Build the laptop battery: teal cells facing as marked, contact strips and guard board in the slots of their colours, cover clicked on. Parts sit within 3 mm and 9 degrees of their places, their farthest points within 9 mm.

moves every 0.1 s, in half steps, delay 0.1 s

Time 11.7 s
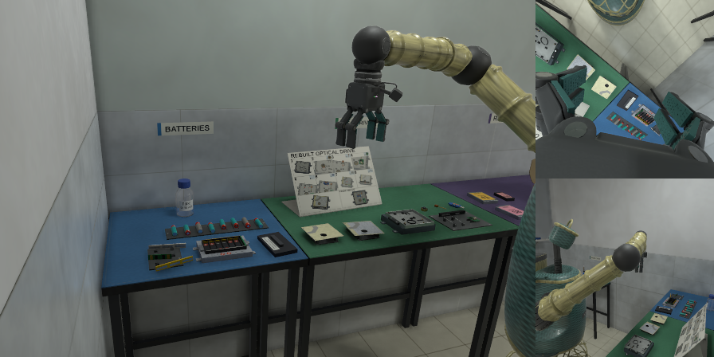C518 R558555495499600500426499433112e653510568

hold
R500496500
R500488500e500488500
R500478500e500476500
R500468500e500466500
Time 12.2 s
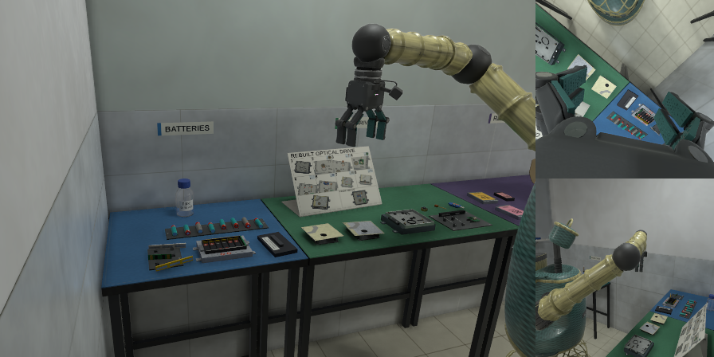C518 R558553495499600500426499433112e653509568

R500458500e500462500
R500448500e501456497
R501450497e501456497
R501458497e500458500
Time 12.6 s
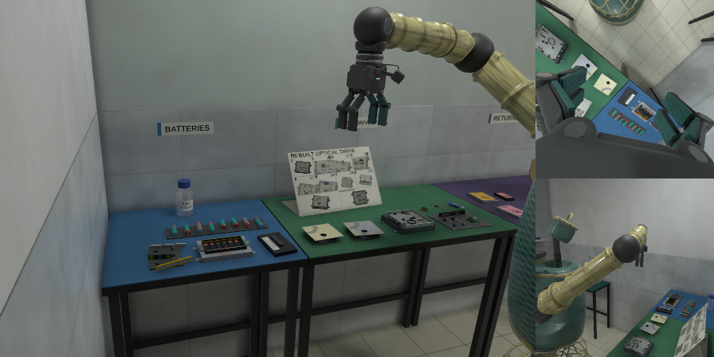C518 R558543495499600500426499433112e653501568

R500458500e500458500
R500460500e500458500
R500458500e500458500
R500458500e500458500
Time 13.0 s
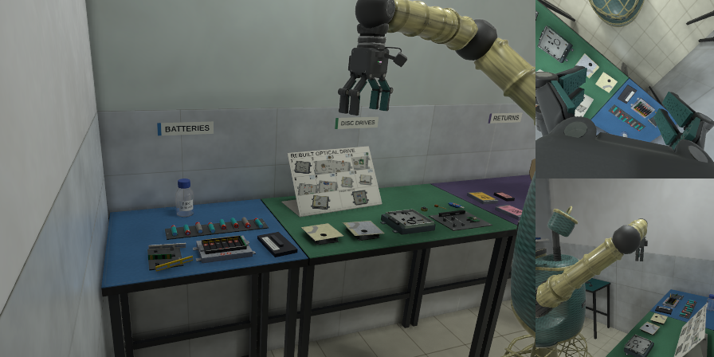C518 R558534495499600500426499433112e653491568

R500460500e500460500
R500460500e500460500
R500460500e498460501
R500456500e500458500
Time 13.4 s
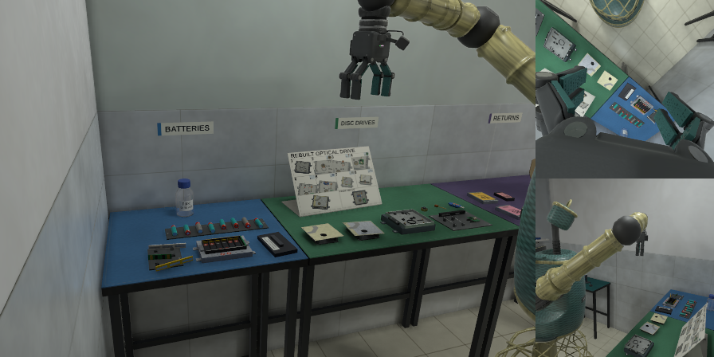C518 R558525495499600500426499433112e653483568

R500458500e500458500
R499460498e500458500
R499460498e500458500
R502458499e500458500
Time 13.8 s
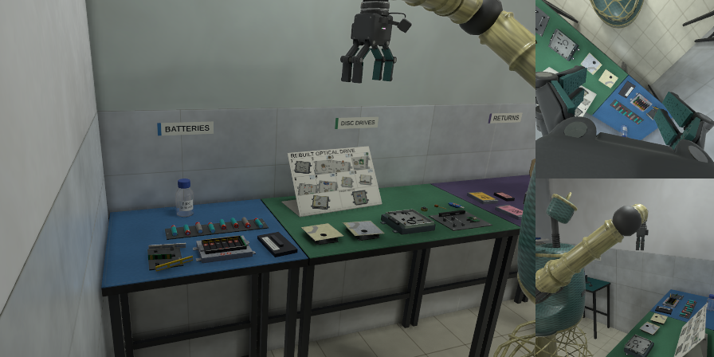C518 R558516495499600500426499433112e653473568

R502456499e500458500
R500458500e500458500
R500466500e498462501
R500476500e498468504
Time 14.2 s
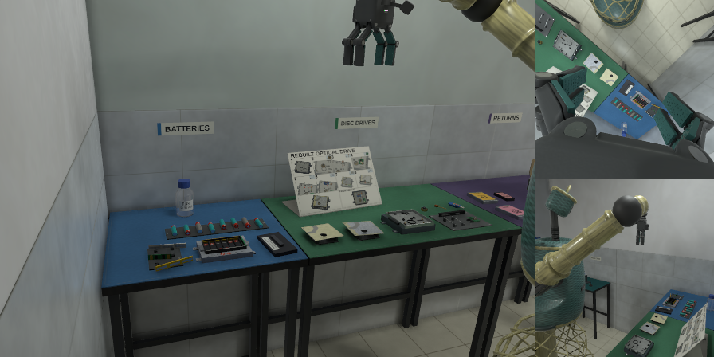C518 R558507495499600500426499433112e653464568

R500486500e499480503
hold
hold
hold
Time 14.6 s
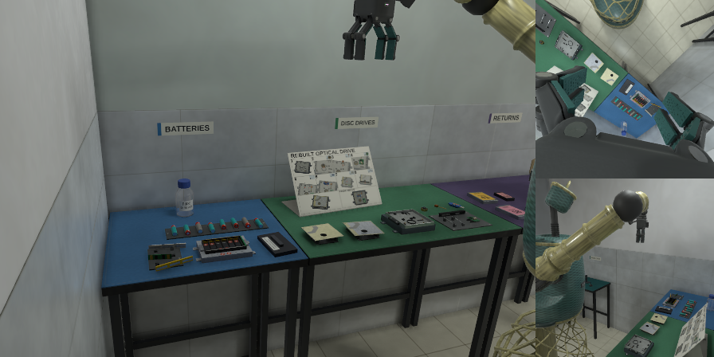C518 R558505495499600500426499433112e653460568

hold
hold
B500500505
B500500513
B500500522
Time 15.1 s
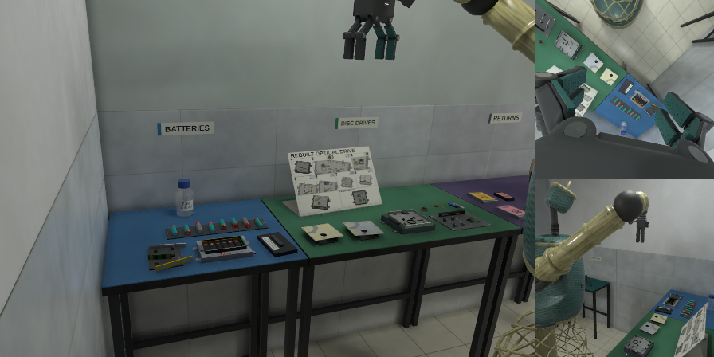C518 R558505494499600500427499432112e653460568

R498500497 B500500531
R498500497 B500500540
B500500548
B500500555
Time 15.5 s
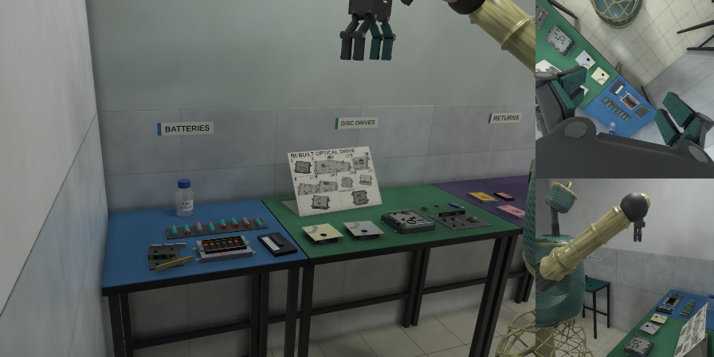C518 R553505480499600500434499425112e641460564

B500500561
R501500497 B500500567
B500500572
B500500576
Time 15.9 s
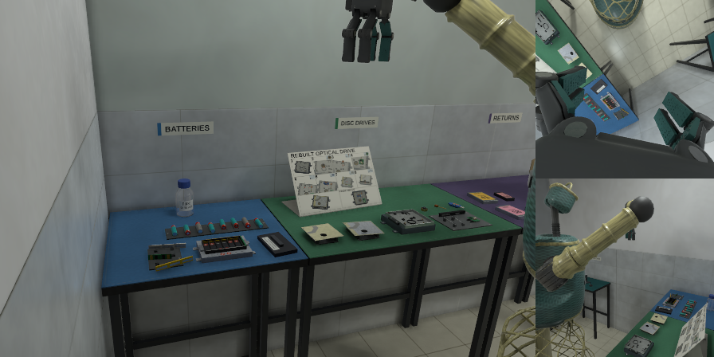C518 R547505453500600500449499414112e619460553

B500500580
R501498497 B500500582
B500500582
B500500582
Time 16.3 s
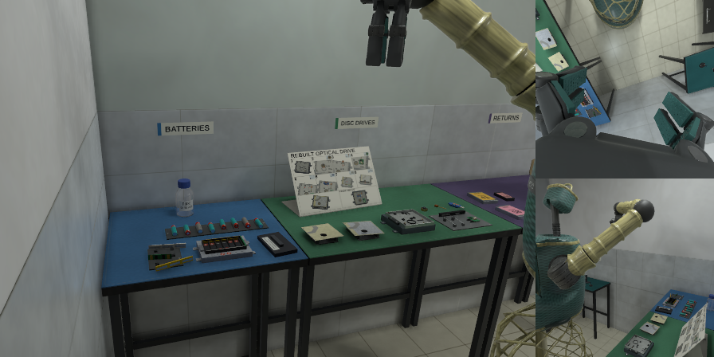C518 R548505418500600500471500404112e594460533

B500500581
R500500500 B500500579
R500500500 B500500575
B500500571
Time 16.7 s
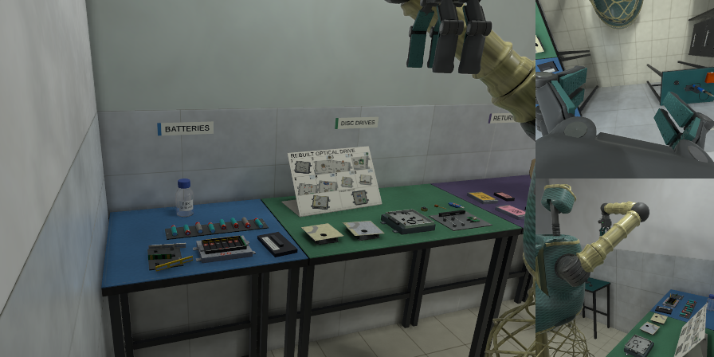C518 R556505384500600500495500400112e574460506

B500500566
B500500560
B500500553
R499500503 B500500545
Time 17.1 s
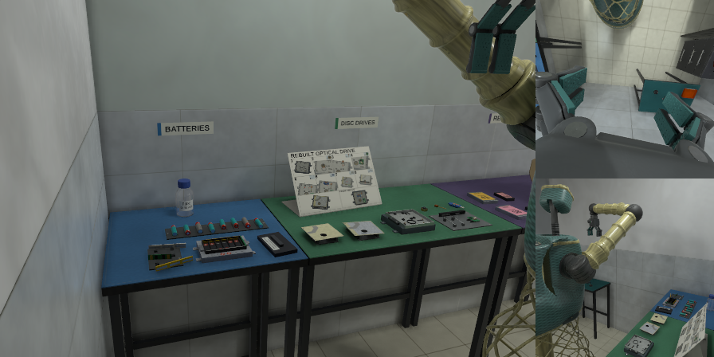C518 R569505359500600500514500401112e562460482

B500500537
B500500529
B500500520
B500500510
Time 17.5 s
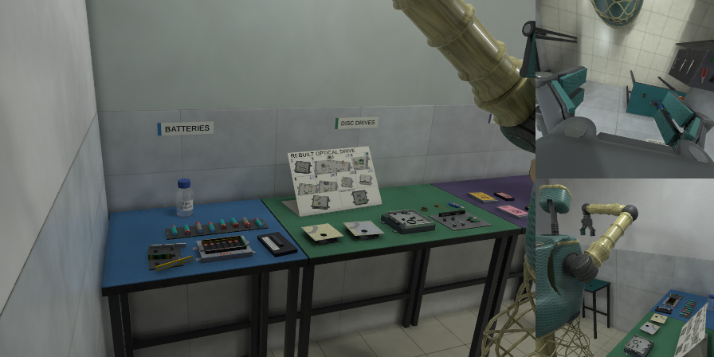C518 R578505347500600500525500403112e558460467

R499498503 B504500498
B514500483
B529499466
R489504502 B542498451
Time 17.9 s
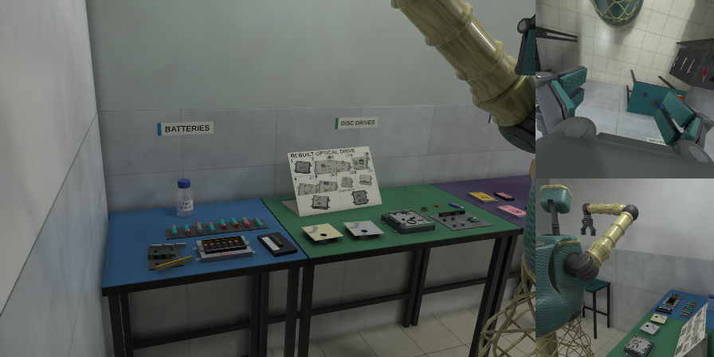C518 R573504349499600500523500403112e555460466

B550497442
B553497439
B552497441
B545498449
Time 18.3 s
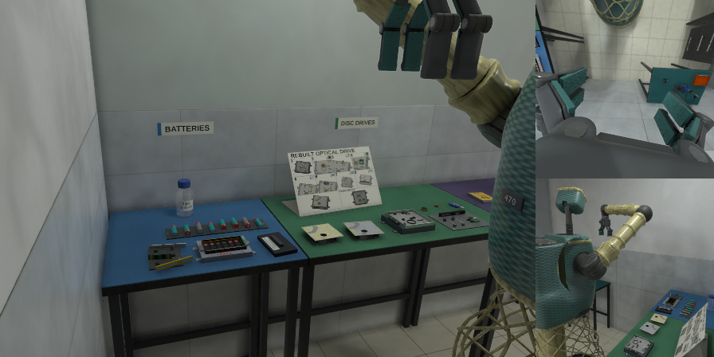C518 R537505368500600499505499400112e542460485

B534499462
B519499478
hold
R510496493
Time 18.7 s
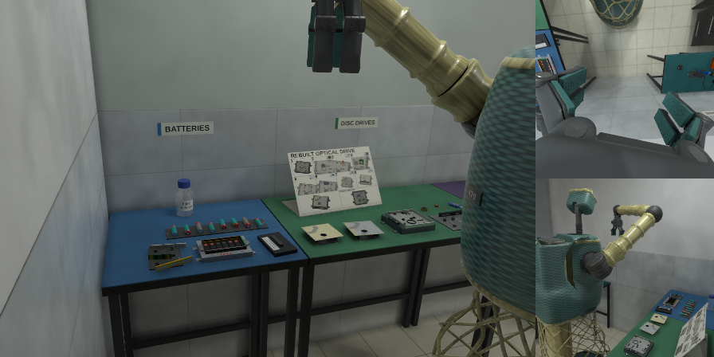C518 R518505381500600499495499400112e534460500

hold
hold
hold
hold
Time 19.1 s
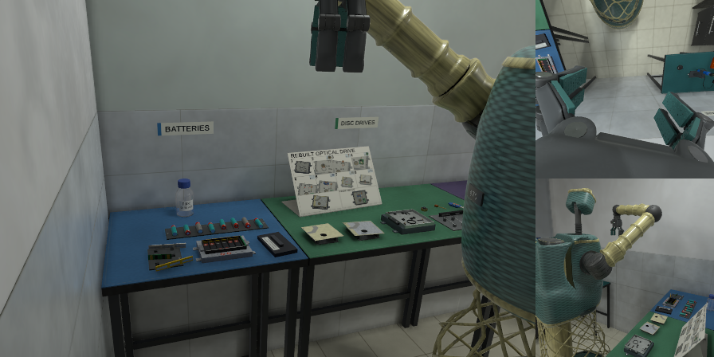C518 R519505380500600499496499400112e534460499

hold
hold
hold
hold
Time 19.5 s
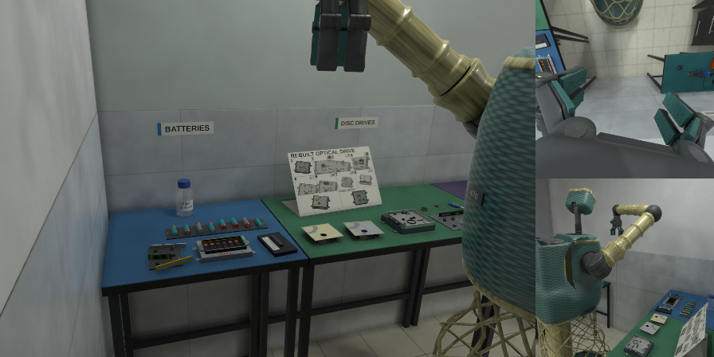C518 R519505380500600499496499400112e534460499

hold
R497504502500504500500
R490512507501510502500
R483522511499516503500e508490509
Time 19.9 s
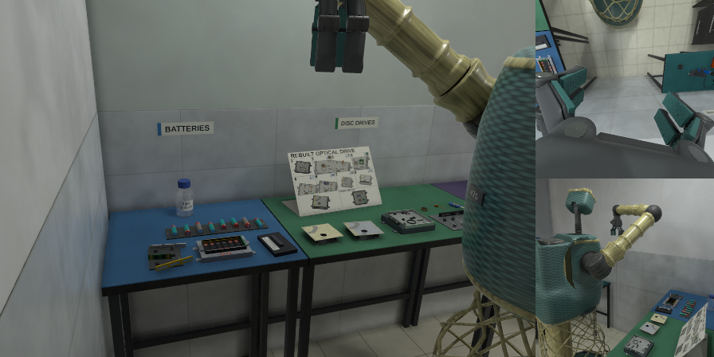C518 R519505381500600500493500400112e534460499

R477528515499524503500e513486516
R471534521499532503500e513486520
R464544529498538504500e515484523
R455552537499544506500e520480527
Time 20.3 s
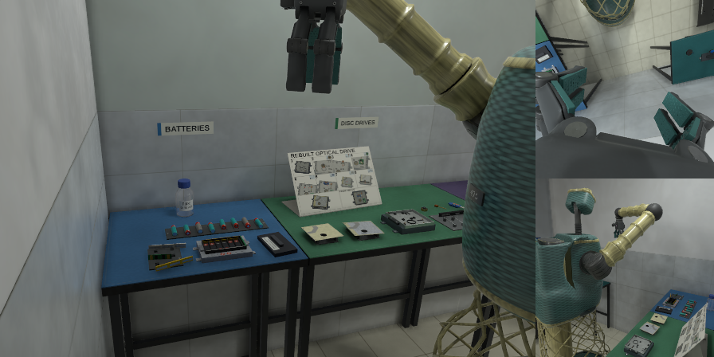C518 R513512384498600499473499404112e536458502

R450554547497548507500e523478531
R446558557496554508500e526478536
R442562569494560506500e527476537
R439564581494564506500e531476540
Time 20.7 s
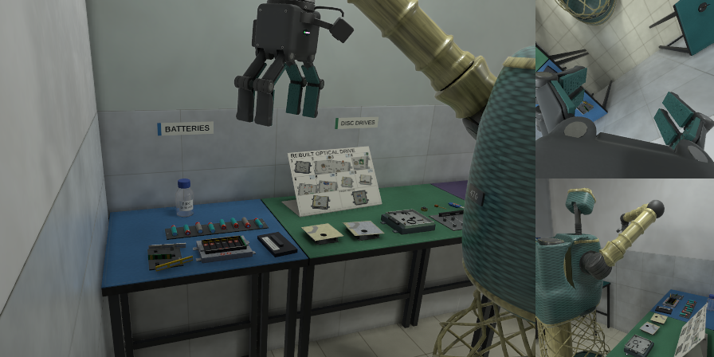C518 R502525395493600499439495421112e541453509

R438564591493566507500e535474542
R437562601491570508500e537476545
R442560612490572507500e540476546
R448560621488572508500e541476547
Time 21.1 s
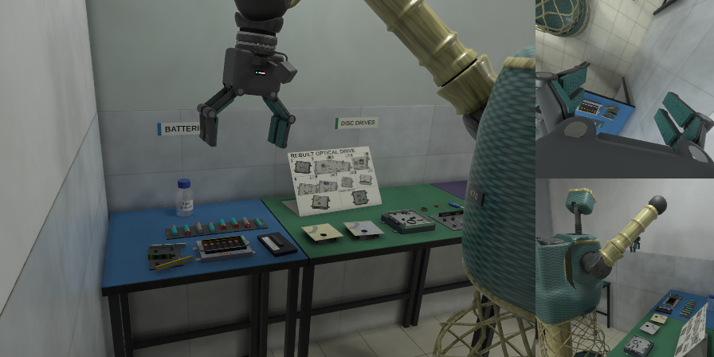C518 R488539416488599497408487462112e548448518

R453556625487572506500e542476546
R459552630486574507500e544478545
R465550633484572505500e544482545
R474546632484570505500e545482542
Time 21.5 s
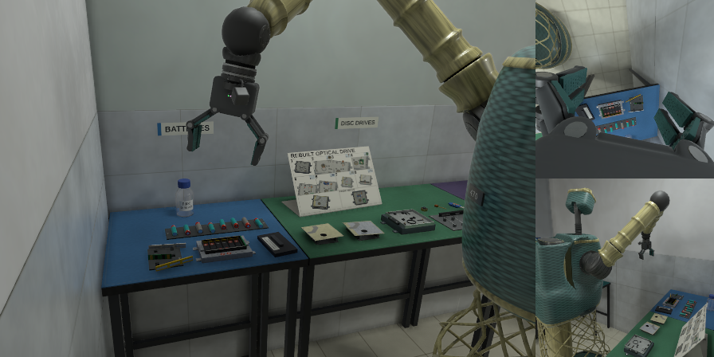C518 R477552444481598495403482517112e556444528

R482542629484568505500e545484542
R489538622483564504500e542486539
R497534615483560504500e540486536
R501532607483556504500e538488532
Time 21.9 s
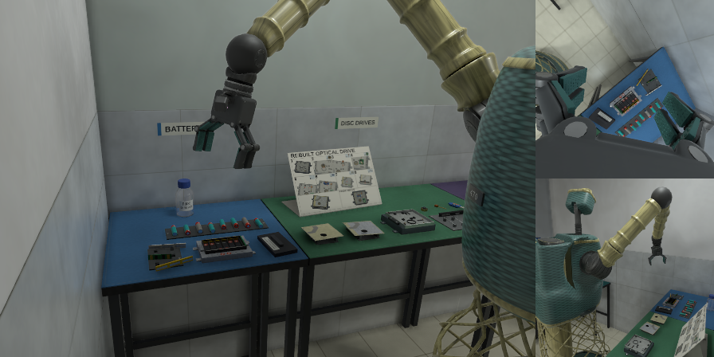C518 R473561471476597492424486564112e565441538

R506528597483552504500
R508524585485546503500
R510520573489538502500
R510518558491530501500
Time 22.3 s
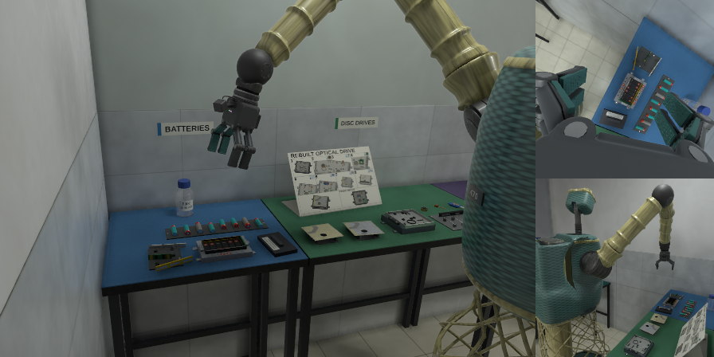C518 R475567492470595490454495588112e573440546

R508514545491524501500
R506508532494518502500
R505504518498512501500
hold
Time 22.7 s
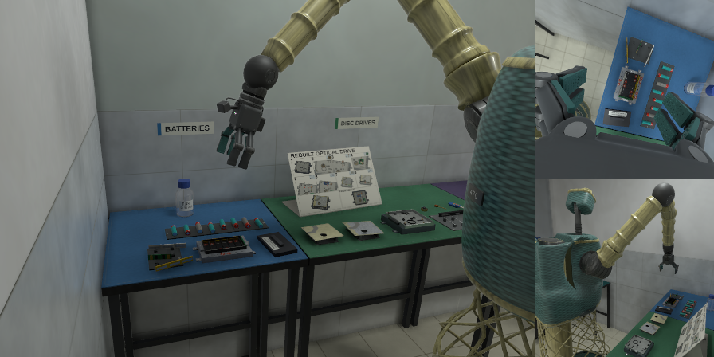C518 R476569501467594489469500595112e577440550

hold
R500500500
hold
R500500500
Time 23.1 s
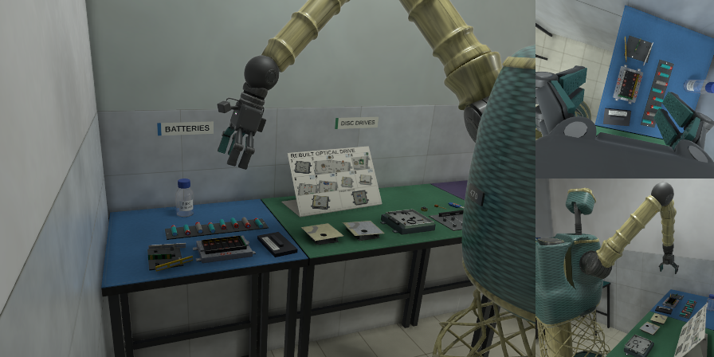C518 R476570502467594490470500595112e577439549

R492506503
R482516509500500500460
R463532524500500500460
R443546537500500500460
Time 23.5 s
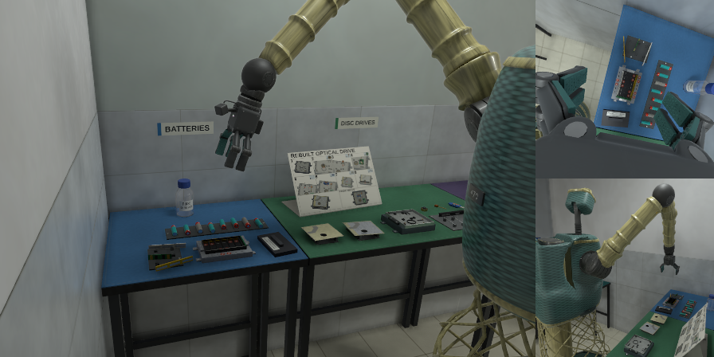C518 R474572503467594490470500595106e576440550

R433560544500500500471e444558525
R428564547e442564524
R427564548498498501500e443570526
R425562550
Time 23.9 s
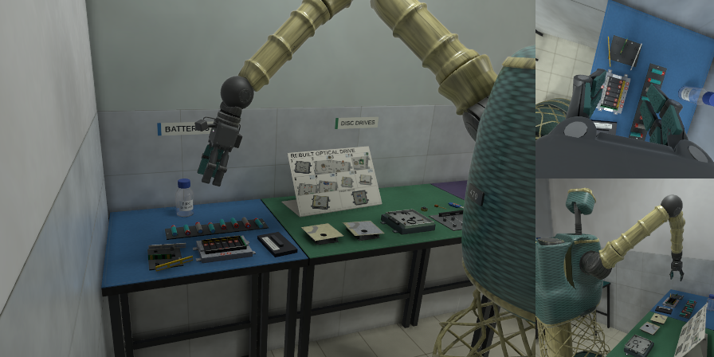C518 R459585513468594490470500595068e564453555

R426564551
R425564550501500502500
R427564548
R425564547
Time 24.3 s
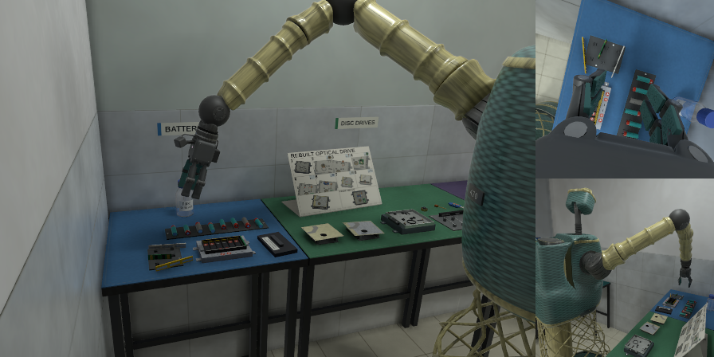C518 R443599524468594489469501595068e553470561

R428566547
R432572545501498502500e456586505
R443578537e458582499
R455580527e463576495
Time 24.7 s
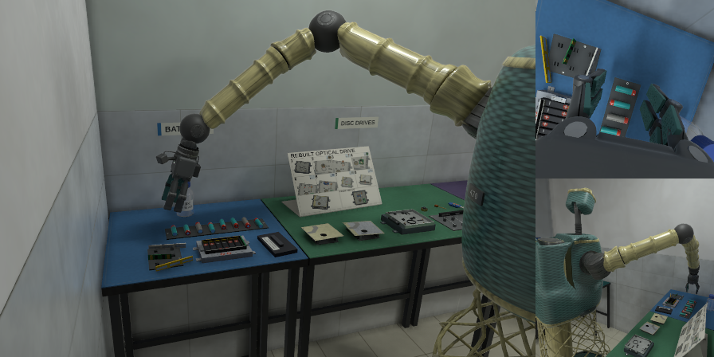C518 R427614534469594489468500595068e543489564

R474564515e472556494
R491542504e485530495
R499520498e493512497
Re499502498
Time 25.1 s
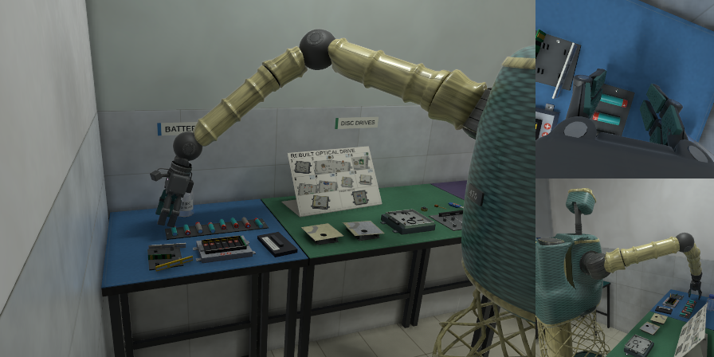C518 R423627537468594489468500595068e537502563

hold
hold
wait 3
R501498497
hold
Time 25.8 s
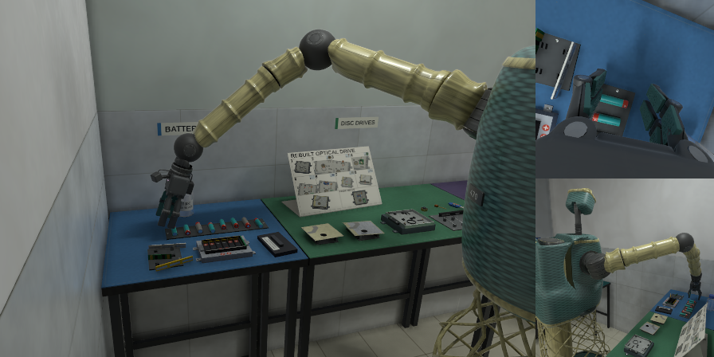C518 R423627537468594489468500595068e536502562

hold
hold
R508508494
R517518489500502500500
R515522490
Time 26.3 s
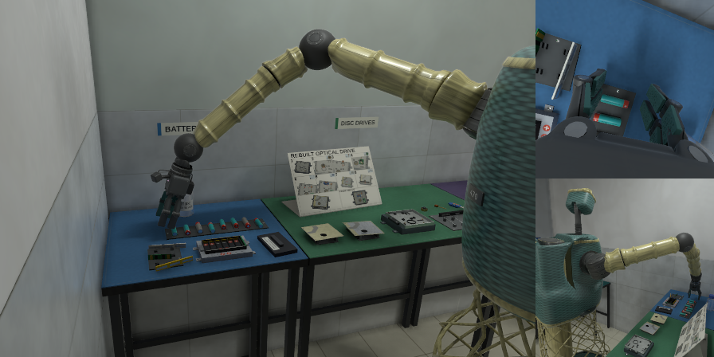C518 R423627536468594489468500595068e536502562

R507520493
R502514496
hold
hold
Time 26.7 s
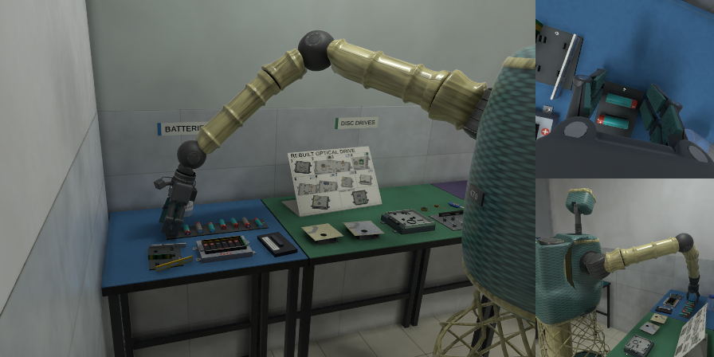C518 R425632535468594490469500595068e535503561

R502498499500500500472
hold
hold
hold
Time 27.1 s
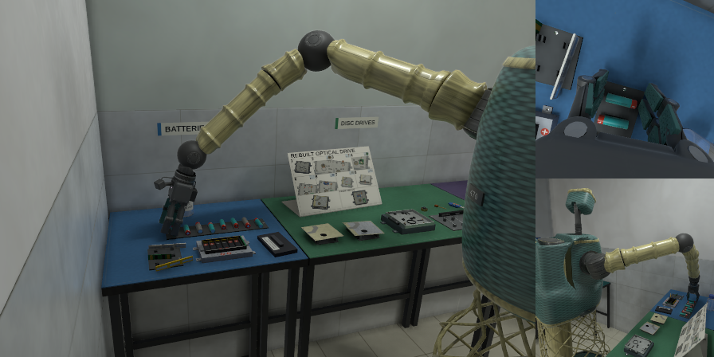C518 R425632535468594489469500595052e535503562

hold
hold
R500484500
R502468496
R515448483
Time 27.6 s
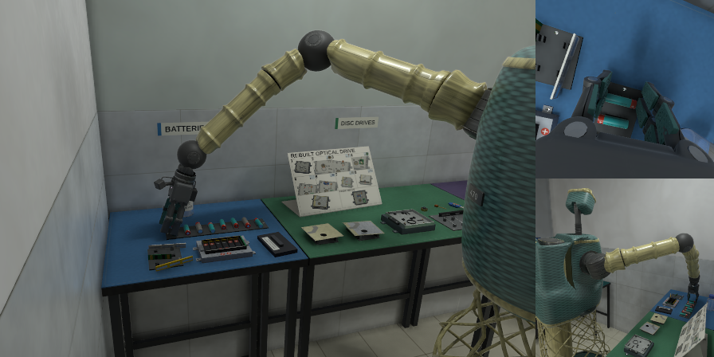C518 R425631535468594490469500595052e536502562

R535442465e519434490
R555456445e517422475
R570480428e508428461
R575496422e501430447
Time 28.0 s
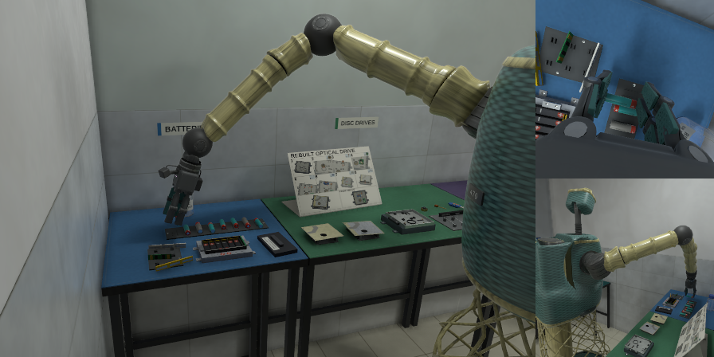C518 R432621528467594489469500595052e539489559

R575500422e498432435
R573504426e492440426
R567510434e488452424
R544516454e486472439
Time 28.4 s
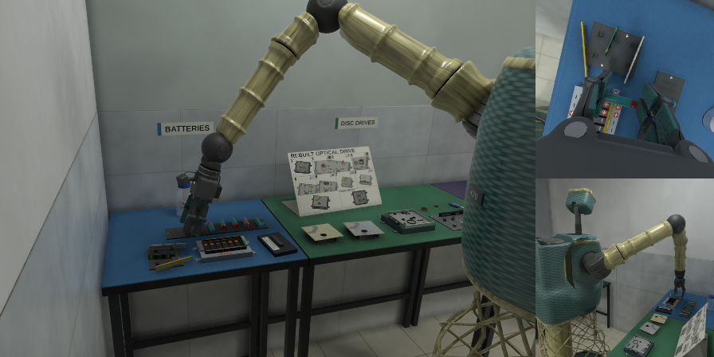C518 R448621512467594490469500595052e539474545

R522520476e487494463
R509514492e492502488
Re497502499
hold
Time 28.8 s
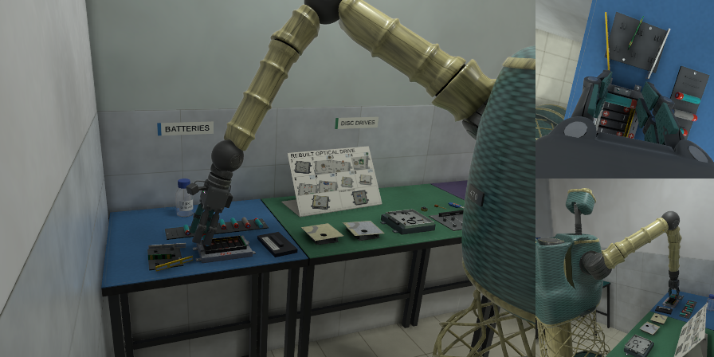C518 R455624505468594490469500595052e536471535

R499498498
hold
hold
hold
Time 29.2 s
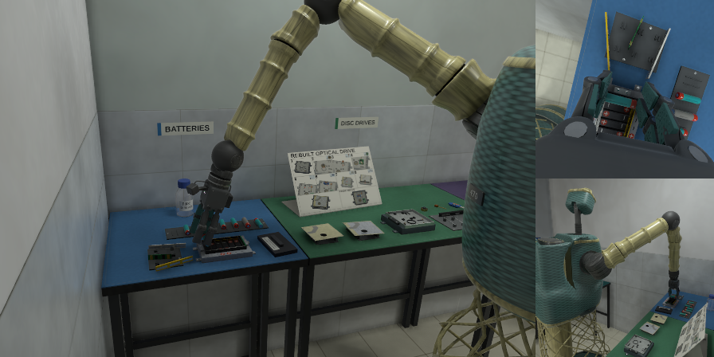C518 R455624505468594489469500595052e536471536

R502504499
R501510497
R501516497
R500516500
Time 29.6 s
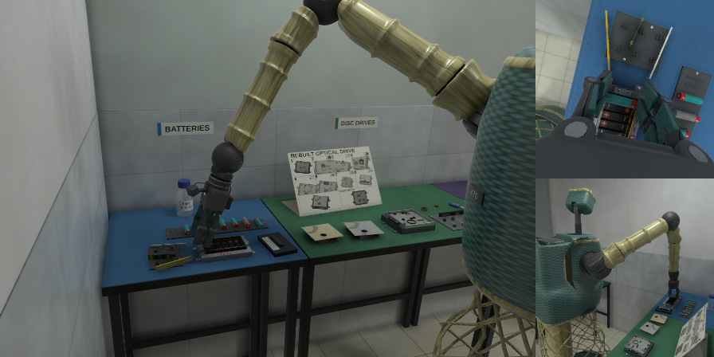C518 R455626505468594489469500595052e535471535

R500516500
R500512500
R499510498
hold
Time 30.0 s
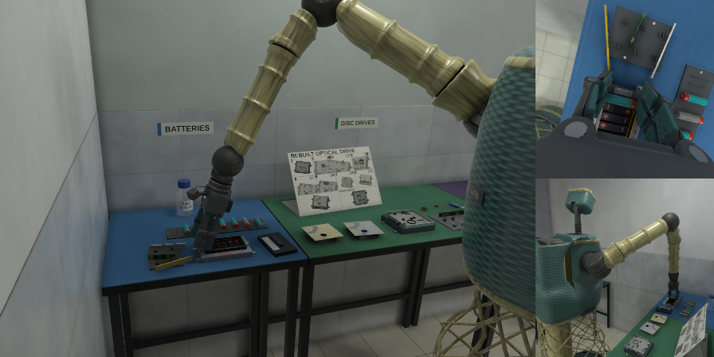C518 R455628505468594490469500595052e534473534

hold
R499514498
R499516498
hold
hold
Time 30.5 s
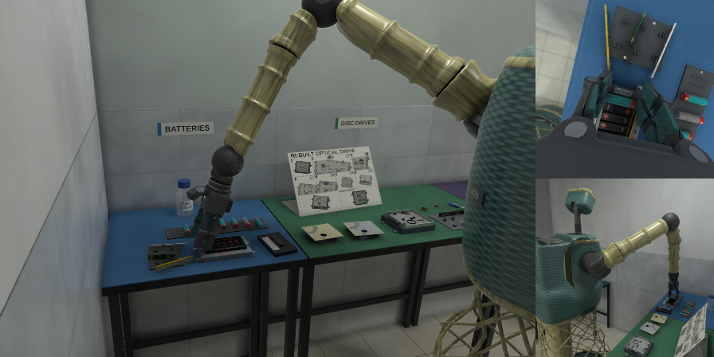C518 R455628505468594490469500595052e534473534

R499508498498500501516
R499500498
hold
R500494500
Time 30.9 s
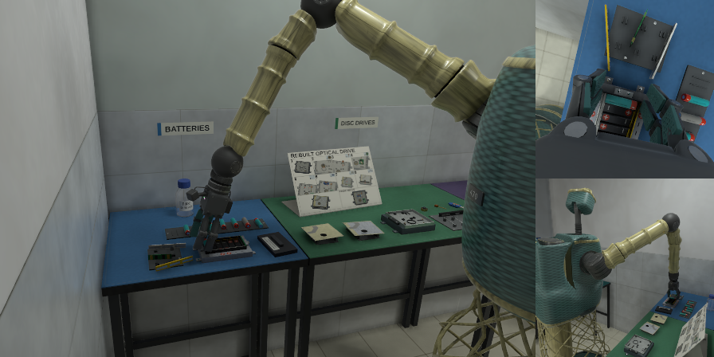C518 R455628505468594489469500595068e534474535

hold
hold
hold
hold
hold
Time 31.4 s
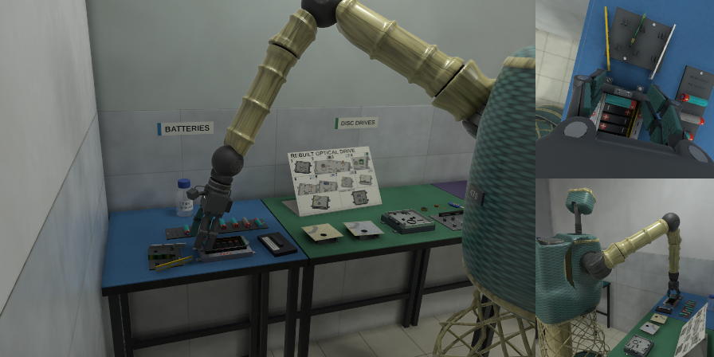C518 R455628505468594489469500595068e534473535

R500490500
R501480504
R500478529
R499484556e527504559
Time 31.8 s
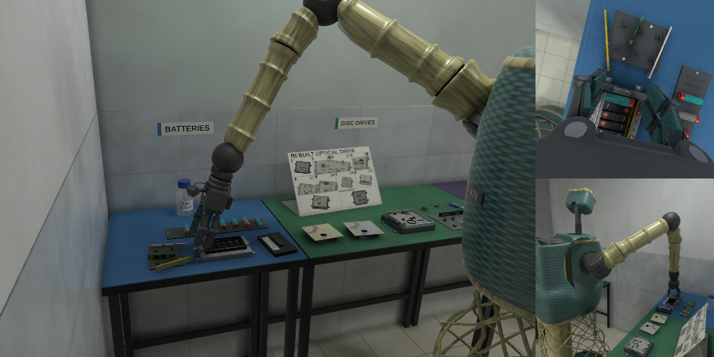C518 R455625506468594489469500595068e536472536

R495492580e532516577
R496498589e537526588
R497500593e541532591
R496500592500502500500e539534585
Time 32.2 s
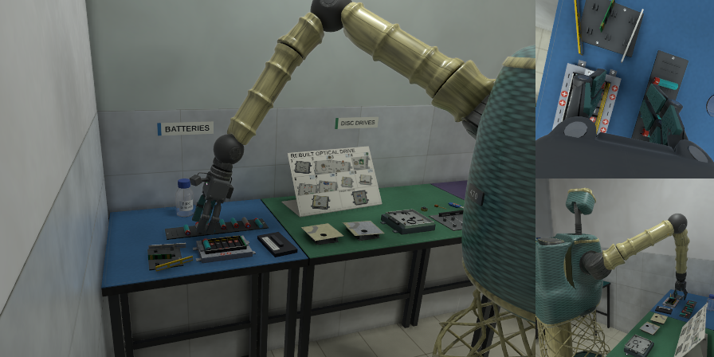C518 R454624524468594489469500595068e542475552

R497506583e534536573
R497512572
R499516546
R498512523501500502500
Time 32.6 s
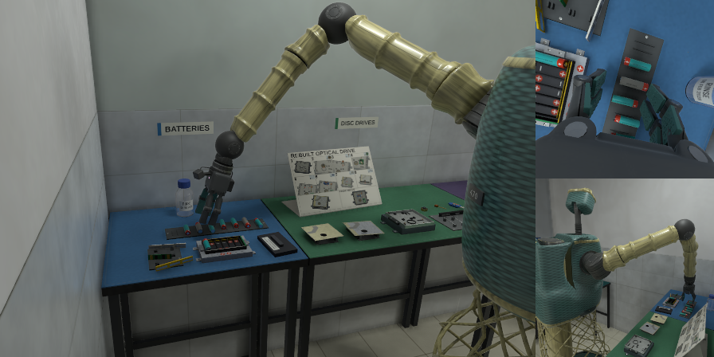C518 R453625541468594489470501595068e550483568

R500506507
hold
hold
hold
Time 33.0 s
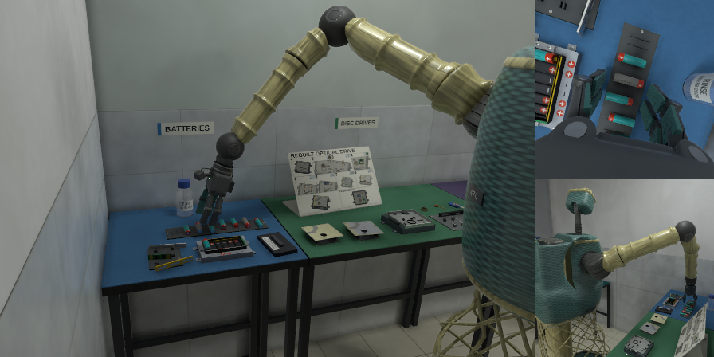C518 R453627543467594489469500595068e551485570

R499500498
hold
hold
hold
R503510498
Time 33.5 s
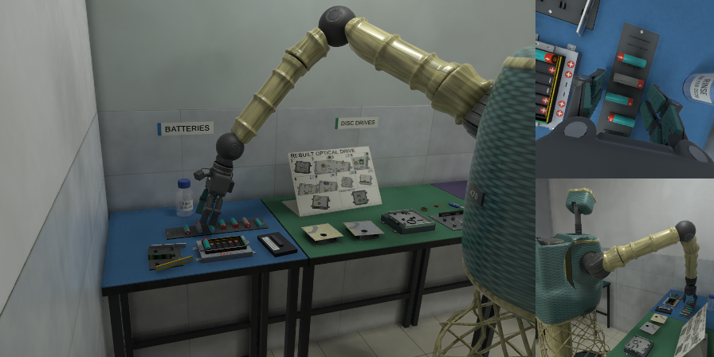C518 R453627543467594490470500595068e551485570

R502520496
R502522496500498500500
R501518497
hold
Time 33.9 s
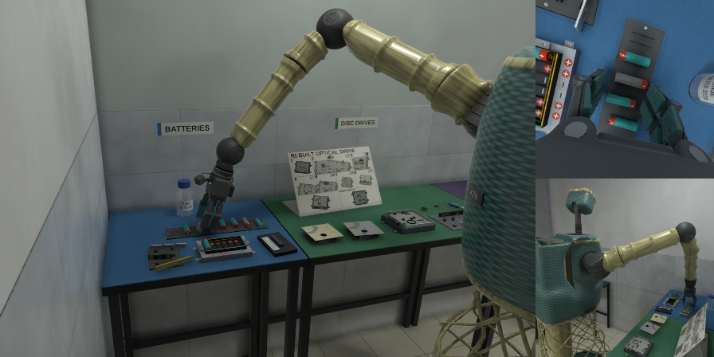C518 R453631542468594489469500595068e549487570

hold
R502498499500500500472
hold
R500500500
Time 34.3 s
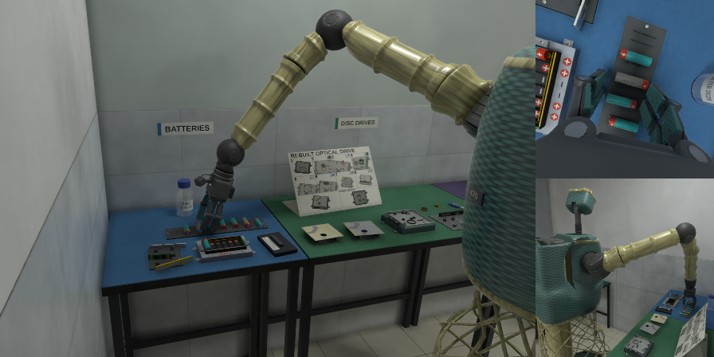C518 R454631542468594489469500595060e549487570

hold
hold
hold
R500488500
R501474497
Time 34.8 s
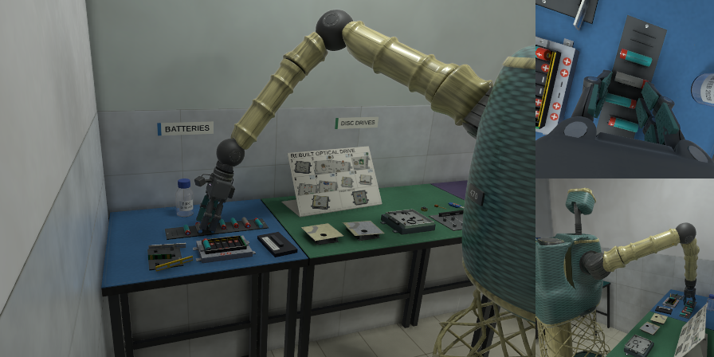C518 R453631542468594489469500595052e549488570

R503452483
R506440465
R509452437e491444451
R512476413e470446422
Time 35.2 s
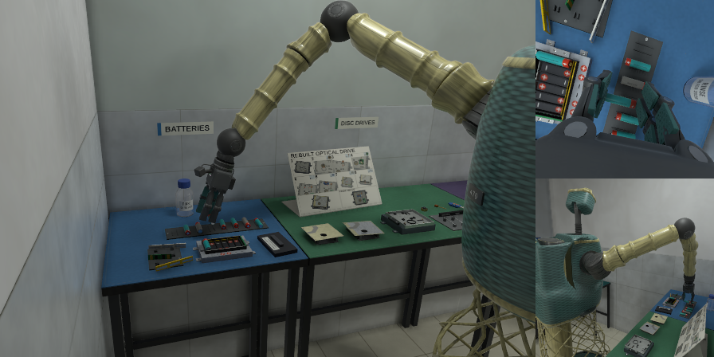C518 R454621537467594489469500595052e552481569

R513492400e460452407
R516500401e461460404
R516504408e463468404
R515512421e466478412
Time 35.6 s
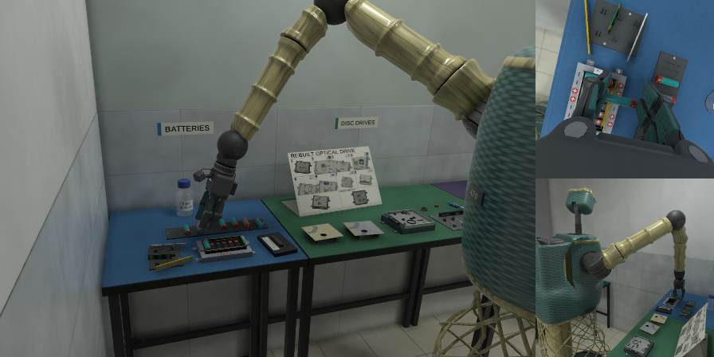C518 R457620516467594489469500595052e544470550

R510516446e473492437
R503518472e481502464
R502512492e491506489
R502504499e497502499
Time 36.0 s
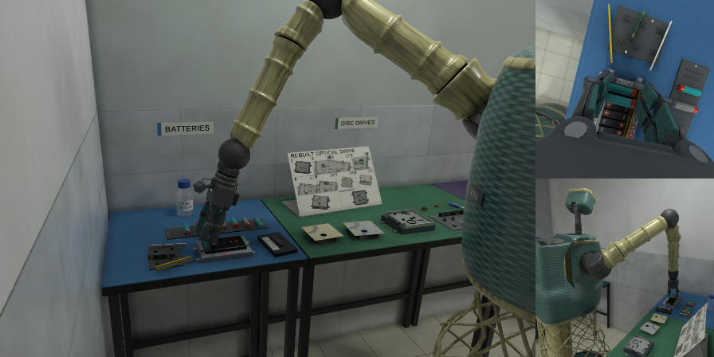C518 R459624506468594489469500595052e538468535

Re501500502
hold
hold
hold
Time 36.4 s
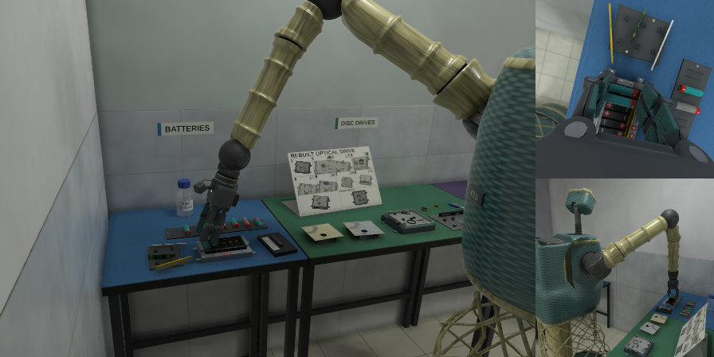C518 R459624506468594489469500595052e538468535

hold
hold
R500506500
R501514502
R501520502
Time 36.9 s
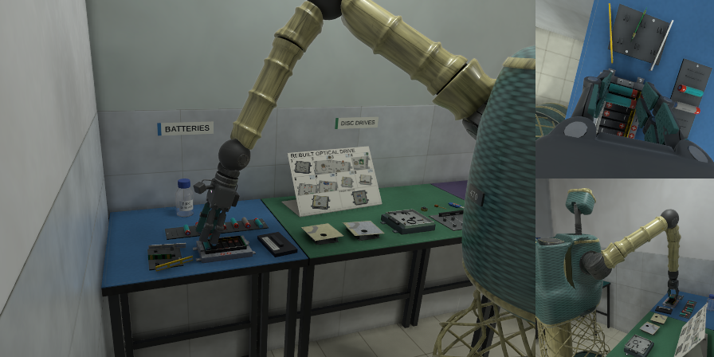C518 R459624506468594489469500595052e537468535

R500520500
R500518500
R500516500
hold
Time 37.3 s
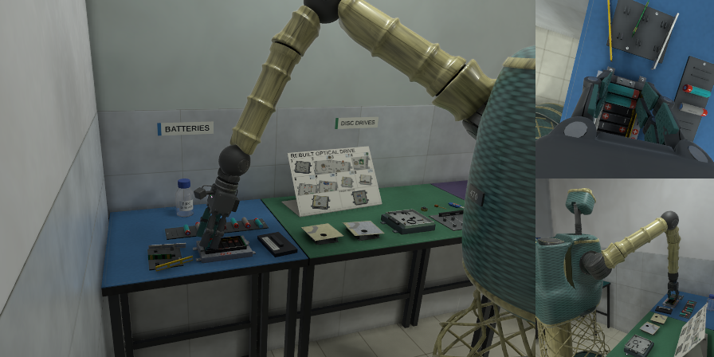C518 R459628507468594489469500595052e535470533

hold
R500508500500502500514
R500500500
hold
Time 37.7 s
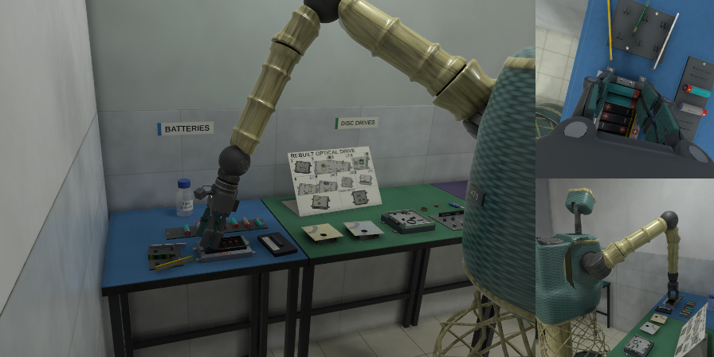C518 R459628507468594490469500595055e535470532

hold
R502496499
hold
hold
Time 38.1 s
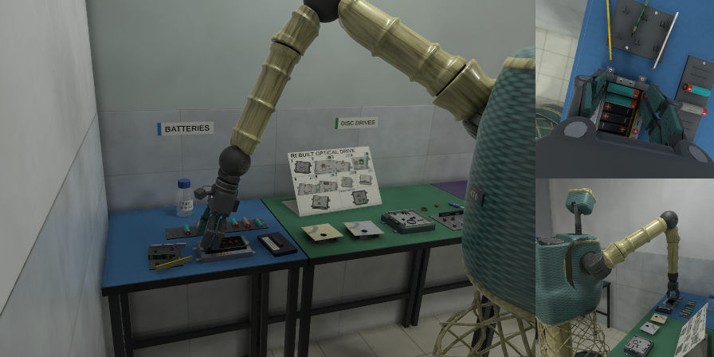C518 R459628507468594490469500595066e535470532

hold
R500488500
R495478503
R479478523
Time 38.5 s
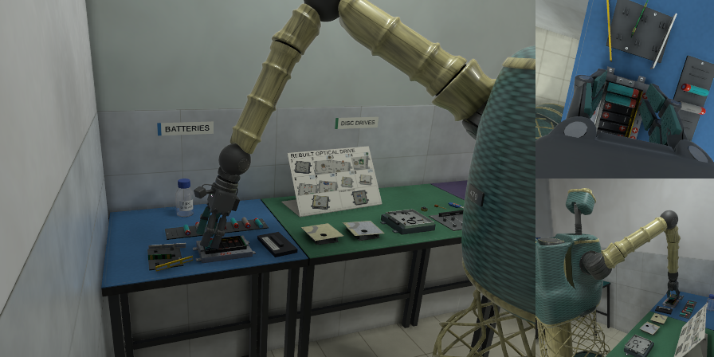C518 R459626507468594490470500595066e536470532

R461486547500498500500
R447496566
R440500573
R439500574
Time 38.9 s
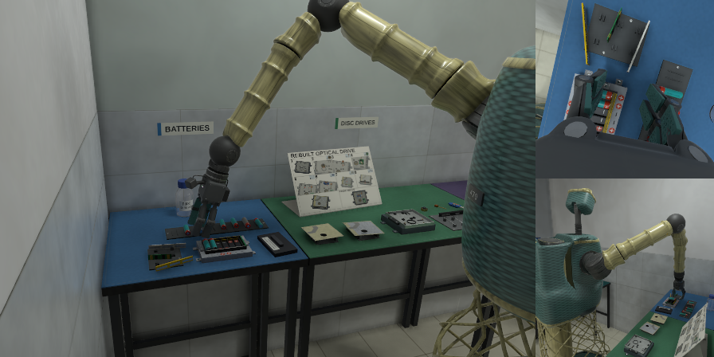C518 R450624518468594490469500595066e540475547

R440500573498498501500
R446504567e506560553
R453510560e499550532
R467514536501500502500e495538518
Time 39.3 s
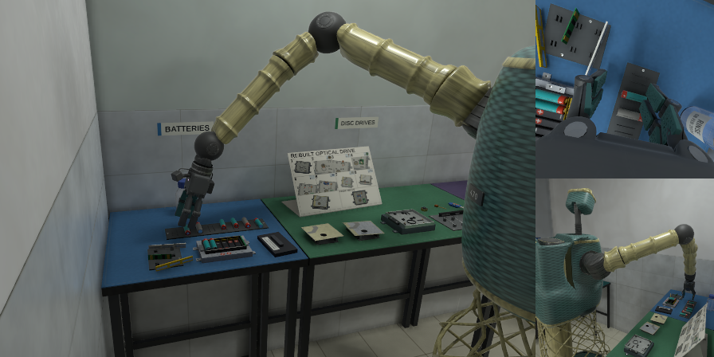C518 R438624533468594488468501595066e543490564

R483514518
R494508506
R498502501
hold
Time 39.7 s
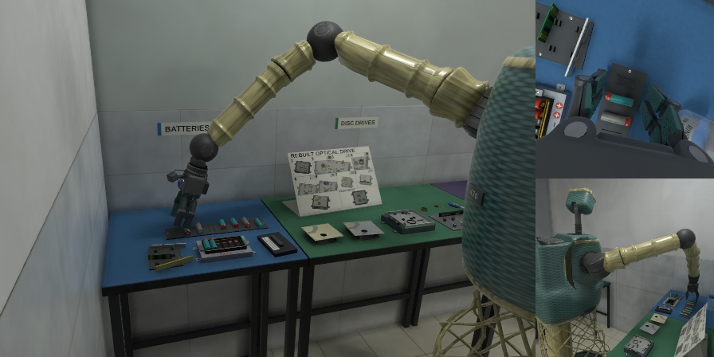C518 R434627537468594489468500595066e542496567

hold
hold
R503510498
R505520497
R503522498
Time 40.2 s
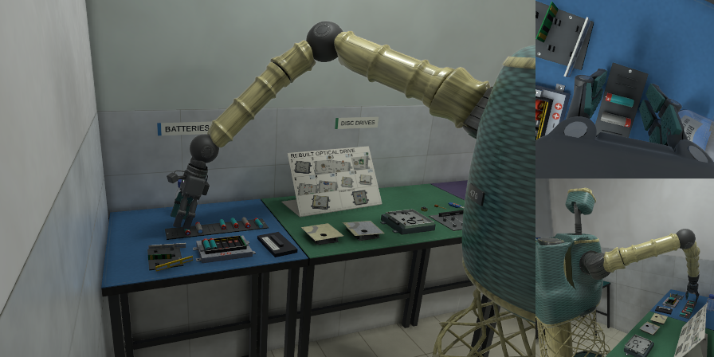C518 R434628537468594489468500595066e542496567

R502516499
R500508500
hold
hold
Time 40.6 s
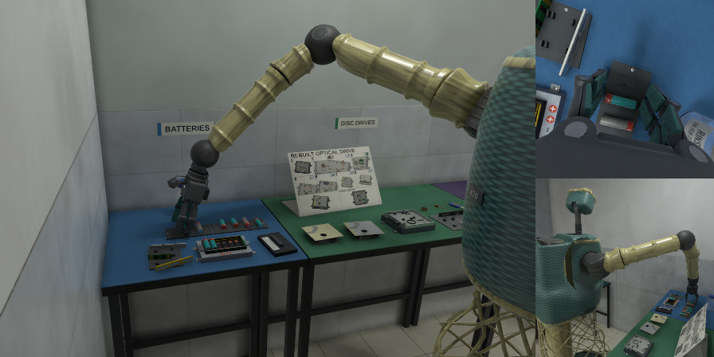C518 R435631537468594489468500595066e540498566

R502500499500500500474
hold
hold
hold
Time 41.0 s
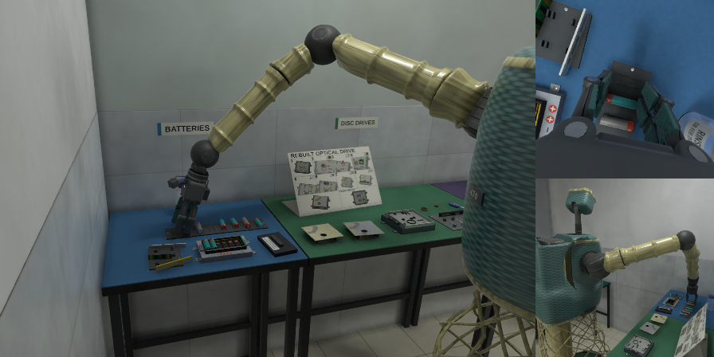C518 R435632537468594489468500595052e540498566

hold
hold
R500486500
R502470496
R515448483
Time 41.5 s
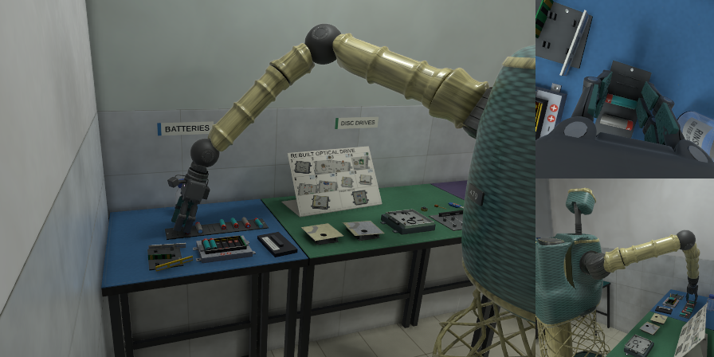C518 R435630537468594489468500595052e541498566

R531438467e518434483
R553454446e513422465
R568480429502502499500e502426448
R576496423e495428434
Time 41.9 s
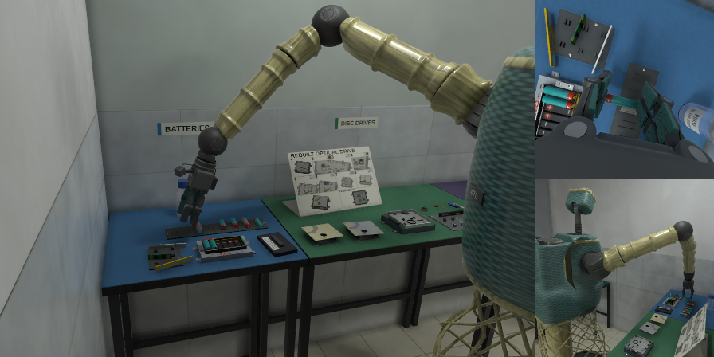C518 R443620529467594489468500595052e544485563

R576500423e490430420
R571504427e485438412
R564510434e481450405
R542516455e482472426
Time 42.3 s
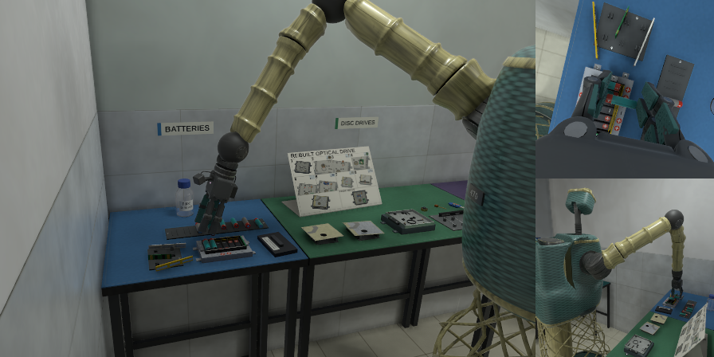C518 R459621513467594489469500595052e542470546

R523520477e484492453
R509514492
R503506498
hold
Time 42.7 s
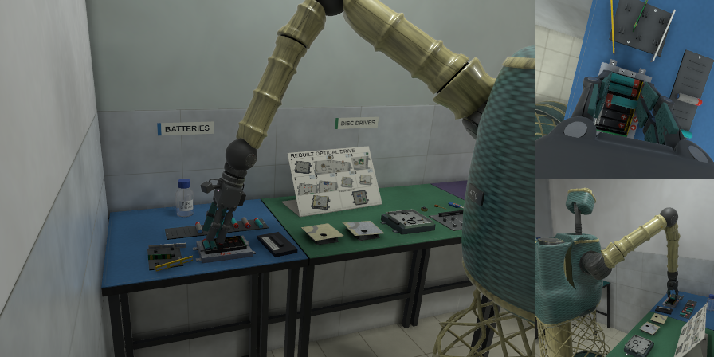C518 R464624508467594489469500595052e539466533

hold
hold
hold
hold
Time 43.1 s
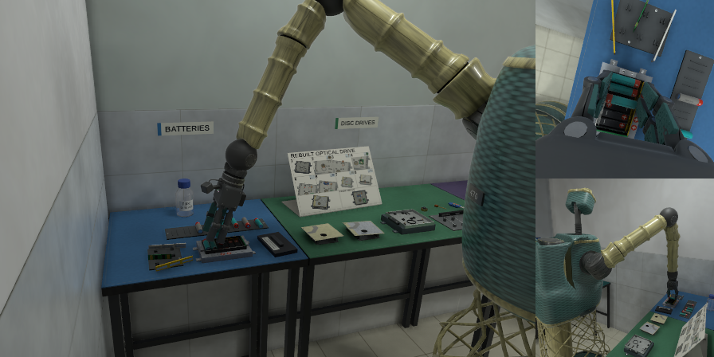C518 R464624508468594489469500595052e539466533

hold
R500506500
R498514501
R497518499
R499520498500502500500
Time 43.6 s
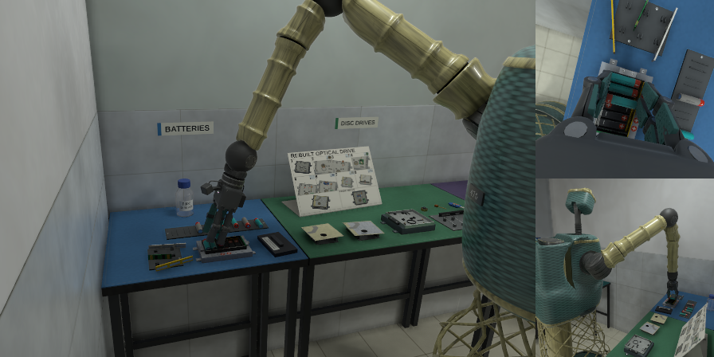C518 R463626508468594489469500595052e538467533

R502518499
R502518499
R500516500
hold
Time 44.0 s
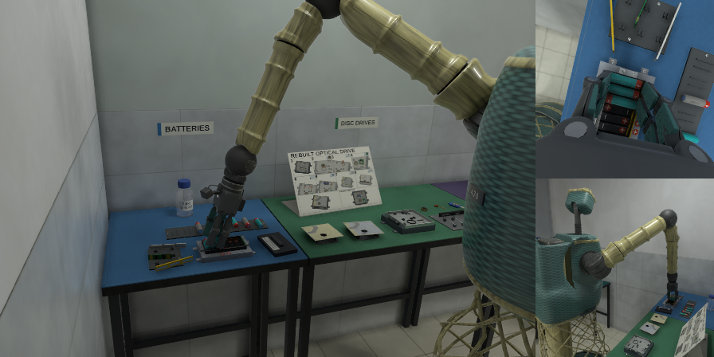C518 R463628508468594490469500595052e536468531

hold
R500508500498500501514
R500502500
R500498500
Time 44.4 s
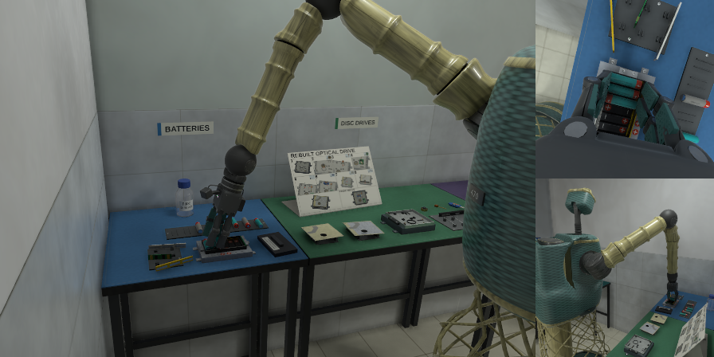C518 R463628508468594490469500595058e536469532

hold
hold
hold
hold
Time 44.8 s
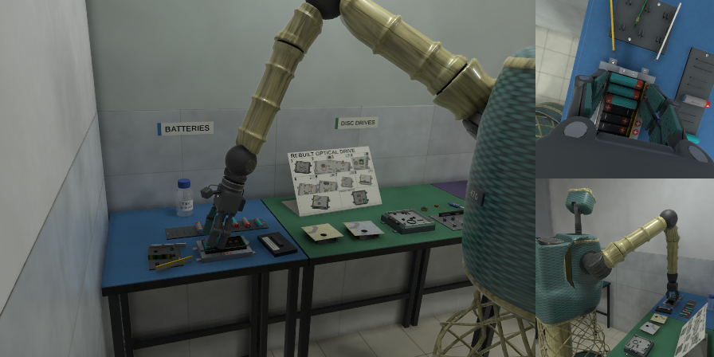C518 R463628508467594489469500595066e536468532

hold
R500488500
R500478507
R499478534
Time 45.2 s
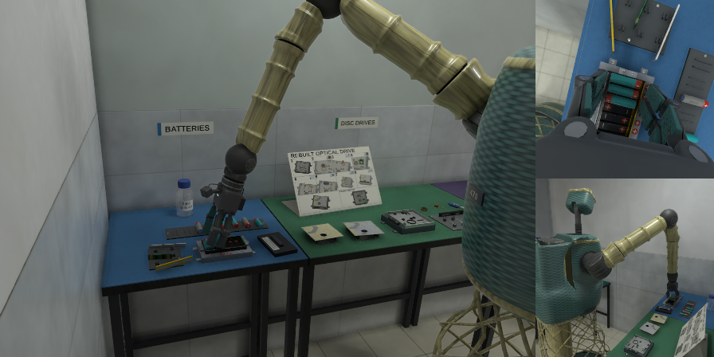C518 R463626508467594489469500595066e537468532

R497484564
R495492587500502500500e539520596
R497498598500504500500
R496500596500504500500
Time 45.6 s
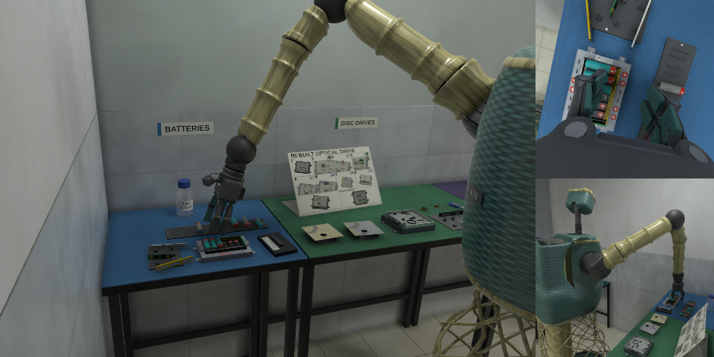C518 R462624523467594490470500596066e544469548

R496502596500504500500
R496506592500504500500
R496510582500504500500e531532558
R496512553e516522532
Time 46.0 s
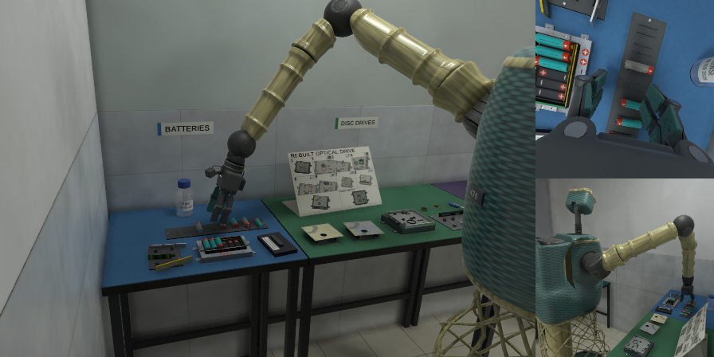C518 R462625544467594490473501596066e554478569

R498512526e504516514
R501508509e497508502
Re496500498
hold
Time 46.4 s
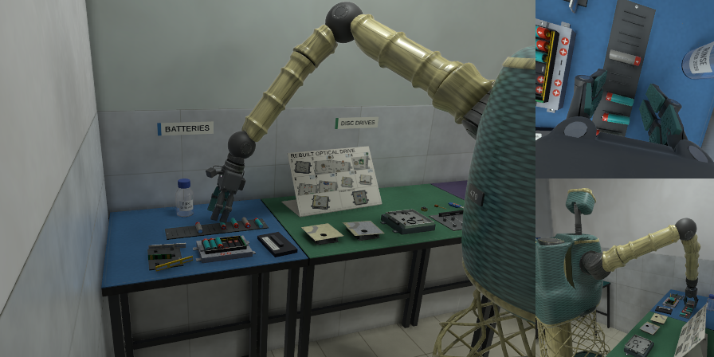C518 R461627549467594490474501596066e556482574

hold
hold
R501510497
R503520498
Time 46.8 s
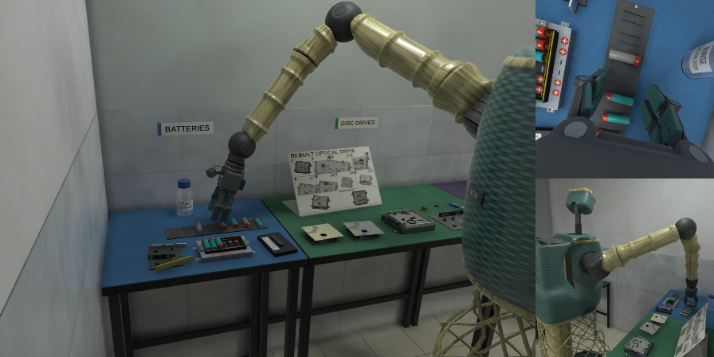C518 R461627549467594491474500597066e556481574

R503522498
R502516499
R502510499
hold
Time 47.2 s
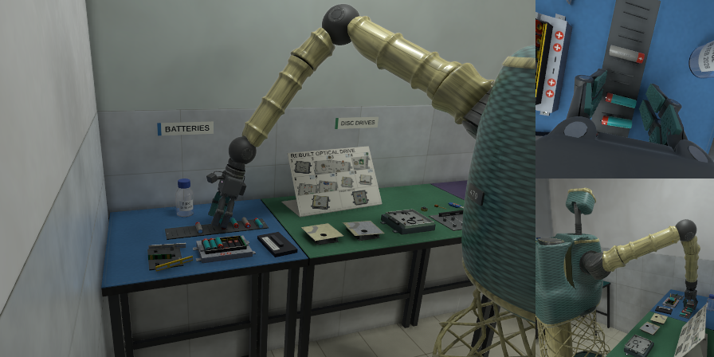C518 R462631549467594491474501597066e554483573

hold
R499498498500500500474
hold
hold
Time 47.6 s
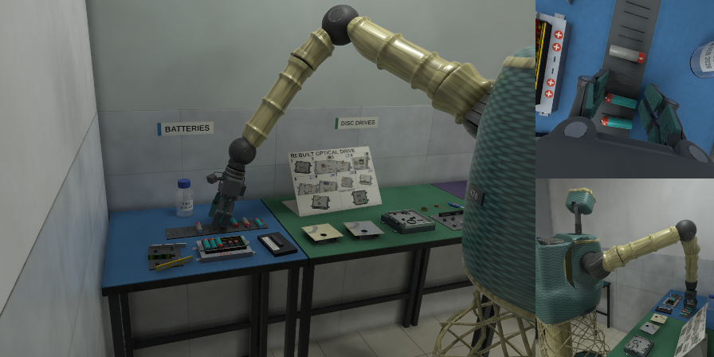C518 R462632549467594491474501597053e553484573

hold
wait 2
R502486499
R502470496
R503450479
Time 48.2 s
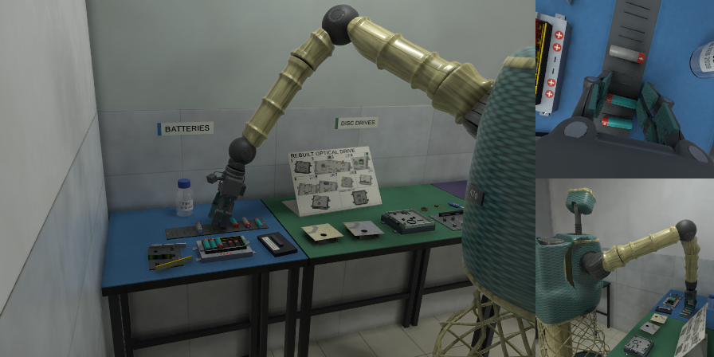C518 R462631549467594491474501597052e554483573

R506440458
R510456428502496499500
R514480405502494499500
R514494395e453452399
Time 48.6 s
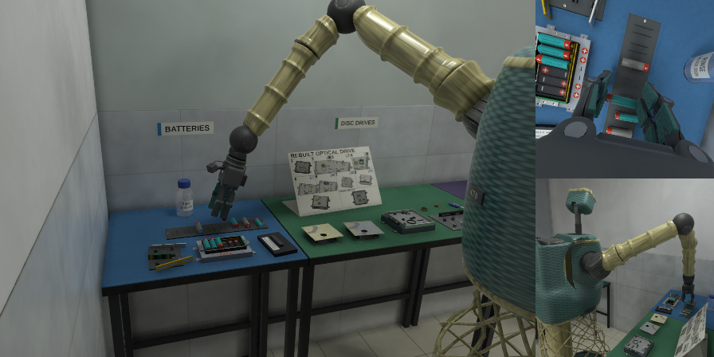C518 R463621540467594490473500596052e555474568

R516500394500496500500e453456392
R516506401e454468394
R514510412499496498500e457478399
R508516440e467490424
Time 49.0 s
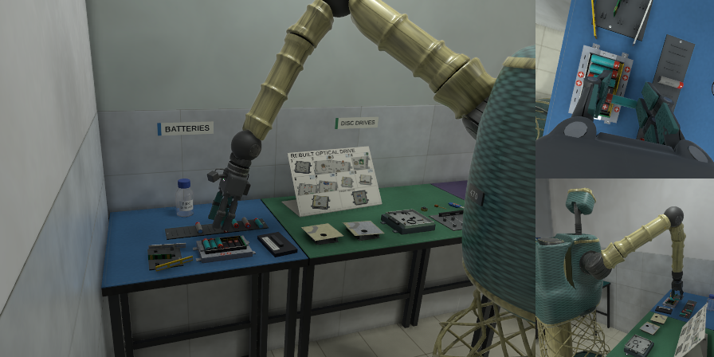C518 R467621518467594490470500595052e545465544

R505520468e476502453
R502512489e488506482
Re498502497
R500498500e502500503
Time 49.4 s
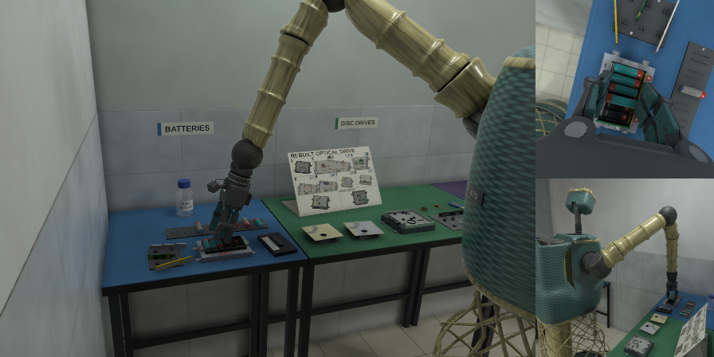C518 R468624509468594489469500595052e540464532

Re501500502
Re500500500
Re500500500
Re500500500
Re500500500
Re500500500
Re500500500
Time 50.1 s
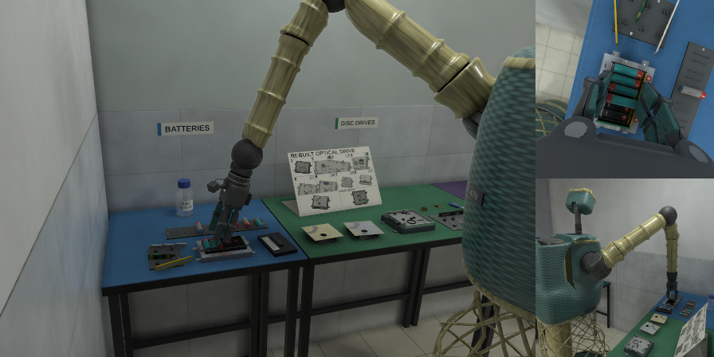C518 R468624509468594489469500595052e540464532

Re500500500
Re500500500
R500500500
R500506500
R499514498
R501518497
R502520499
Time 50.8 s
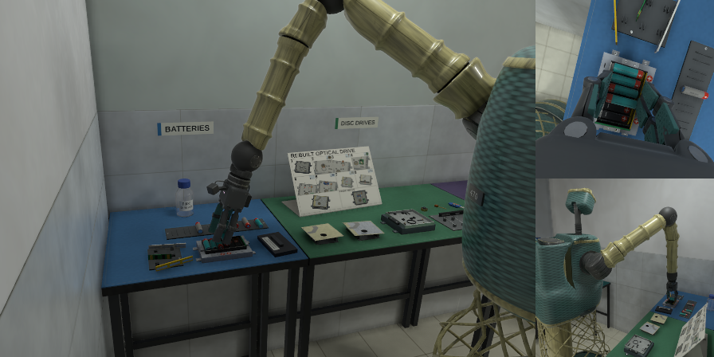C518 R467626509468594489469500595052e539465532

R502518499501500502500
R502516499
hold
R500516500
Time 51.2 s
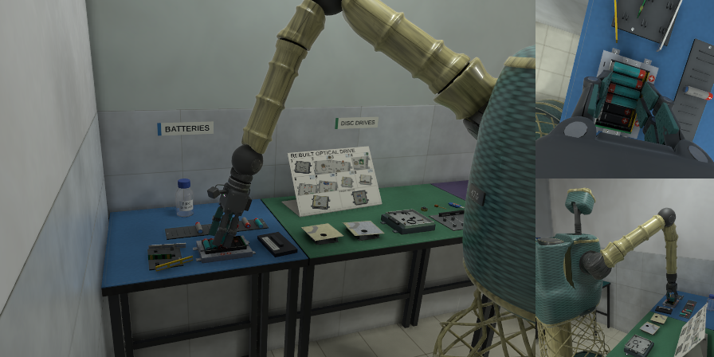C518 R468628509468594490469500595052e537466529

hold
hold
R500508500498500501514
R500502500
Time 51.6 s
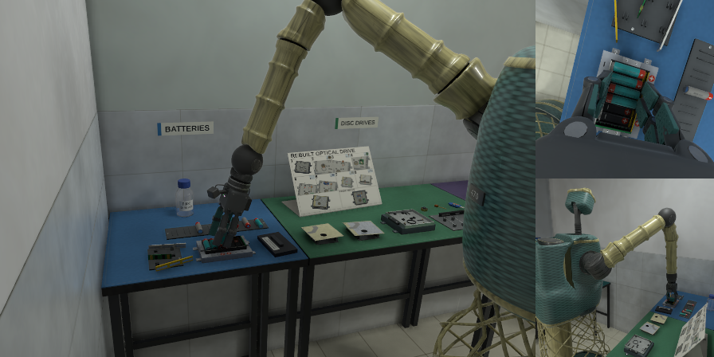C518 R468628509468594490469500595052e537466529

R500500500
hold
hold
hold
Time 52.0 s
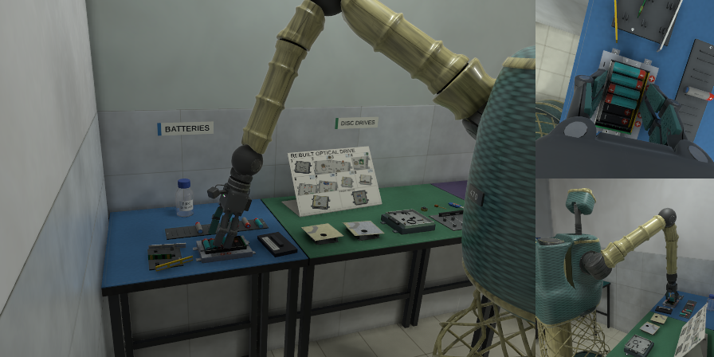C518 R468628509467594489469500595066e537466529

hold
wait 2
R502488499
R503478505
R516476528
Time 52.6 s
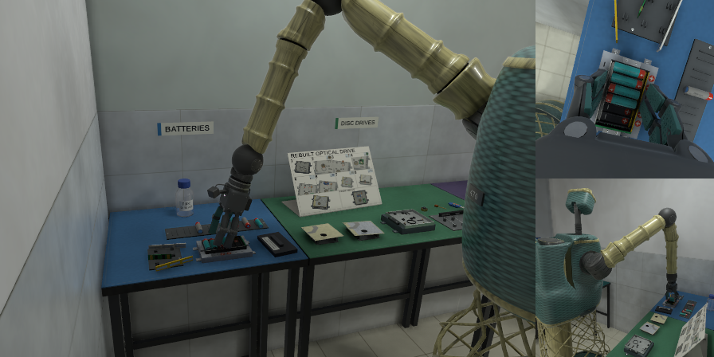C518 R468627509467594489469500595066e537465530

R528484553
R538492573
R545498583
R544500586500498500500
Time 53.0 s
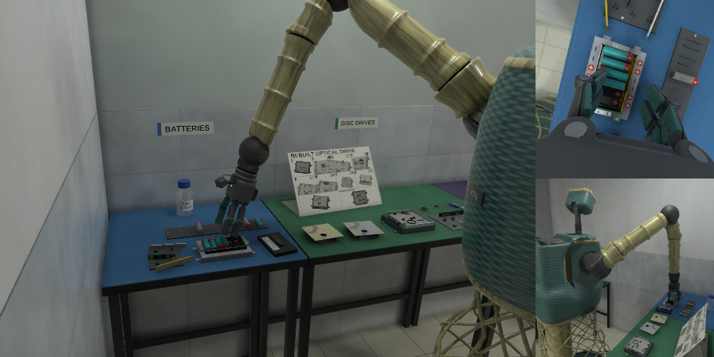C518 R473624520467594489469500595066e545463540

R543498584
R546500585502498499500e562510591
R545502583e566514589
R541506576500498500500e561520582
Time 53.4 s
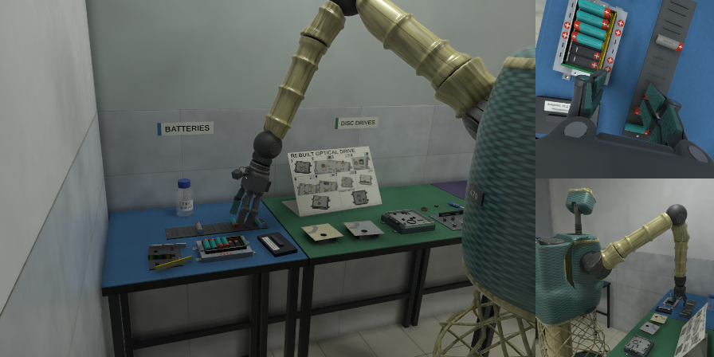C518 R483623538467594489467500595066e557464560

R534510566e554520567
R524514544e529518541
R513514523e508512516
R503506508e498504501
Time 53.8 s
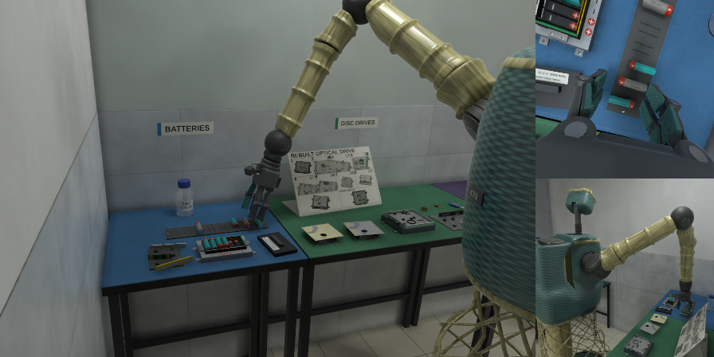C518 R490626553467594488466500594066e568469575

Re496500498
hold
hold
hold
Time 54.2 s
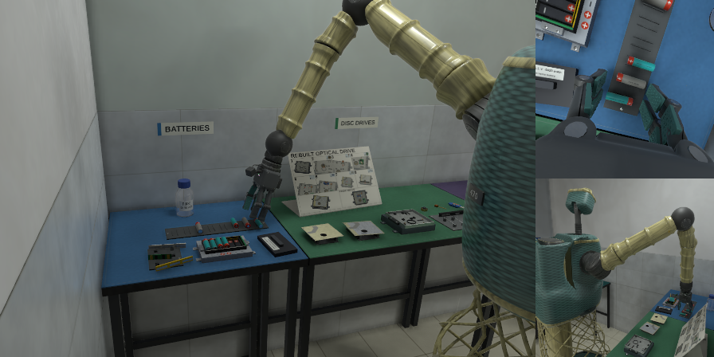C518 R491627554467594488467500594066e568469576

hold
R502510499
R502520496
R502524496
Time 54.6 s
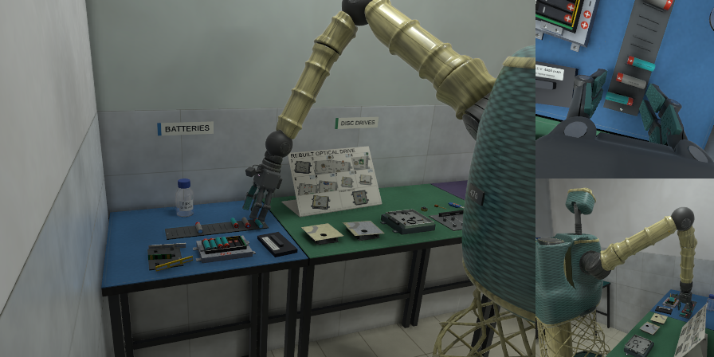C518 R491627554467594488467500594066e567469575

R502520499
R502510499
hold
hold
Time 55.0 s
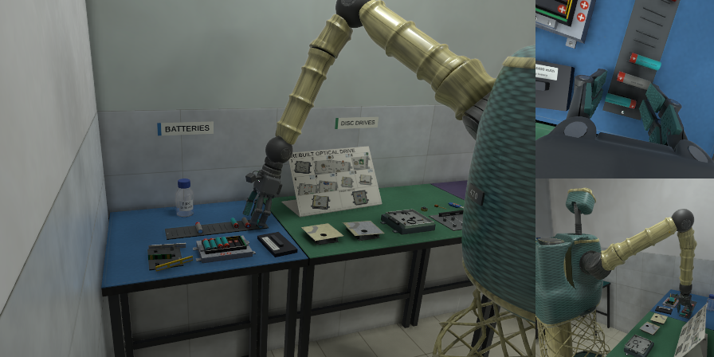C518 R491632553467594488467500594066e563471572

R500500500500500500474
hold
hold
hold
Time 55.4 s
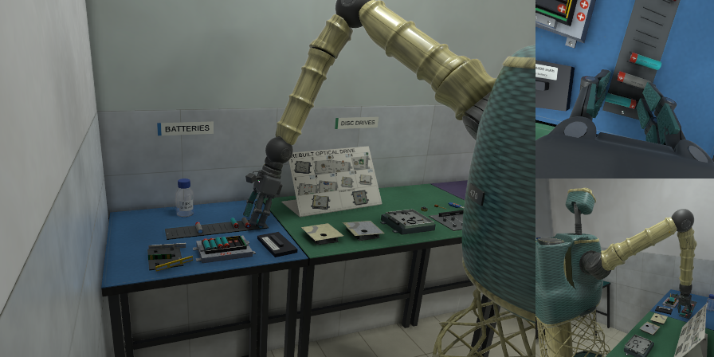C518 R491632554467594488467500594052e563471573

hold
hold
R501486497
R499472496
R494452487
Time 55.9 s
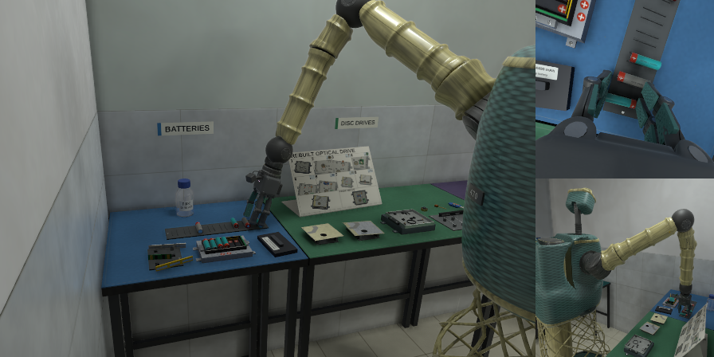C518 R491631553467594488467500594052e564470573

R486442471e523468492
R474454443
R465476418502502499500
R461492408
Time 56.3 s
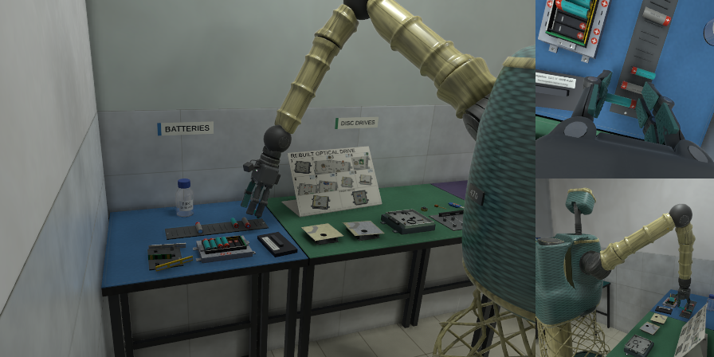C518 R488621547467594488467500594052e566464570

R459498405
R459498409498502501500
R461502411
R464506416
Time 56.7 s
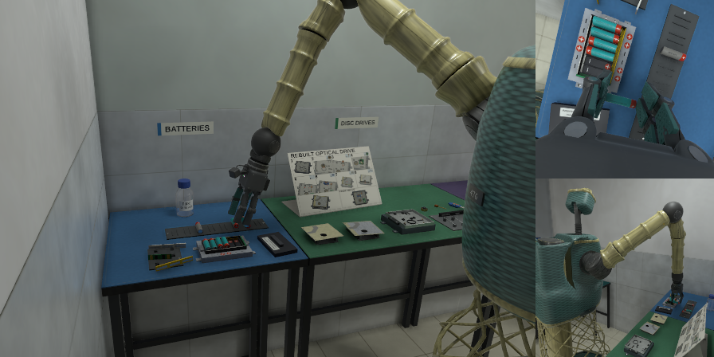C518 R479620527468594489468500595052e552460548

R468512425500500500500
R478514452
R491518475
R496510491
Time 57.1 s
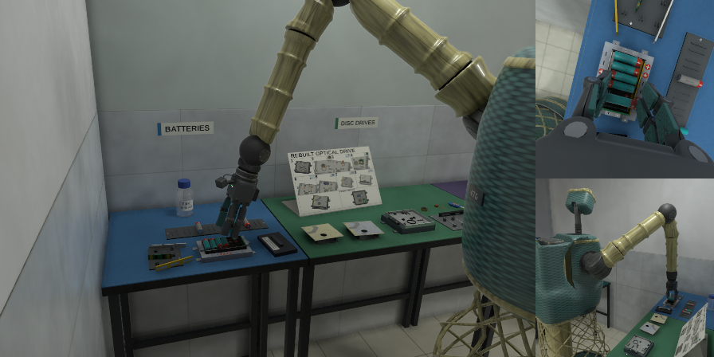C518 R472622512468594490469500595052e542461532

hold
R502498499
hold
hold
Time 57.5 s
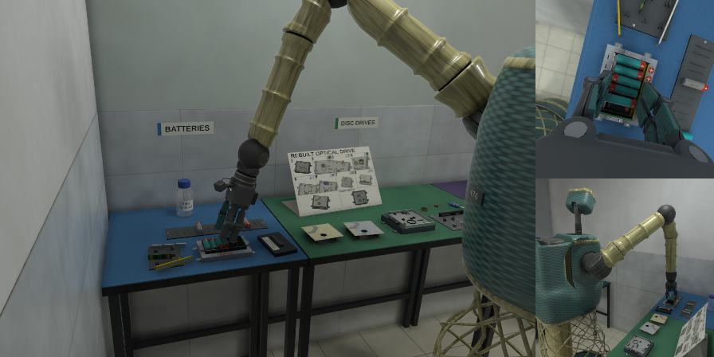C518 R472624511468594489469500595052e540461530

R500500500
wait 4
R501500502
hold
hold
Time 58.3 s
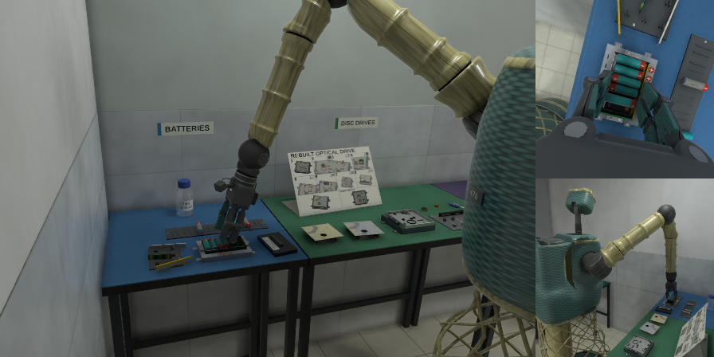C518 R472624511468594489469500595052e540461530

hold
R500506500
R501514502
R501518502
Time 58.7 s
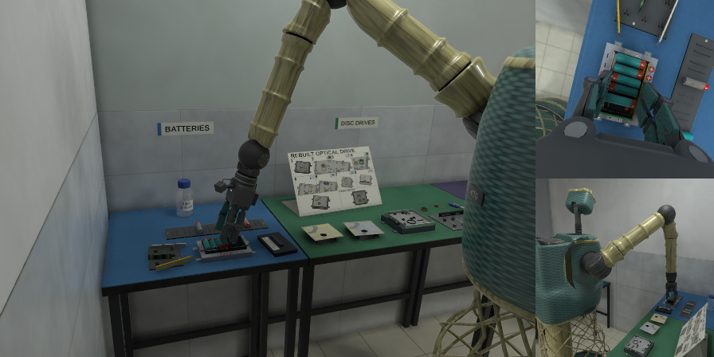C518 R472625511468594489469500595052e540462530

R500520500
R500518500
R501520502
hold
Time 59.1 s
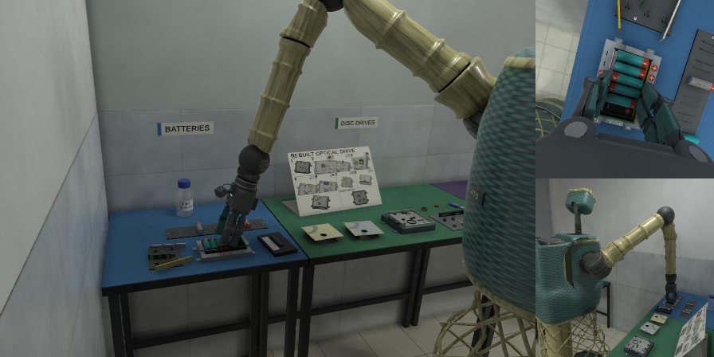C518 R472628511468594490469500595052e537464527

R501518502
hold
hold
R501508502500500500514
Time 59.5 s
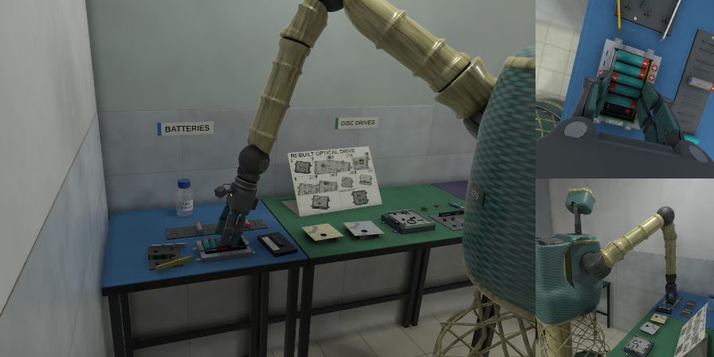C518 R472628511468594490469500595052e537464527

R501502502
R501498502
hold
hold
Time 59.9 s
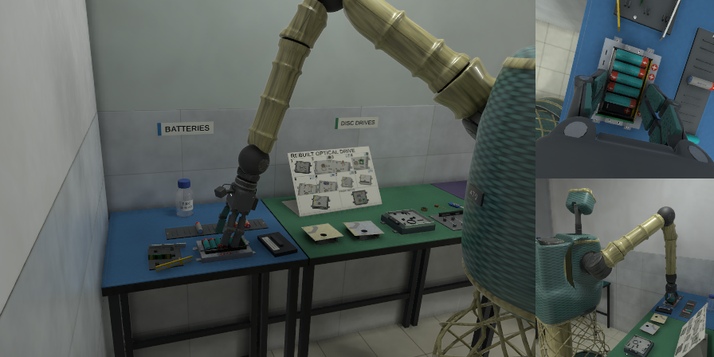C518 R472628511468594490469500595066e538464527

R499500498
hold
hold
hold
R500488500
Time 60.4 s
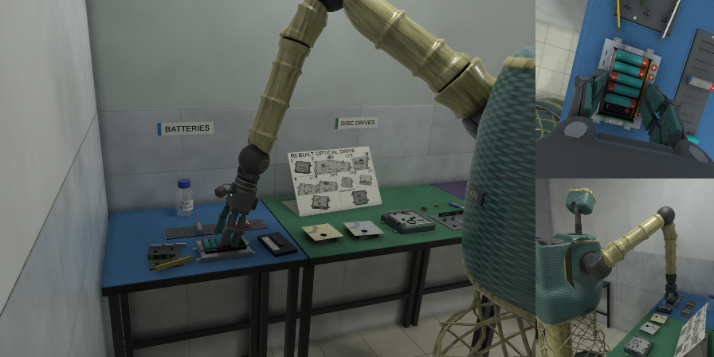C518 R472628511468594490469500595066e538464527

R500478507
R499478534
R498484566e540510601
R498494588e551524625
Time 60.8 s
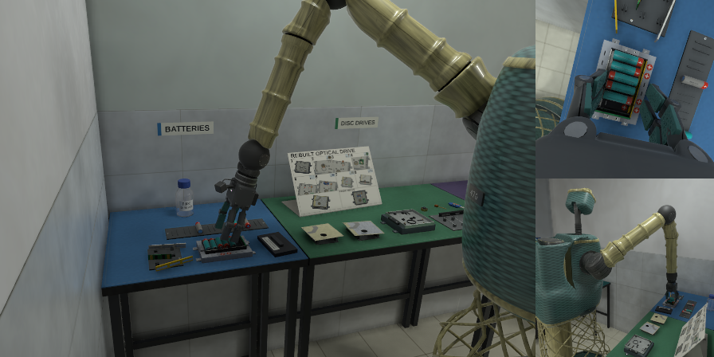C518 R472625514468594490469499595066e541462533

R498498595498498501500e556536633
R497500598498496501500e561544630
R496500596
R499504589500498500500
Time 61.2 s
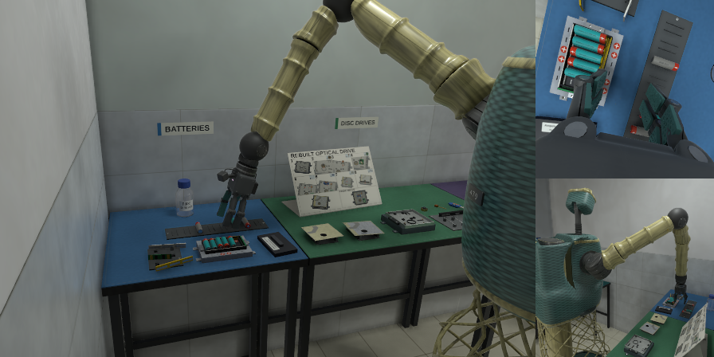C518 R471624534467594489467500595066e553469561

R497508579
R497514554
R499514527
R499508510
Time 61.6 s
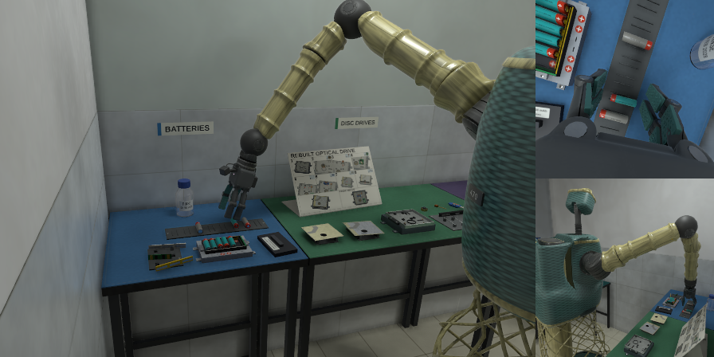C518 R471626551468594488466501594066e563479579

hold
hold
hold
hold
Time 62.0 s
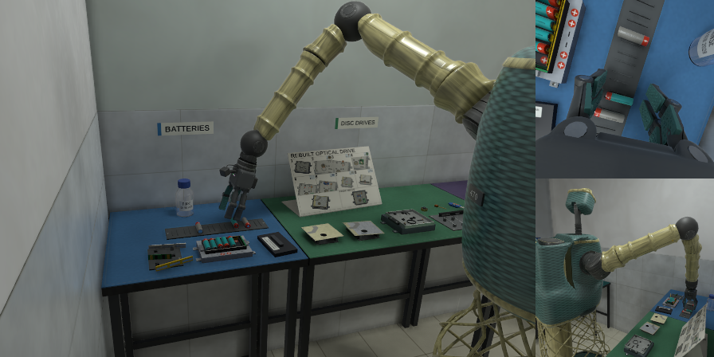C518 R471627553468594488467500594066e564481580

hold
hold
R501498497
R499498496
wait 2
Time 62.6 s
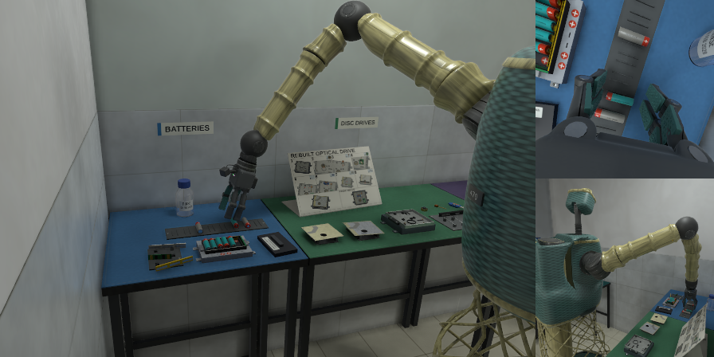C518 R471627552468594488467500594066e563480579

hold
R501510497
R502520496
R502522496
R501518497
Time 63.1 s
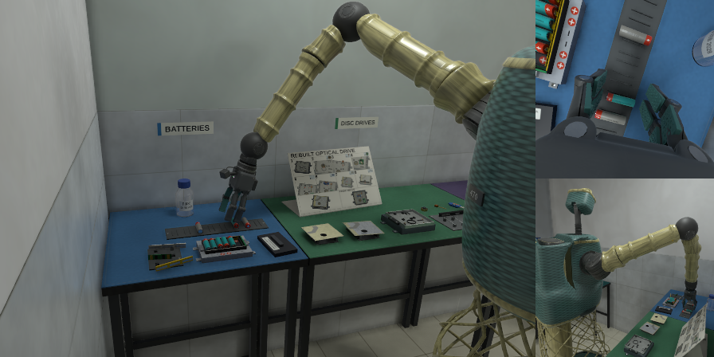C518 R471629552468594488467500594066e562481579

R501510497
hold
hold
R500498500500500500474
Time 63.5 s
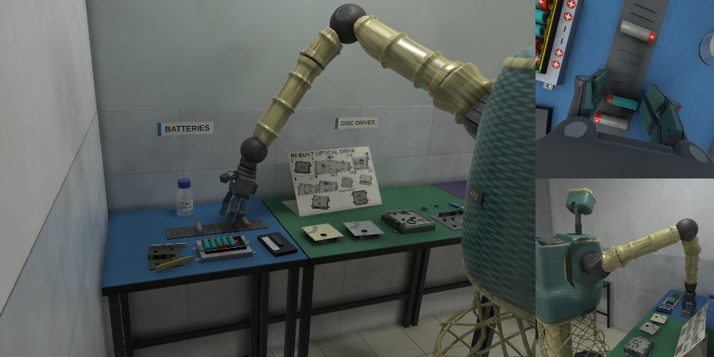C518 R471632552468594488467500594066e560482578

hold
hold
R502500499
hold
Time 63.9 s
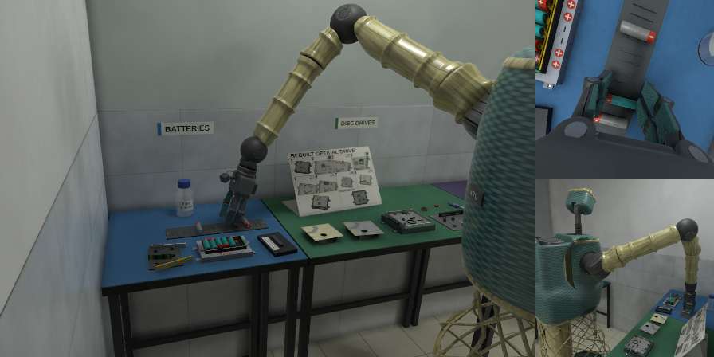C518 R471631552468594488467500594052e560482578

hold
R502486499
R501470497500498500500
R503452486500482500500e539496530
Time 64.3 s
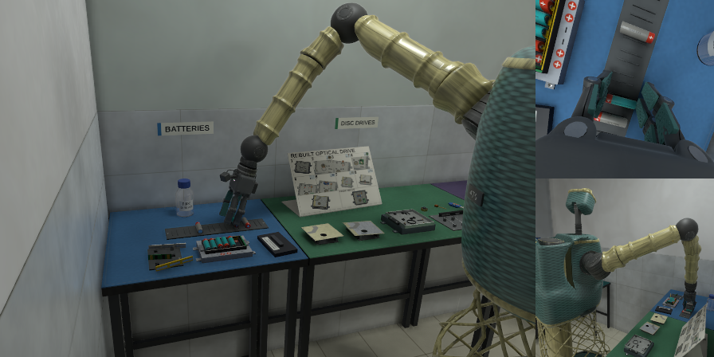C518 R471630552467594488466500594052e561482578

R507446474500464500500e558518555
R508460468500444500500e563558578
R508480468499428498500e556586581
R507494471497422499500e537590564
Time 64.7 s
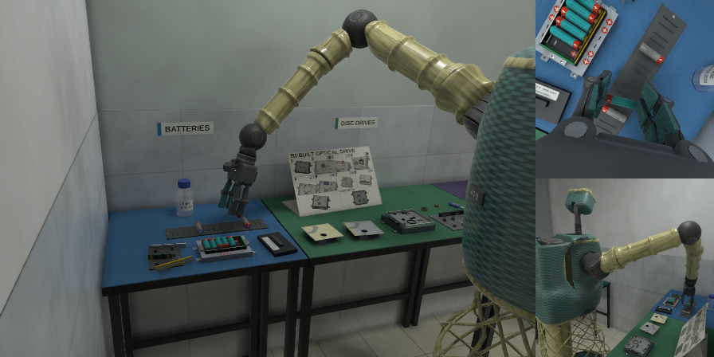C518 R473620546473594480438499579052e571486589

R509498470497422499500
R509496470498422501500
R511496469500420500500
R510500472500420500500
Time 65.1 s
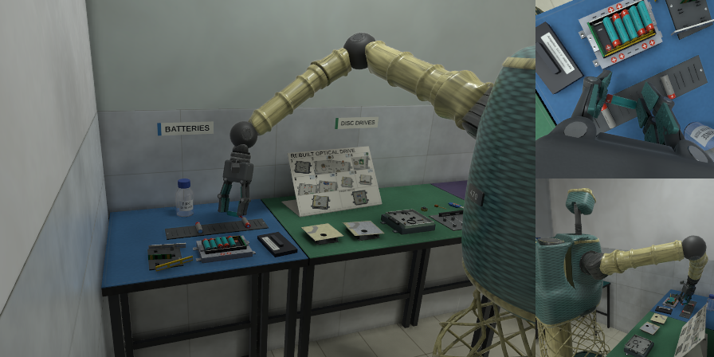C518 R474620540489594468405500531052e576502598

R510500472499420498500
R510500472497420499500e460514479
R509498470498422501500e456508474
R509500470500422500500
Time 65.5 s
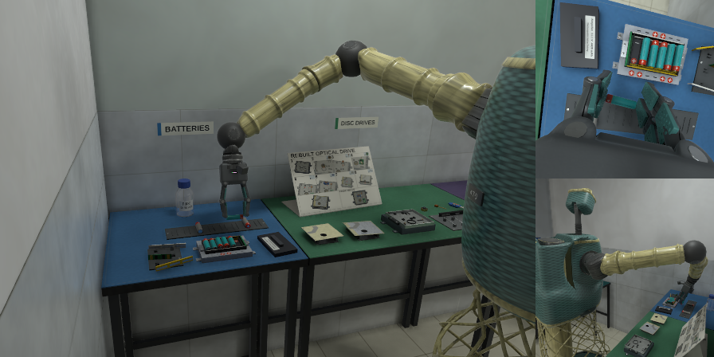C518 R477620534510594467404500472052e569508596

R508498473500422500500
R508500473500422500500
R508498473500422500500
R508498473500420500500
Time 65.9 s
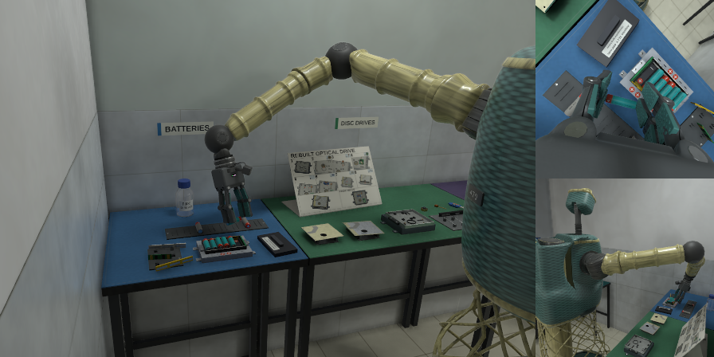C518 R479620529526594478435500424052e560510590

R508500473500420500500
R508502473500422500500e460490462
R508502473500422500500
R510502465500424500500
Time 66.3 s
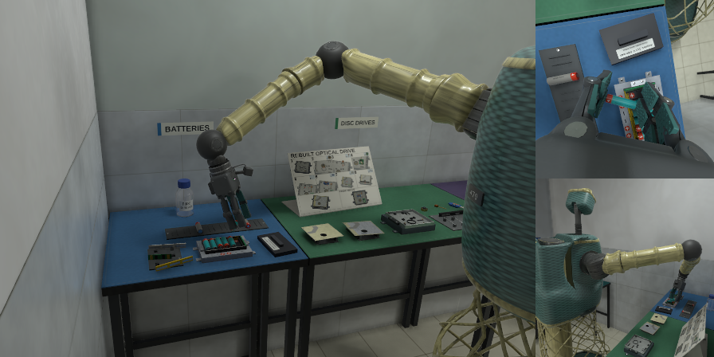C518 R480620523534594496490500401052e551509582

R511508459500430500500
R510514465500456500500
R508518476500484500500
R504512488
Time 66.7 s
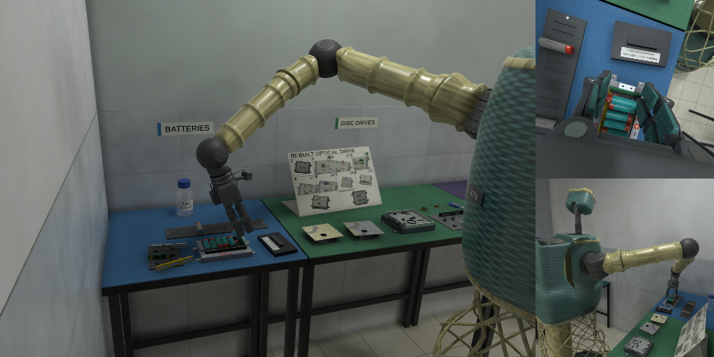C518 R483623515533594511531500405052e545508575

hold
hold
R502500499
hold
R500500500500498500500
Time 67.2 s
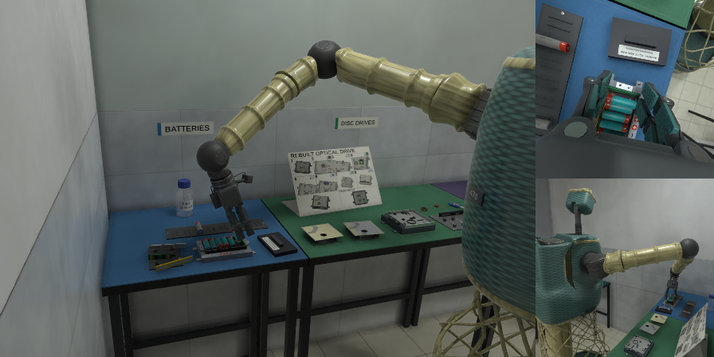C518 R483624514533594510531500405052e544509575

hold
R501498497
hold
hold
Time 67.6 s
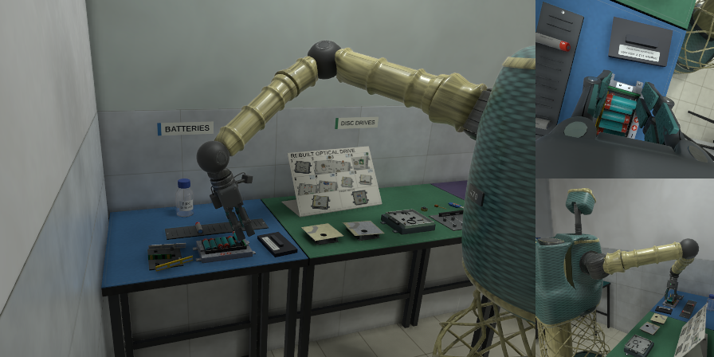C518 R483624514533594511532500405052e544509574

hold
hold
hold
R501500502
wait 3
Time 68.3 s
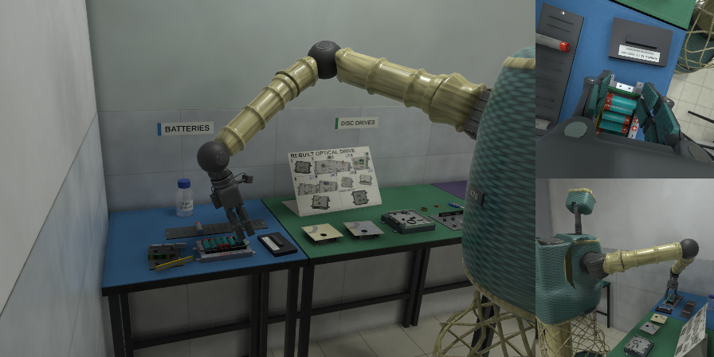C518 R483624515533594511532500405052e544509575

R502502499
R504506499500502500500
R504510499
R502514499
R499516498
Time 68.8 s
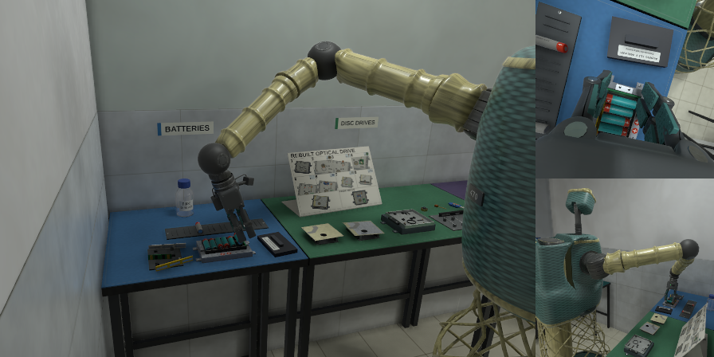C518 R484626515533594510531500405052e544510575

R499516498
R500516500
R501514502
R501516502
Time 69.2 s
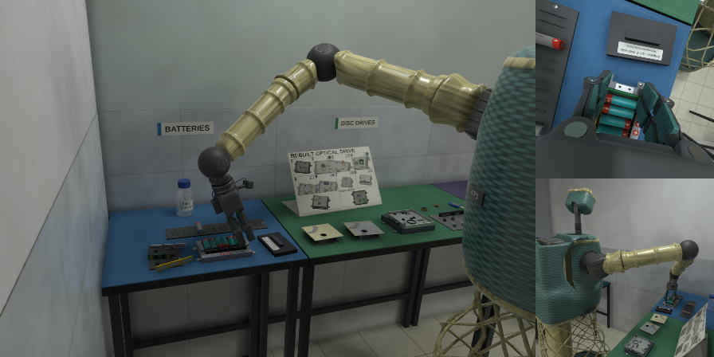C518 R483628515532594510531500405052e543511574

hold
hold
R501508502502500499514
R501502502
R501500502
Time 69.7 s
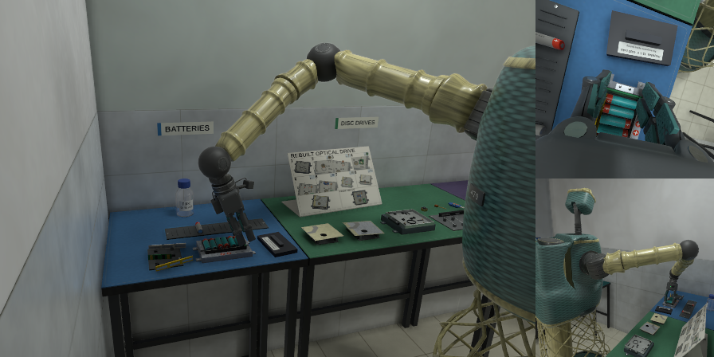C518 R483628515532594510531500405061e543511575

R502496499
hold
hold
hold
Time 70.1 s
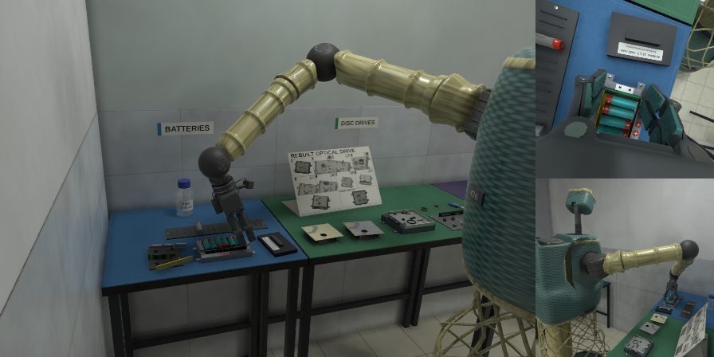C518 R484628515532594511531500405066e543511574

hold
R499490498499500503500
R496482498497500507461
R486486497490500528500
R478498493486500548500
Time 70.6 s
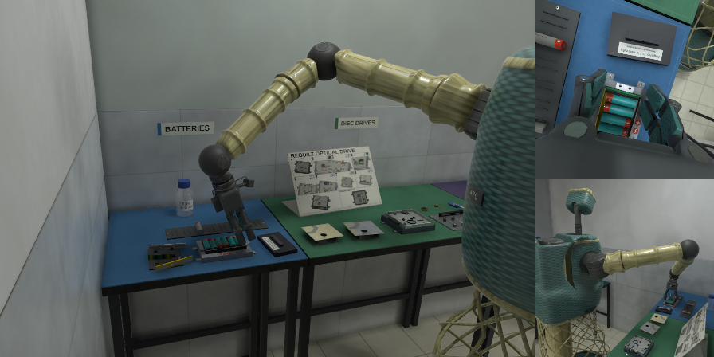C518 R483626515530595510531500405065e544510575

R480506492485500543500
R485510491488500529500
R488518493494500516500
R496526498
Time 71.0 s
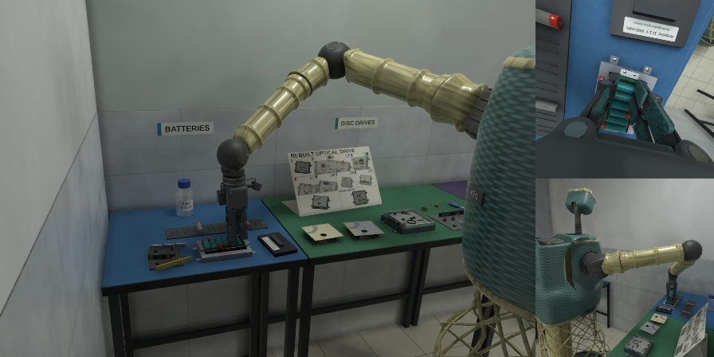C518 R479627513503600501531500405027e553510584

R502528499
R503538501
R503540501
hold
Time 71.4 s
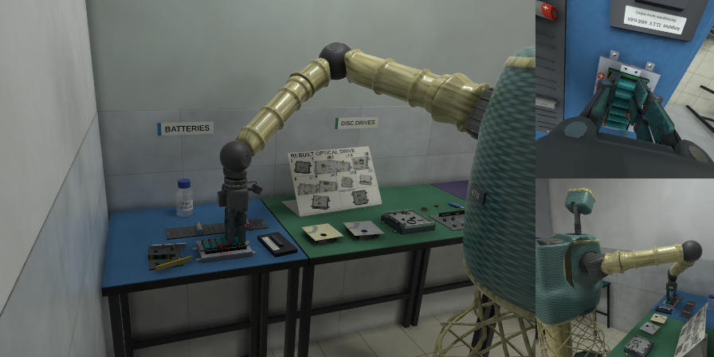C518 R478628513499600500531500405027e553511585

R504540502
hold
R504538502
R504520502
R503500501
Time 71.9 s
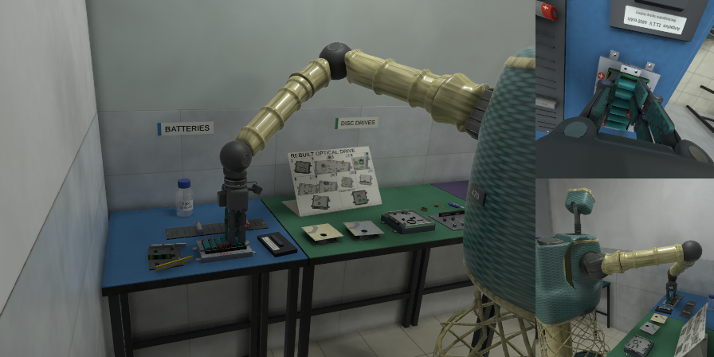C518 R478628513499600500531500405027e553511585

R497492499
R488486496
R475486490
R464494485
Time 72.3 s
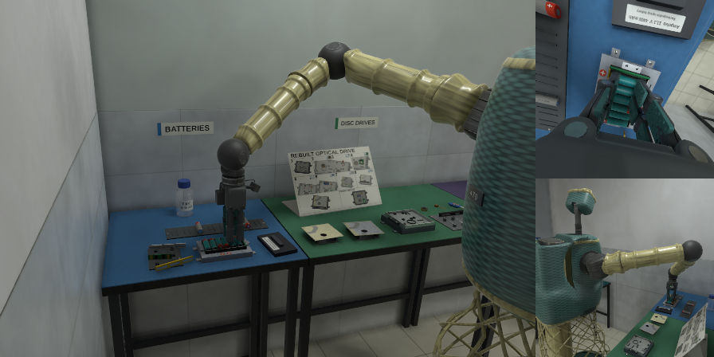C518 R476626513500600500531500405027e553510584

R466506489
R476512492
R489518495
R496522498
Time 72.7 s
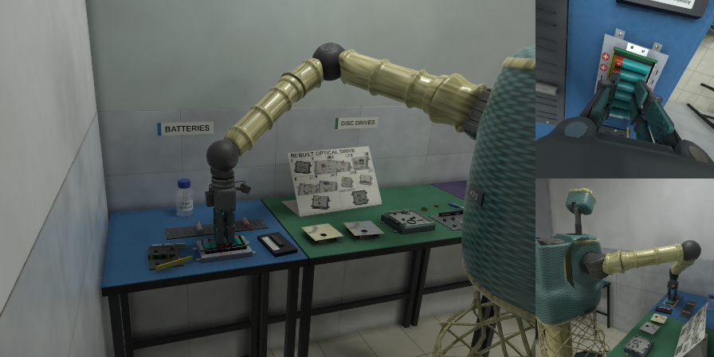C518 R470628510500600500531500405027e548511580

R500528500
R500538500
R501540502
hold
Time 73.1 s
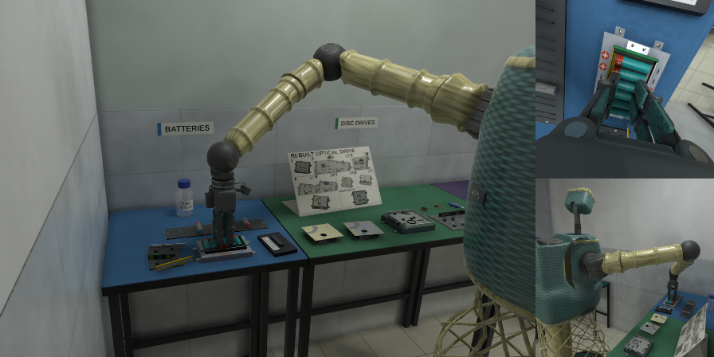C518 R470628510499600500531500405027e548511579

R501540502
hold
R501536502
R500520500
R500500500
R494492499
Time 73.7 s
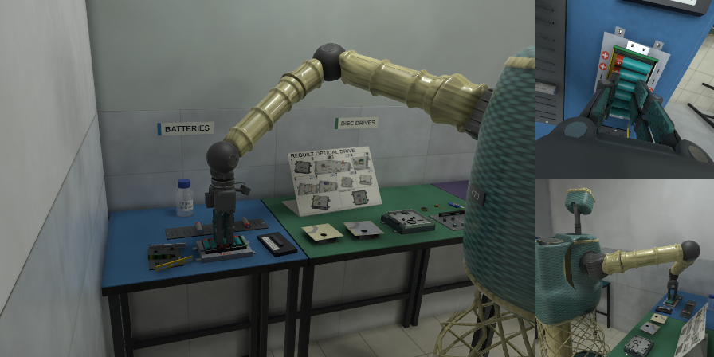C518 R470628510500600500531500405027e548511580

R487486494
R473486489
R464494485
R466506489
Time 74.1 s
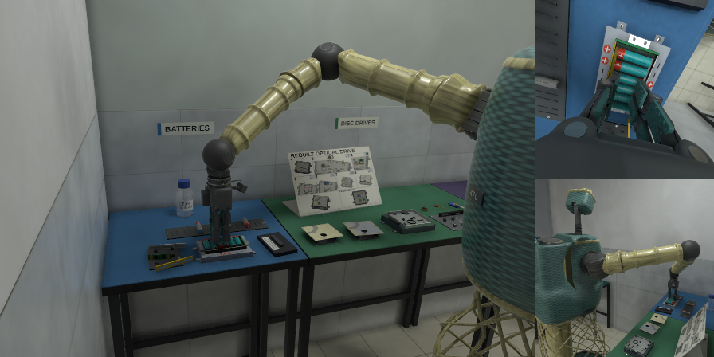C518 R467626509500600500531500405027e546511578

R477512494
R489516495
R498524497
R500528500
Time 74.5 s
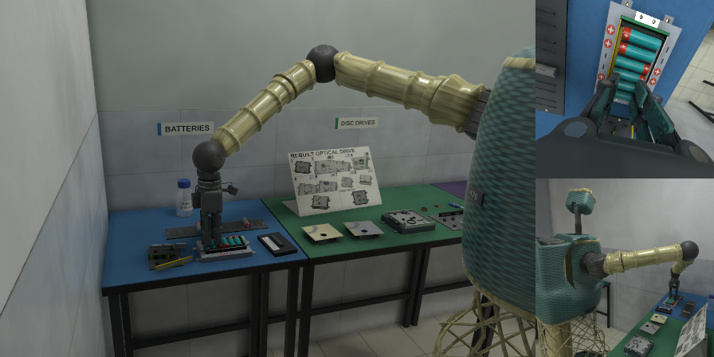C518 R461628508500600500531500405027e542512574

R500538500
R501540502
hold
hold
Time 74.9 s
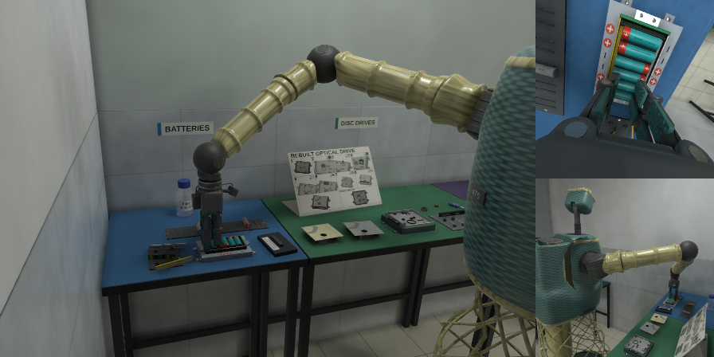C518 R461628508499600500531500405027e542513574

R501520502
R500500500
R498488497
R491480489500504500540
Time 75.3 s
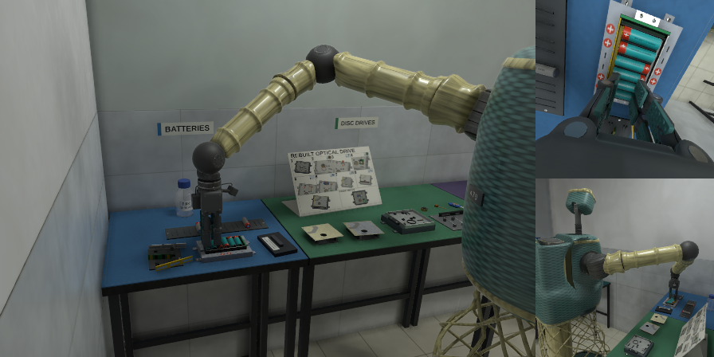C518 R461628507500600500531500405027e542512574

R480482473501522494540
R468490459504542488540
R463498455503558483540
R467500457501568480540
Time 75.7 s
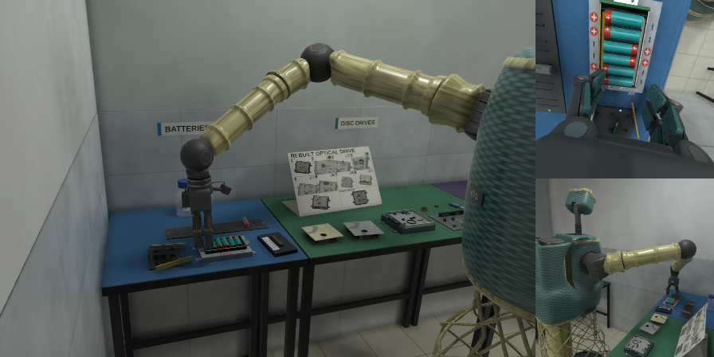C518 R456625501506600501509500400075e537511568

R472500461497572481527
R472500461495572482500
R470502462493572483500
R469506460492570484500
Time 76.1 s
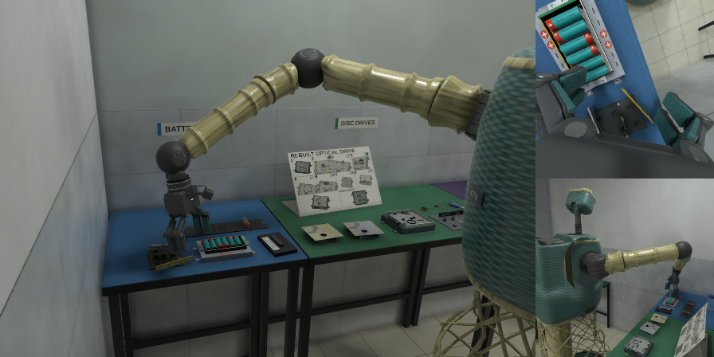C518 R449625493519598491457500410112e530515558

R468512459488566486500e485526481
R468520459488560489500
R476524470491538494500
R487526484
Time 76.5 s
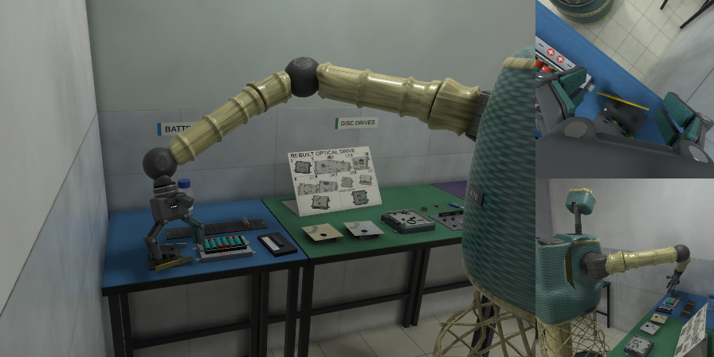C518 R443628484521594474421501439112e525521553

R498516494498502501500
R499504498
hold
hold
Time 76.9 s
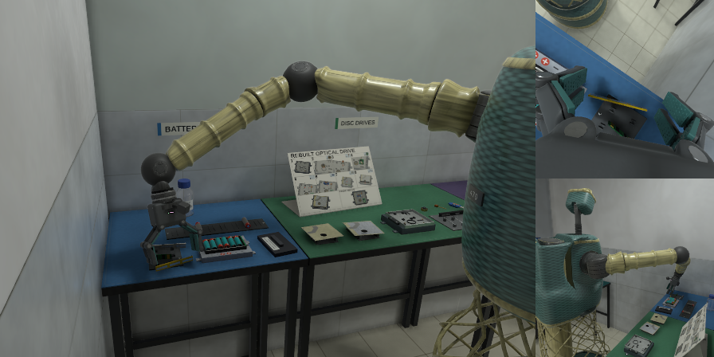C518 R442631483520594472419500441112e524524551

hold
R503508501
R504516502
R504518502
R503516501500502500500
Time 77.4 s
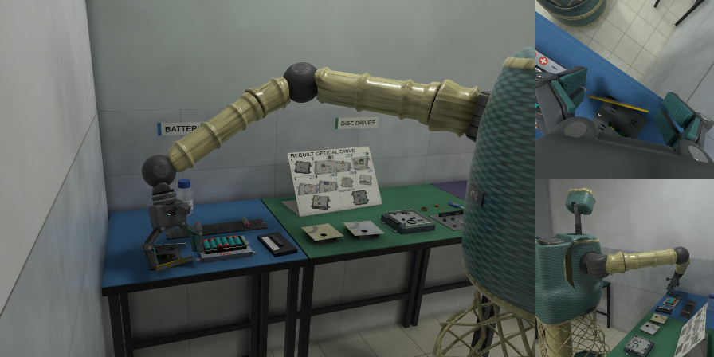C518 R442632483520594472419500441112e524525552

hold
hold
R499498498500500500482
hold
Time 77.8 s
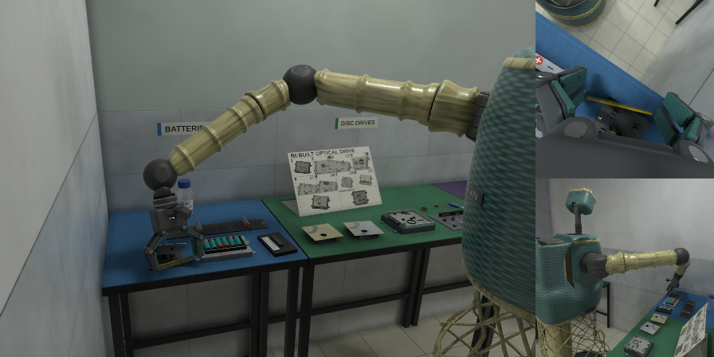C518 R442635483520594472419500442112e524526552

hold
hold
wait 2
R500488500
R502472503
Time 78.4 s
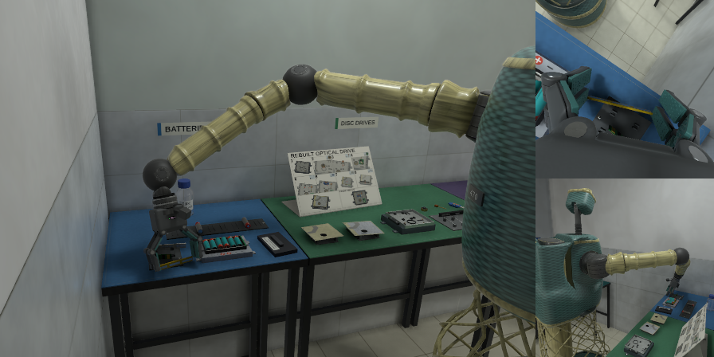C518 R442634483520594472419500442103e524526552

R514454515500502500500
R530446531500508500500
R547458553500516500500e546454563
R562480569500524500500
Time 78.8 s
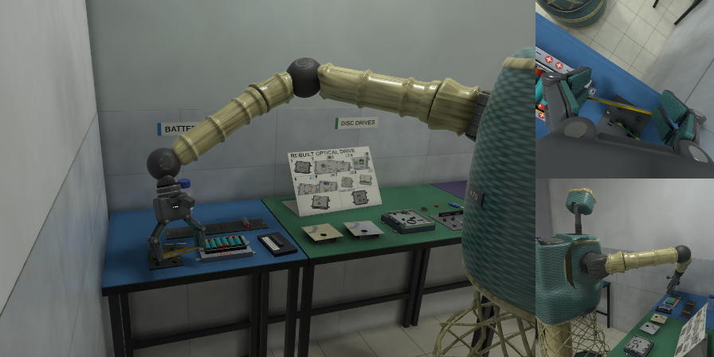C518 R445626487519594472417500444103e528520557

R569496576500528500500
R569500576501528497500
R563502571501522497500
R558508562500516500500
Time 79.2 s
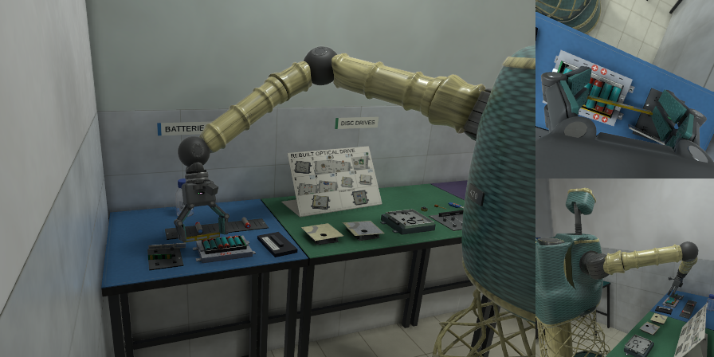C518 R459624502513594468408500462103e543513575

R541512545500510500500
R524514525
R508510509
hold
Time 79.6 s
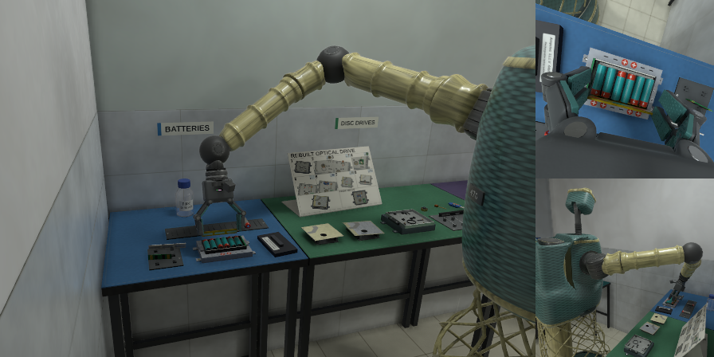C518 R468626513510594467405499469103e552513585

hold
hold
hold
hold
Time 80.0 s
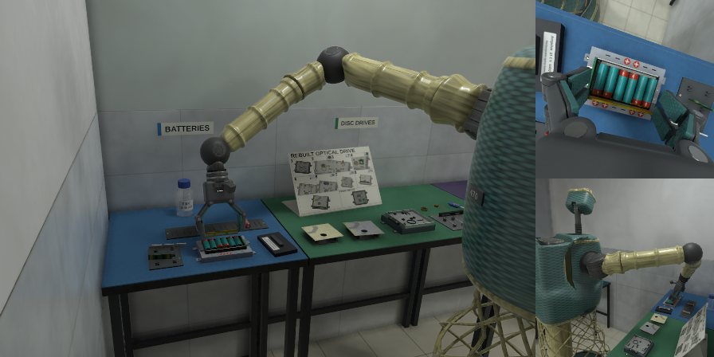C518 R468627513510594467405500469103e552513585

hold
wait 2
R501506497
R499514498
R499518498
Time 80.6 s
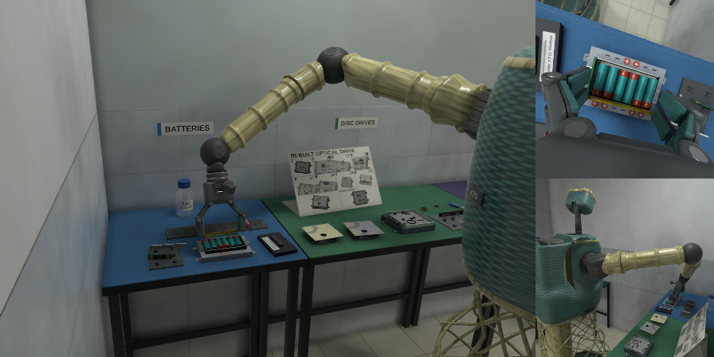C518 R468628513510594468405500469103e552513585

R499520498e490504492
R502518499
R502516499
R502512499
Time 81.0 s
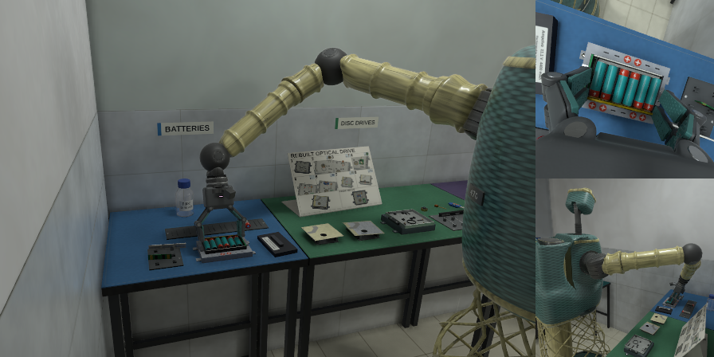C518 R468631513510594468405499469103e551514583

hold
hold
R502506499
R502500499498500497510
hold
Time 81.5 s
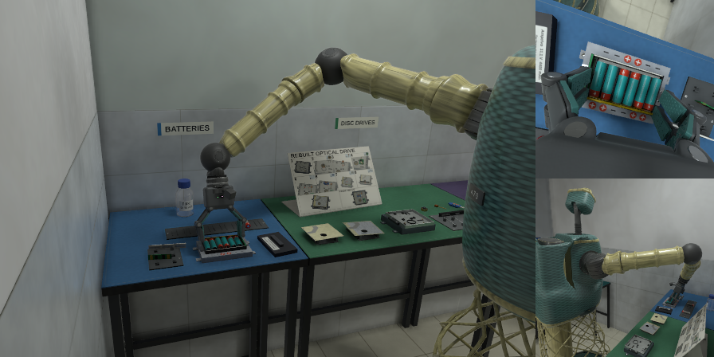C518 R468631513510594468405499469103e551514583

hold
hold
hold
hold
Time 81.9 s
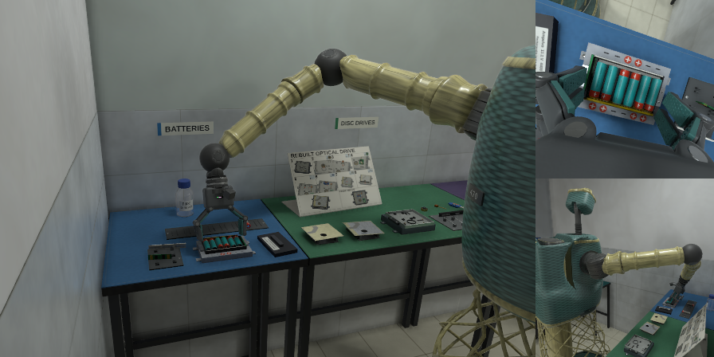C518 R468631513511594467405500469112e551515584

R497488499
R493478497
R468478492501502502500
R439486487501504502500
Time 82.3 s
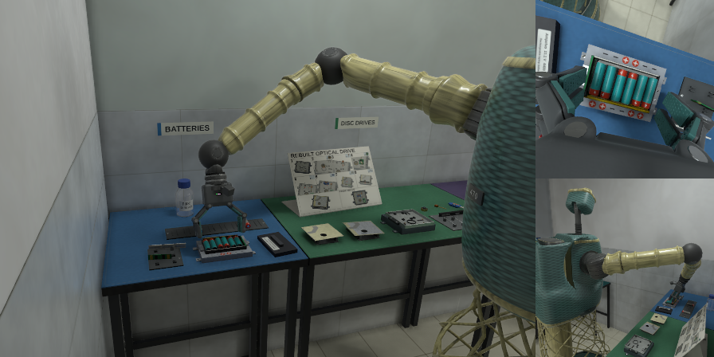C518 R467628513511594467405500469112e551514584

R415494484502506499500
R407500482500508500500
R406502481500510500500
R407502482501512502500e446524440
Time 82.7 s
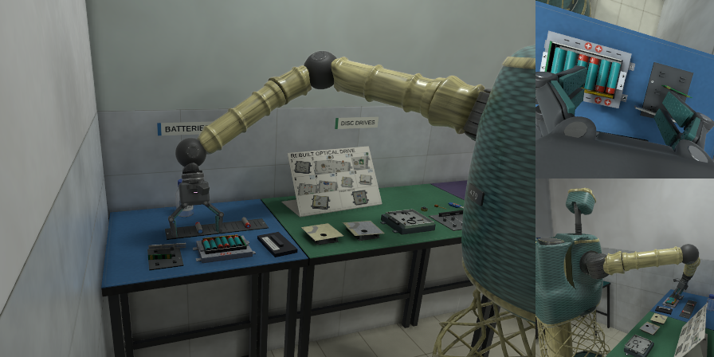C518 R449627509509594467403500474112e542517575

R412506483501510502500e450522439
R425510485501506502500
R449514488501504502500
R474516493
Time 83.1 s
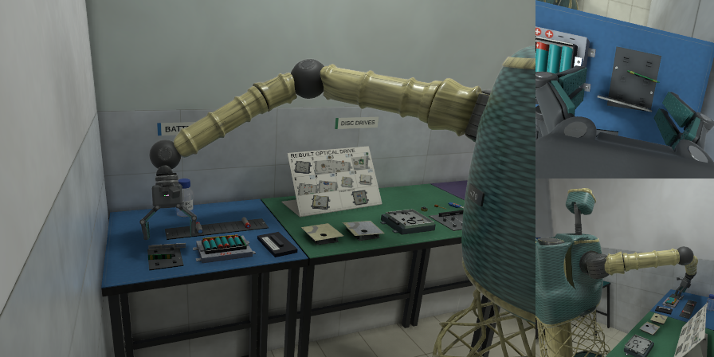C518 R431629506508594467402501479112e531523562

R490510499
hold
hold
hold
hold
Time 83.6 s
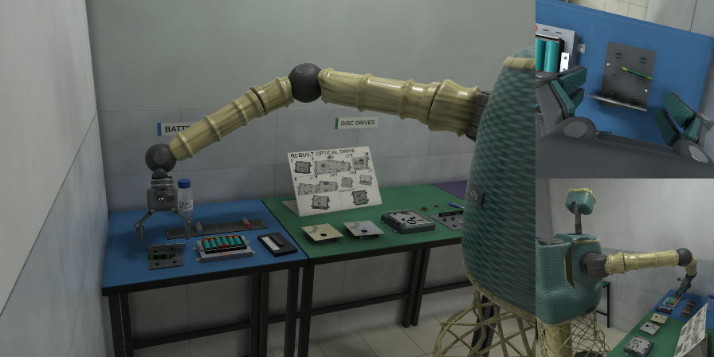C518 R429631506507594467402500480112e529525559

R504508499
R506516498500502500500
R504520499
R503516501
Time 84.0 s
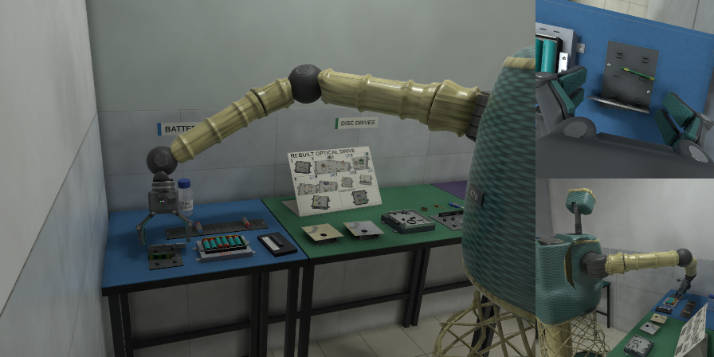C518 R430633506507594467402500481112e529526559

R500508500
hold
hold
R502500499500500500482
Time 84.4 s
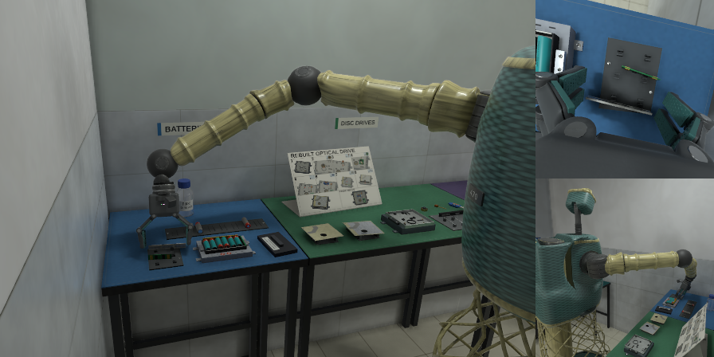C518 R430635506507594467402500481112e528528559

hold
hold
hold
hold
hold
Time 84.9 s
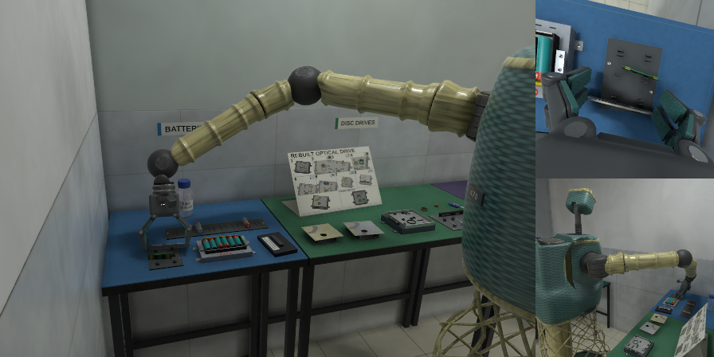C518 R430635506507594467402500481103e528528559

R499484498
R503468498
R526450495500498500500
R549444491500496500500
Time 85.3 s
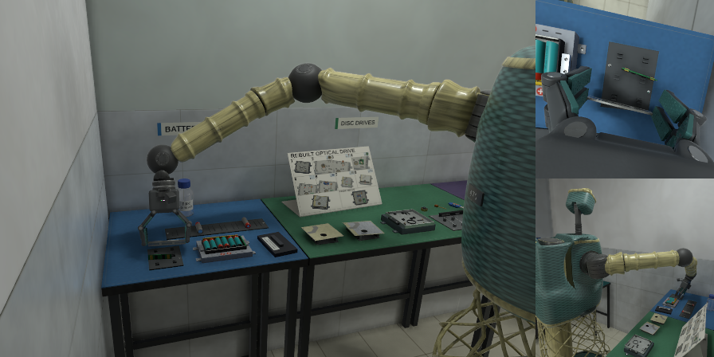C518 R431630505507594467402500481103e529526560

R578458487500492500500e541446545
R601482482499490498500e546454549
R609496481499490498500e545464547
R609500481499488498500
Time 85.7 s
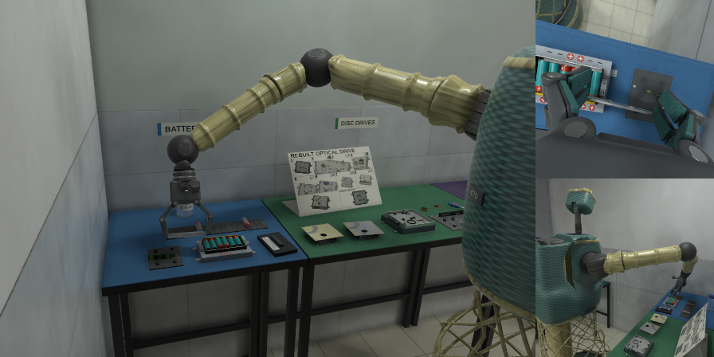C518 R449624502508594467403499476103e537515569

R605502481499490498500
R594506483501492497500
R566512488
R538516492
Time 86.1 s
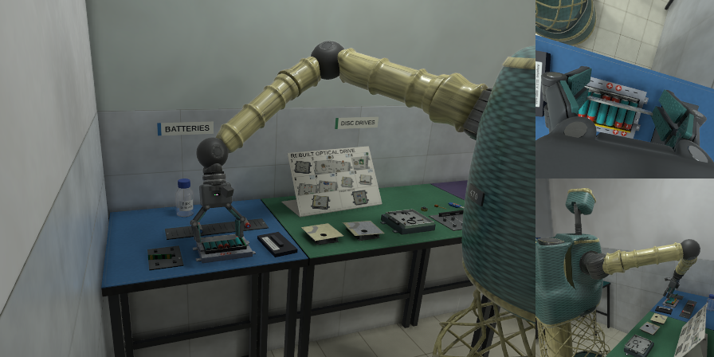C518 R470624499510594468405499469103e547509578

R517512496
hold
hold
hold
hold
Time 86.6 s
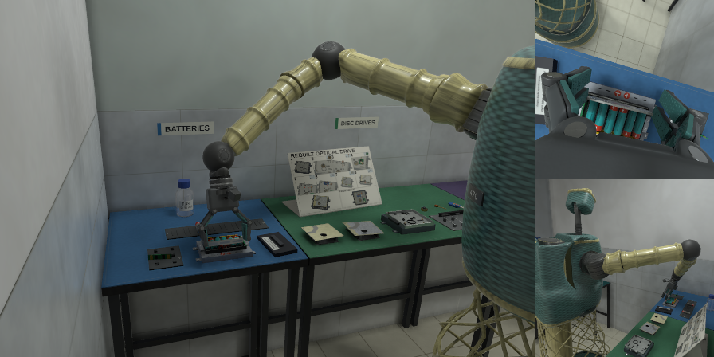C518 R473626498511594468405500469103e548510579

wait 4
R500508500
R500516500
R499520498
R499520498
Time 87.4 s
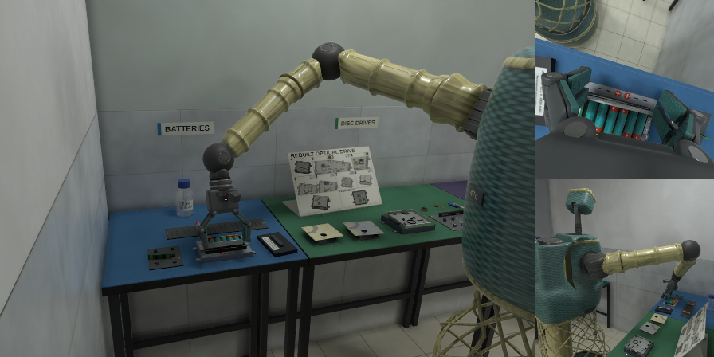C518 R473628498511594468405500469103e547511579

R500518500
R502516499
R502514499
hold
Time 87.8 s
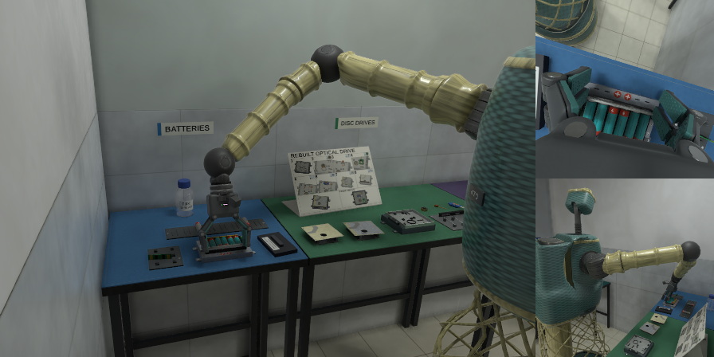C518 R473631498509594468405499469103e547512579

hold
R502506499e495504496
R501500497498500497510e498498497
hold
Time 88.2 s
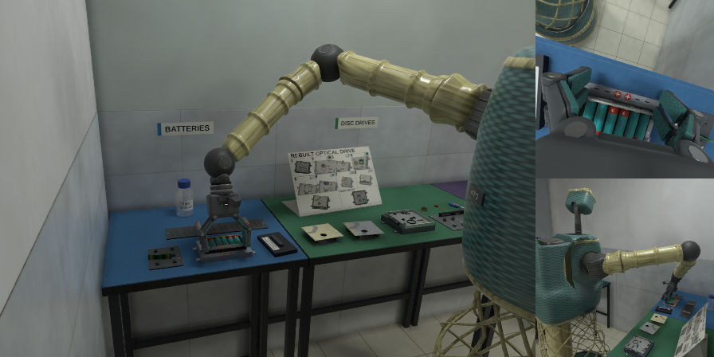C518 R473631498510594468405499469103e547512579

hold
R500498500
hold
hold
hold
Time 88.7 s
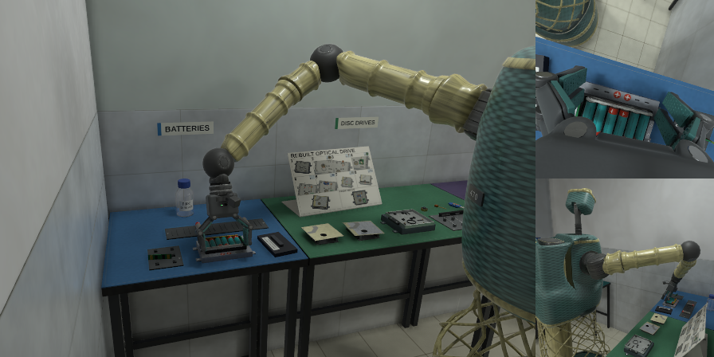C518 R473631498511594467405500469112e546512578

R502488499
R502476499503500501495
R496474498509500503500
R492482498518498505460
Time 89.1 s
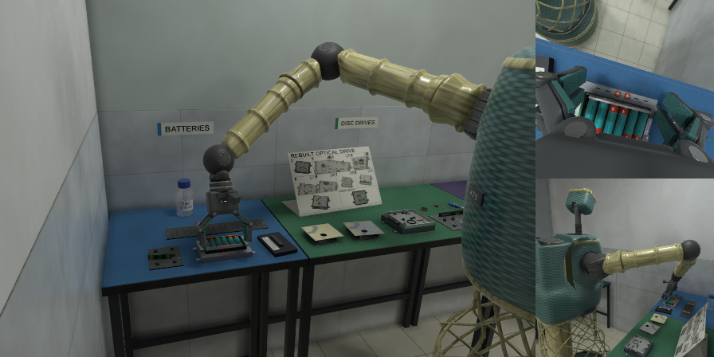C518 R473628498510594469405500469109e547510579

R486488497524498508460
R482490495527500508460
R481492493525500510460
R481496496524500508460
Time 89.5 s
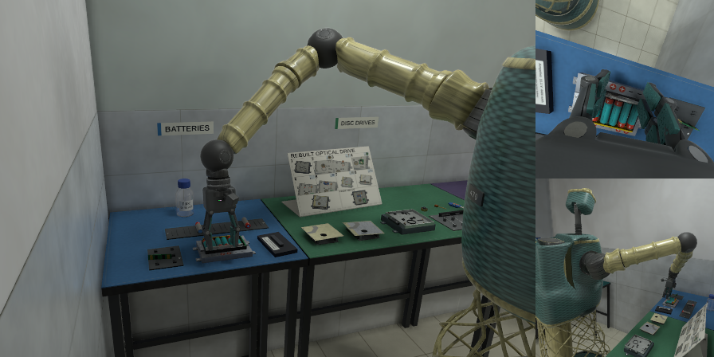C518 R469625498505599485405500469054e543501570

R483500497520500506469
R488504496518500505500
R492508498
R496510498
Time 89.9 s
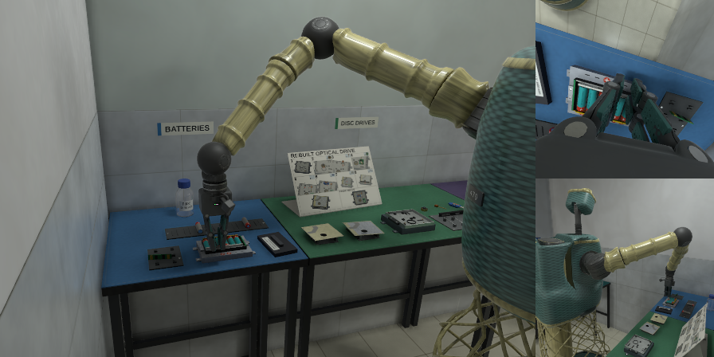C518 R466626497500600500405500469014e537494559

R500514500
R500514500
R501516497
R501518497
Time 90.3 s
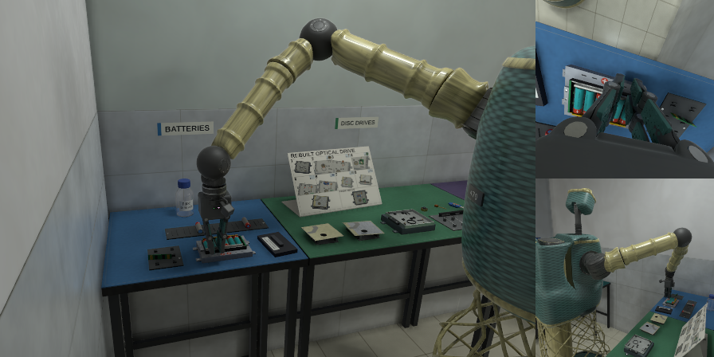C518 R466628497500600500405500469014e536495558

R502518499500500500500
hold
hold
R500508500
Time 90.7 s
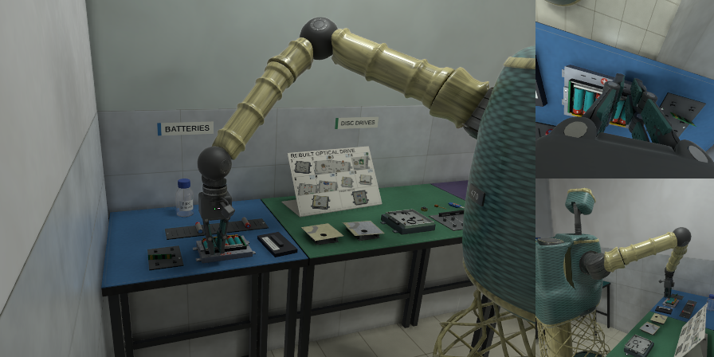C518 R466628497499600501405499469014e536494557

R500498500e503494501
R499488503e505492504
R498482508
R493484526
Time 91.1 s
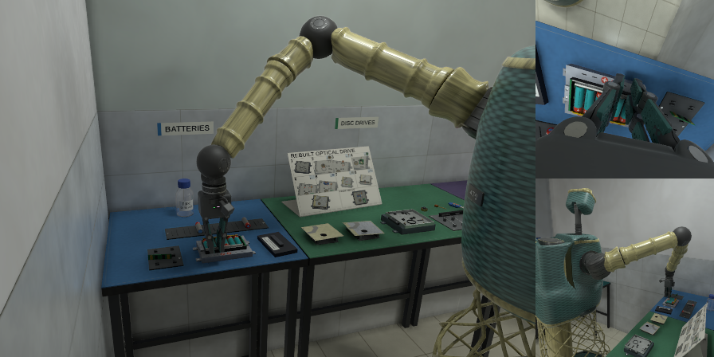C518 R466627497500600500405500469014e536493557

R485492543
R483498554
R485502553
R488506539
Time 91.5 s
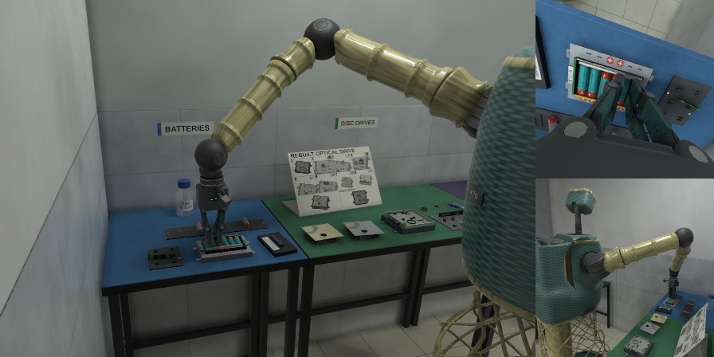C518 R463625507500600500405500469014e539494562

R493512519
R496516508
R498516501
R502516499
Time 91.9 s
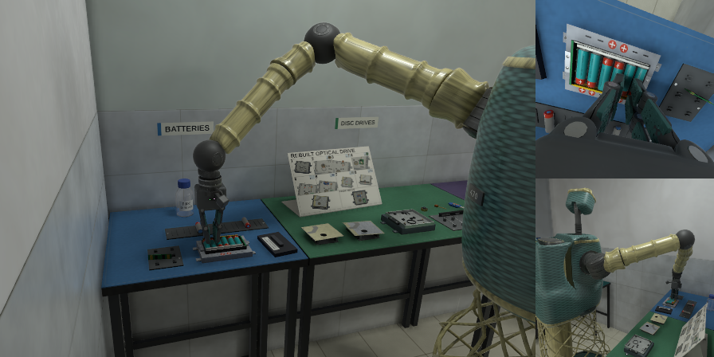C518 R461628511500600500405500469014e540497565

R502518499
R502520499
hold
hold
R503508501
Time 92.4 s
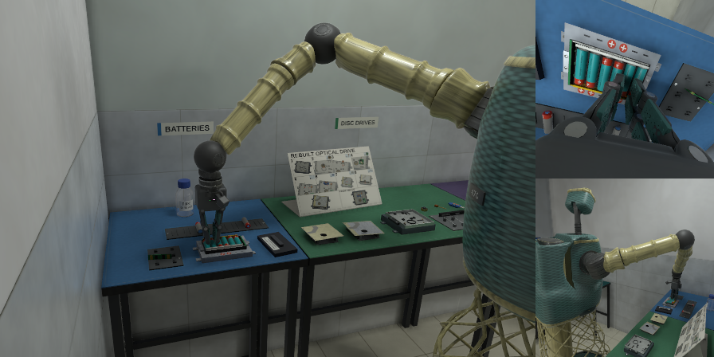C518 R461628511499600500405499469014e540498565

R503498501
R502486499
R497478495499500498540
R473478482496502498540
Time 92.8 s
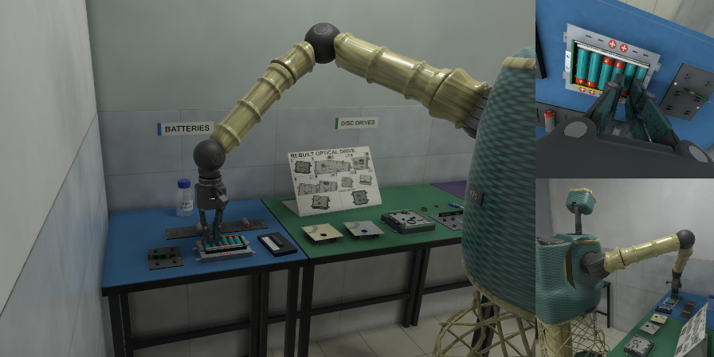C518 R461627511500600500405500469014e540497565

R446488469491506497540
R429498458481510493539
R420500452474514493500e466560482
R418500451470516494500e466570482
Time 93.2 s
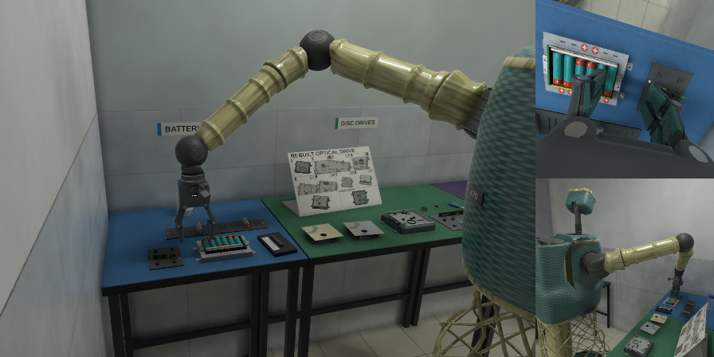C518 R449624504504599490403501474076e536502563

R419500450468514495500e468572480
R424506454473512496500
R435510459480510499500
R457514471
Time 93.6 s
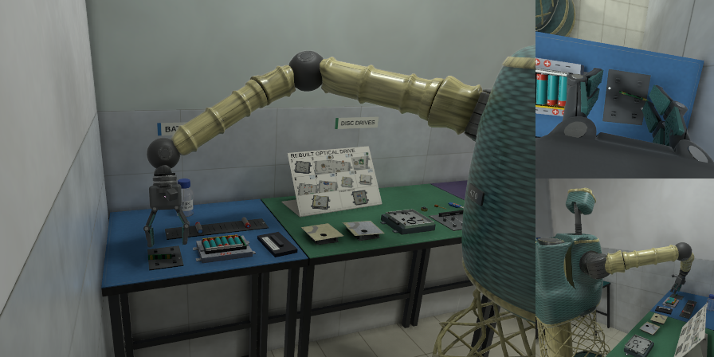C518 R432625494506595469401501483076e529517557

R478514485
R491508494
hold
hold
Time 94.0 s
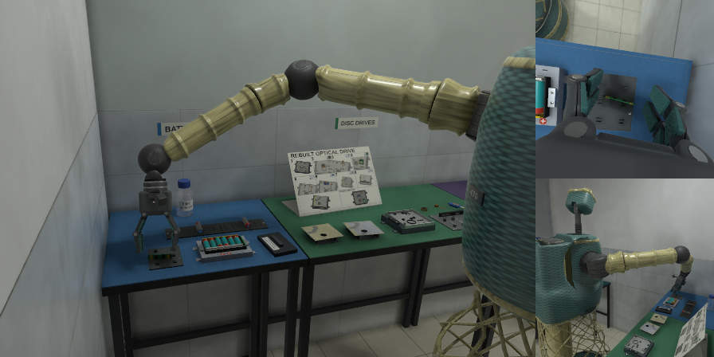C518 R428627491505594466401500485076e525523553

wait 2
R502508499
R503518501500502500500
R503522501
R501518502
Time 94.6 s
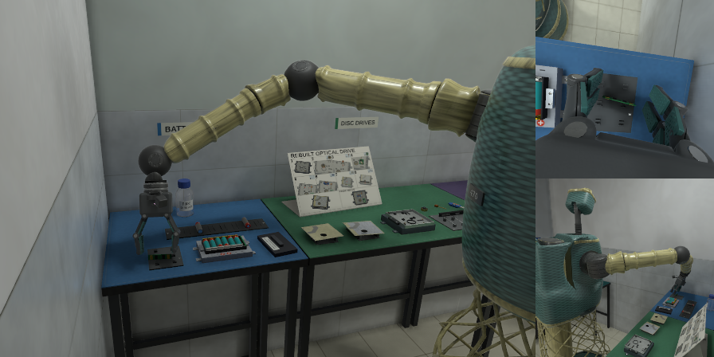C518 R428629491505594466401500485076e525524553

hold
R502502499
R502500499500500500476
R500500500
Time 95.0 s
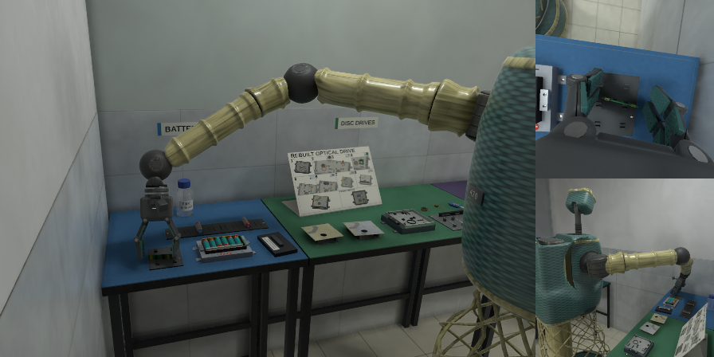C518 R428632491505594466401500486076e525525553

hold
hold
hold
hold
R502484499
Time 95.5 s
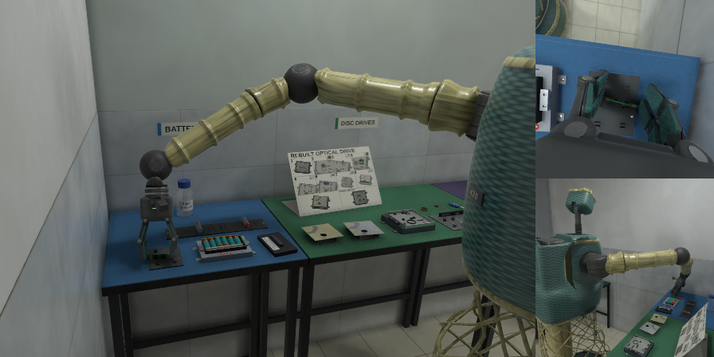C518 R428632492505594466401500486062e525525553

R504468499500498500500
R523452509500490500500
R545446518500478500500
R565460526500454500500e527472537
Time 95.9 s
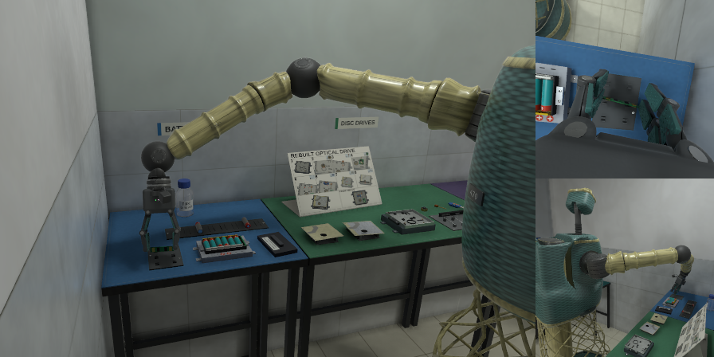C518 R431624493506594467402500481062e527522555

R576484529499432498500e523488531
R579498529501424497500
R576498531501420497500
R575498530501420497500
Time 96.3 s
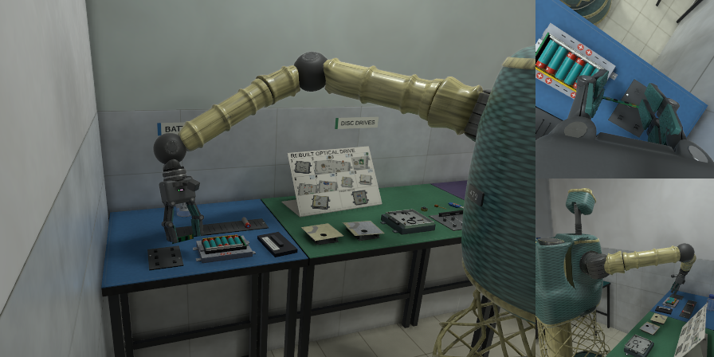C518 R447621499521594474422499437062e533518563

R575500530499420498500
R576500529499420498500
R575498530501420497500
R575498530502420499500e519480518
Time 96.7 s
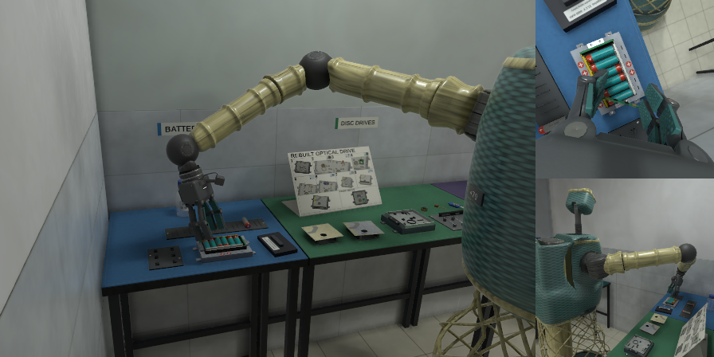C518 R463621506532594489470499405062e537517569

R576500531502422499500e524476522
R579502532501432497500
R579506532501448497500
R561512524499470498500
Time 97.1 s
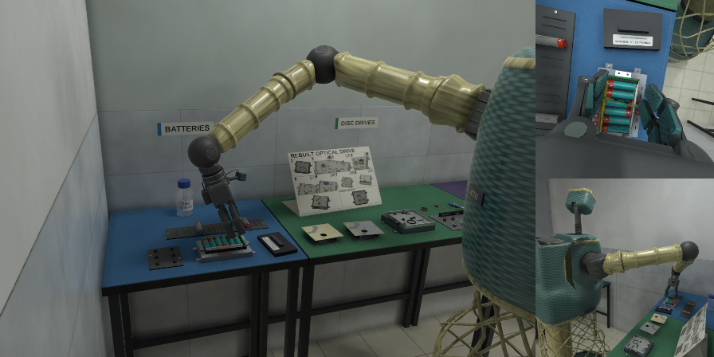C518 R480621513533594508523500403062e543513575

R538516514
R515512505
R503504501502500499500
hold
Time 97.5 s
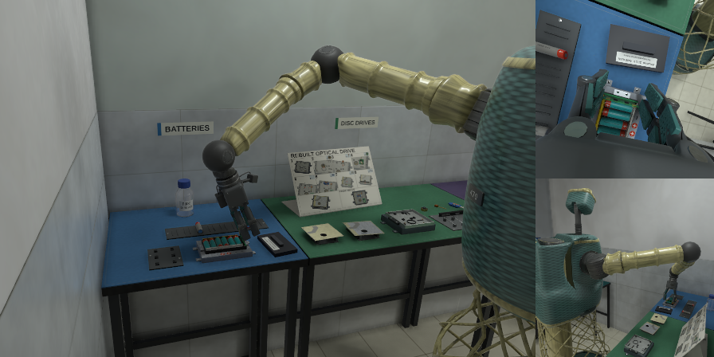C518 R486624516533594510531500405062e547513579

hold
hold
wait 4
R501506497
R501514497
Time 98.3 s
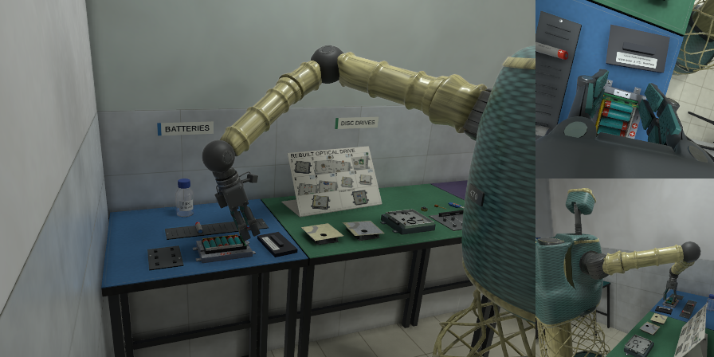C518 R486624516533594511531500405062e547513579

R502520499
R502520499
R502518499
R502518499
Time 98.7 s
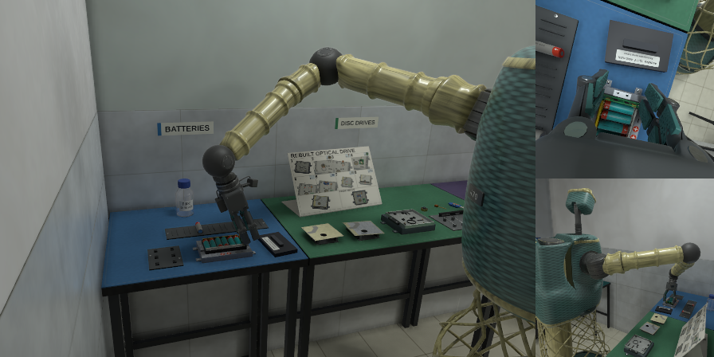C518 R486627515532594511531500405062e546514579

R502514499
hold
hold
R502506499
R502500499502500499514
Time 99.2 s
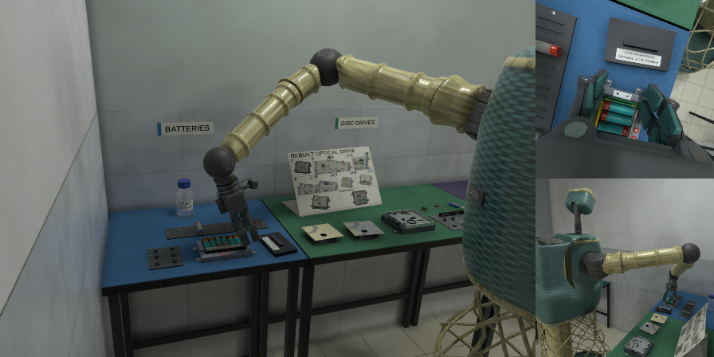C518 R486628515532594510531500405062e546515579

hold
R502498499
hold
hold
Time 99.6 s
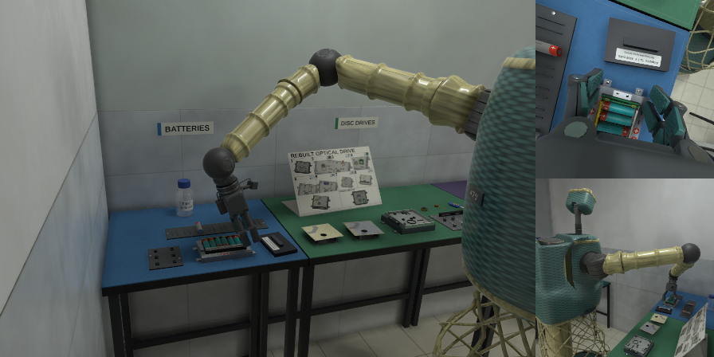C518 R486628515532594511531500405076e546515578

hold
R502486499
R507472500498506501460
R521472503497528507500
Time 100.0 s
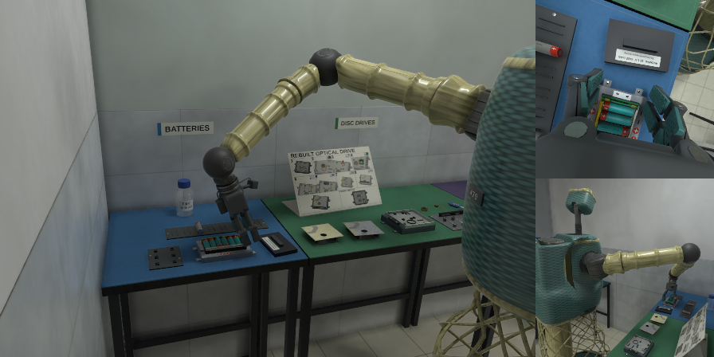C518 R487627515533594511531500405076e546514579

R536482507499554513500
R539492508499570517500
R533496507500576519500
R532498505505576518500
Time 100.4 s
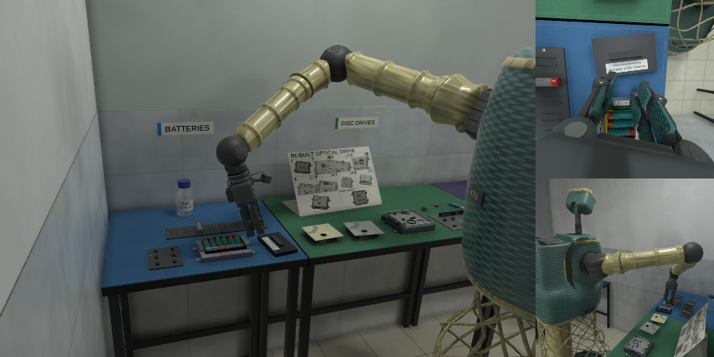C518 R493623517526597500497500400036e557512588

R532498505507576517500
R532500505508578516500
R533500507512578514500
R534504509513576513500
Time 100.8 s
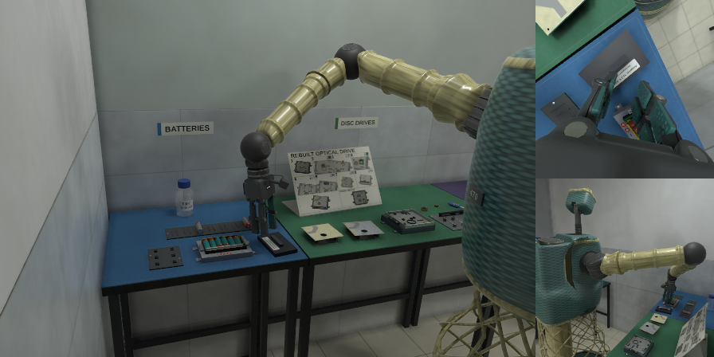C518 R500623518510599493442500418036e569510597

R536508507514572510500e527494516
R532514508509548506500e515504509
R522518505504520502500e505510504
R511514502503506501500
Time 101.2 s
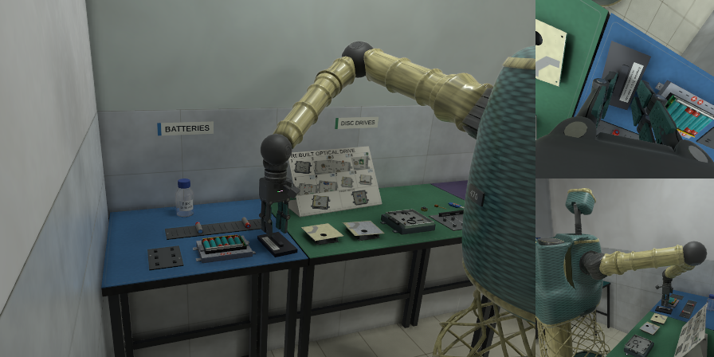C518 R507625520500600499411500455036e575509600

hold
hold
hold
hold
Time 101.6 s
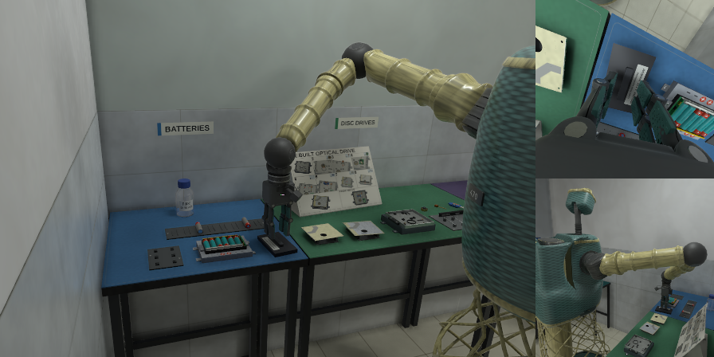C518 R508627520500600500410500457036e575510600

R502514499
R503526498
R502528499
R500524500
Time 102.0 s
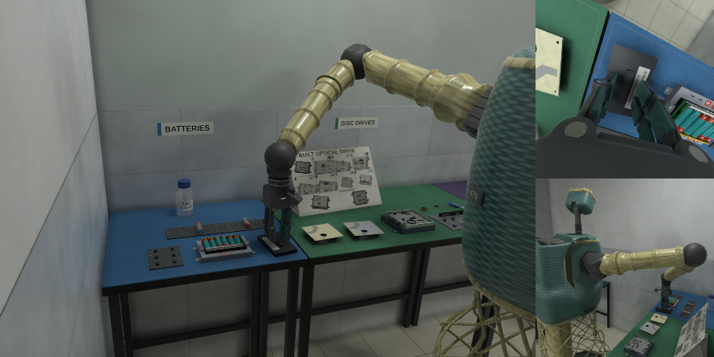C518 R509631520500600500410500457036e574511600

R500514500
hold
R501498497
R501498497500500500464
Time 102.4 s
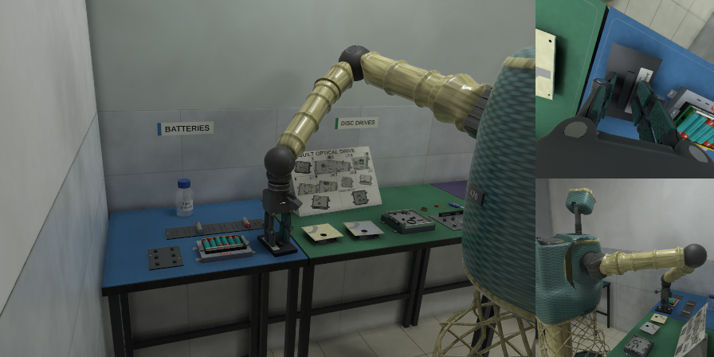C518 R509633520500600500410500457036e573512599

hold
hold
hold
hold
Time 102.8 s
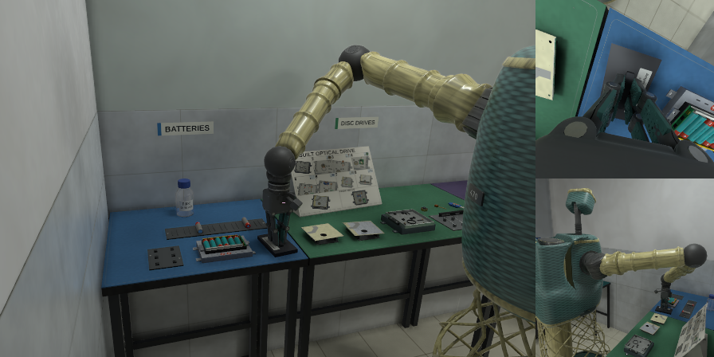C518 R509633520500600500410500457012e573512599

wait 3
R500486500
R497470499500502500500
R485450495500506500500
R470440491500514500500
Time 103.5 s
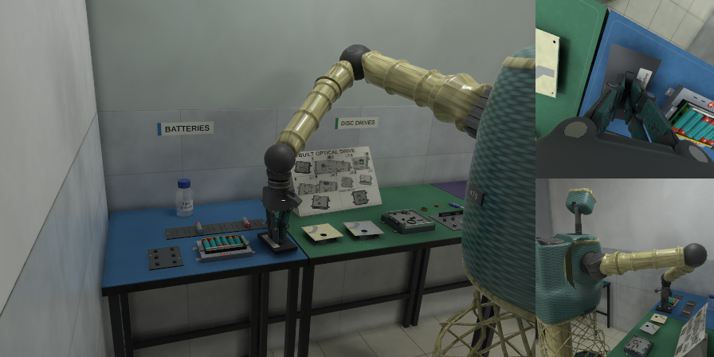C518 R508630520500600500409500457012e574511600

R458454487500538500500
R452476486502562499500
R451492487502572499500
R451498487500574500500e465498475
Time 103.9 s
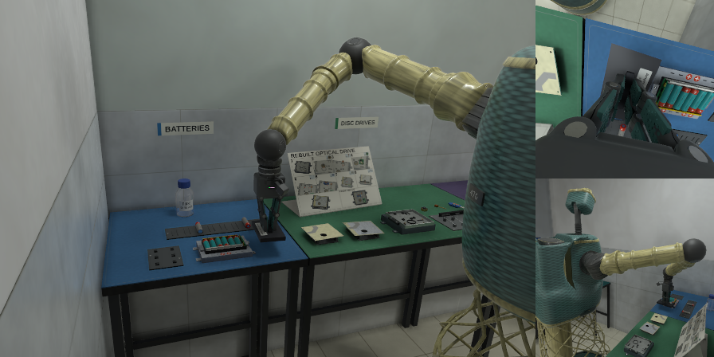C518 R500621518500600500401500483012e571506596

R453500488501574502500e470498479
R456500488501574502500
R455498486501576502500
R454500485501576502500
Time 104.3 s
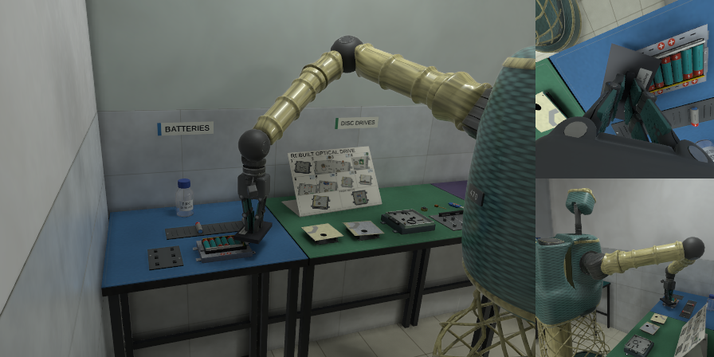C518 R490621516501600500408501538012e563505591

R453500488501574502500
R453500488501574502500
R450502485500570500500
R446506483500560500500
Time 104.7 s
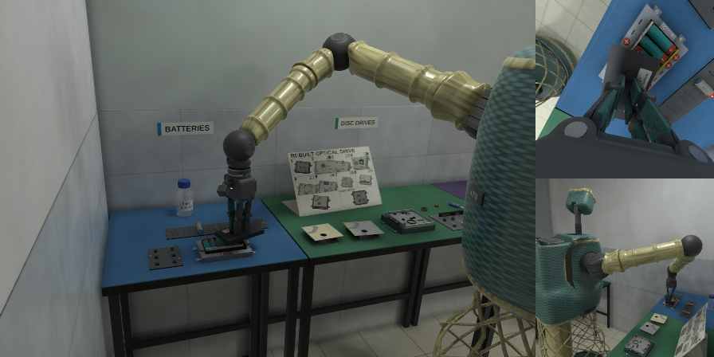C518 R480621513500600500443500582012e555503584

R456512488501536502500
R471514493499514503500
R488508496
hold
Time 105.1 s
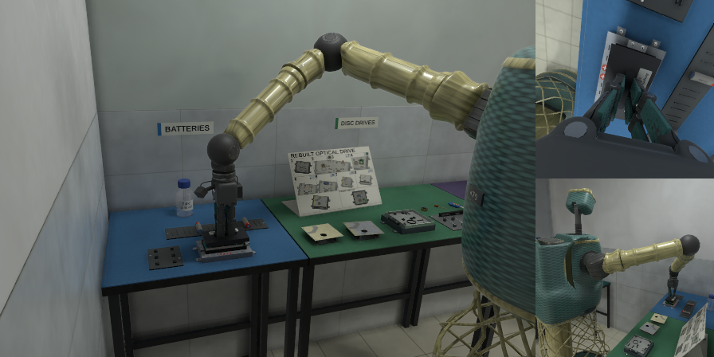C518 R470623510500600500469500595012e548504577

R500500500
hold
hold
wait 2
R502506499
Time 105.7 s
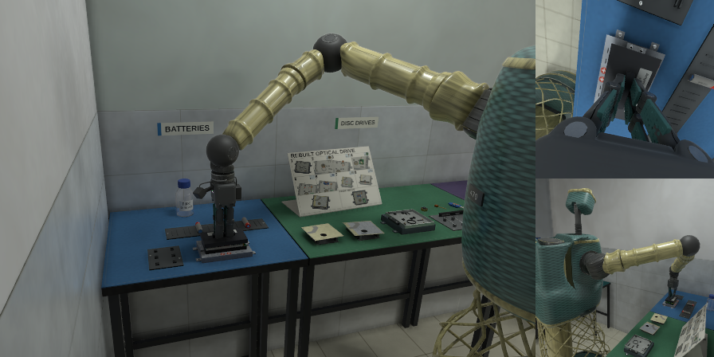C518 R470624510500600499469500595012e548504577

R500514500
R500518500
R500518500
R502516499500502500500
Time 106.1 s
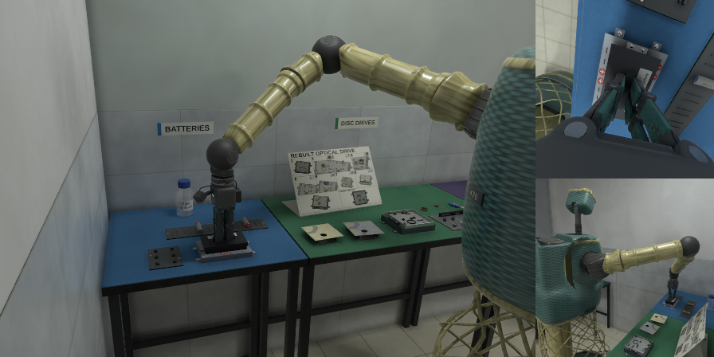C518 R470627510500600499469500595012e547505577

R502520499
R500520500502500499500
hold
hold
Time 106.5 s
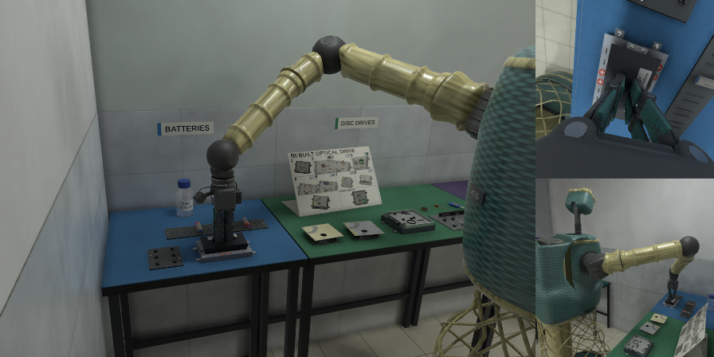C518 R470627510500600500469500595012e547506577

R501526502
R501530502
R500530500
hold
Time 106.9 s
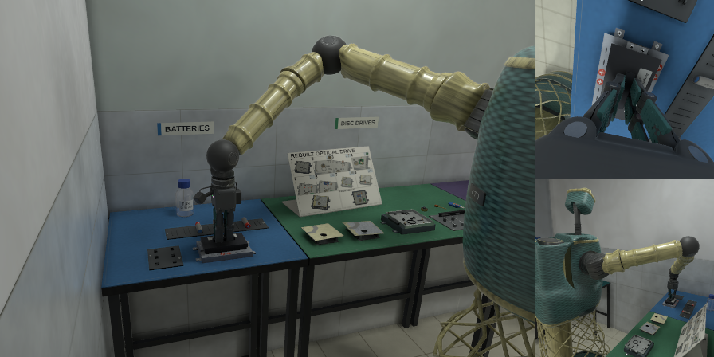C518 R470627510500600500469500595012e547506577

hold
R500522500
R500514500
R500506500
R500498500
hold
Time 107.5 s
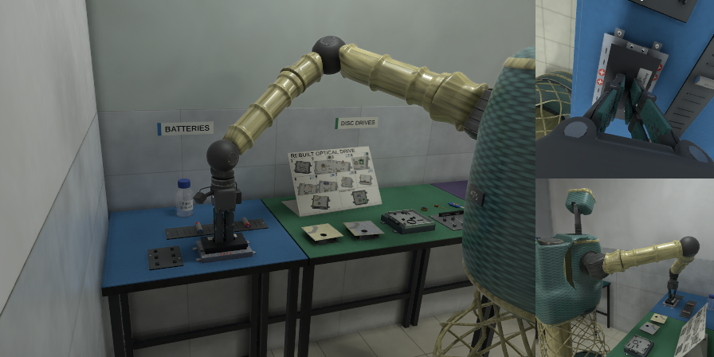C518 R470627510500600500469500595012e547506577

R500496500
hold
hold
R500498500502500499523
hold
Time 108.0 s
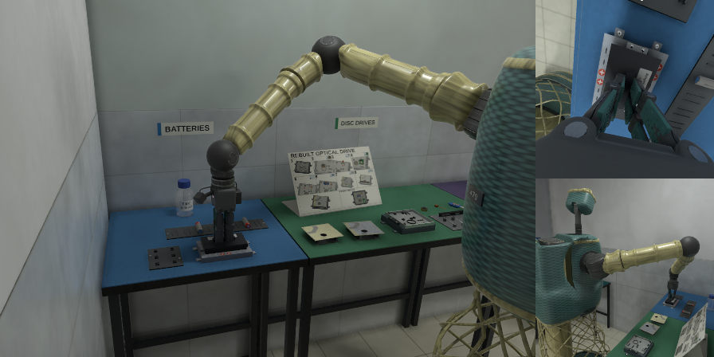C518 R470627510500600500469500595012e547505577

R501500497
hold
hold
hold
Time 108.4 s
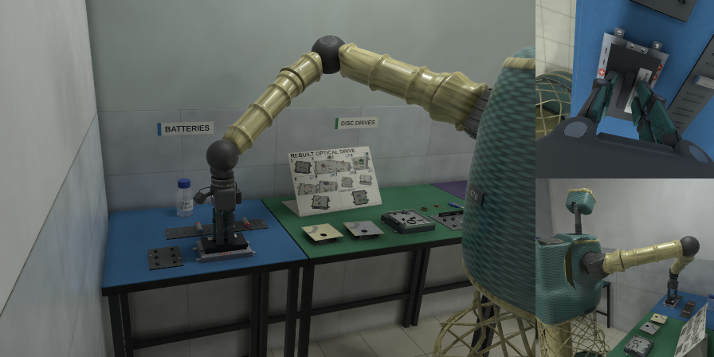C518 R470627510500600500469500595036e547505576

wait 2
R500488500
R500472500
R500450500
R502434499
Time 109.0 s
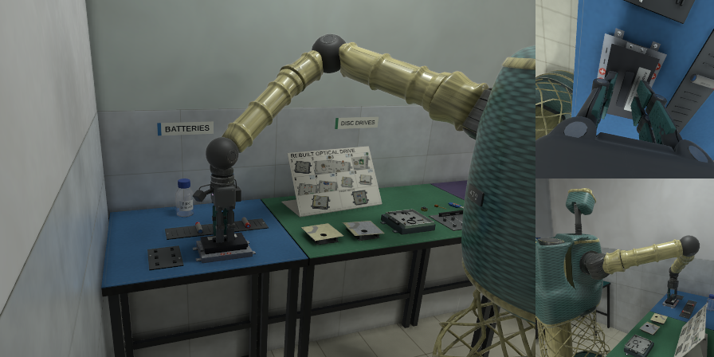C518 R470624510500600500469500595036e547504577

R500424500e523476513
R500426500e523476513
R499446498e516478506
R501466497
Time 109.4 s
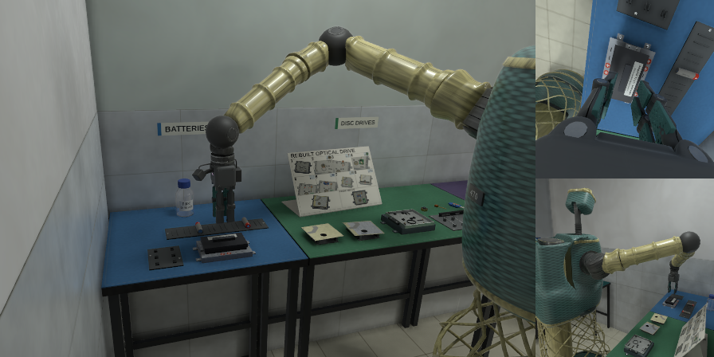C518 R470609510500600500469500595036e552498579

R501484497
R500494500
hold
hold
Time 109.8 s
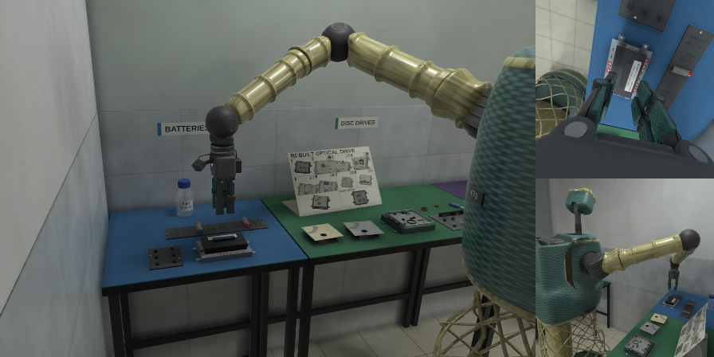C518 R470604510500600500469500595036e554496580

hold
hold
hold
hold
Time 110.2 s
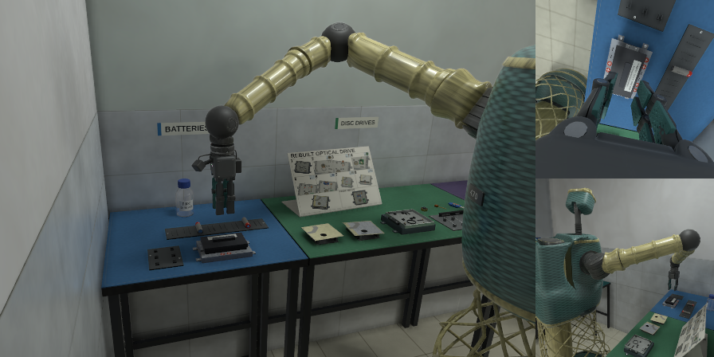C518 R470605510500600500469500595036e554496580

hold
hold
hold
hold
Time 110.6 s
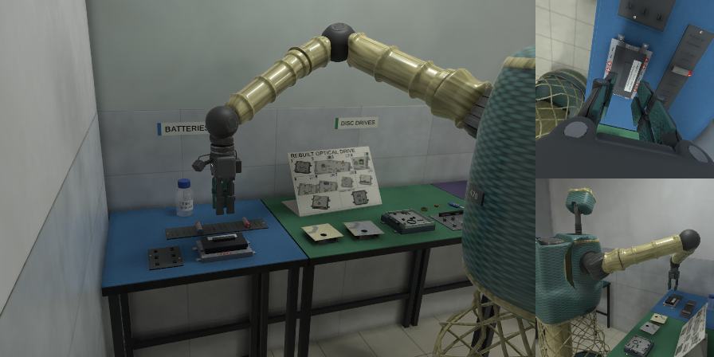C518 R470605510500600500469500595036e554496580

done
